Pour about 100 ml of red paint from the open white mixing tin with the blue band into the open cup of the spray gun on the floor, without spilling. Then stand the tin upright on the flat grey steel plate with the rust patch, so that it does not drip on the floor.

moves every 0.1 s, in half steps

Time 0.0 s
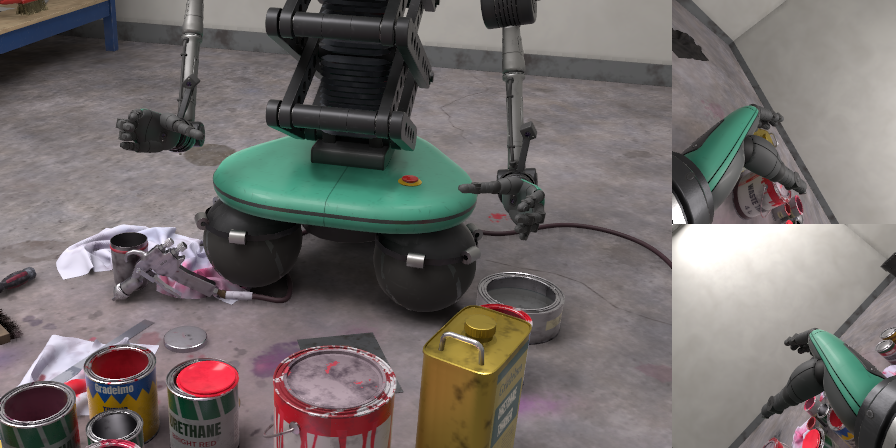C524 R430607586546484413414469460096t515488623i521606624m504606625r487607622l472604602e432553676 L563621551423484438437500578096t515512623i521394624m504394625r487393622l472396602e578557635

hold
R501504502 L501504502e508502498
R501510502 L501510502e517506495
R500514500 L502514501e523508493
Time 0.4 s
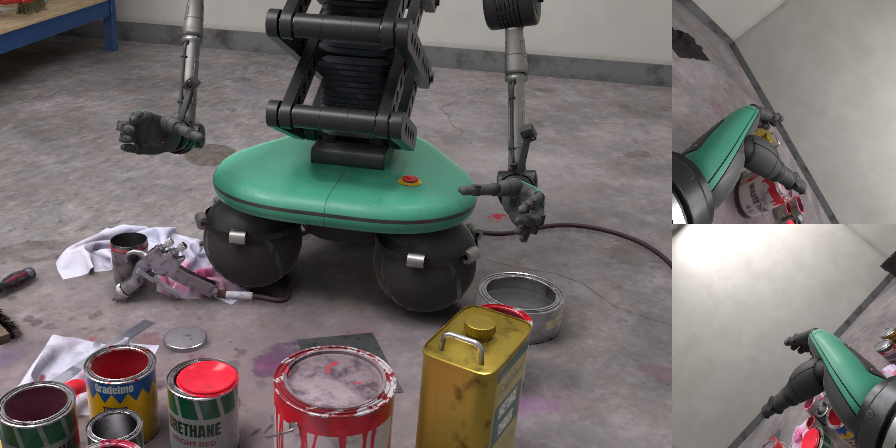C524 R430609587546484413414469460096t515488623i521606624m504606625r487607622l472604602e432554676 L563622551423484438437500578096t515512623i521394624m504394625r487393622l472396602e580558635

R499506498 L499506498e521504494
R499498498 L499498498e513498496
hold
hold
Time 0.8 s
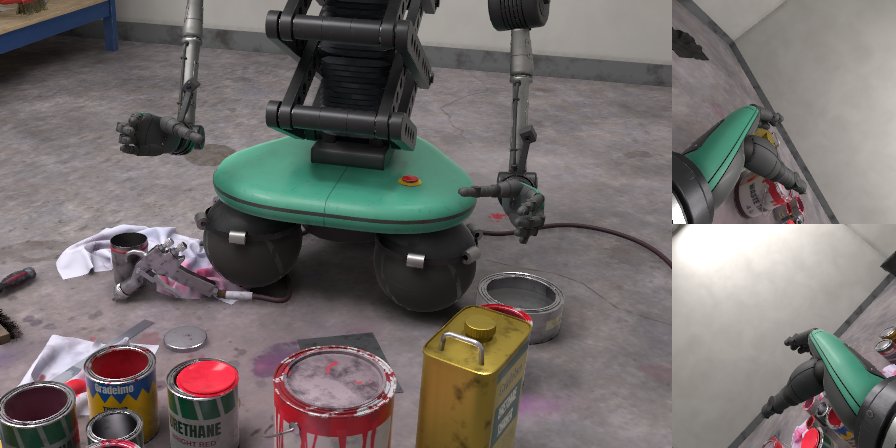C524 R430609586546484413414469460096t515488623i521606624m504606625r487607622l472604602e432555676 L563622551423484438437500578096t515512623i521394624m504394625r487393622l472396602e583558634

hold
hold
L499510496506502492500t500495501i500505501m500506500r500506500l500504502
L496520495513506486500t500489501i500511501m500511500r500511500l500508504
L494532495519510478500t500489501i500512501m500512500r500512500
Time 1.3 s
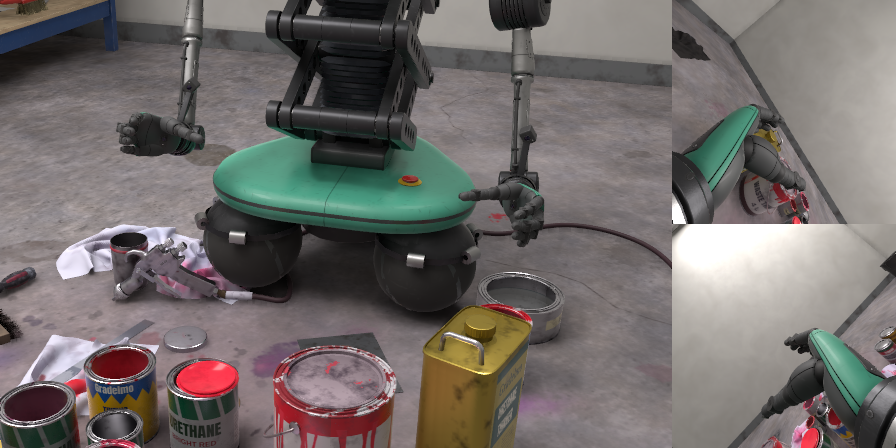C524 R430609586546484413414469460096t515488623i521606624m504606625r487607622l472604602e432555676 L563625550422490439438500579091t515507624i521401626m504400625r487399622l472400604e583558634

L493538496521512473500t500487500i500512500m500512500r500512500l500505502
L491540496522514469500t500488500i500511500m500512500r500512500l501506503
L492542500524514468500t500488500i500511500m500512500r500512500l501510503
L493542504524514468500t500488500i500511500m500512500r500512500l500514502
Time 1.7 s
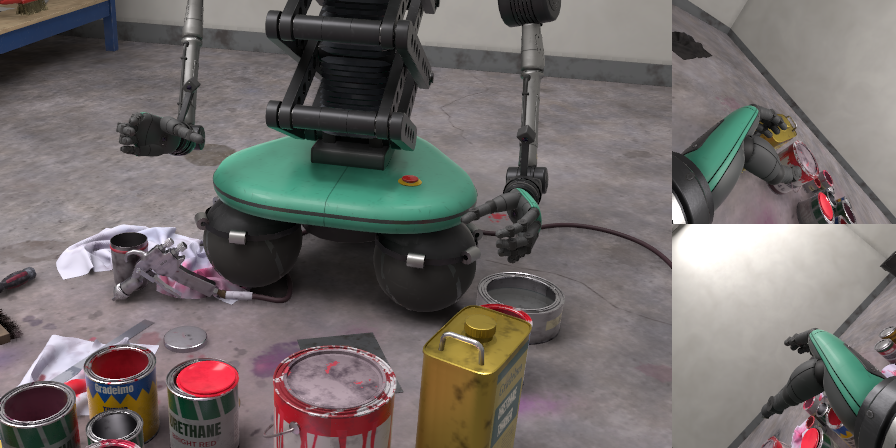C524 R430609586546484413414469460096t515488623i521606624m504606625r487607622l472604602e432555676 L561633550417515446446499584061t515491624i521416626m504415625r488415622l473409608e588556635

L492542507524512468500t500489500i500511500m500512500r500511500l500515501
L494540508522512467500t500497500i500502500m500501500r500505500l500508500
L495540512522512467500t501484498i500508499m500504499r500504500l500505500
L498540515522512467500t500499500i500503500m500502500
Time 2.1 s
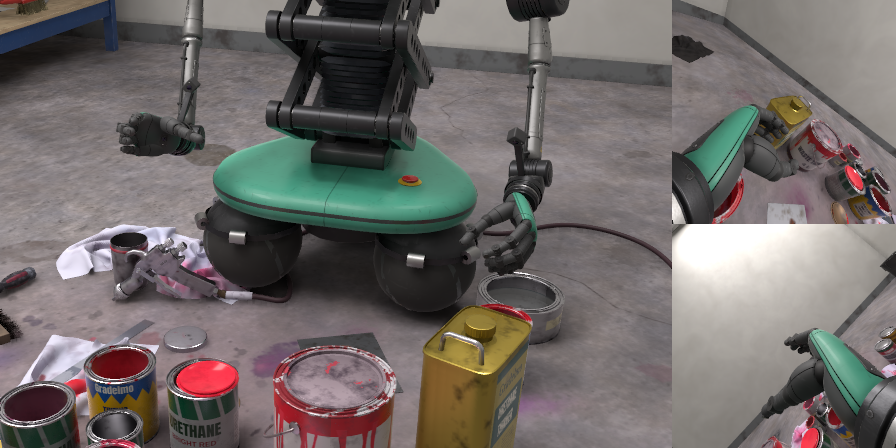C524 R430609586546484413414469460096t515488623i521606624m504606625r487607622l472604602e432555676 L560643552419541458453497588041t515480624i521425625m504423625r488425622l473423609e591553636

L496540516522512467500t500496499i500505499
L497538520522512467500t499504500i500499500
L499538519521512465500t500502500m500501500
L502536520519510465500
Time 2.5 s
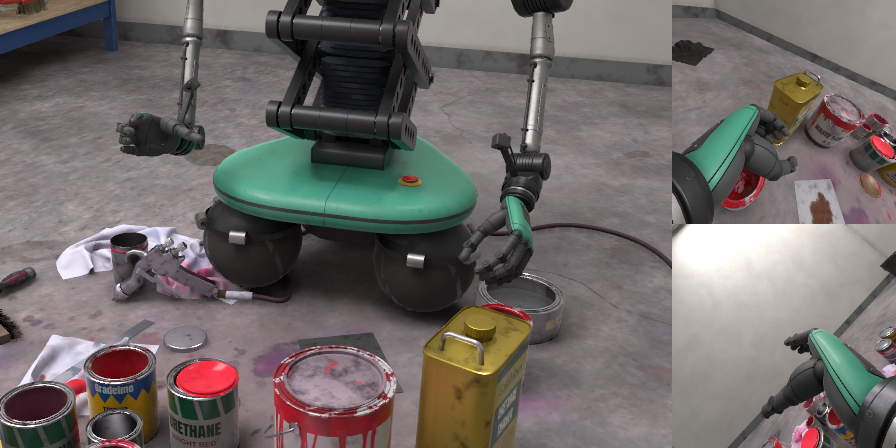C524 R430609586546484413414469460096t515488623i521606624m504606625r487607622l472604602e432555676 L559652556428564472459494591036t515478624i521428625m504426625r488426622l472424609e593552638

L504536522519510465500
L505534524519510465500
L505534524519510465500
L505534526519510465500
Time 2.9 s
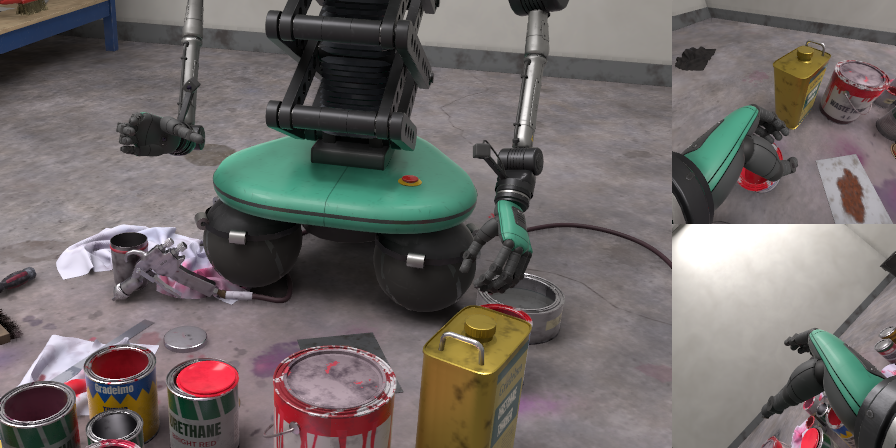C524 R430609586546484413414469460096t515488623i521606624m504606625r487607622l472604602e432555676 L561660561444582486463491593037t515479624i521427625m504427625r488426622l472424609e591552640

L507532525519510463500
L509530524519510463500
L509528522517508464500
L511528522517508464500
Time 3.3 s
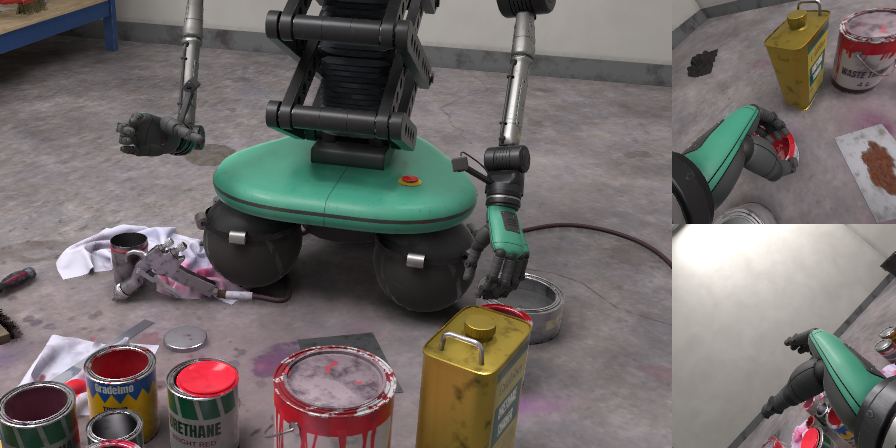C524 R430609586546484413414469460096t515488623i521606624m504606625r487607622l472604602e432555676 L564666567466594500467488594037t515479624i521427625m504427625r488426622l472424609e586554642

L509528522517506464500
L510524520517506464500e454516505
L506520521516504468500e463514500
L506516515511502474500e476510497
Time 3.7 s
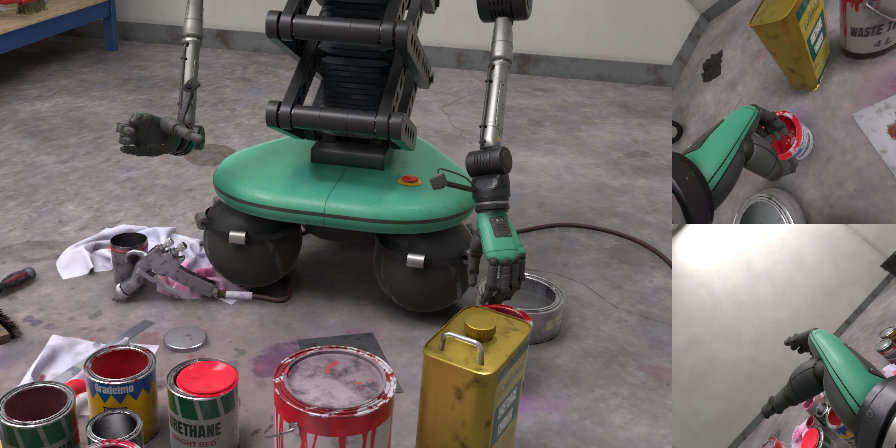C524 R430609586546484413414469460096t515488623i521606624m504606625r487607622l472604602e432555676 L567671571489599512467485593037t515479624i521427625m504427625r488426622l472424609e577557644

L503512512507502481500e482508495
L501506504505502488500e490504495
L501502502
hold
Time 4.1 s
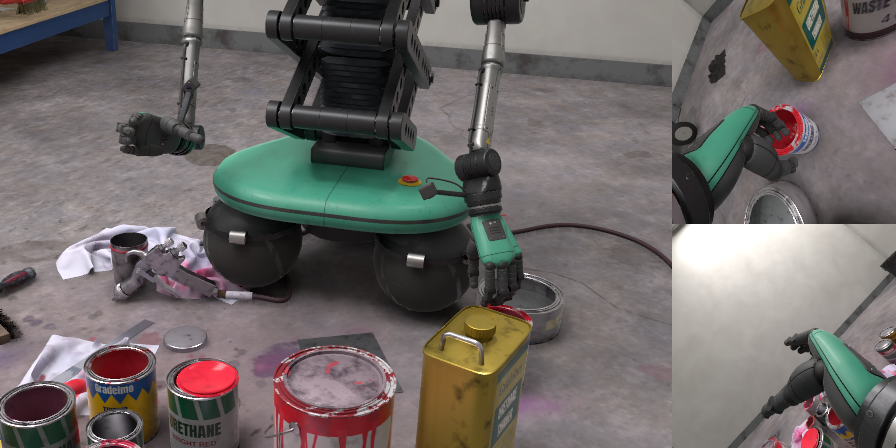C524 R430609586546484413414469460096t515488623i521606624m504606625r487607622l472604602e432555676 L568673573498599516466484593037t515479624i521427625m504427625r488426622l472424609e575558643

hold
hold
L501510496e504504486
L500524492498498501500e506510471
L501536489e503514460
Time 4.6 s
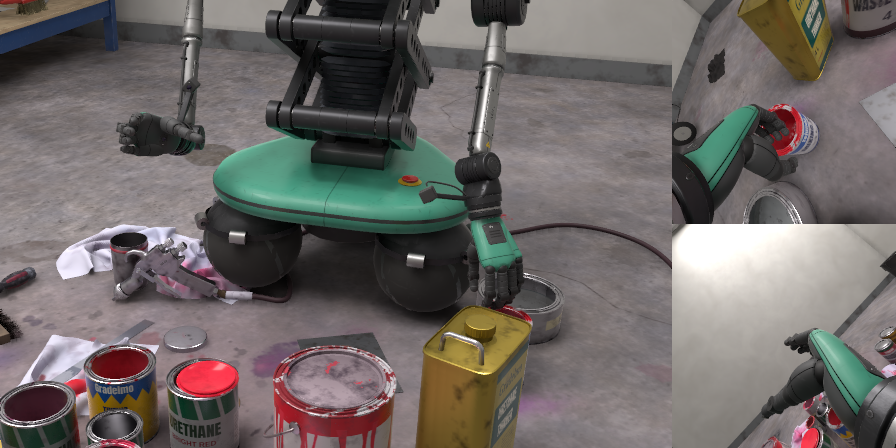C524 R430609586546484413414469460096t515488623i521606624m504606625r487607622l472604602e432555676 L568675572498599516466485593037t515479624i521427625m504427625r488426622l472424609e575559640

L500542494e494516458
L501540496501500502500e492514459
L500536500t500498500i500502500m500503500r500503500l500503500e491512463
L502526501t500496500i500504500m500504500r500505500l500505500e490508472
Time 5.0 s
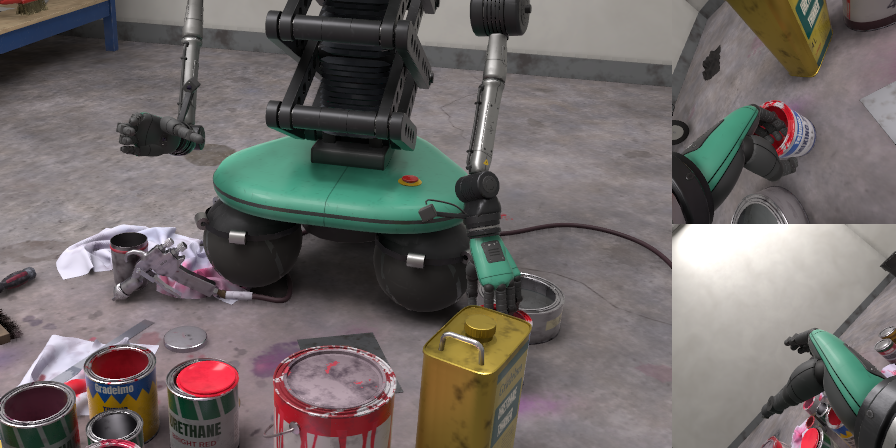C524 R430609586546484413414469460096t515488623i521606624m504606625r487607622l472604602e432555676 L568684571497599515466485593037t515479624i521427625m504428625r488427622l472425609e574562632

L501520502r500504500l500504500e486506481
Lt500497500i500501500m500501500
L498504501t501489498i500505499m500503499
Lt500501500i500500501m500501500
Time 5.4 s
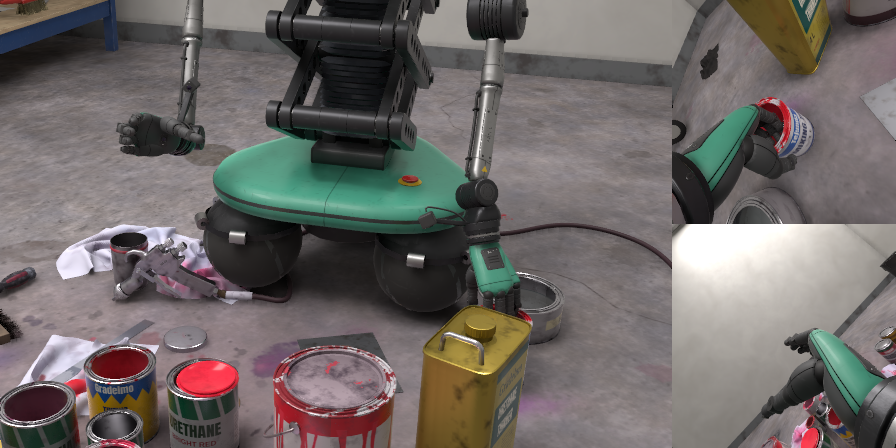C524 R430609586546484413414469460096t515488623i521606624m504606625r487607622l472604602e432555676 L568686571497599515466485593027t516473624i521431625m504431625r488431622l472429609e572562630

Lt500494499i500504500m500503500r500506500l500506500
L500500500t499503501i500500501m500501500r500502500l500502500
Lt499499501i500506500m500505500r500505500l500505500
Lt499499501i500505500r500505500l500505500
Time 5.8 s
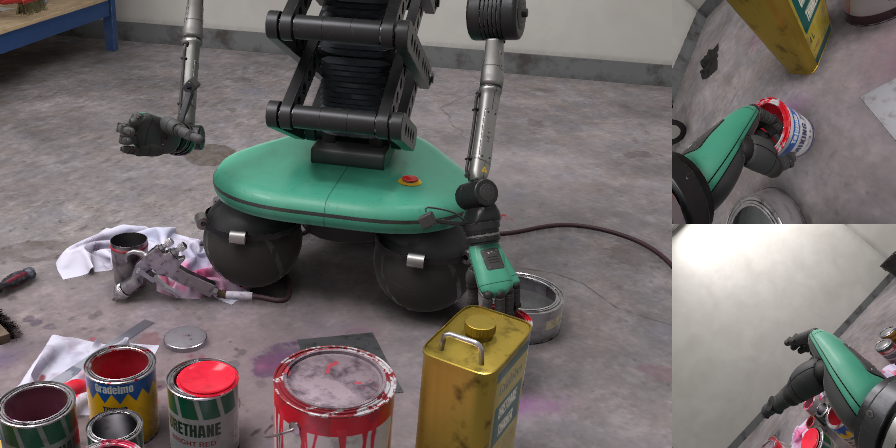C524 R430609586546484413414469460096t515488623i521606624m504606625r487607622l472604602e432555676 L568686571497599515466485593023t515472624i521434626m504434625r488434622l472432609e572563629

Lt500497500i500507499m500504500
Lt500496500i500506500m500505500r500505500l500505500
Lt500496500i500505500r500505500l500505500
Lt500496500i500505500m500505500r500505500l500505500
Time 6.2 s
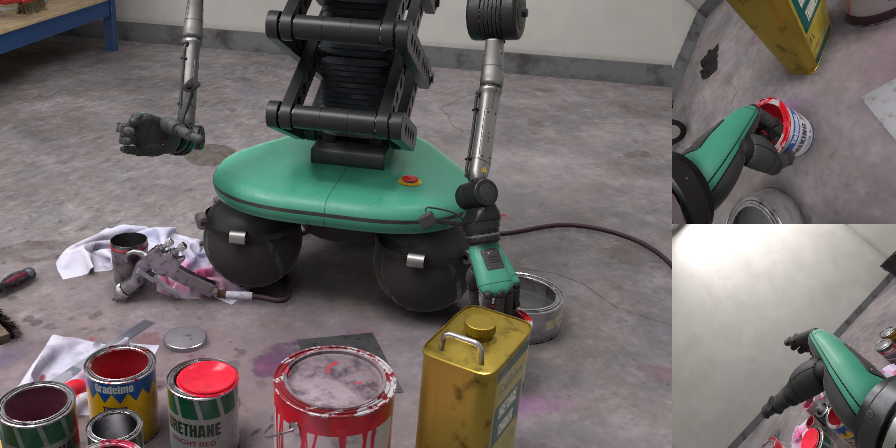C524 R430609586546484413414469460096t515488623i521606624m504606625r487607622l472604602e432555676 L568686571497599515466485593011t515468624i521442626m504440625r488441622l472439609e572563629

Lt500496500i500506500m500505500r500505500l501500500
Lt500496500i500506500m500505500r500505500l500499500
Lt500501500i500500499m500505500r500505500
Lt500501500m500505500
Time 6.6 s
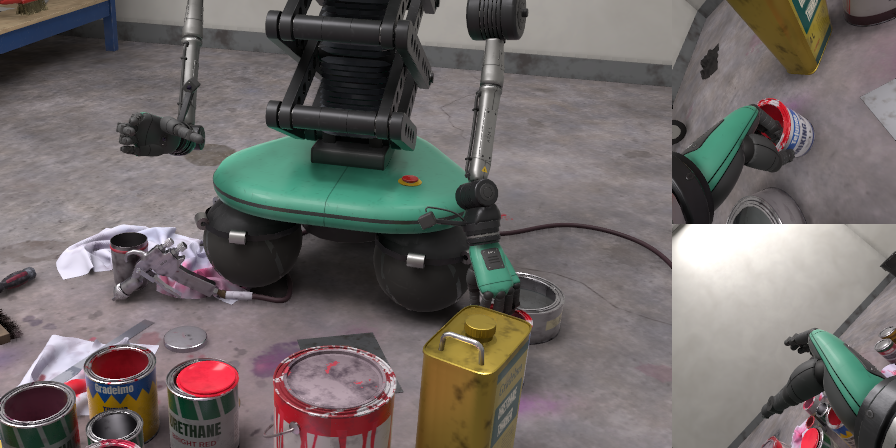C524 R430609586546484413414469460096t515488623i521606624m504606625r487607622l472604602e432555676 L568686571497599515466485593005t515466625i521445627m504446625r487448622l472439609e572563629

Lt501484494i499512495m500503498r500505500l500501500
Lt503469487i498520493m500505496l500502499
Lt504467484i498522491m500505496r501505497l500503499
Lt502473488i496518492m500502498r501506497
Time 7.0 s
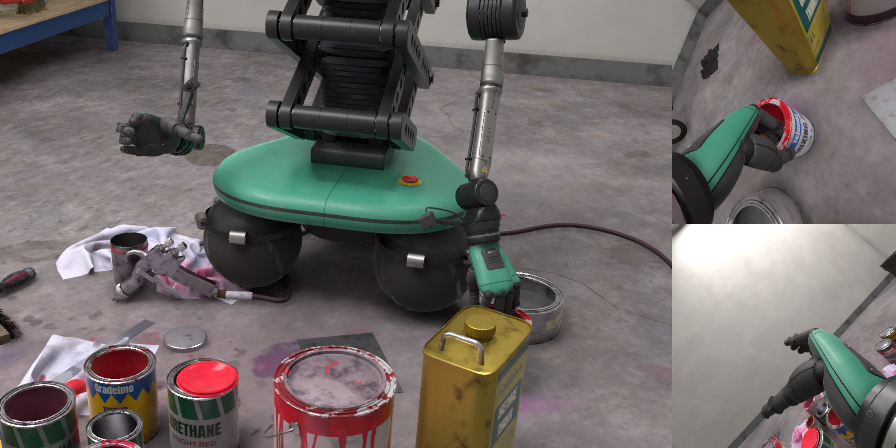C524 R430609586546484413414469460096t515488623i521606624m504606625r487607622l472604602e432555676 L568686571498599515466485593000t518464624i526447626m504452622r487451622l474441609e572563629

Lt500468485i494519491m500501499l498500500
Lt500470486i495518492r501504498l498500500
Lt500471486
Lt500471485i499519491m501502499r501506497l499501500
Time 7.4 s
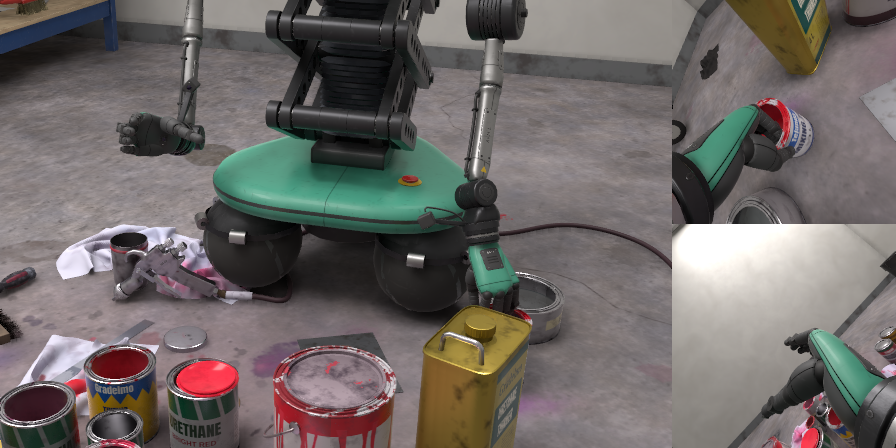C524 R430609586546484413414469460096t515488623i521606624m504606625r487607622l472604602e432555676 L567686571497599515466485593000t518461623i518448625m504451622r488451622l473441609e572563629

Lt500469484i501520490m501504498
Lt501466482i501522489m501505498r501506497l500501500
L501498502t500466481l500501500
hold
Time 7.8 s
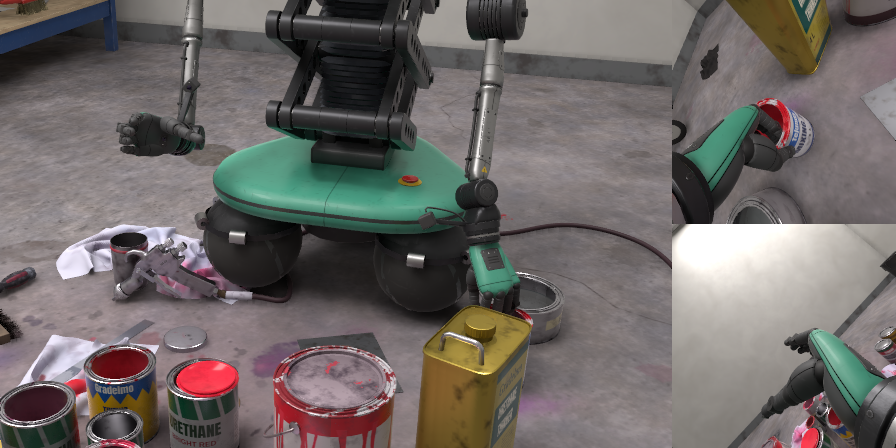C524 R430609586546484413414469460096t515488623i521606624m504606625r487607622l472604602e432555676 L568686571497599515466485593000t519461623i520448625m505452622r487451621l473442609e572563629

Lt499466481i499522489m500505497l500501500
hold
hold
R498498501504498507500t500505501i500495501m500494500r500495500l500496502 L497480497500500500500
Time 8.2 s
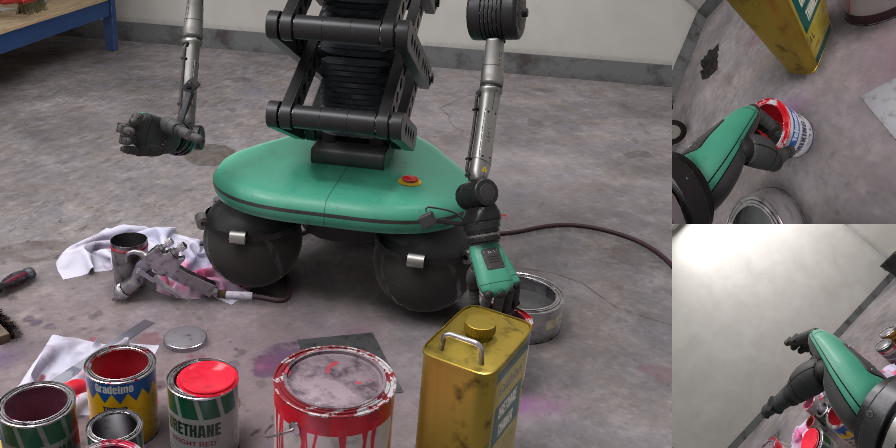C524 R430609586546484413414469460096t515488623i521606624m504606625r487607622l472604602e432555676 L568686571497599515466485593000t519461623i521448626m505452622r487451621l473442609e572562630

R498494499510496514500t500511501i500489501m500489500r500489500l500492504 L490458495500502500500t496472486i499519491m499503498r501505498
R495492497517494522500t500511501i500488501m500488500r500488500 L466434491500514500500t494476489i499516493m499502499r501504498
R498490494520494527500t500513500i500488500m500488500r500488500l500495502 L444420487499526498500
R500492494522492531500t500512500i500489500m500488500r500488500l501494503 L428428488500536500500t495472487i500519491m501503499r501504498
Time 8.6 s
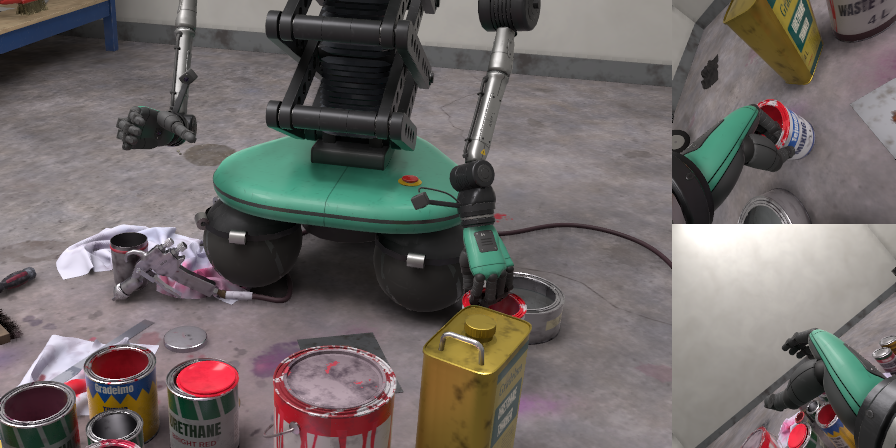C524 R429608585551499414420462453076t515501624i521592626m504593625r488593622l472596606e428551681 L562675570499599516474485595000t518462624i519448625m504452622r488452621l473442609e580559636

R507494494522490531500t500512500i500489500m500488500r500488500l501490503 L426446490500540500500t497469484i500521490m501504498r501505498
R509496495522490533500t500513500i500489500m500488500r500488500l500486502 L427464494498542501500t497466481i500523488m501505497
R513498494522490533500t500511500i500489500m500488500r500489500l500485501 L430470495498542501500i499522489
R513500496522488533500t500503500i500498500m500499500r500495500l500492500 L432476497498542501500r501506497
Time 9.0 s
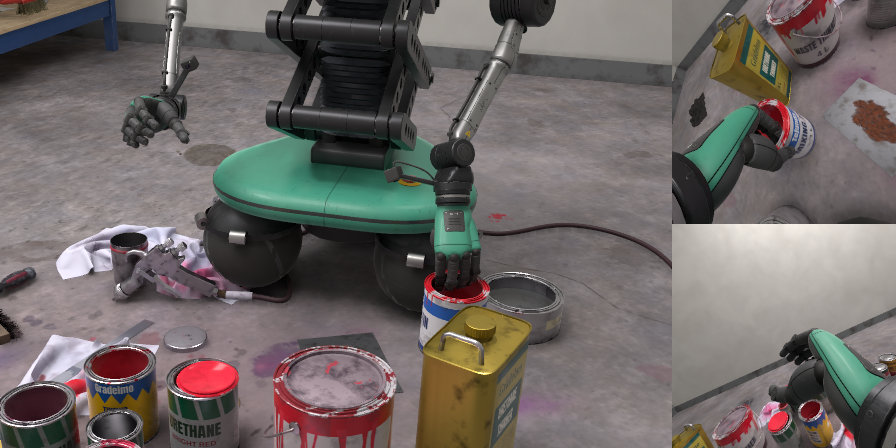C524 R431608584554524419433454442046t515517624i521577626m504577625r488578622l472581609e423545686 L547667569504599515501485599000t518462624i520448625m505452622r488452622l473442609e585557635

R515502496522488531500t501516497i500491498m500496499r500496500l500495500 L434480496500542500500
R516506497520488532500t500501500i500497500m500497500 L435484500500540500500
R514508498520488532500t500505499i500495499m500496499 L436488502500540500500e510502462
R515510502520488532500t501514497i500491499m500493499 L437490506498540501500e507504460
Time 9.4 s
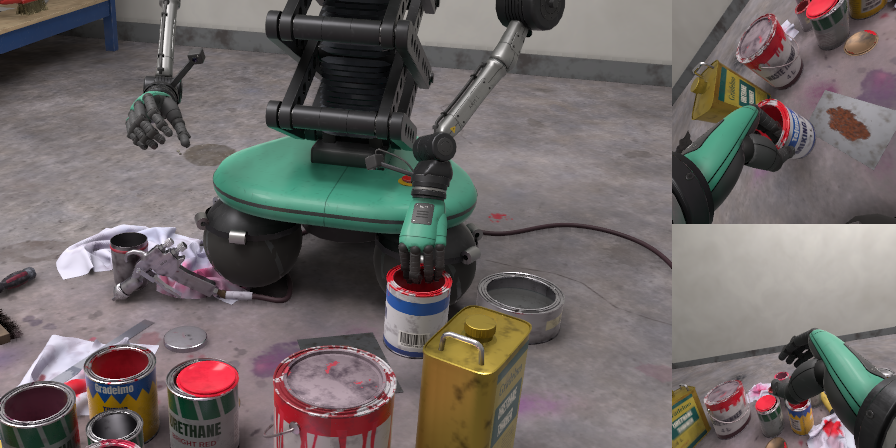C524 R434611584552547429449450430035t515523624i521572625m504573625r488574622l472576609e420540689 L534664569508599514529484594000t518462624i520448625m505452622r487452622l473442609e587558629

R513512502520486532500t500498500i500501500m500500501 L439492505498542501500t495466481m499505497e505504459
R514516504520486534500i500504501m500501501 L440494509501542502500
R509516504518486532500t499489502 L442496508501542502500
R510518505518484532500 L443500510499540502500
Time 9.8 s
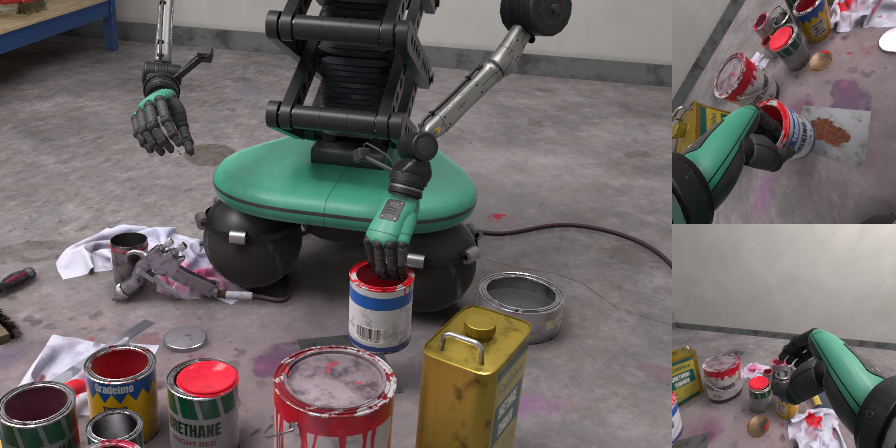C524 R437614585546567441468451419036t515522624i521572625m504573625r488574622l472576609e418537691 L522663570512599511555484582000t518462624i520448625m504452621r487452622l473442609e587558620

R506520507518482532500 L443502512498540501500
R504522507520482532500 L444504514498540501500
R502524508519484530500 L444506516500540500500t494466481l499501500
R498526509517482530500 L445510518501540502500
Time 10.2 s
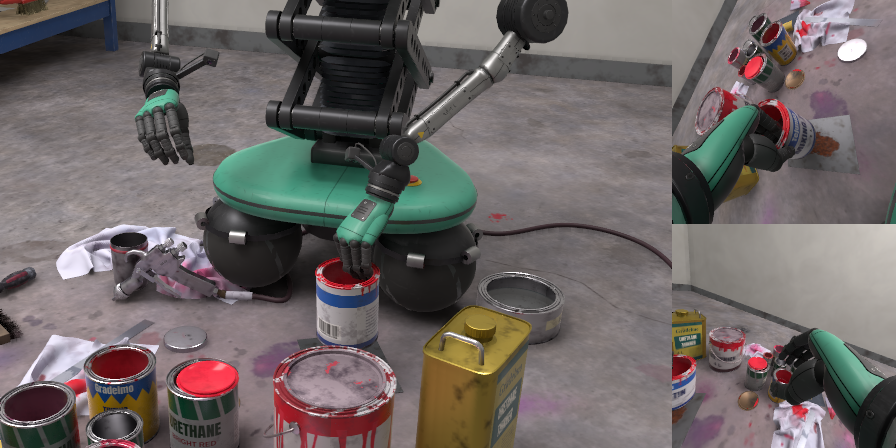C524 R437620587535583456488457410037t515520624i521573625m504573625r488574622l472576609e414535690 L511665573515599507576484564000t518462624i520448625m503452621r487452622l473442609e583560612

R496526509517480530500 L445512518501540502500
R495528510517480530500 L445518520501542502500
R493528510517480530500 L446524522500542500500t493466481l499502500
R489530514519478528500 L445534524499540502500
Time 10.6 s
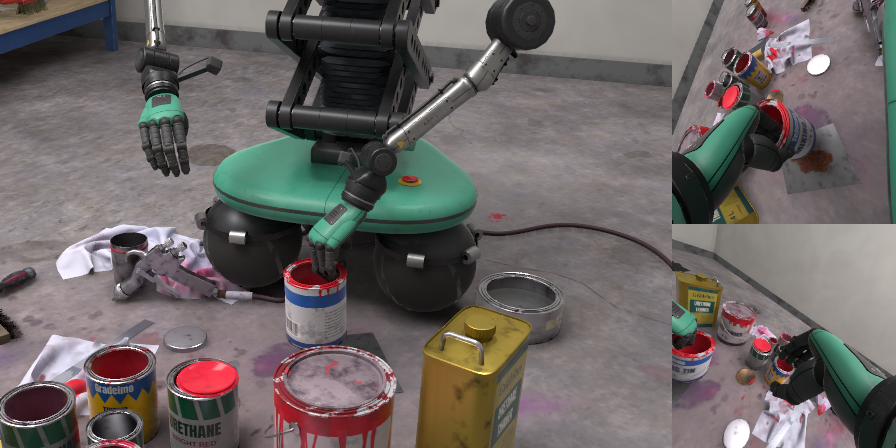C524 R436626590522593471509468406038t515520624i521573625m504573625r488574622l472576609e408533687 L500669577517599503591483539000t518462624i520448625m503452621r487452622l473442609e576561602

R487532512519476528500 L447546526499538502500
R486534510519476528500 L458554520501530502500
R486534508518476526500 L471556515500520500500t492466481i499523488m501505497l500503499
R484534509517474524500 L484546509
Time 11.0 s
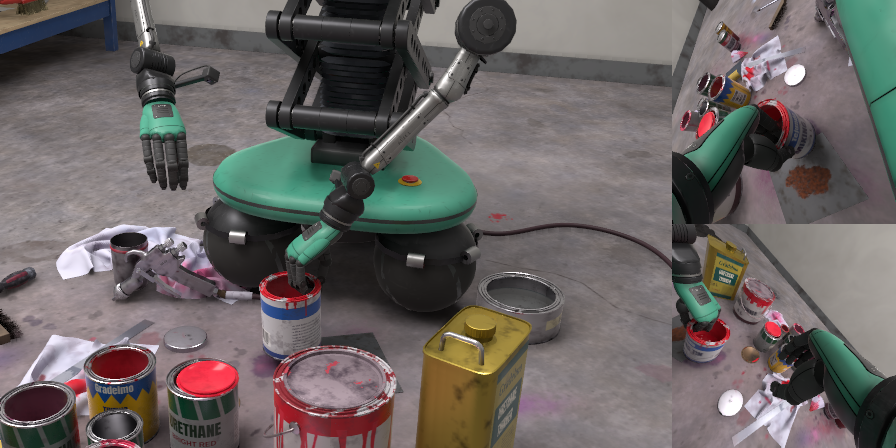C524 R433633592507599485529484406038t515520624i521573625m504573625r488574622l472576609e399532679 L492680581517599500597483519000t517462624i520448625m503452621r487452622l473442609e559563596

R482536509519472522500 L491530505
R481538507518470520500 L498514499499500502500
R483538505518470520500 L500504500
R485540504519468515500 Ll499501500
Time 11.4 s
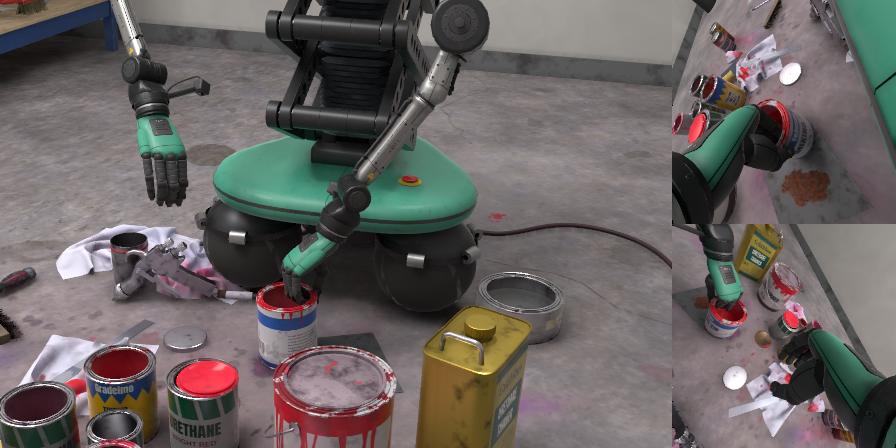C524 R429641594494600497549501413038t515520624i521573625m504573625r488574622l472576609e390530664 L491684582516599500597484518000t517462624i520448625m503453621r487452621l473443609e551563596

R486540502518468513500
R489536497517468508500
R496532495514470504500
R500524492509476502500
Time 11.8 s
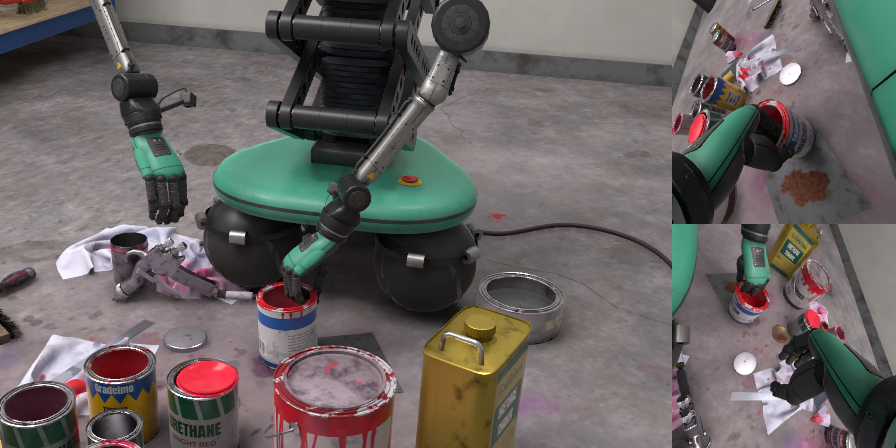C524 R426648594487599506566514426038t515520624i521573625m504573625r488574622l472576609e385529646 L491684582516599500597484518000t517462624i520448625m503453621r487452621l473442609e551563596

R503518495506482500500
R501508498
R499502498
hold
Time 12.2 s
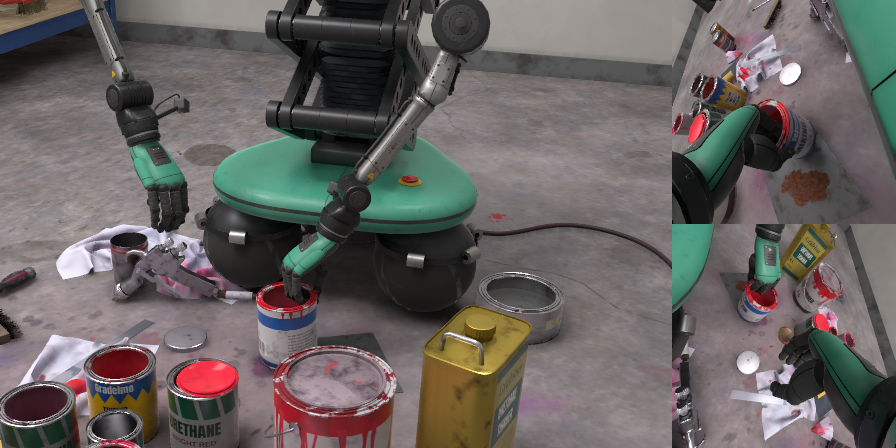C524 R426651593486599508572516432038t515520624i521573625m504573625r488574622l472576609e385529639 L491684582516599500597484518000t517462624i520448625m503453621r487452621l473442609e551563596

hold
hold
hold
L498498499
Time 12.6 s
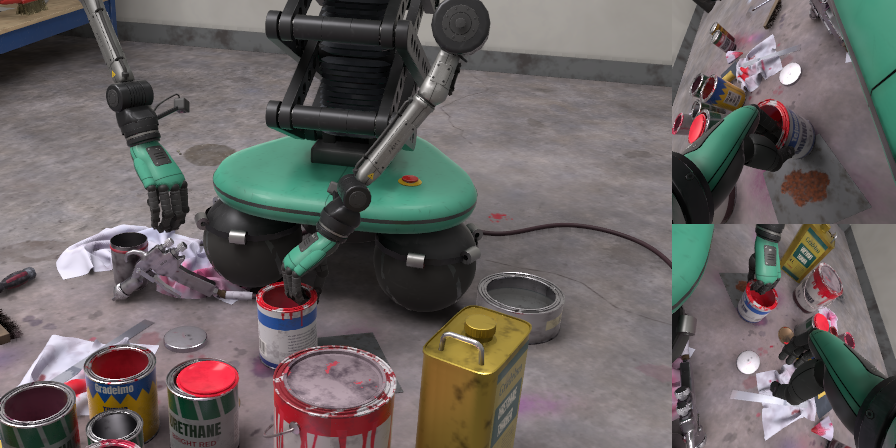C524 R426651593486599508572516432038t515520624i521573625m504573625r488574622l472576609e385529639 L491684582516599500597484518000t517462624i520448625m503453621r487452621l473442609e551563596

R502498499
hold
hold
hold
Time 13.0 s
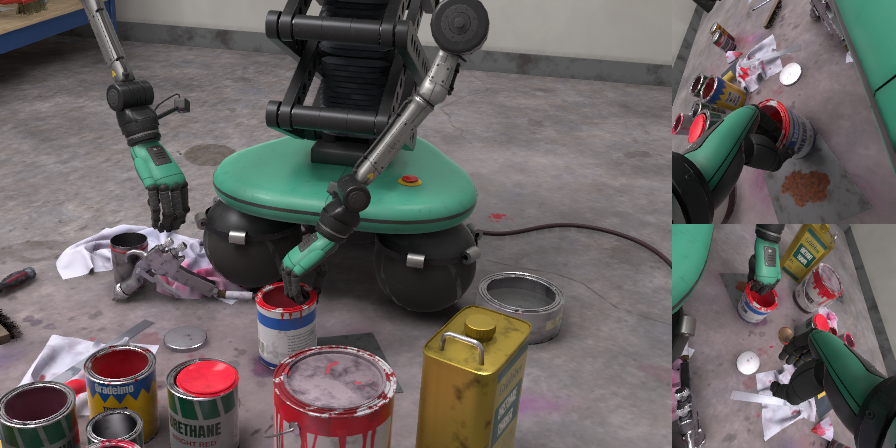C524 R426651593486599508572516432038t515520624i521573625m504573625r488574622l472576609e385529639 L491684582516599500597484518000t517462624i520448625m503453621r487452621l473442609e551563596

Lm501506496l499502500
Le498502509
Le501504516
L500498500498500501500l499503499e502506522
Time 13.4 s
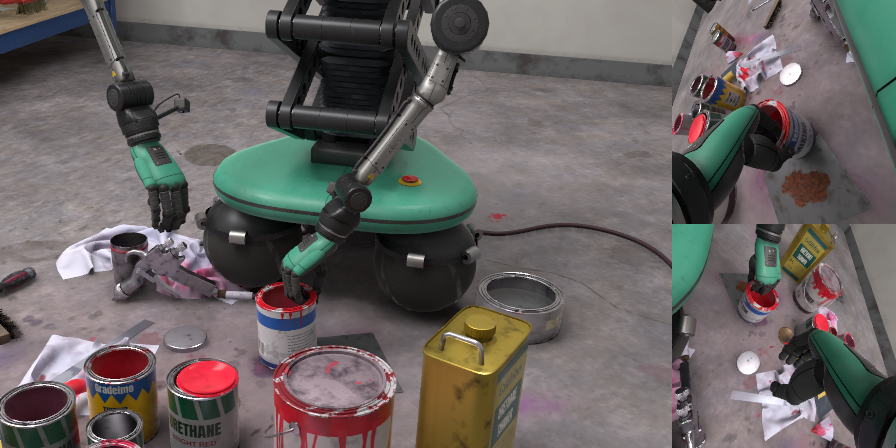C524 R426651593486599508572516432038t515520624i521573625m504573625r488574622l472576609e385528639 L490684582516599500597484518000t517462624i520448625m503453621r487452621l472443610e551563598

Le502508522
Le501508525
L498500501499500502500e498506521
L497504503498500507500e494504508
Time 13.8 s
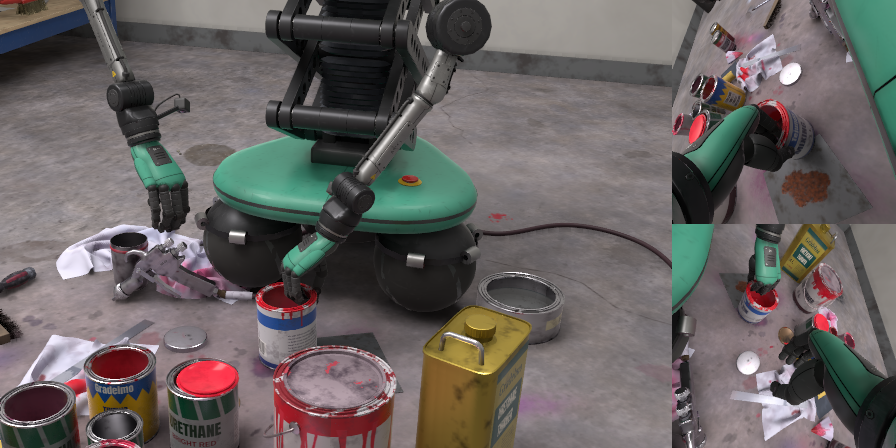C524 R427651593486599508572516432038t515520624i521573625m504573625r488574622l472576609e385529639 L490684582516599500597484517000t517462624i520448625m503453621r487453621l472444609e551564602

L498508501495500510500e490500493
L499508498e485496484
L503508497e480494481
L502496501e503502503
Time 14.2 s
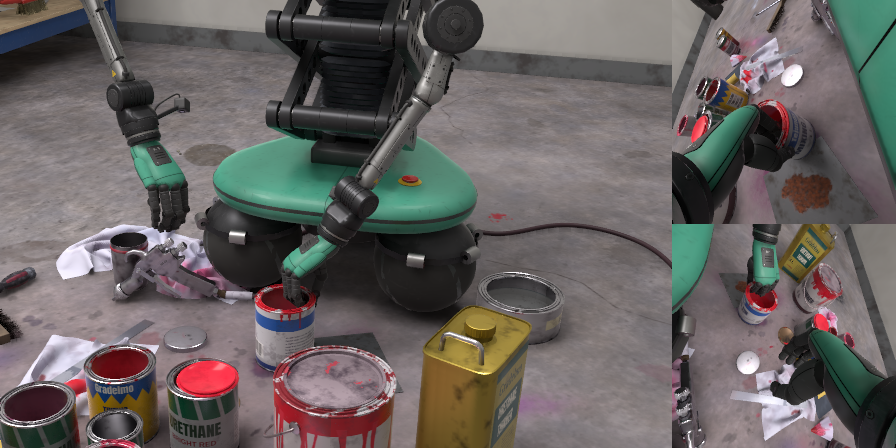C524 R426651593486599508572516432038t515520624i521573625m504573625r488574622l472576609e385528639 L490686582512599498598489518000t517462624i520449625m503453620r488453621l472444609e548563600

L504496501e514506511
Lm502505497r501504498l498502500e511506509
hold
hold
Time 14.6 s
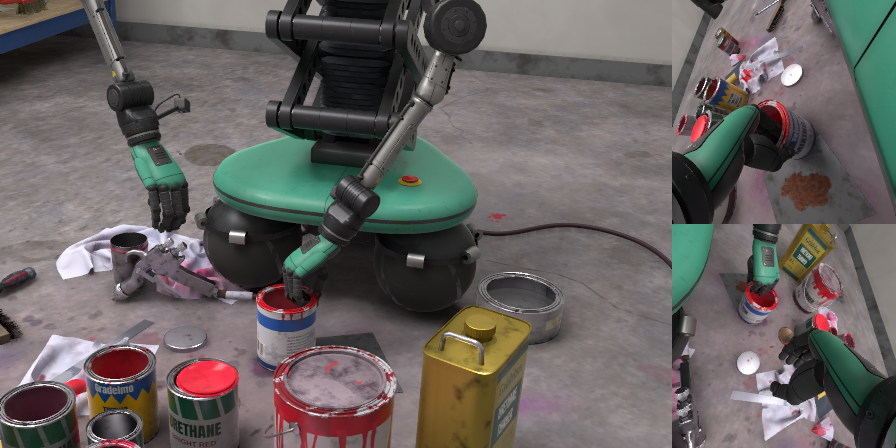C524 R426651593486599508572516432038t515520624i521573625m504573625r488574622l472576609e385529639 L490686582512599498598488517000t517462624i520449625m504453621r488453621l472443609e549563601

Lm501504498l498503500
L500500500t498474488i499517492m500503498r501503499l499502500
Lt497490497i500506498m500501500r500501500l500501500
Lt499500500i499500500m499500500r500499500l500499500
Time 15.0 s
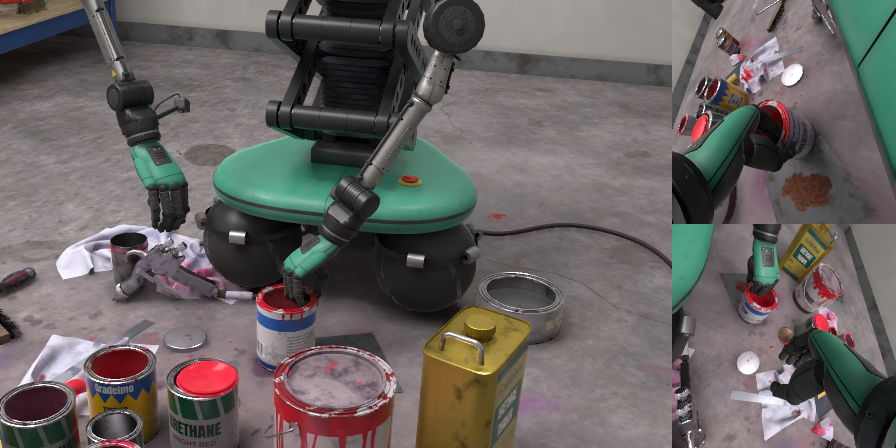C524 R426651593486599508572516432038t515520624i521573625m504573625r488574622l472576609e385528639 L490686582512599497598489518000t519463624i522449625m505453621r488453621l473444610e549563600

Lt498501500i499499500m500498500r500498500l499498500
Lt498501500i499498500m500497500r500497500l500499499
Lt499501499i500498499m500497500r500497500l500499499
Lt499505499i499493499m500493501r500493500l499494500
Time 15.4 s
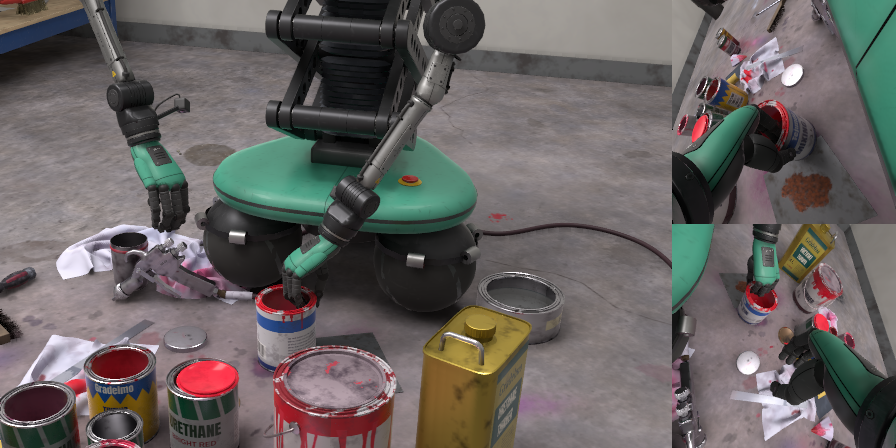C524 R426651593486599508572516432038t515520624i521573625m504573625r488574622l472576609e385529639 L490686582512599498598489518002t518465624i520446626m505450621r488450621l473442609e549563600

Lt498510500i500486499m500486503r500487500l499487500
Li501484500m500485504r500482501l500491500
L499498498i501491501m500488503r500487500l500492500
Lt499502500l500497500
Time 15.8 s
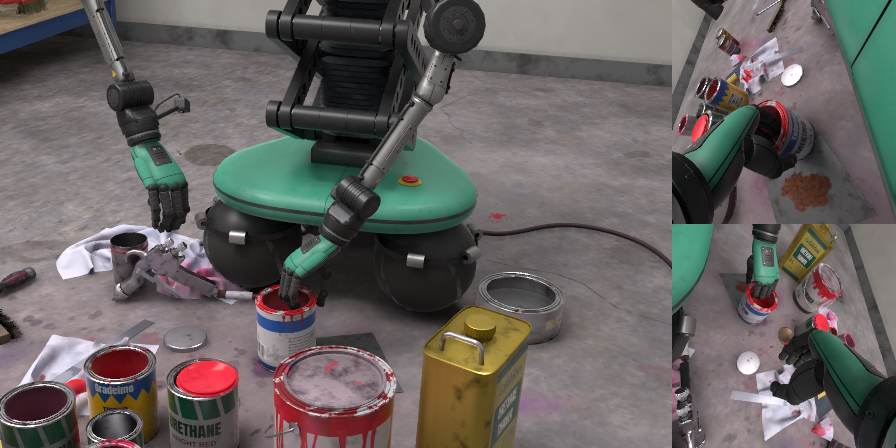C524 R427651593486599508572516432038t515520624i521573625m504573625r488574622l472576609e385529639 L490686582512599497598489518027t516474624i520430625m504434625r488433622l473431609e549563601

hold
L499498502t499502500i501500500m500497500r500498500l500498500
L497488505t499505500i501496500m500495500r500495500l500496500
R502500499 L497472505l500496500
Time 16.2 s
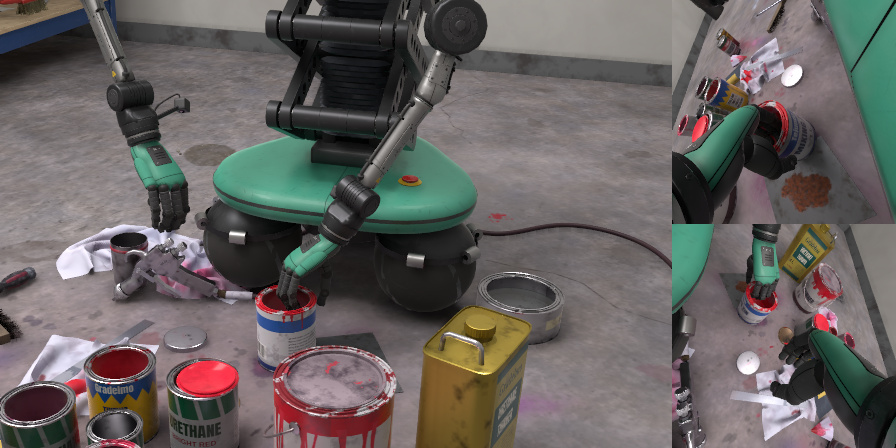C524 R426651593486599508572516432038t515520624i521573625m504573625r488574622l472576609e385529639 L490685583512599498598489517032t515477624i521430626m504430625r488429621l473427609e550564602

R516500497 L502444499500500500500i500497500e577510549
R534500494 L507420496e591504547
R558504493 L520406490e597494541
R580508489 L535404486
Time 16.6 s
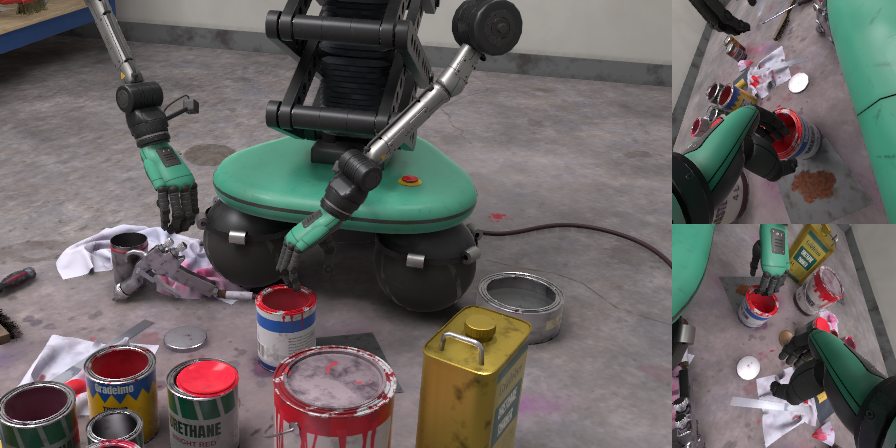C524 R432651592486599508572516432038t515520624i521573625m504573625r488574622l472576609e387532640 L492671581512599497598489518038t515480624i521427626m504427625r488426621l473424609e567564612

R595514489 L557414479
R598516486 L572428477
R596522487 L586444473
R594526487 L592454471
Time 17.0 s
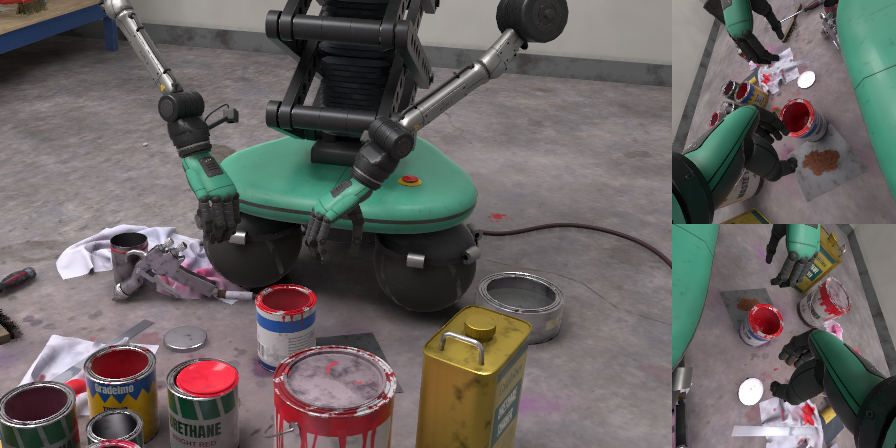C524 R451655590486599508572516432038t515520624i521573625m504573625r488574622l472576609e396543640 L505656577512599496598489518038t515480624i521427626m504427625r488426621l473424609e586559613

R592534488 L597462468
R588542487 L599466467
R576548490 L597472468
R562550492 L591476467
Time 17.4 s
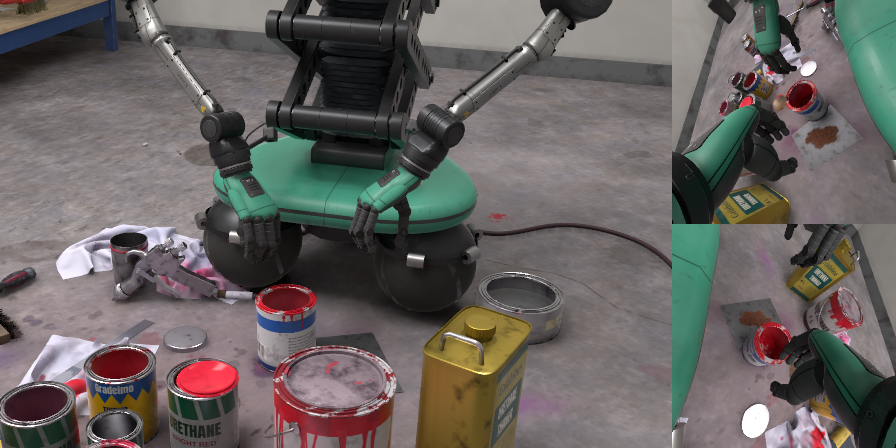C524 R469663587486599509572516432038t515520624i521573625m504573625r488574622l472576609e409554638 L525649570512599497598489517038t515480624i521427626m504427625r488426621l473424609e602548607

R546546493 L578482473
R532538495 L564486477
R516524497 L540492488
L519496493
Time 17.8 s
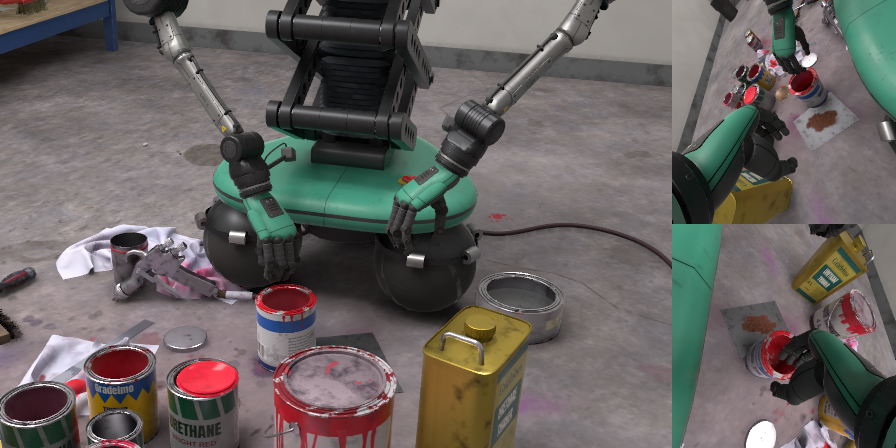C524 R476671587486599508572516432038t515520624i521573625m504573625r488574622l472576609e419559636 L537646566512599497598489517038t515480624i521427626m504427625r488426621l473424609e610540603

hold
R500498500
hold
hold
R504514499501500498500
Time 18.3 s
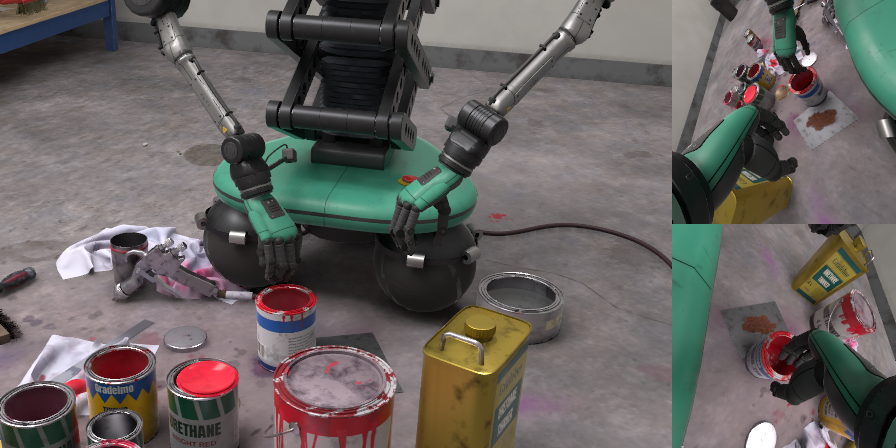C524 R476671586486599508572516432038t515520624i521573625m504573625r488574622l472576609e419559636 L538646566512599497598489517038t515480624i521427626m504427625r488426621l473424609e610540602

R506532498505498494500
R506546498
R501550498
R502548501
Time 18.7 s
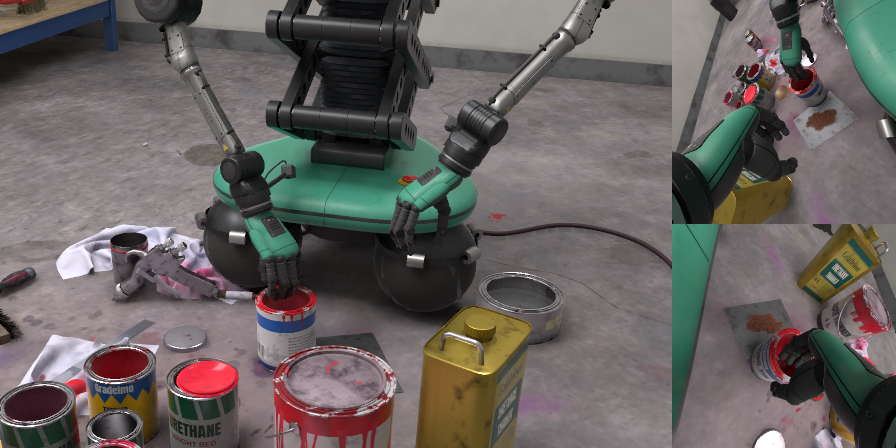C524 R477680586488599510573515433038t515520624i521573625m504573625r488574622l472576609e425561630 L538646566512599497598489517038t515480624i521427626m504427625r488426621l473424609e610540602

R500542500t500503500i500497500m500497500r500497500l500497500
R500534500t500505500i500498500m500499500r500495500l500495500
R500526500t501515498i500493499m500496499r500496500l500496500
R499514498t500501500i500499500m500499500
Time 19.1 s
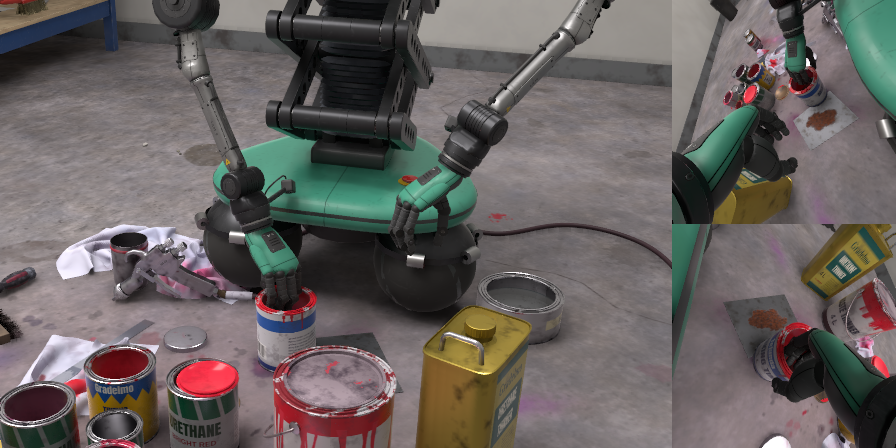C524 R477687586489599510573515433025t515530624i521568625m504570625r488569622l472571609e434562625 L538646566512599497598489517038t515480624i521427626m504427625r488426621l473424609e610540603

Rt501508498i500494499m500496499
Rt500495501i500501500m500499500
Rt500499501i500499500m500498500r500497500l500497500
Rt499500501i500497500m500496500r500495500l500495500
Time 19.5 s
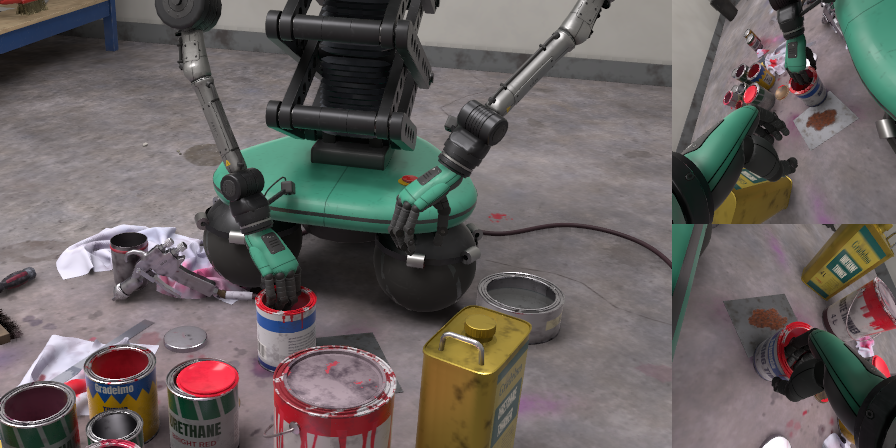C524 R477687586488599510573515433025t515527624i521567625m504568625r488568622l472570609e435562624 L538646566512599497598489517038t515480624i521427626m504427625r488426621l473424609e610540603

Rt500503500i500497500m500496500r500495500l500495500
Rt500504500i500497500m500496500r500495500l500495500
Rt500504500i500497500m500496500r500495500l500495500
Rm500496500r500495500l500495500
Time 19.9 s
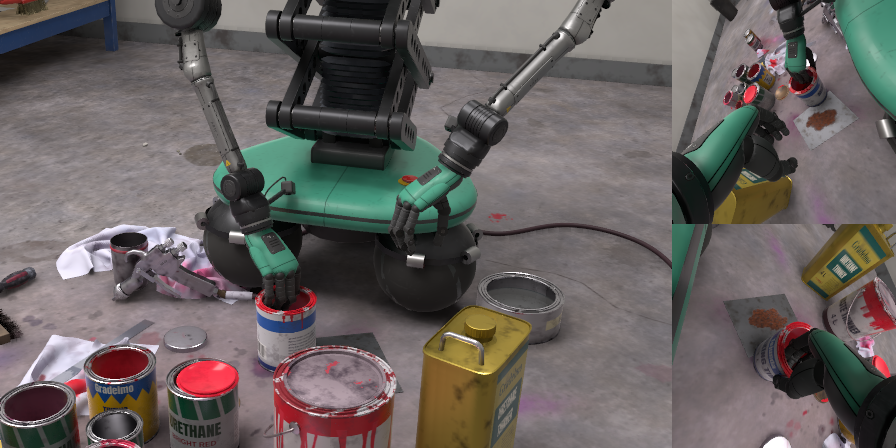C524 R477687586488599510573515433015t515532624i521562625m504562625r488561622l472563609e435562624 L538646566512599497598489517038t515480624i521427626m504427625r488426621l473424609e610540603

Rt500504500i500496500m500496500r500495500l500495500
Rt500504500m500496500r500495500l500495500
Rt500499500i500497500m500496500r500495500l500495500
Ri500496500m500496500r500494500l500494500
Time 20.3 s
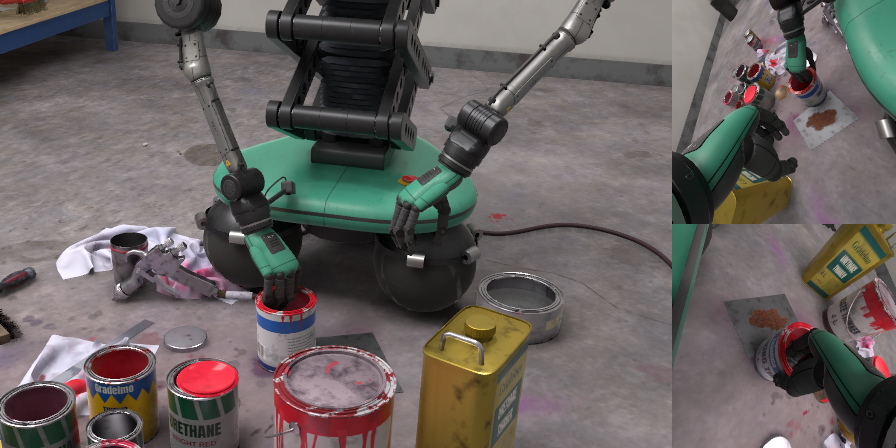C524 R477687586488599510573515433010t515533625i521559625m504557625r488555622l472557609e435562624 L538646566512599497598489517038t515480624i521427626m504427625r488426621l473424609e610540603

Rm500496501l501500500
Ri500496500m500496500l500501500
Ri500496500m500495500
Ri500496500
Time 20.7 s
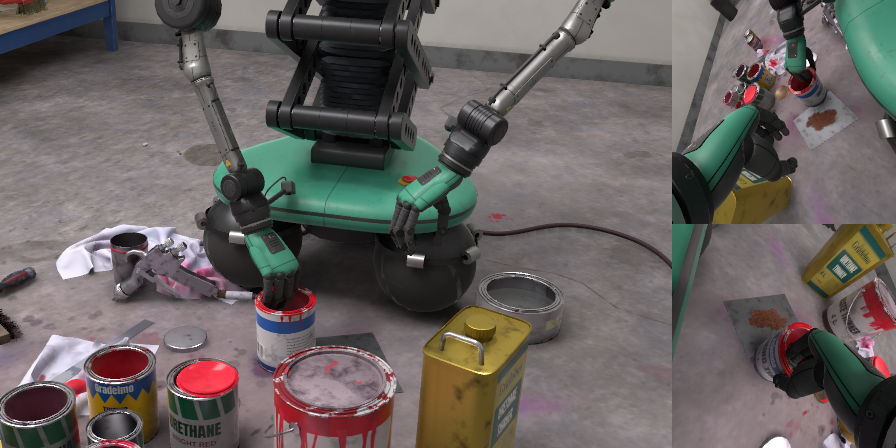C524 R477687586488599510573515433006t515532624i521555626m504552625r488551622l473557610e435562624 L538646566512599497598489517038t515480624i521427626m504427625r488426621l473424609e610540603

Rt500508498i500497499m500499499r500498500l500499500
Rt502523492i499490495m500496497l500498499
Rt504534484i499484491m501493495l500497499
Rt503525489i499486493m500495497
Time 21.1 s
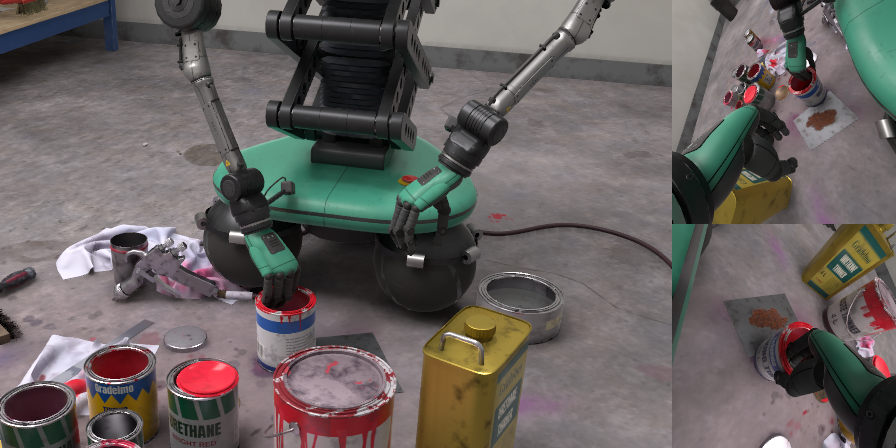C524 R477687586488599510573515433000t518537623i524554625m505548623r487550622l474556609e435562624 L538646566512599497598489517038t515480624i521427626m504427625r488426621l473424609e610540602

Rm500497498r501495497
Rt499523489i496485493m500498499l498499500
Rt500526488i498483492m501496498r501495497
Rt501529486i498481491m501495498l499499500
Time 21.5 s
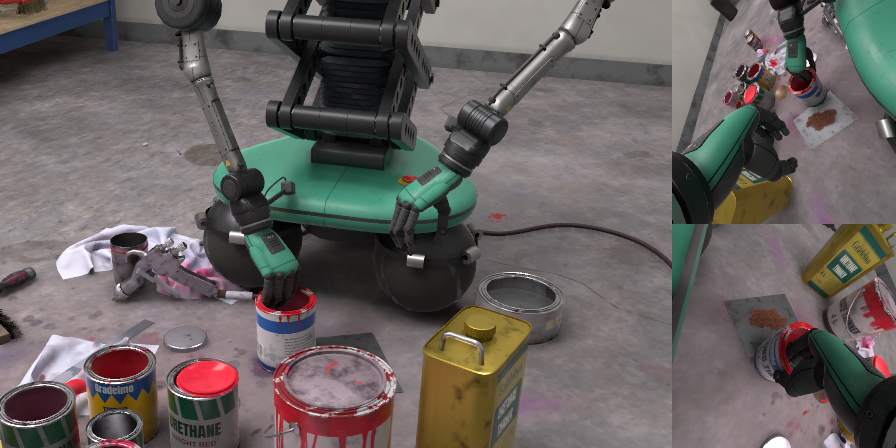C524 R477687586488599510573515433000t518538623i524554625m505548623r488548621l474555609e435562624 L538646566512599497598489517038t515480624i521427626m504427625r488426621l473424609e610540603

R501490502t501533483i497479490m500494497l499498500
R501472502t500533482
R492446500
R480416497t500530483l499498499
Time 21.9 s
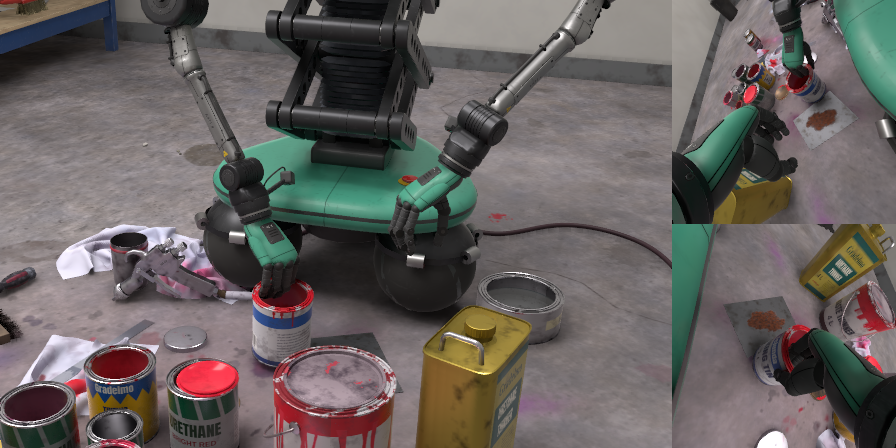C524 R476680586488599510572516433000t518540622i519553624m504548623r488547620l473554609e428561628 L538646566512599497598489517038t515480624i521427626m504427625r488426621l473424609e610540602

R469396501e390462536
R451394504t499530484i501480490e392452529
R440404507e401446525
R426416511e411440524
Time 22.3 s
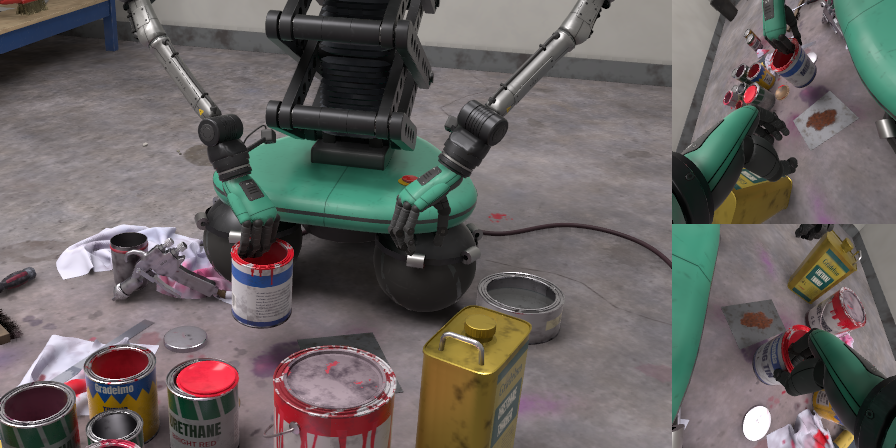C524 R466661587488599510572516433000t519540623i519553624m504548623r488547620l473554608e407553635 L538646566512599497598489517038t515480624i521427626m504427625r488426621l473424609e610540602

R417428516502500501500t498530484r500498499e418436520
R411438522506502507500e428434517
R410448528510502512500e437436514
R408454533513500515500t497530483m501494496
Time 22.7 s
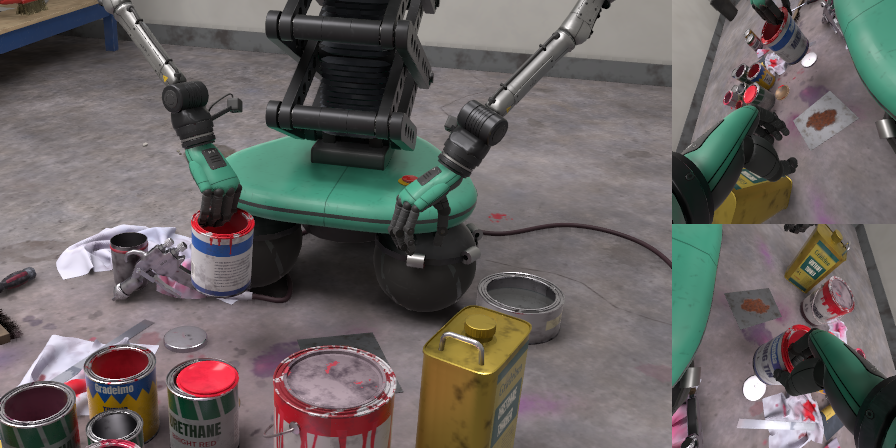C524 R448649592483597515571523433000t518540623i519553624m504548623r488547620l473554608e392540639 L538646566512599497598489517038t515480624i521427626m504427625r488426621l473424609e610540603

R407460539516500518500
R406464544516500520500t496530484
R410468549519500522500
R411472553521500523500
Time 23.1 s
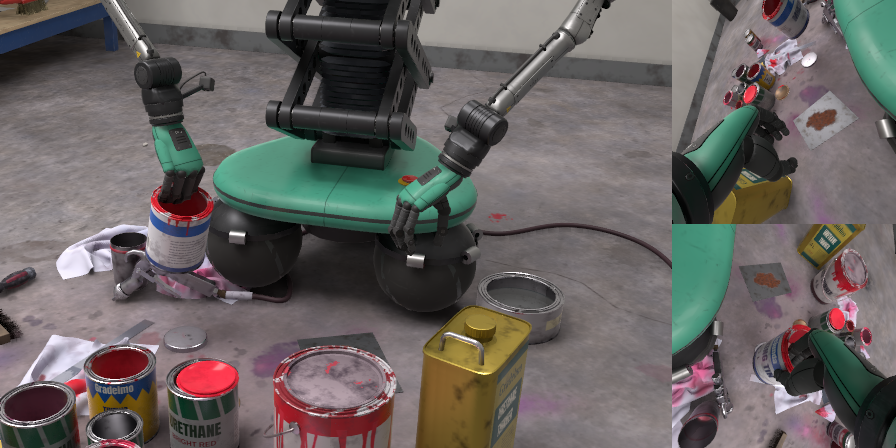C524 R429642602469592526566540437000t518540623i519553624m504548623r488547620l473554608e384528643 L538646566512599497598489517038t515480624i521427626m504427625r488426621l473424609e610540603

R413478559522500525500
R414482562522500525500t495529484i500479489
R418486568524500526500
R421488573524500526500
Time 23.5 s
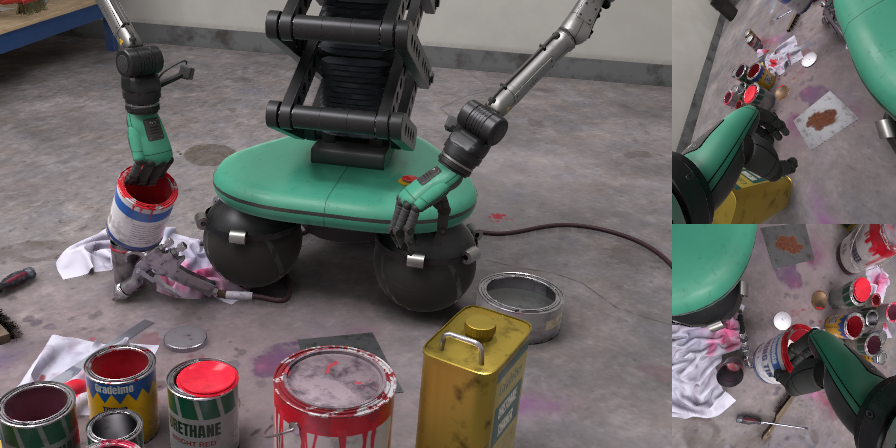C524 R411639615454580540558561445000t518540623i520553624m504548623r488548620l473554608e381521646 L538646566512599497598489517038t515480624i521427626m504427625r488426621l473424609e610540603

R427492577524500526500
R428496581524500526500
R433502584524500526500t494530484i499480490
R436508589524500526500
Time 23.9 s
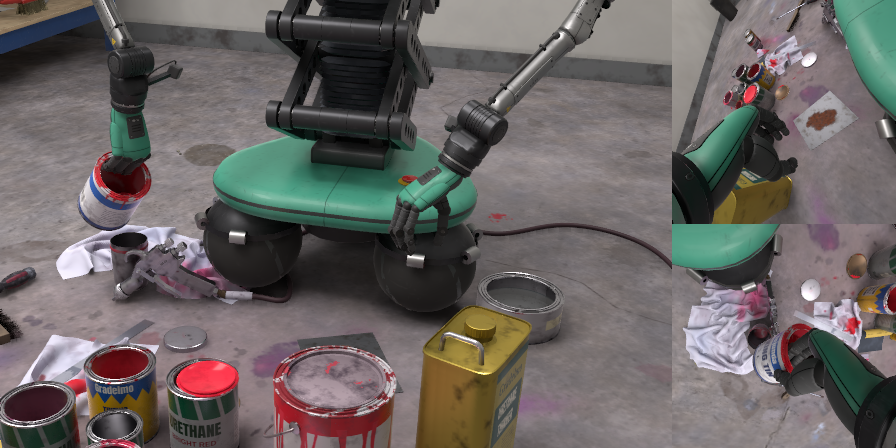C524 R396638632442563552546578457000t518540623i521553625m504548623r488548620l473554609e380518649 L538646566512599497598489517038t515480624i521427626m504427625r488426621l473424609e610540603

R443514591522500525500
R448520594519500524500e506514500
R457526588516498518500t493530483
R464530577512498513500
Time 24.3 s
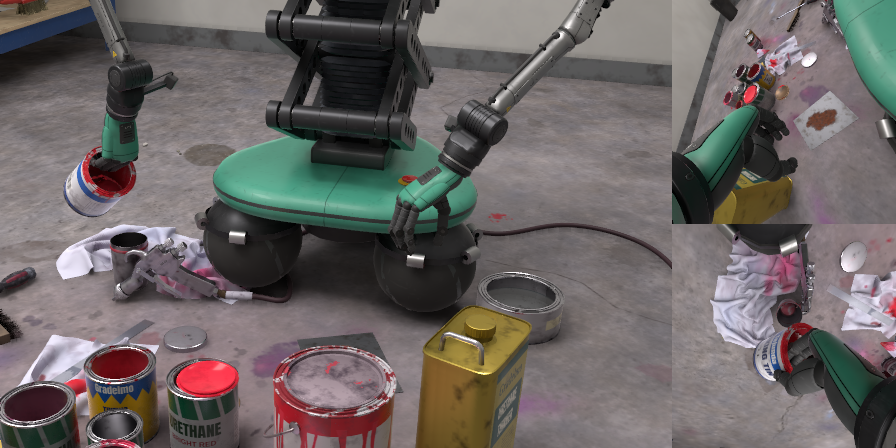C524 R386642650434547558534588468000t518539623i521553624m504548623r487548621l474554609e381520649 L538646566512599497598489517038t515480624i521427626m504427625r488426621l473424609e610540603

R474530562509500508500
R484524546
R491516526501500502500t492530483m501493496l498498500
R498506513
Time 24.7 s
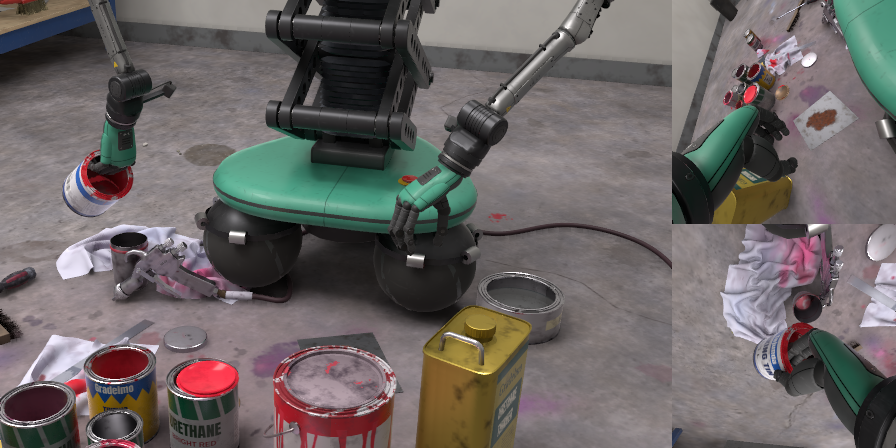C524 R383647659432543560531590470000t518539623i521553624m504548623r487548621l473554609e383524650 L538646566512599497598489517038t515480624i521427626m504427625r488426621l473424609e610540602

hold
hold
hold
hold
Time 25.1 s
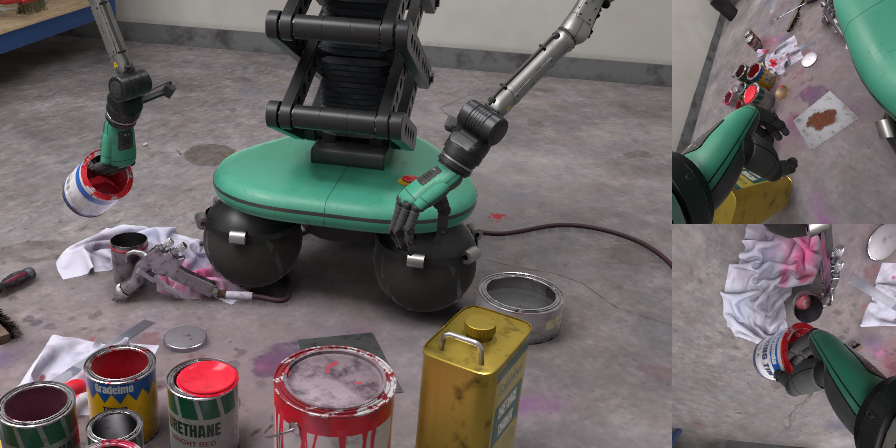C524 R383647659433543560532590470000t517539623i521553624m504548623r487548621l473554609e383524650 L538646566512599497598489517038t515480624i521427626m504427625r488426621l473424609e610540602

R500498500501500502500
hold
R499500498
R507510496506498507500
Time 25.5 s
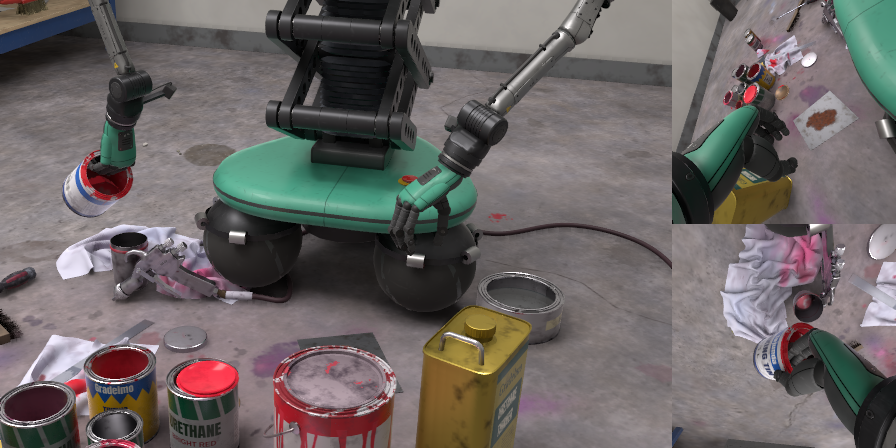C524 R383647659432542560531591471000t517539623i521553624m504548623r487548621l473554609e383524650 L538646566512599497598489517038t515480624i521427626m504427625r488426621l473424609e610540602

R518524491513496515500
R530538487519494524500
R533542486523492529500
R533534486523492529500
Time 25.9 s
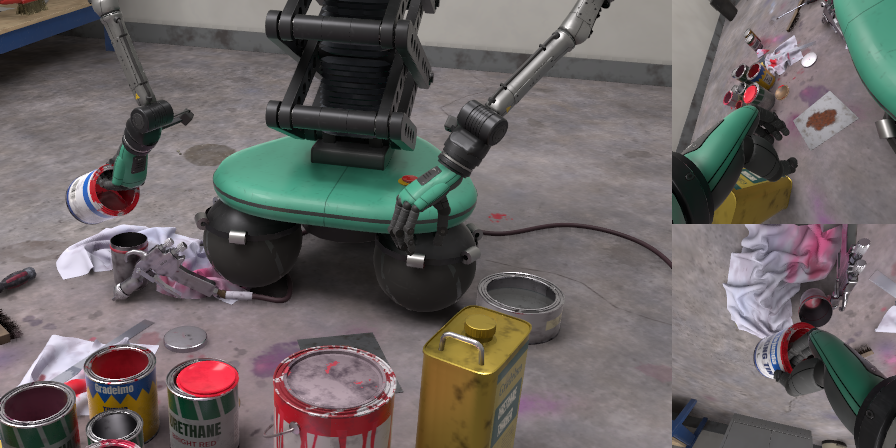C524 R388654657424523561517597485000t517539623i521553624m504548623r487548621l473554609e391538645 L538646566512599497598489517038t515480624i521427626m504427625r488426621l473424609e610540602

R530522487520494527500
R520508490517496522500
R514500492513498515500
R507496494507498508500
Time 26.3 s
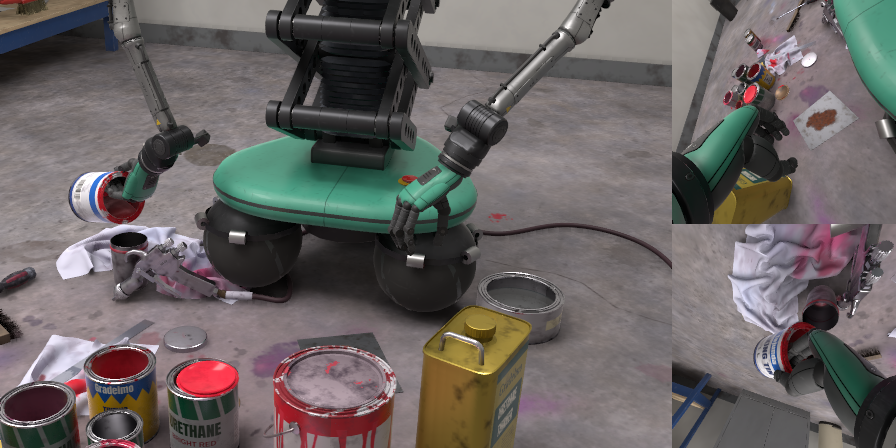C524 R391655655421506561504600495000t517539623i521553624m504548623r487549621l473554609e402548640 L538646566512599497598489517038t515480624i521427626m504427625r488426621l473424609e610540602

hold
hold
Rt492531483i498482491r501496498l498497500
hold
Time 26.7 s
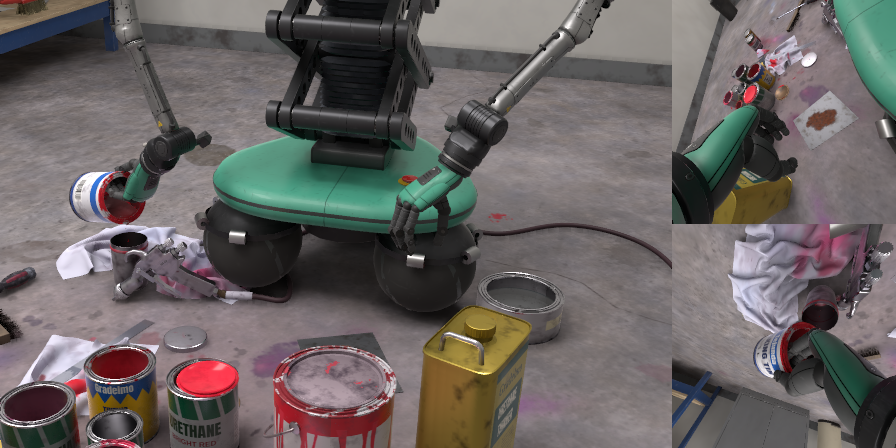C524 R391655654421506561504600496000t518538623i522553624m504548623r488548621l473554609e402549639 L538646566512599497598489517038t515480624i521427626m504427625r488426621l473424609e610540603

hold
Ri497485493m501494497l498496499
hold
Ri498483492r501497499l498495499
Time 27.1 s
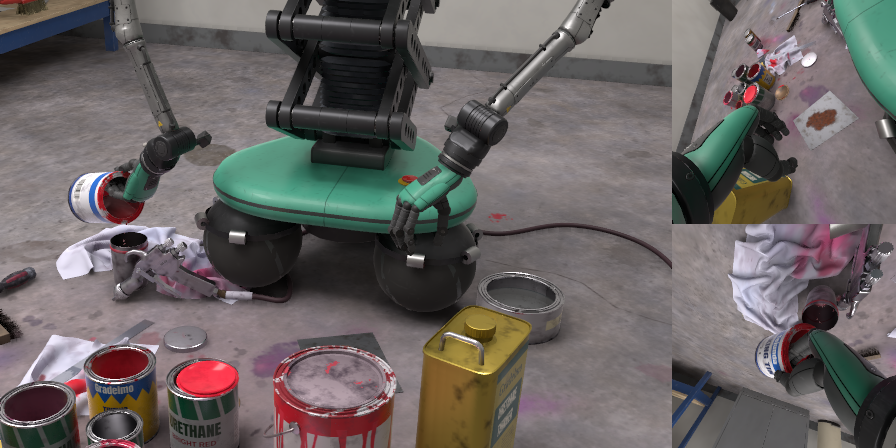C524 R391655654421506561504600496000t516539623i518553624m505549624r488547620l472552609e402549639 L538646566512599497598489517038t515480624i521427626m504427625r488426621l473424609e610540602

R500498500503500503500i500480489
R503496497506500505500
R505496496506500507500m500492495r500499500l501499499
R505496496506500507500i499482492
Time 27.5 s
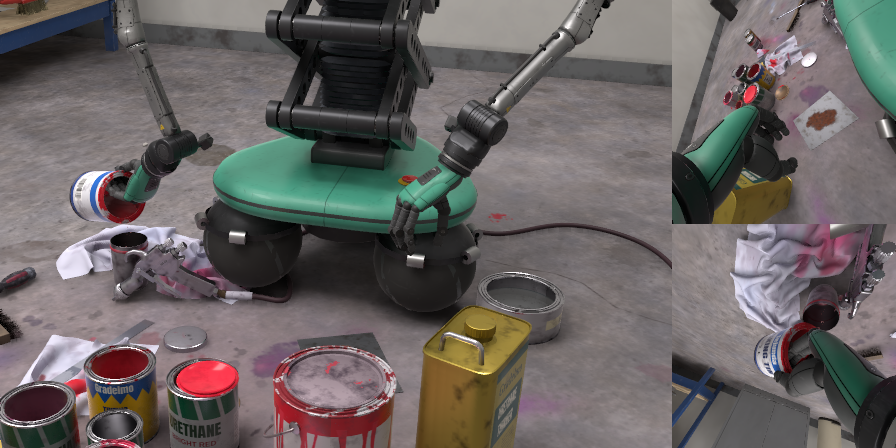C524 R392654654421501561501600499000t517538623i521552624m506549623r488547621l473552609e404550639 L538646566512599497598489517038t515480624i521427626m504427625r488426621l473424609e610540602

R506496498506500507500
R505496496506500505500
R505496496504500507500
R505496496504498507500i499482491m499493496r500497499l500497499
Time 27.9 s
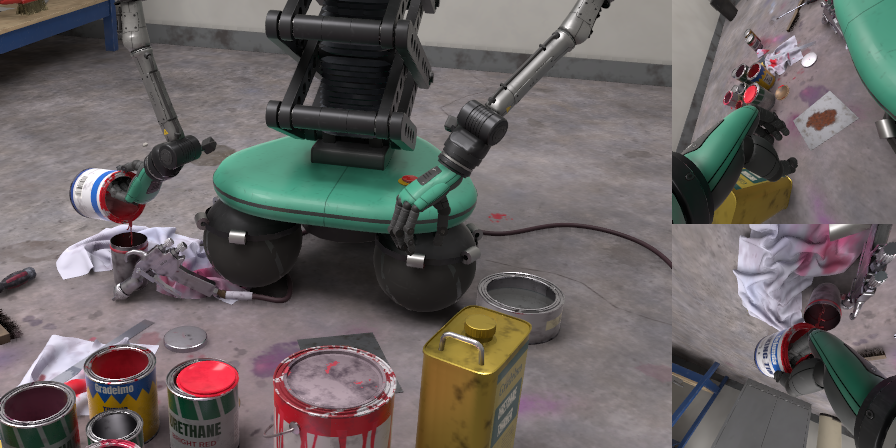C524 R393654653421496561497600502000t516538623i520553625m506549623r488548621l473552609e406552637 L538646566512599497598489517038t515480624i521427626m504427625r488426621l473424609e610540602

R505496496506498507500
R503496495506500507500
Rm499493496r501498499
R502498499
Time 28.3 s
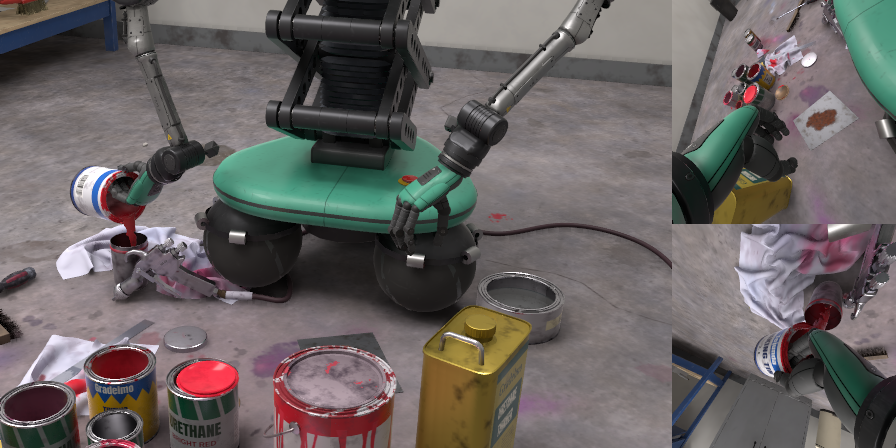C524 R394653652421492560494600505000t516538623i521553625m504548623r488548621l473552609e409554636 L538646566512599497598489517038t515480624i521427626m504427625r488426621l473424609e610540603

hold
hold
hold
hold
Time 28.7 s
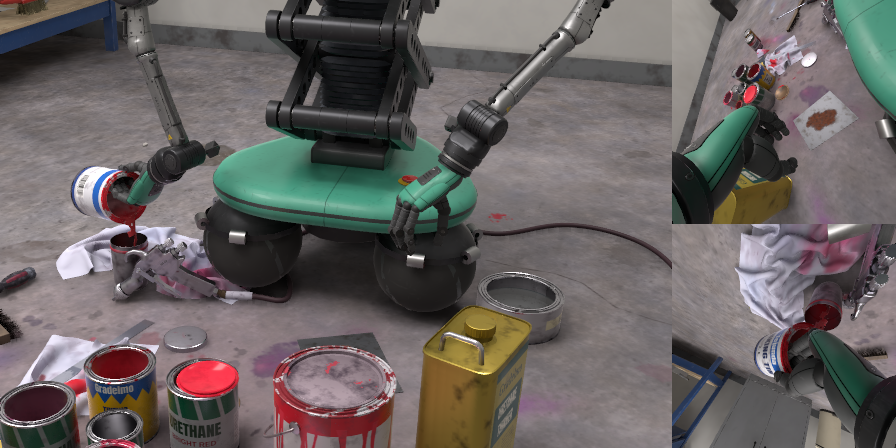C524 R394654653421492560494600505000t516538623i521553625m504548623r488548621l473552609e409554636 L538646566512599497598489517038t515480624i521427626m504427625r488426621l473424609e610540602

hold
hold
hold
hold
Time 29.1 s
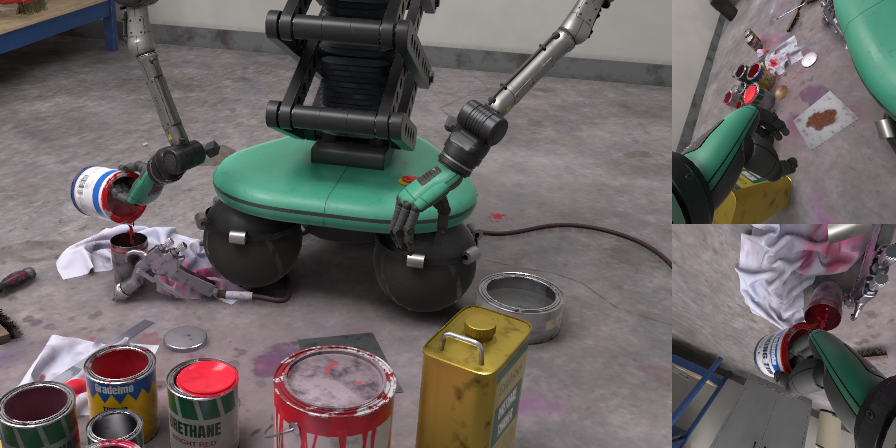C524 R394654653421492560494600505000t517538623i521553625m504548623r488548621l473552609e409554636 L538646566512599497598489517038t515480624i521427626m504427625r488426621l473424609e610540602

hold
R498498501
hold
Ri498483491m501493496l498497499
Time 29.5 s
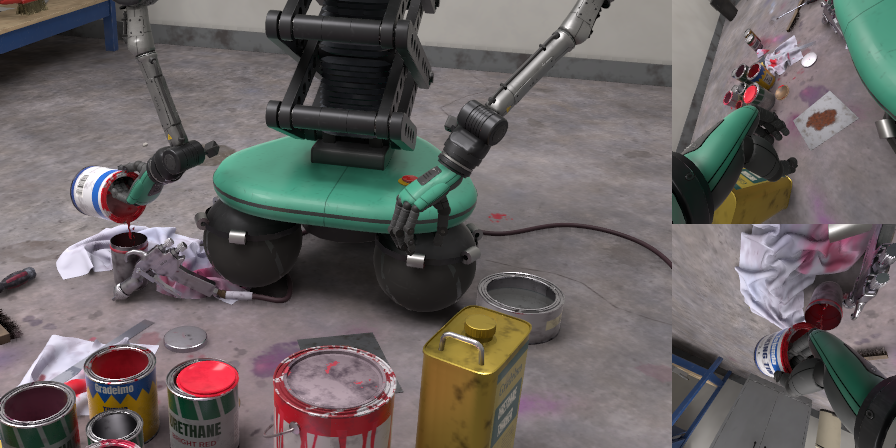C524 R394653653421492560494600505000t517538623i521553625m504548623r488548621l473552609e409554636 L538646566512599497598489517038t515480624i521427626m504427625r488426621l473424609e610540602

hold
Ri498485493
Rt492533482i497488494m501495497
Ri497486493l497496499
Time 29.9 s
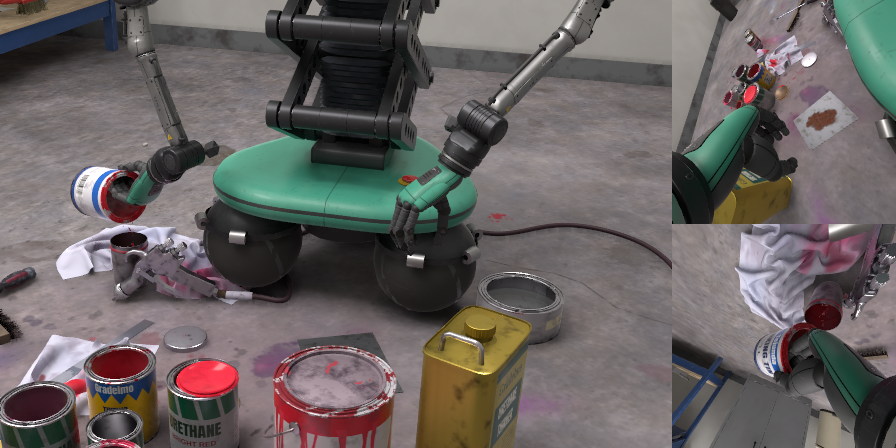C524 R394653653421492560494600505000t517538623i521553624m504548623r488548621l473552609e409554636 L538646566512599497598489517038t515480624i521427626m504427625r488426621l473424609e610540602

Ri498483492
Ri499481491l498498500
hold
Ri498486493
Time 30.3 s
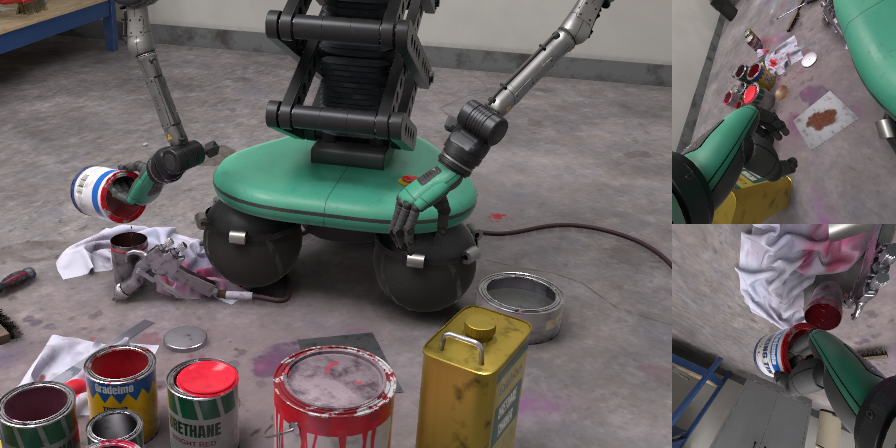C524 R394653653421492560494600505000t517538623i521553624m505548623r488547621l473552610e409554636 L538646566512599497598489517038t515480624i521427626m504427625r488426621l473424609e610540602

R500498500502500501500i498484492m500494497
R501498498503500503500
R505498496504498505500
R509498495506498507500i498486494l498497499
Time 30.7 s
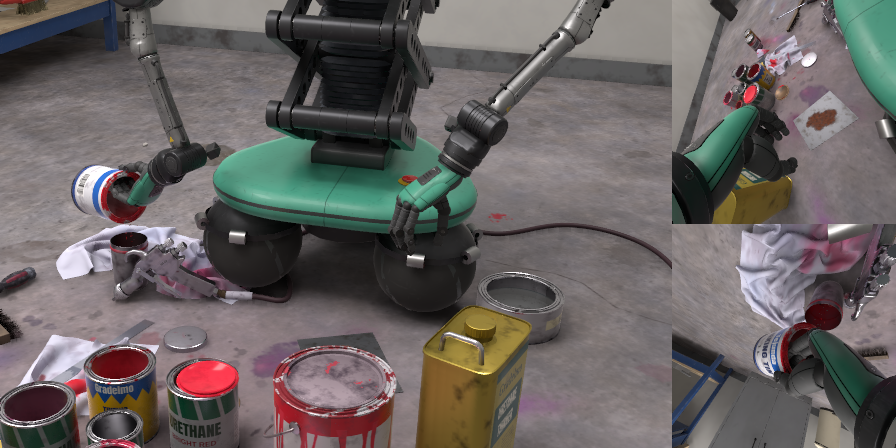C524 R394653652420490560492599507000t517538623i522553624m505548623r488548621l473552610e411554636 L538646566512599497598489517038t515480624i521427626m504427625r488426621l473424609e610540602

R510498497506496507500
R508498498
R504498501
hold
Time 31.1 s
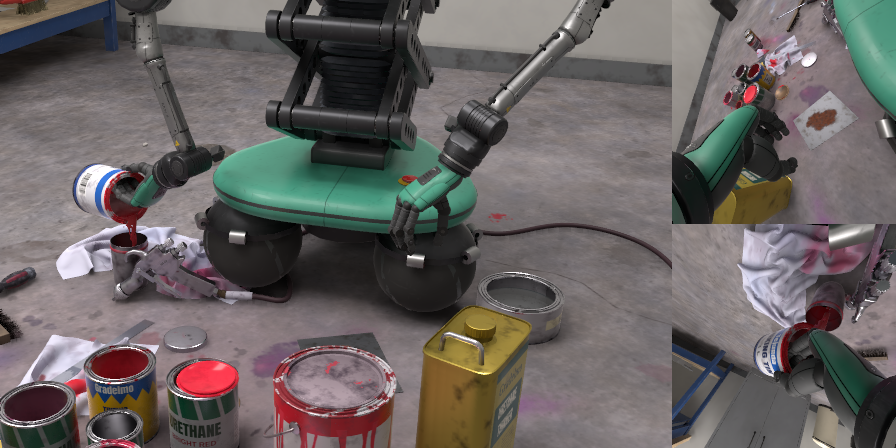C524 R396653652420487558490599509000t517538623i522553625m505548623r488548621l473552610e413556635 L538646566512599497598489517038t515480624i521427626m504427625r488426621l473424609e610540602

hold
Ri497485493
hold
Ri499482491
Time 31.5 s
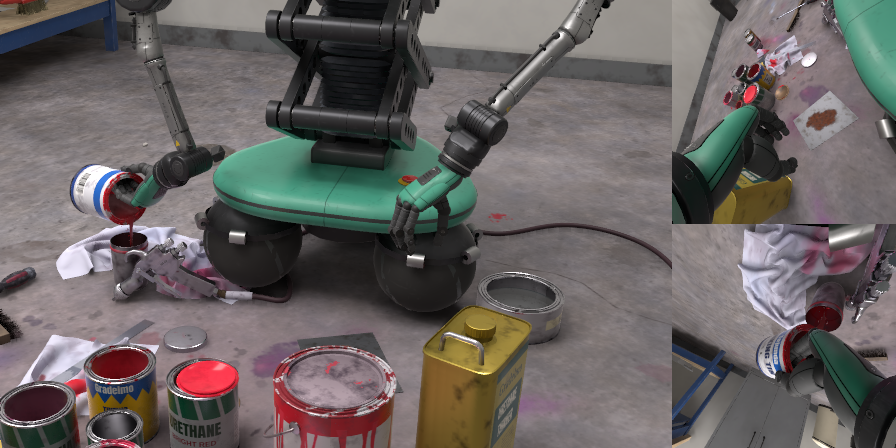C524 R396653652420487558490599509000t514539623i517553624m504550624r488547621l472551609e413556635 L538646566512599497598489517038t515480624i521427626m504427625r488426621l473424609e610540602

Rt494530483i502478488m501492495r500498499
hold
R498498501500500500500i500481490
R493500506494500493500i499485493m499494497
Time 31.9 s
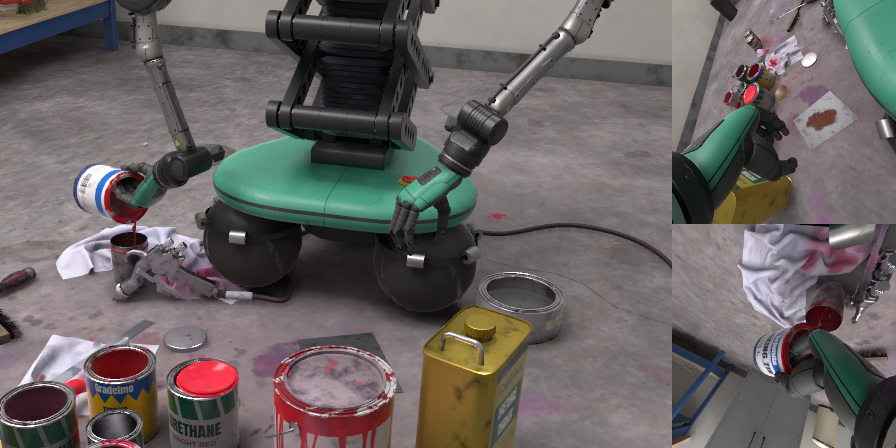C524 R396653652420487558491599509000t515537623i521552624m506549623r488548621l473552609e413556635 L538646566512599497598489517038t515480624i521427626m504427625r488426621l473424609e610540602

R489500512487500485500
R482498518479500479500e433458521
R477494521476500474500i499483492m499493496
R474482524473500472500
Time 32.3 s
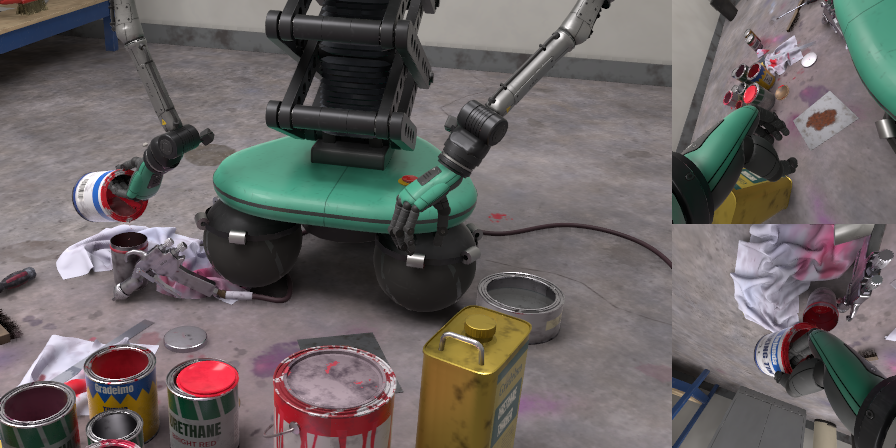C524 R392654655419509558507600495000t516537623i522552624m504548623r488548621l474552609e402549639 L538646566512599497598489517038t515480624i521427626m504427625r488426621l473424609e610540603

R474468526473500472500i499485493
R476456524474500474500t493533483i497489495
R478454523479500477500
R482462518485500484500i497487494
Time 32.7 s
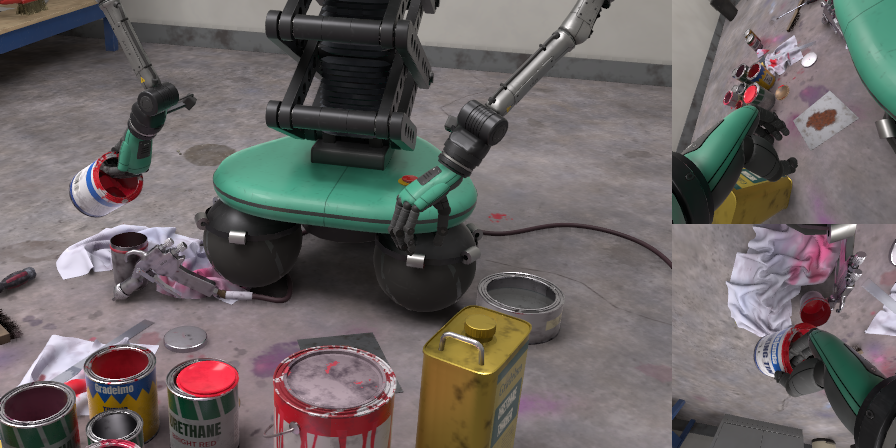C524 R387647660423532555524595478000t516539623i520554624m504548623r488548621l473552609e387532648 L538646566512599497598489517038t515480624i521427626m504427625r488426621l473424609e610540603

R487474512488500489500t493531483i499483491l497497499
R493486506i499481490m501493496
hold
Ri498484492m501494497
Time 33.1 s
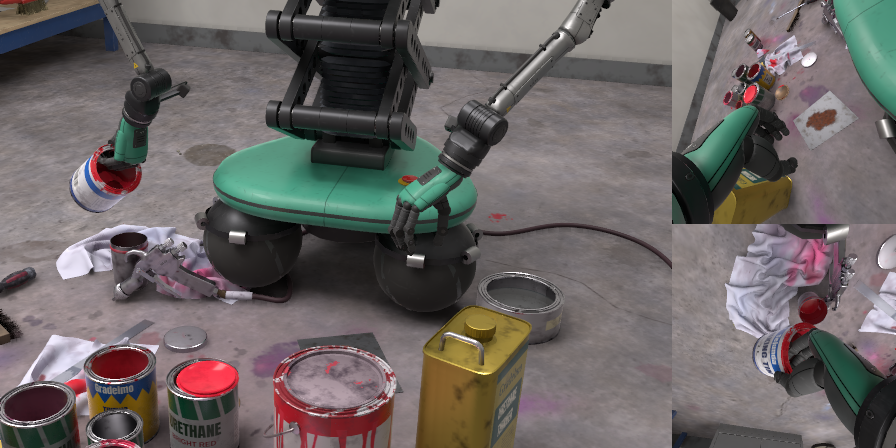C524 R386645661424537553527593475000t516537623i523552624m503547622r488548621l474552609e384526650 L538646566512599497598489517038t515480624i521427626m504427625r488426621l473424609e610540603

Ri498488495
Rt492534482i496491496m501496498l495497499
Ri496494498m501498499
Rt494533482i498487494m501496498l495498499
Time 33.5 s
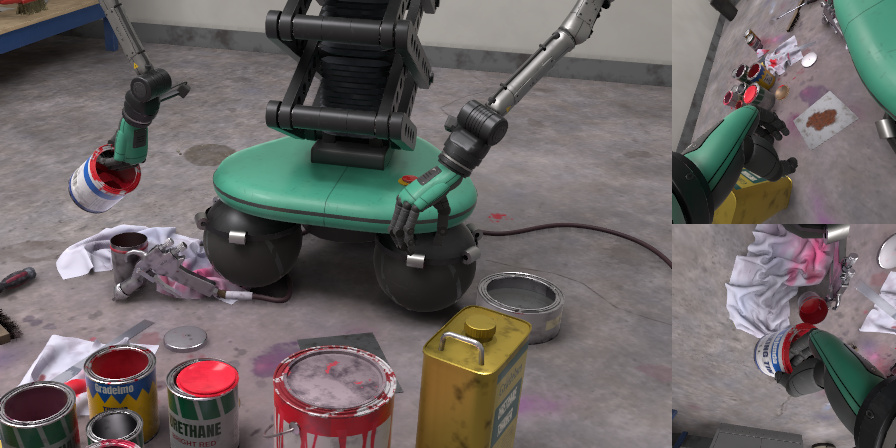C524 R386645661424537553527593475000t515538623i521554625m504548623r488548621l474551609e384526650 L538646566512599497598489517038t515480624i521427626m504427625r488426621l473424609e610540603

Rt494531483i499483492m501494497
hold
hold
Ri503479490l497498499
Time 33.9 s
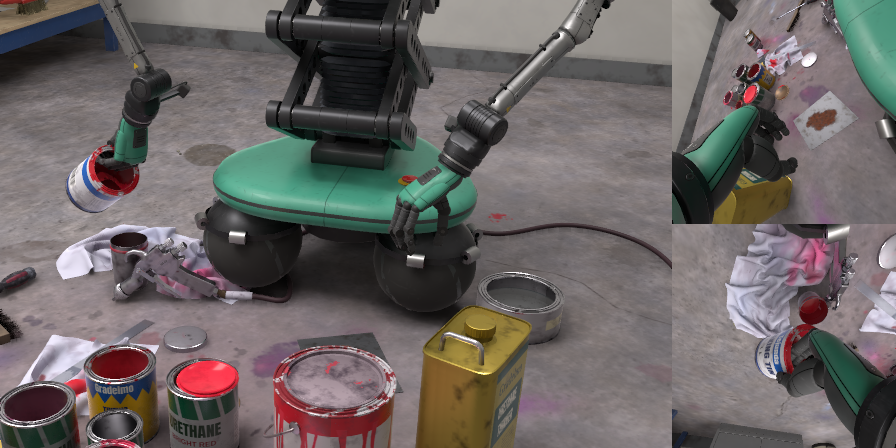C524 R386645661424537554527593475000t512538623i517553624m504549623r488548621l471551609e384526650 L538646566512599497598489517038t515480624i521427626m504427625r488426621l473424609e610540603

hold
hold
Ri501482491m501493496l497497499
hold
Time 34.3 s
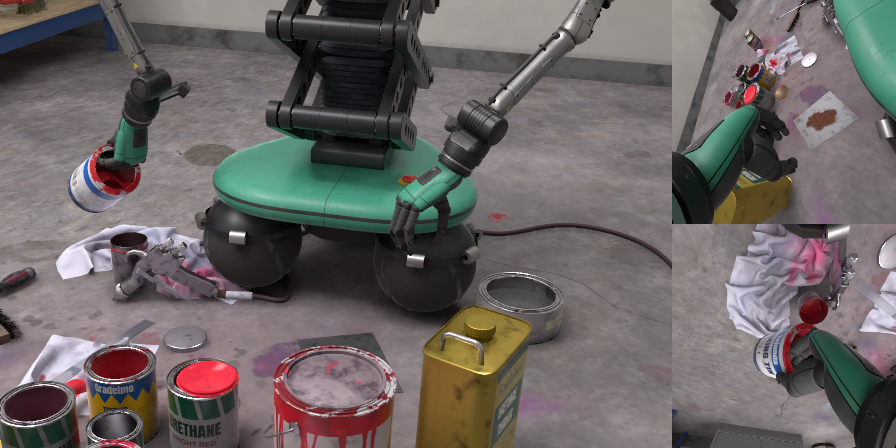C524 R386645661424537554527593475000t513538623i519552624m504548623r488548621l472552609e384526650 L538646566512599497598489517038t515480624i521427626m504427625r488426621l473424609e610540603

hold
Rt497532483i500483491
hold
hold
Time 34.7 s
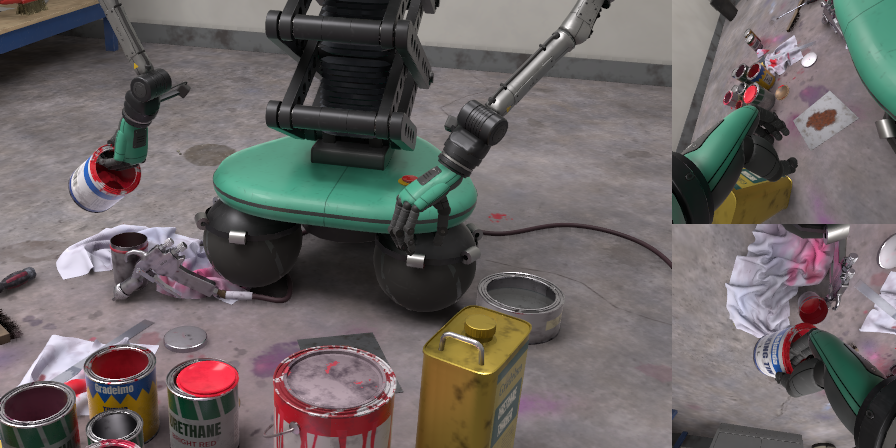C524 R386645661424537554527593475000t514538623i520552624m505548623r488548621l473552609e384526650 L538646566512599497598489517038t515480624i521427626m504427625r488426621l473424609e610540603

Rt497532483i499484492
hold
Rt497532483i498487495m500494497
Rt495534482i497491496m500497498
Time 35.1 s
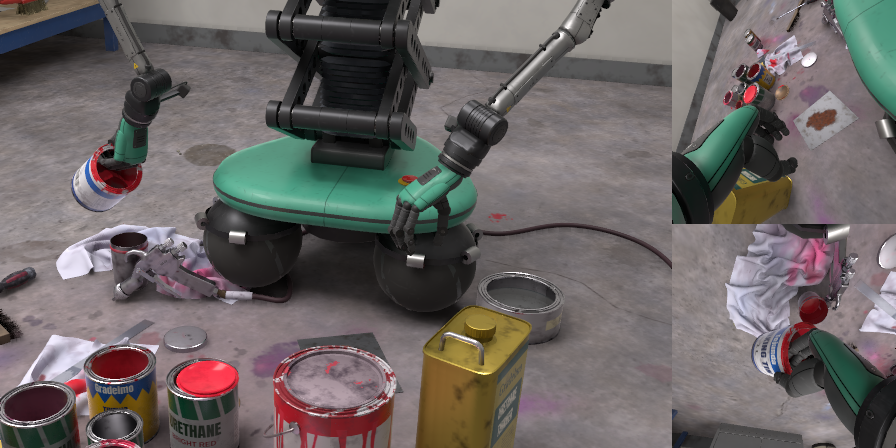C524 R386645661424537554527593475000t515537623i522552624m504547623r488548621l474552609e384526650 L538646566512599497598489517038t515480624i521427626m504427625r488426621l473424609e610540603

R503504497503500503500i497489495
R508518491509500508500t496532483i499484492m501494496
R516534485515498516500
R521544479519498524500
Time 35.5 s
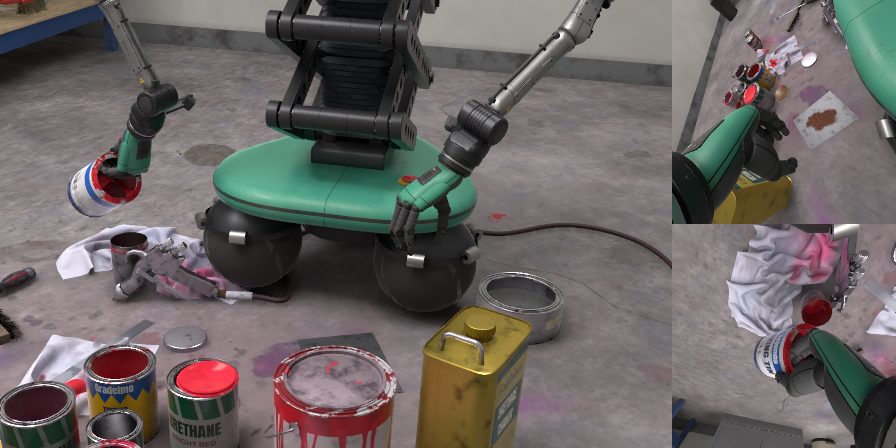C524 R388649659421527555520596482000t514538623i518553624m505549623r488548621l472551608e388533648 L538646566512599497598489517038t515480624i521427626m504427625r488426621l473424609e610540603

R525546478522498527500t497531484i501481491l495498500
R523538479525498528500
R523524479525498528500
R519508480522498525500
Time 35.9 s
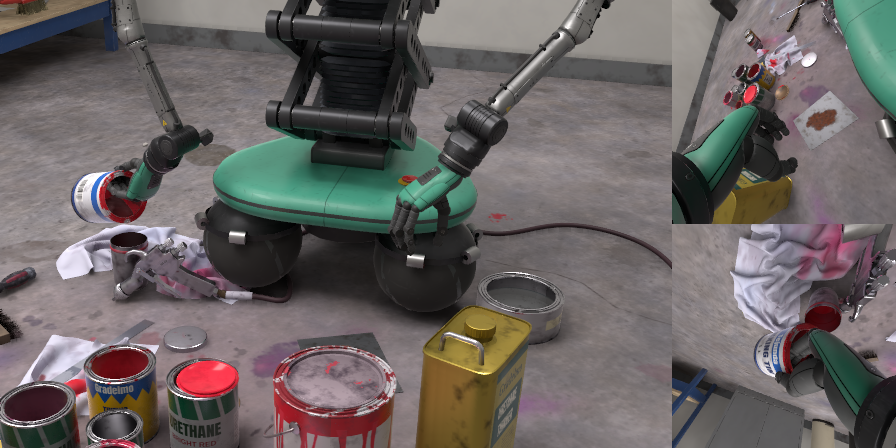C524 R392655655418502557502600499000t514538623i519552624m505549623r488548621l472552609e402549640 L538646566512599497598489517038t515480624i521427626m504427625r488426621l473424609e610540602

R516496483519498522500t498531484i500483492
R513492488515500516500
R512494490512500513500
R510496491509500510500t497532483i498487494m500494497l495497499
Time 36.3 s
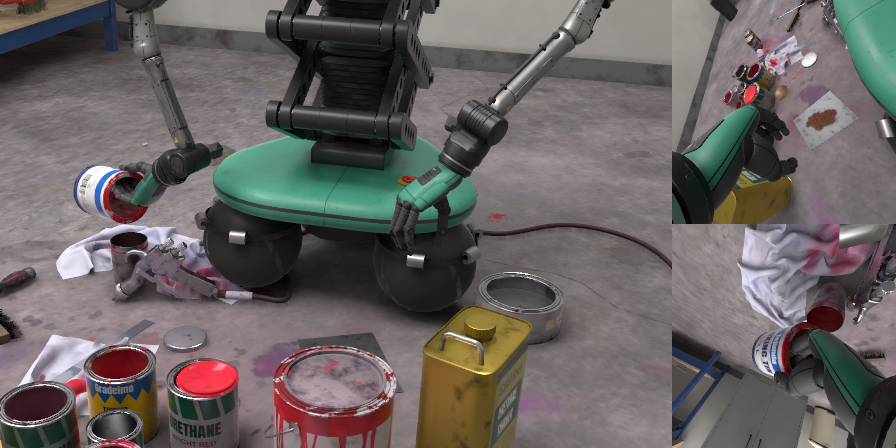C524 R395654653418488556491599509000t516537623i522552624m505548623r488548621l474552609e412555636 L538646566512599497598489517038t515480624i521427626m504427625r488426621l473424609e610540603

R507498494506500507500
hold
R500498500501500502500i499485493
hold
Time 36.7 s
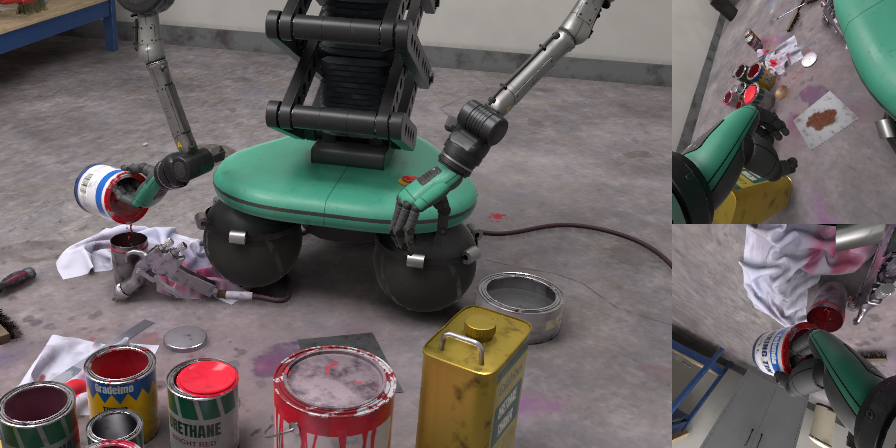C524 R395653652419485556489599510000t518536624i525552624m506547622r488548621l475552609e414557635 L538646566512599497598489517038t515480624i521427626m504427625r488426621l473424609e610540603

Ri498489495
Rt494535482i495495498m499499500l490497499
R497500503498500499500
R492500509491500492500t495533483i497488495m500496498
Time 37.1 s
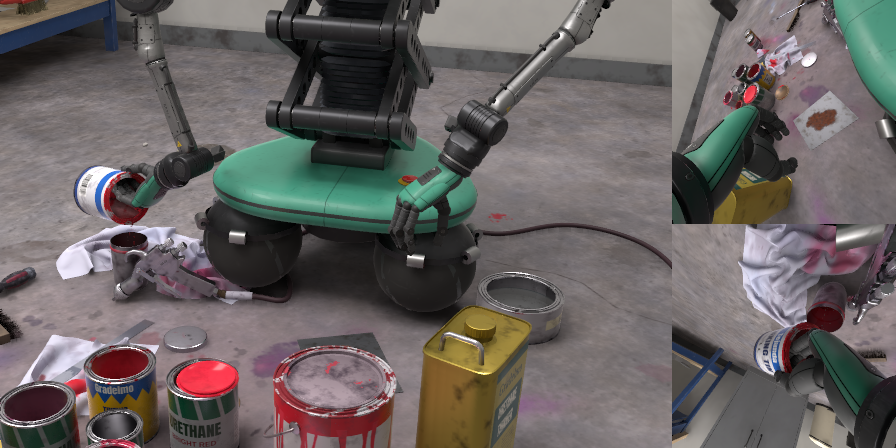C524 R395654652418487556490599509000t516539623i522554625m504549624r488548621l474552609e414557635 L538646566512599497598489517038t515480624i521427626m504427625r488426621l473424609e610540603

R485502515485500484500t496530484i498483492m500493496r500497498l494496499
R480500518477500478500e429456523
R475494522473500472500i497485493
R474480524473500470500t495534483i496492497m501496498r501497499l491497500
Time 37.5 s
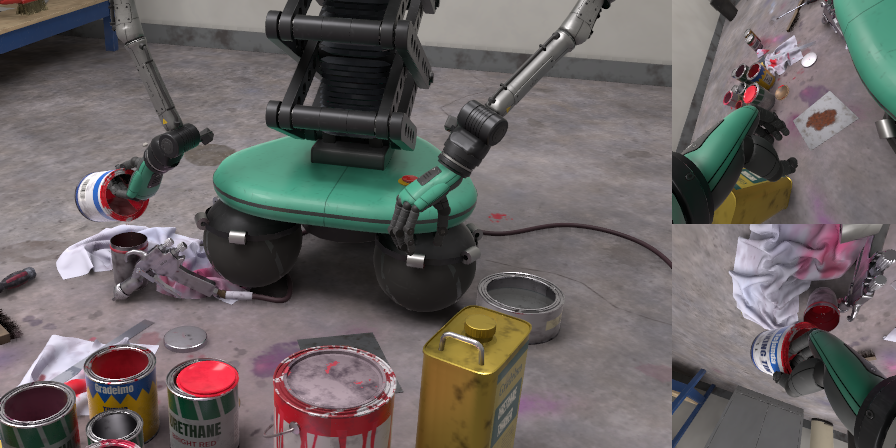C524 R391654656418510556507600493000t517537623i523552624m503547622r487548620l474552609e402549640 L538646566512599497598489517038t515480624i521427626m504427625r488426621l473424609e610540602

R476466524475500472500t495534482i496490495
R478456523476500476500t496532483i498485493m501494497
R479458521480500481500
R484466517485500485500
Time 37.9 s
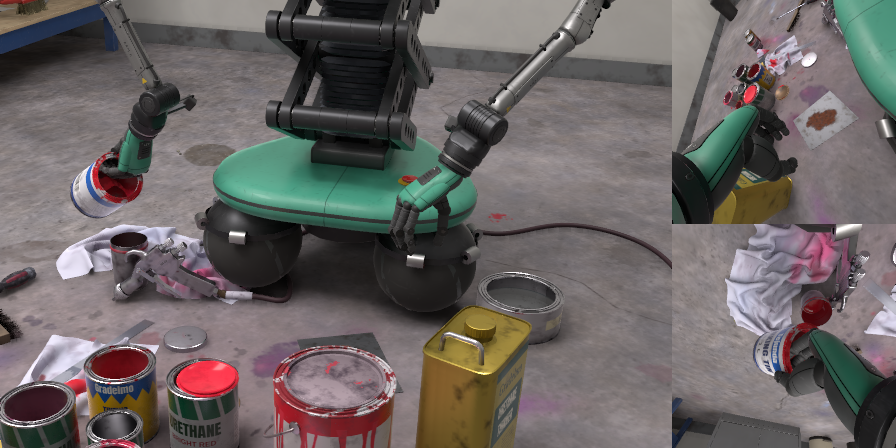C524 R387648660421531553523595478000t516538623i521553624m503548623r488548621l473552609e388533648 L538646566512599497598489517038t515480624i521427626m504427625r488426621l473424609e610540602

R490478509491500492500
hold
hold
hold
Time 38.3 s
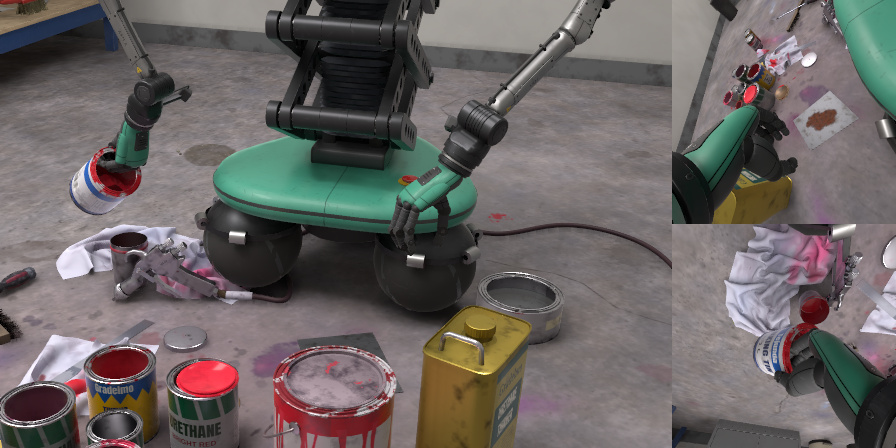C524 R386646661422535552525594476000t516538623i521553624m503548623r488548621l473552609e385528650 L538646566512599497598489517038t515480624i521427626m504427625r488426621l473424609e610540602

R501498502500500500500
hold
hold
Rt496531484m502493496
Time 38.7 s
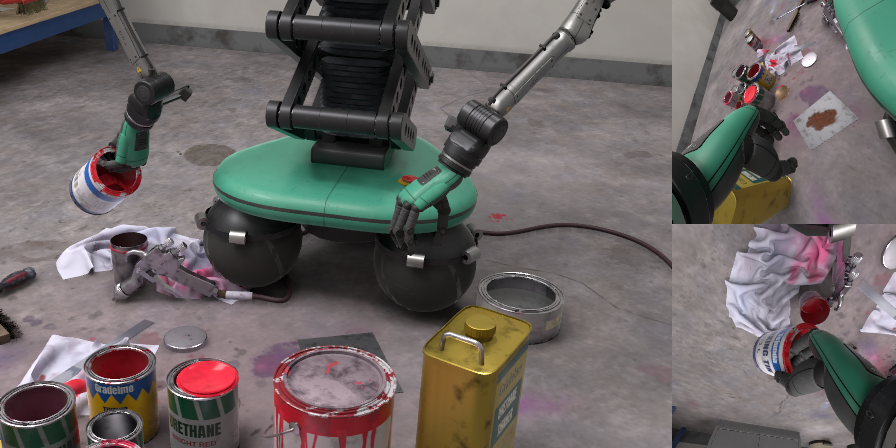C524 R386646661422535552526594476000t516538623i521553624m503548623r488548621l473552609e385528650 L538646566512599497598489517038t515480624i521427626m504427625r488426621l473424609e610540602

R502494493
R508486477
R516474454m500494496
R526466426497498497500
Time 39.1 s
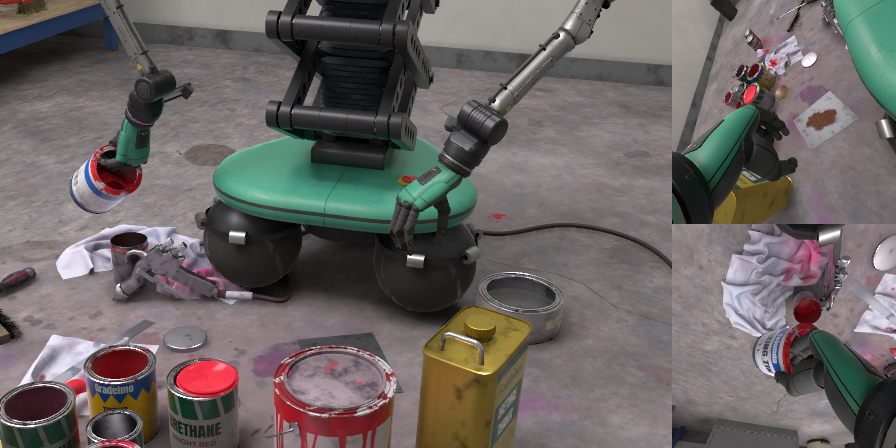C524 R388643655422535552526593475000t516538623i521553624m504548623r488548621l473552609e384527649 L538646566512599497598489517038t515480624i521427626m504427625r488426621l473424609e610540602

R537462406494496493500
R547466397491494490500
R552474400488494489500
R556480400485492484500t496531483r500498499l495496499e500502473
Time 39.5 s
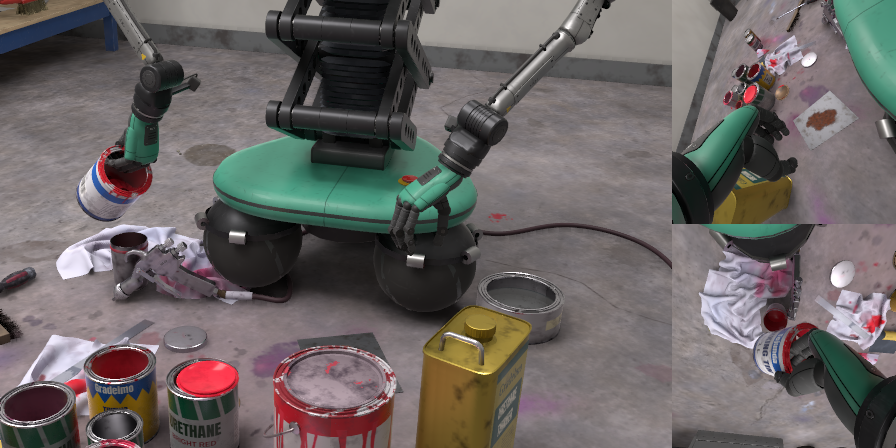C524 R398637635423544546534589470000t515538623i521553624m504548623r488548621l472552609e383526646 L538646566512599497598489517038t515480624i521427626m504427625r488426621l473424609e610540602

R561486403482490482500
R566490406481488478500
R572496410481488476500
R575498414478488475500
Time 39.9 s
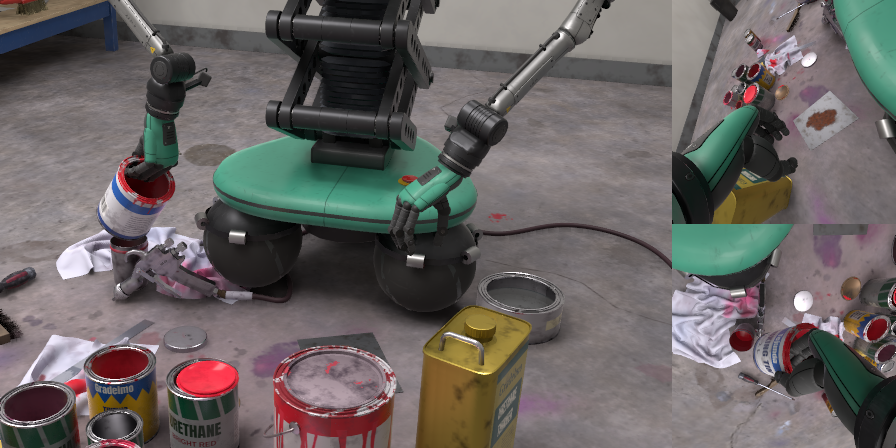C524 R411637615428561534549579463000t515538623i521553624m504548623r488548621l473552609e384527641 L538646566512599497598489517038t515480624i521427626m504427625r488426621l473424609e610540602

R580502418478486475500
R584506424480486475500
R588508429482486474500
R589512435481486472500e519526472
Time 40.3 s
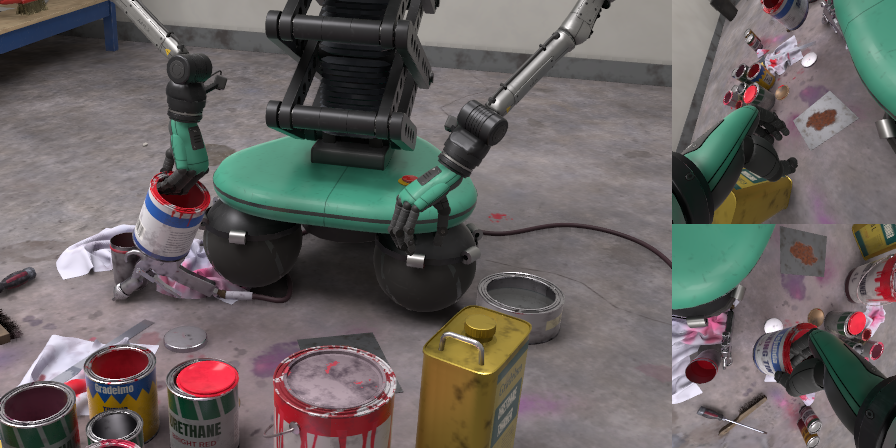C524 R429639600438576518566563459000t515538623i521553624m504548623r488548621l473552609e387532637 L538646566512599497598489517038t515480624i521427626m504427625r488426621l473424609e610540603

R593516440481486472500e523528471
R596520445483486471500
R601522452484484473500
R602526458485484475500
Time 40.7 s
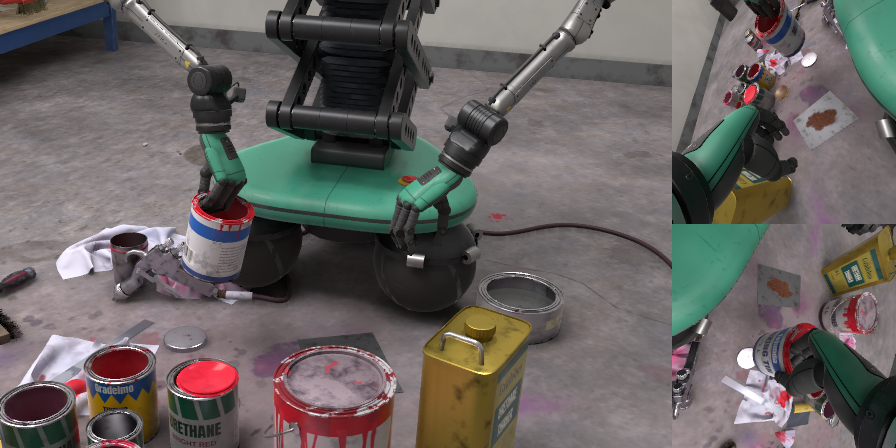C524 R448644589452588504580546461000t515538623i521553624m504548623r488548621l473552609e393539631 L538646566512599497598489517038t515480624i521427626m504427625r488426621l473424609e610540602

R603530466487484477500
R604534472489484476500
R603540476492484479500e558540469
R603546483494484485500e567542466
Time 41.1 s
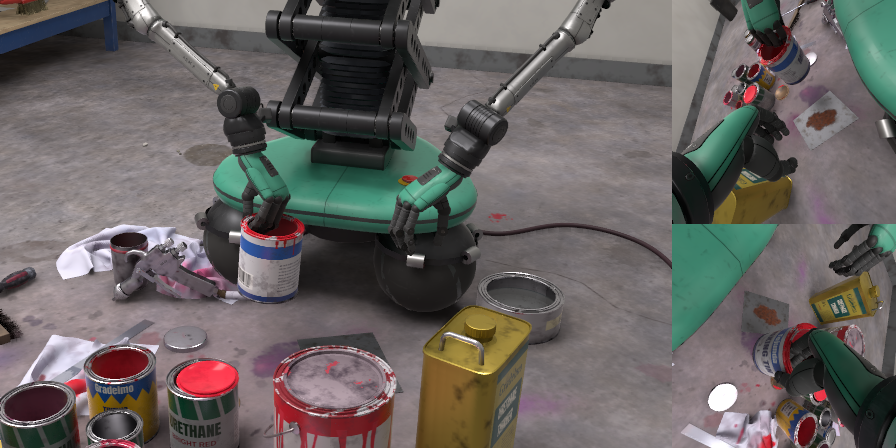C524 R470652583465593494589532467000t515538623i521553624m504548622r488548621l473552609e403548626 L538646566512599497598489517038t515480624i521427626m504427625r488426621l473424609e610540603

R600552488495486491500
R597562497496486495500
R587574500499486496500
R574586504499488498500
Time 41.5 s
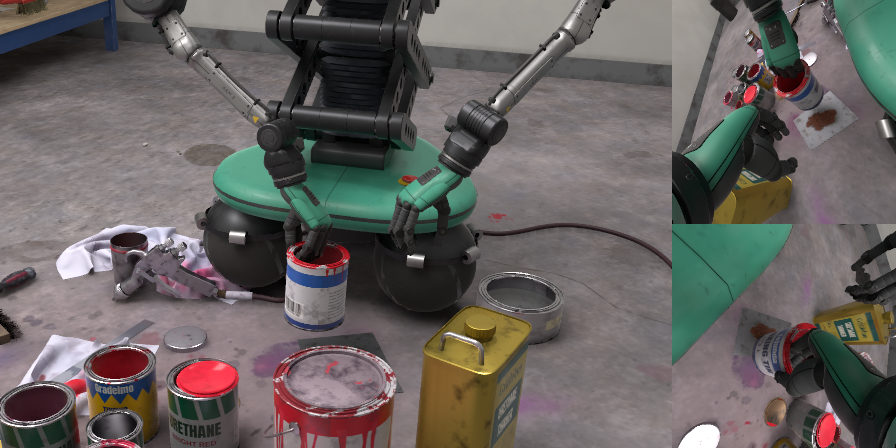C524 R488666581468594490593529476000t515538623i521553624m504548622r488548621l473552609e421557620 L538646566512599497598489517038t515480624i521427626m504427625r488426621l473424609e610540603

R556590505499492498500
R537584506
R518568505
R507548502
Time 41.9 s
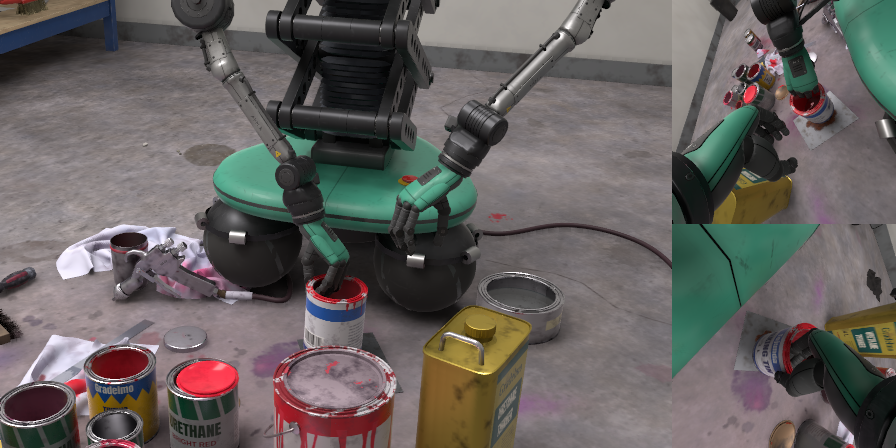C524 R495681582469594489593528478000t515538623i521553624m504548622r488548621l473552609e443561617 L538646566512599497598489517038t515480624i521427626m504427625r488426621l473424609e610540603

R502528501
hold
R499502498
hold
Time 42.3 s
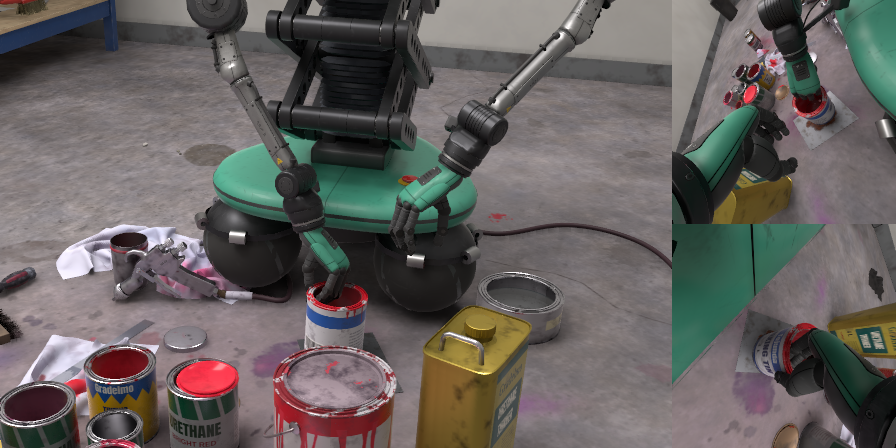C524 R495684582469594489593528478000t515538623i521553624m504548622r488548621l473552609e449561616 L538646566512599497598489517038t515480624i521427626m504427625r488426621l473424609e610540603

Rt495531483m501495498
R500498500498500499500
hold
R501500502499498498500
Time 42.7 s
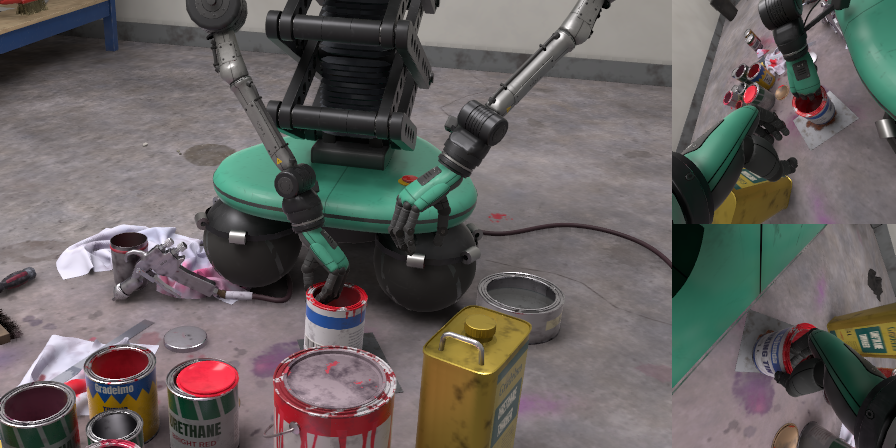C524 R495684582469594488594528478000t515538623i521553624m505548623r488548621l473552609e449561617 L538646566512599497598489517038t515480624i521427626m504427625r488426621l473424609e610540603

R501504504499496498500
R501508504497494497500
R501510502497494497500
R502508499
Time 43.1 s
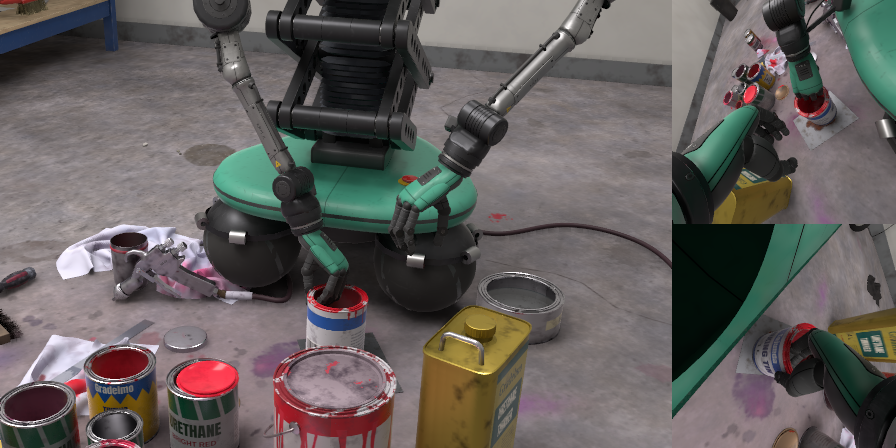C524 R495686583471595486595526481000t515538623i521553624m505548623r488548621l473552609e451561616 L538646566512599497598489517038t515480624i521427626m504427625r488426621l473424609e610540603

R499506498
R501506502
R502508506
R500498500
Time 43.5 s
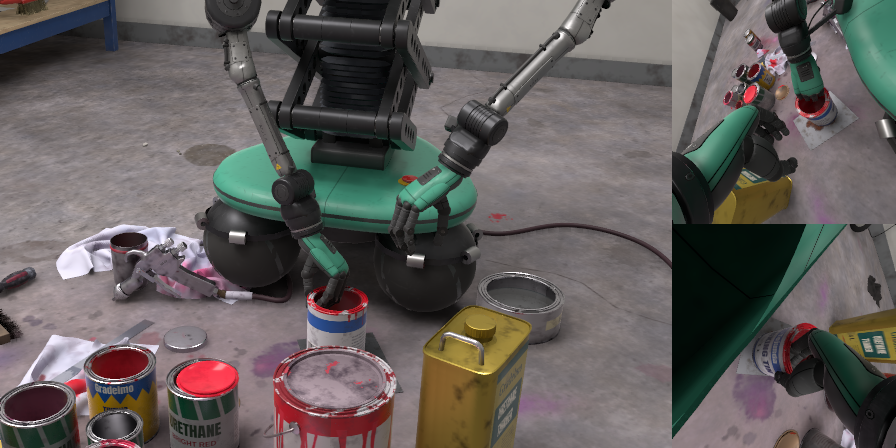C524 R495687583472595486595526481000t515537623i521552624m505548623r488547621l472552609e455560616 L538646566512599497598489517038t515480624i521427626m504427625r488426621l473424609e610540603

hold
Ri499487494m500496497r500499500l496496499
hold
hold
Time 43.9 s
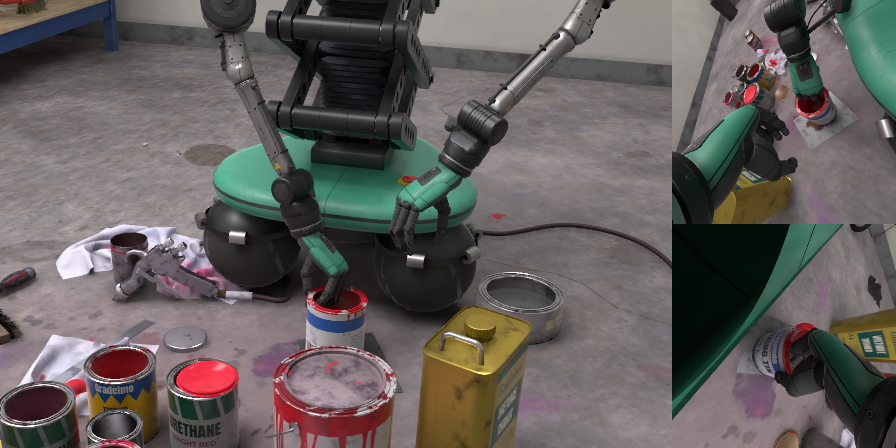C524 R495687583471595486595526481000t515538623i522552624m504548623r487548621l473552609e454560616 L538646566512599497598489517038t515480624i521427626m504427625r488426621l473424609e610540603

hold
R499498498t495532483r501500500
R498498494499504498500
R499504498
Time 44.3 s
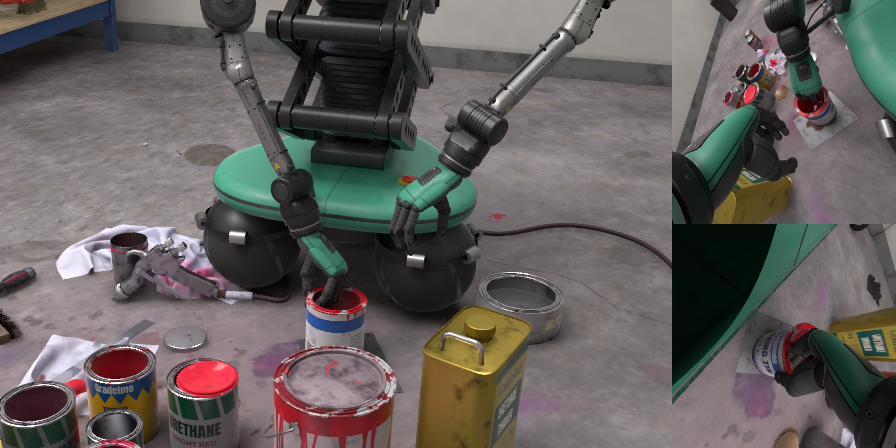C524 R495687582471595487595526480000t515538623i522553624m504548623r488548621l473552609e454560615 L538646566512599497598489517038t515480624i521427626m504427625r488426621l473424609e610540603

R500508500499506498500r500498499
R501504498
R500498500500498500500
R498498499500498500500
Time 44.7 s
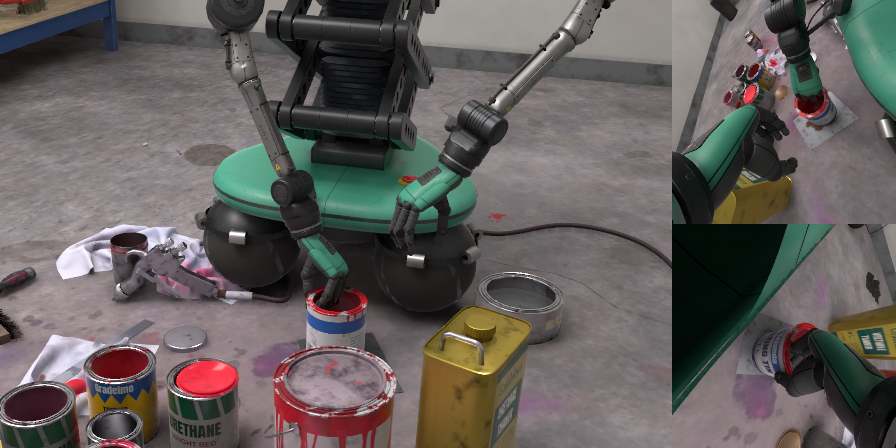C524 R495687583472595487595525480000t515538623i522552624m504548622r488548621l473552609e456560615 L538646566512599497598489517038t515480624i521427626m504427625r488426621l473424609e610540603

hold
R499498498
hold
hold
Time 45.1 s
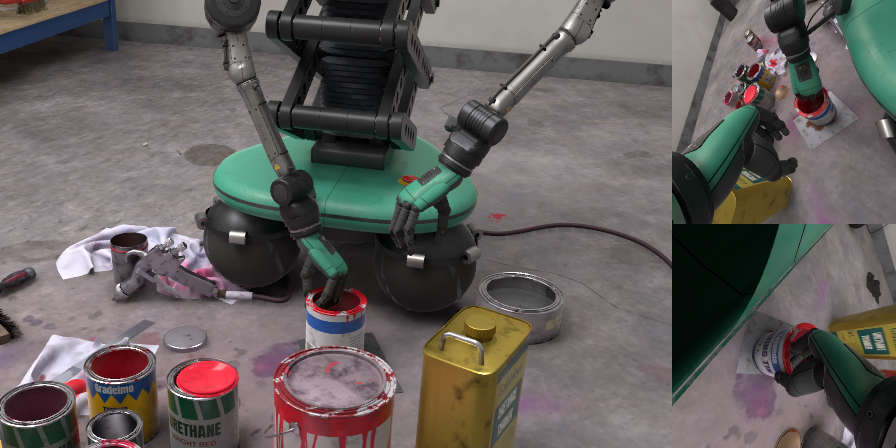C524 R495687582472595487594525479000t515538623i522552624m504548622r488548621l473552609e455560615 L538646566512599497598489517038t515480624i521427626m504427625r488426621l473424609e610540603

R499500498t498524489i499490496m500497499r500499500l499497499
R499500496t498509497i500497499m500499500l499499500
Rt500499500i500501500m500501500r500501500l500501500
Rt499499500i500501500m500502500l499502500
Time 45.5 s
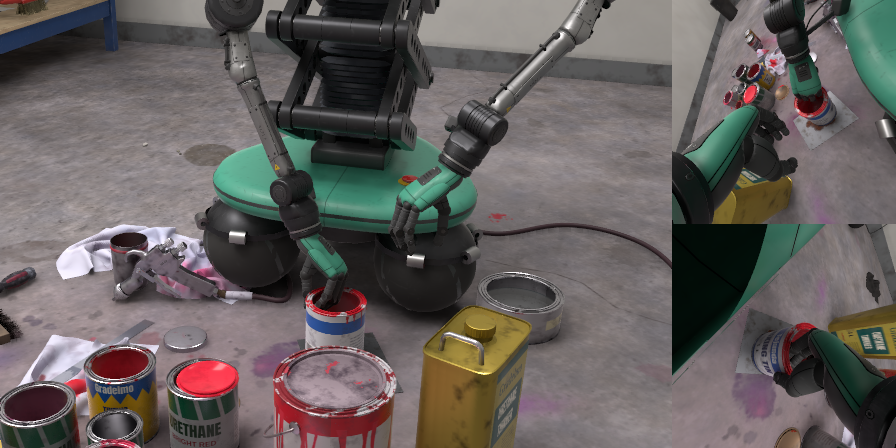C524 R495687582472595487594525479000t516536624i522553624m504548623r488548621l474553610e456560615 L538646566512599497598489517038t515480624i521427626m504427625r488426621l473424609e610540603

Rt499499500i500502500m500502500r500502500l499502500
Rt499499499i500503500m500503500r500503500l500502500
Rt499495499i500507500m500508500r500508500l499505500
Rt499488500i500515500m500514501r500516501l498515500
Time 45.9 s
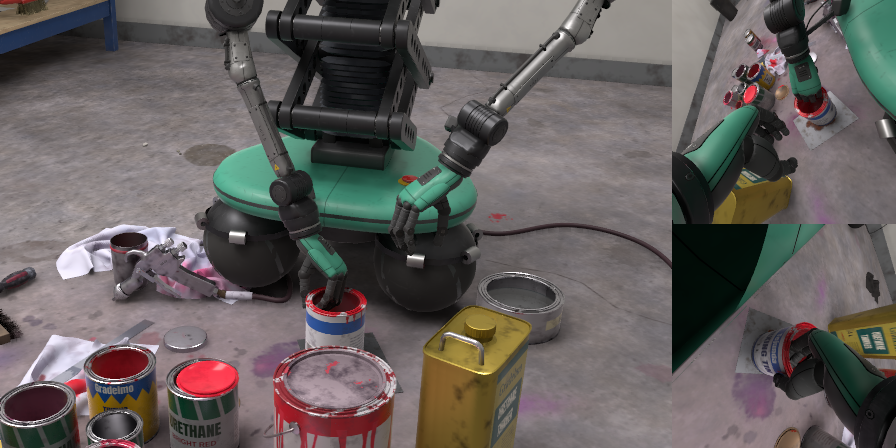C524 R495687582472595487594525479010t515532623i522559624m504555623r488554621l474558610e456560615 L538646566512599497598489517038t515480624i521427626m504427625r488426621l473424609e610540603

Rt499490501i500511501m500515502r500513500l499513500
Rt500495501m500511502r500509500
Rr500506500l500505499
Ri499501500
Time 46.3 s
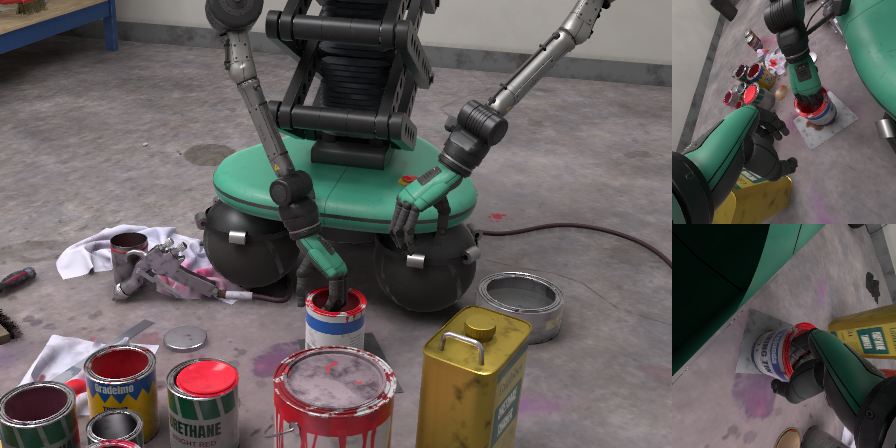C524 R495687582472595487594525479029t515525624i522568625m504568625r488568622l473570609e456560615 L538646566512599497598489517038t515480624i521427626m504427625r488426621l473424609e610540603

R502500506t500499500i499502500m500503500r500504500l500504500
R507494519504500501500t500496500i500505500m500505500r500505500l500505500
R504478507502500499500i500504500e443512525
R498450492498500501500i500504500e409514537
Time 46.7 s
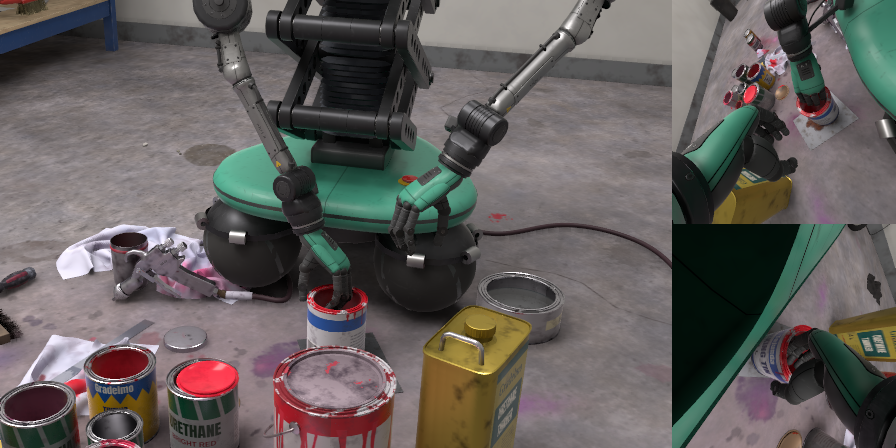C524 R496685583472595488595525479036t515521624i521573625m504573625r488573622l473575609e451561617 L538646566512599497598489517038t515480624i521427626m504427625r488426621l473424609e610540603

R489430484i500501500
R494416493t500494500i500505500m500506500r500506500l500505500
R494410502t500489500i500510500m500511500r500511500l500511500
R490408509t500484500i500515500m500515500r500515500l500515499
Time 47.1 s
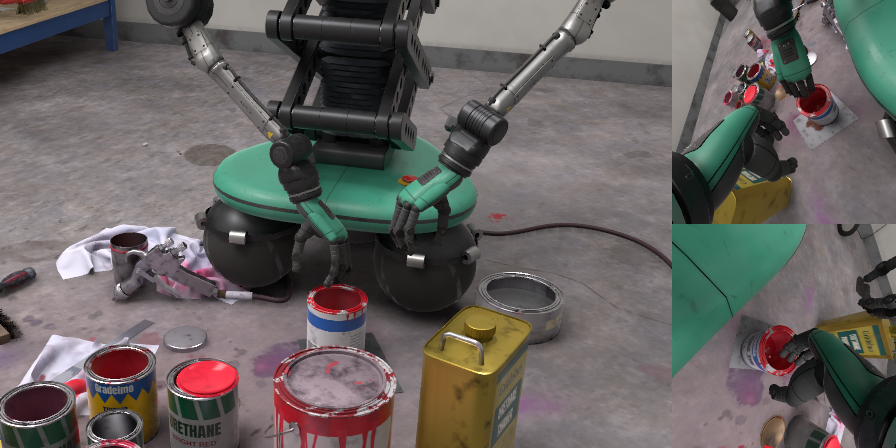C524 R494668582471595486594525479053t515513624i521581625m504581625r488581622l473584609e432561623 L538646566512599497598489517038t515480624i521427626m504427625r488426621l473424609e610540603

R482410516t500487500i500513500m500512500r500513500l500511499
R474418524l500506499
R467426528
R465442529
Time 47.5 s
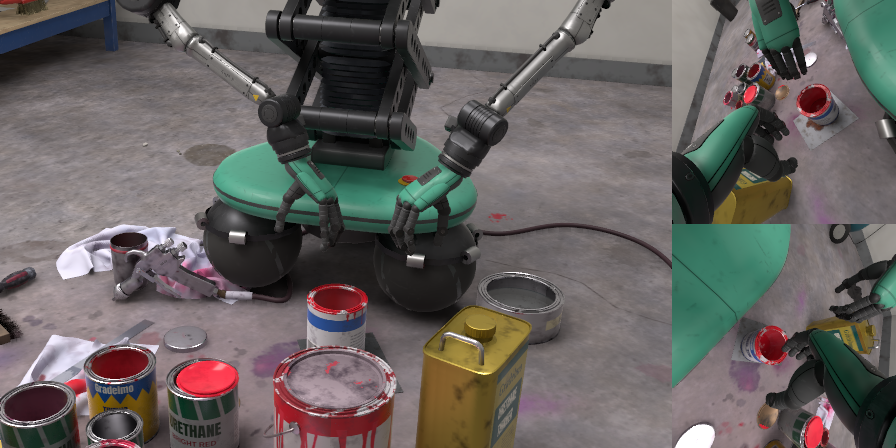C524 R488652586472595486594525479073t515503624i521591625m504590625r487591622l473593608e416557629 L538646566512599497598489517038t515480624i521427626m504427625r488426621l473424609e610540602

R468458526
R479476521
R491490513
hold
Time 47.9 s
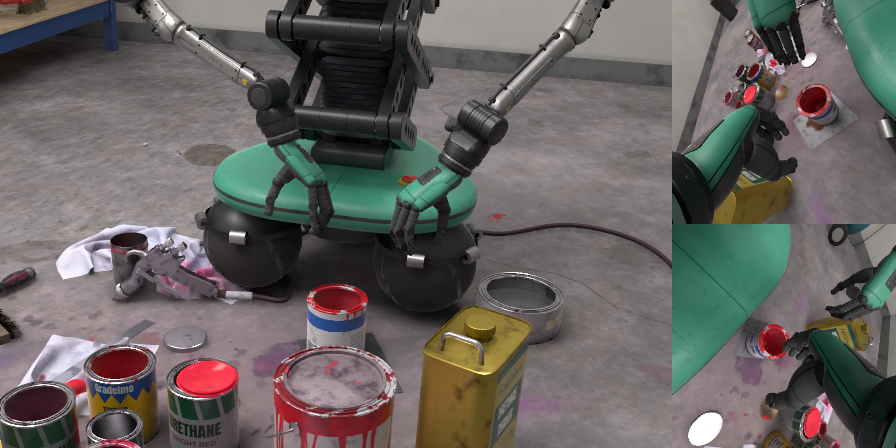C524 R484647589471595487594525479073t515503624i521591625m504590625r487592622l473593608e410554632 L538646566512599497598489517038t515480624i521427626m504427625r488426621l473424609e610540603

hold
hold
hold
hold
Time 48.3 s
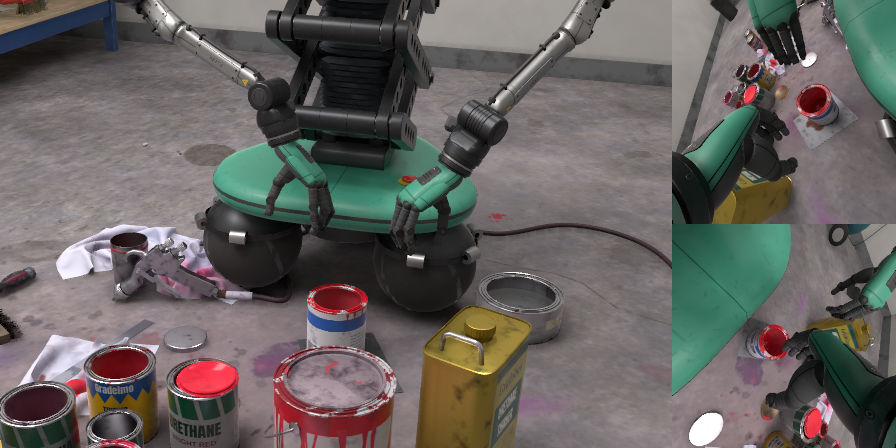C524 R484647589471595487594526479073t515503624i521591625m504590625r487592622l473593608e410554632 L538646566512599497598489517038t515480624i521427626m504427625r488426621l473424609e610540603

hold
hold
hold
hold
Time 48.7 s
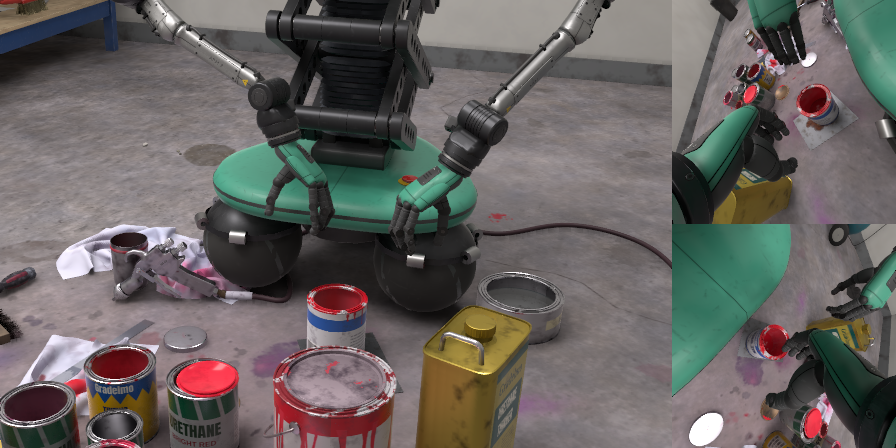C524 R484647589471595487594526479073t515503624i521591625m504590625r487592622l473593608e410554632 L538646566512599497598489517038t515480624i521427626m504427625r488426621l473424609e610540603

hold
hold
hold
hold
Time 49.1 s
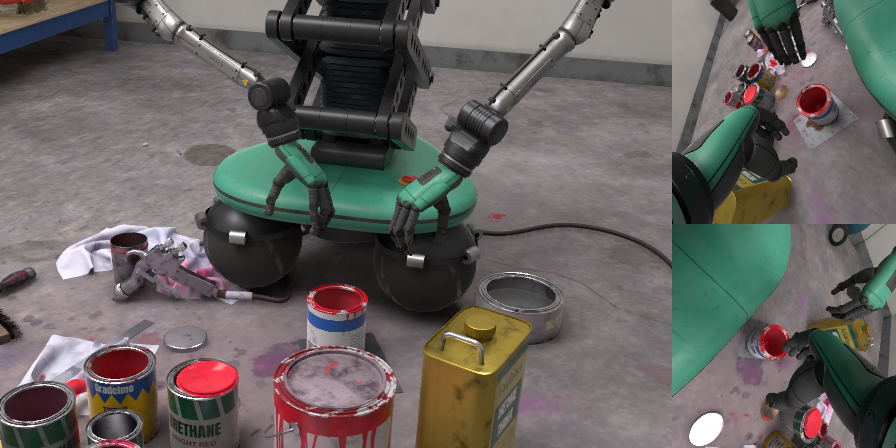C524 R484647589471595487594526479073t515503624i521591625m504590625r487592622l473593608e410554632 L538646566512599497598489517038t515480624i521427626m504427625r488426621l473424609e610540603

hold
hold
hold
hold
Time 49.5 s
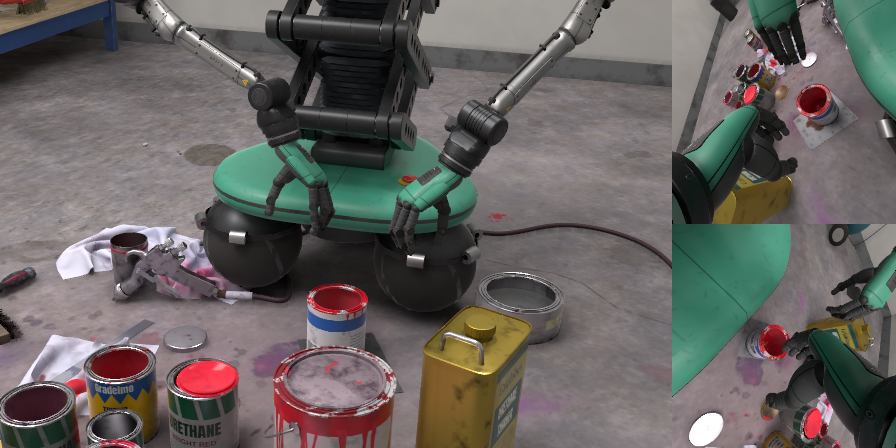C524 R484647589471595487594526479073t515503624i521591625m504590625r487592622l473593608e410554632 L538646566512599497598489517038t515480624i521427626m504427625r488426621l473424609e610540603

done
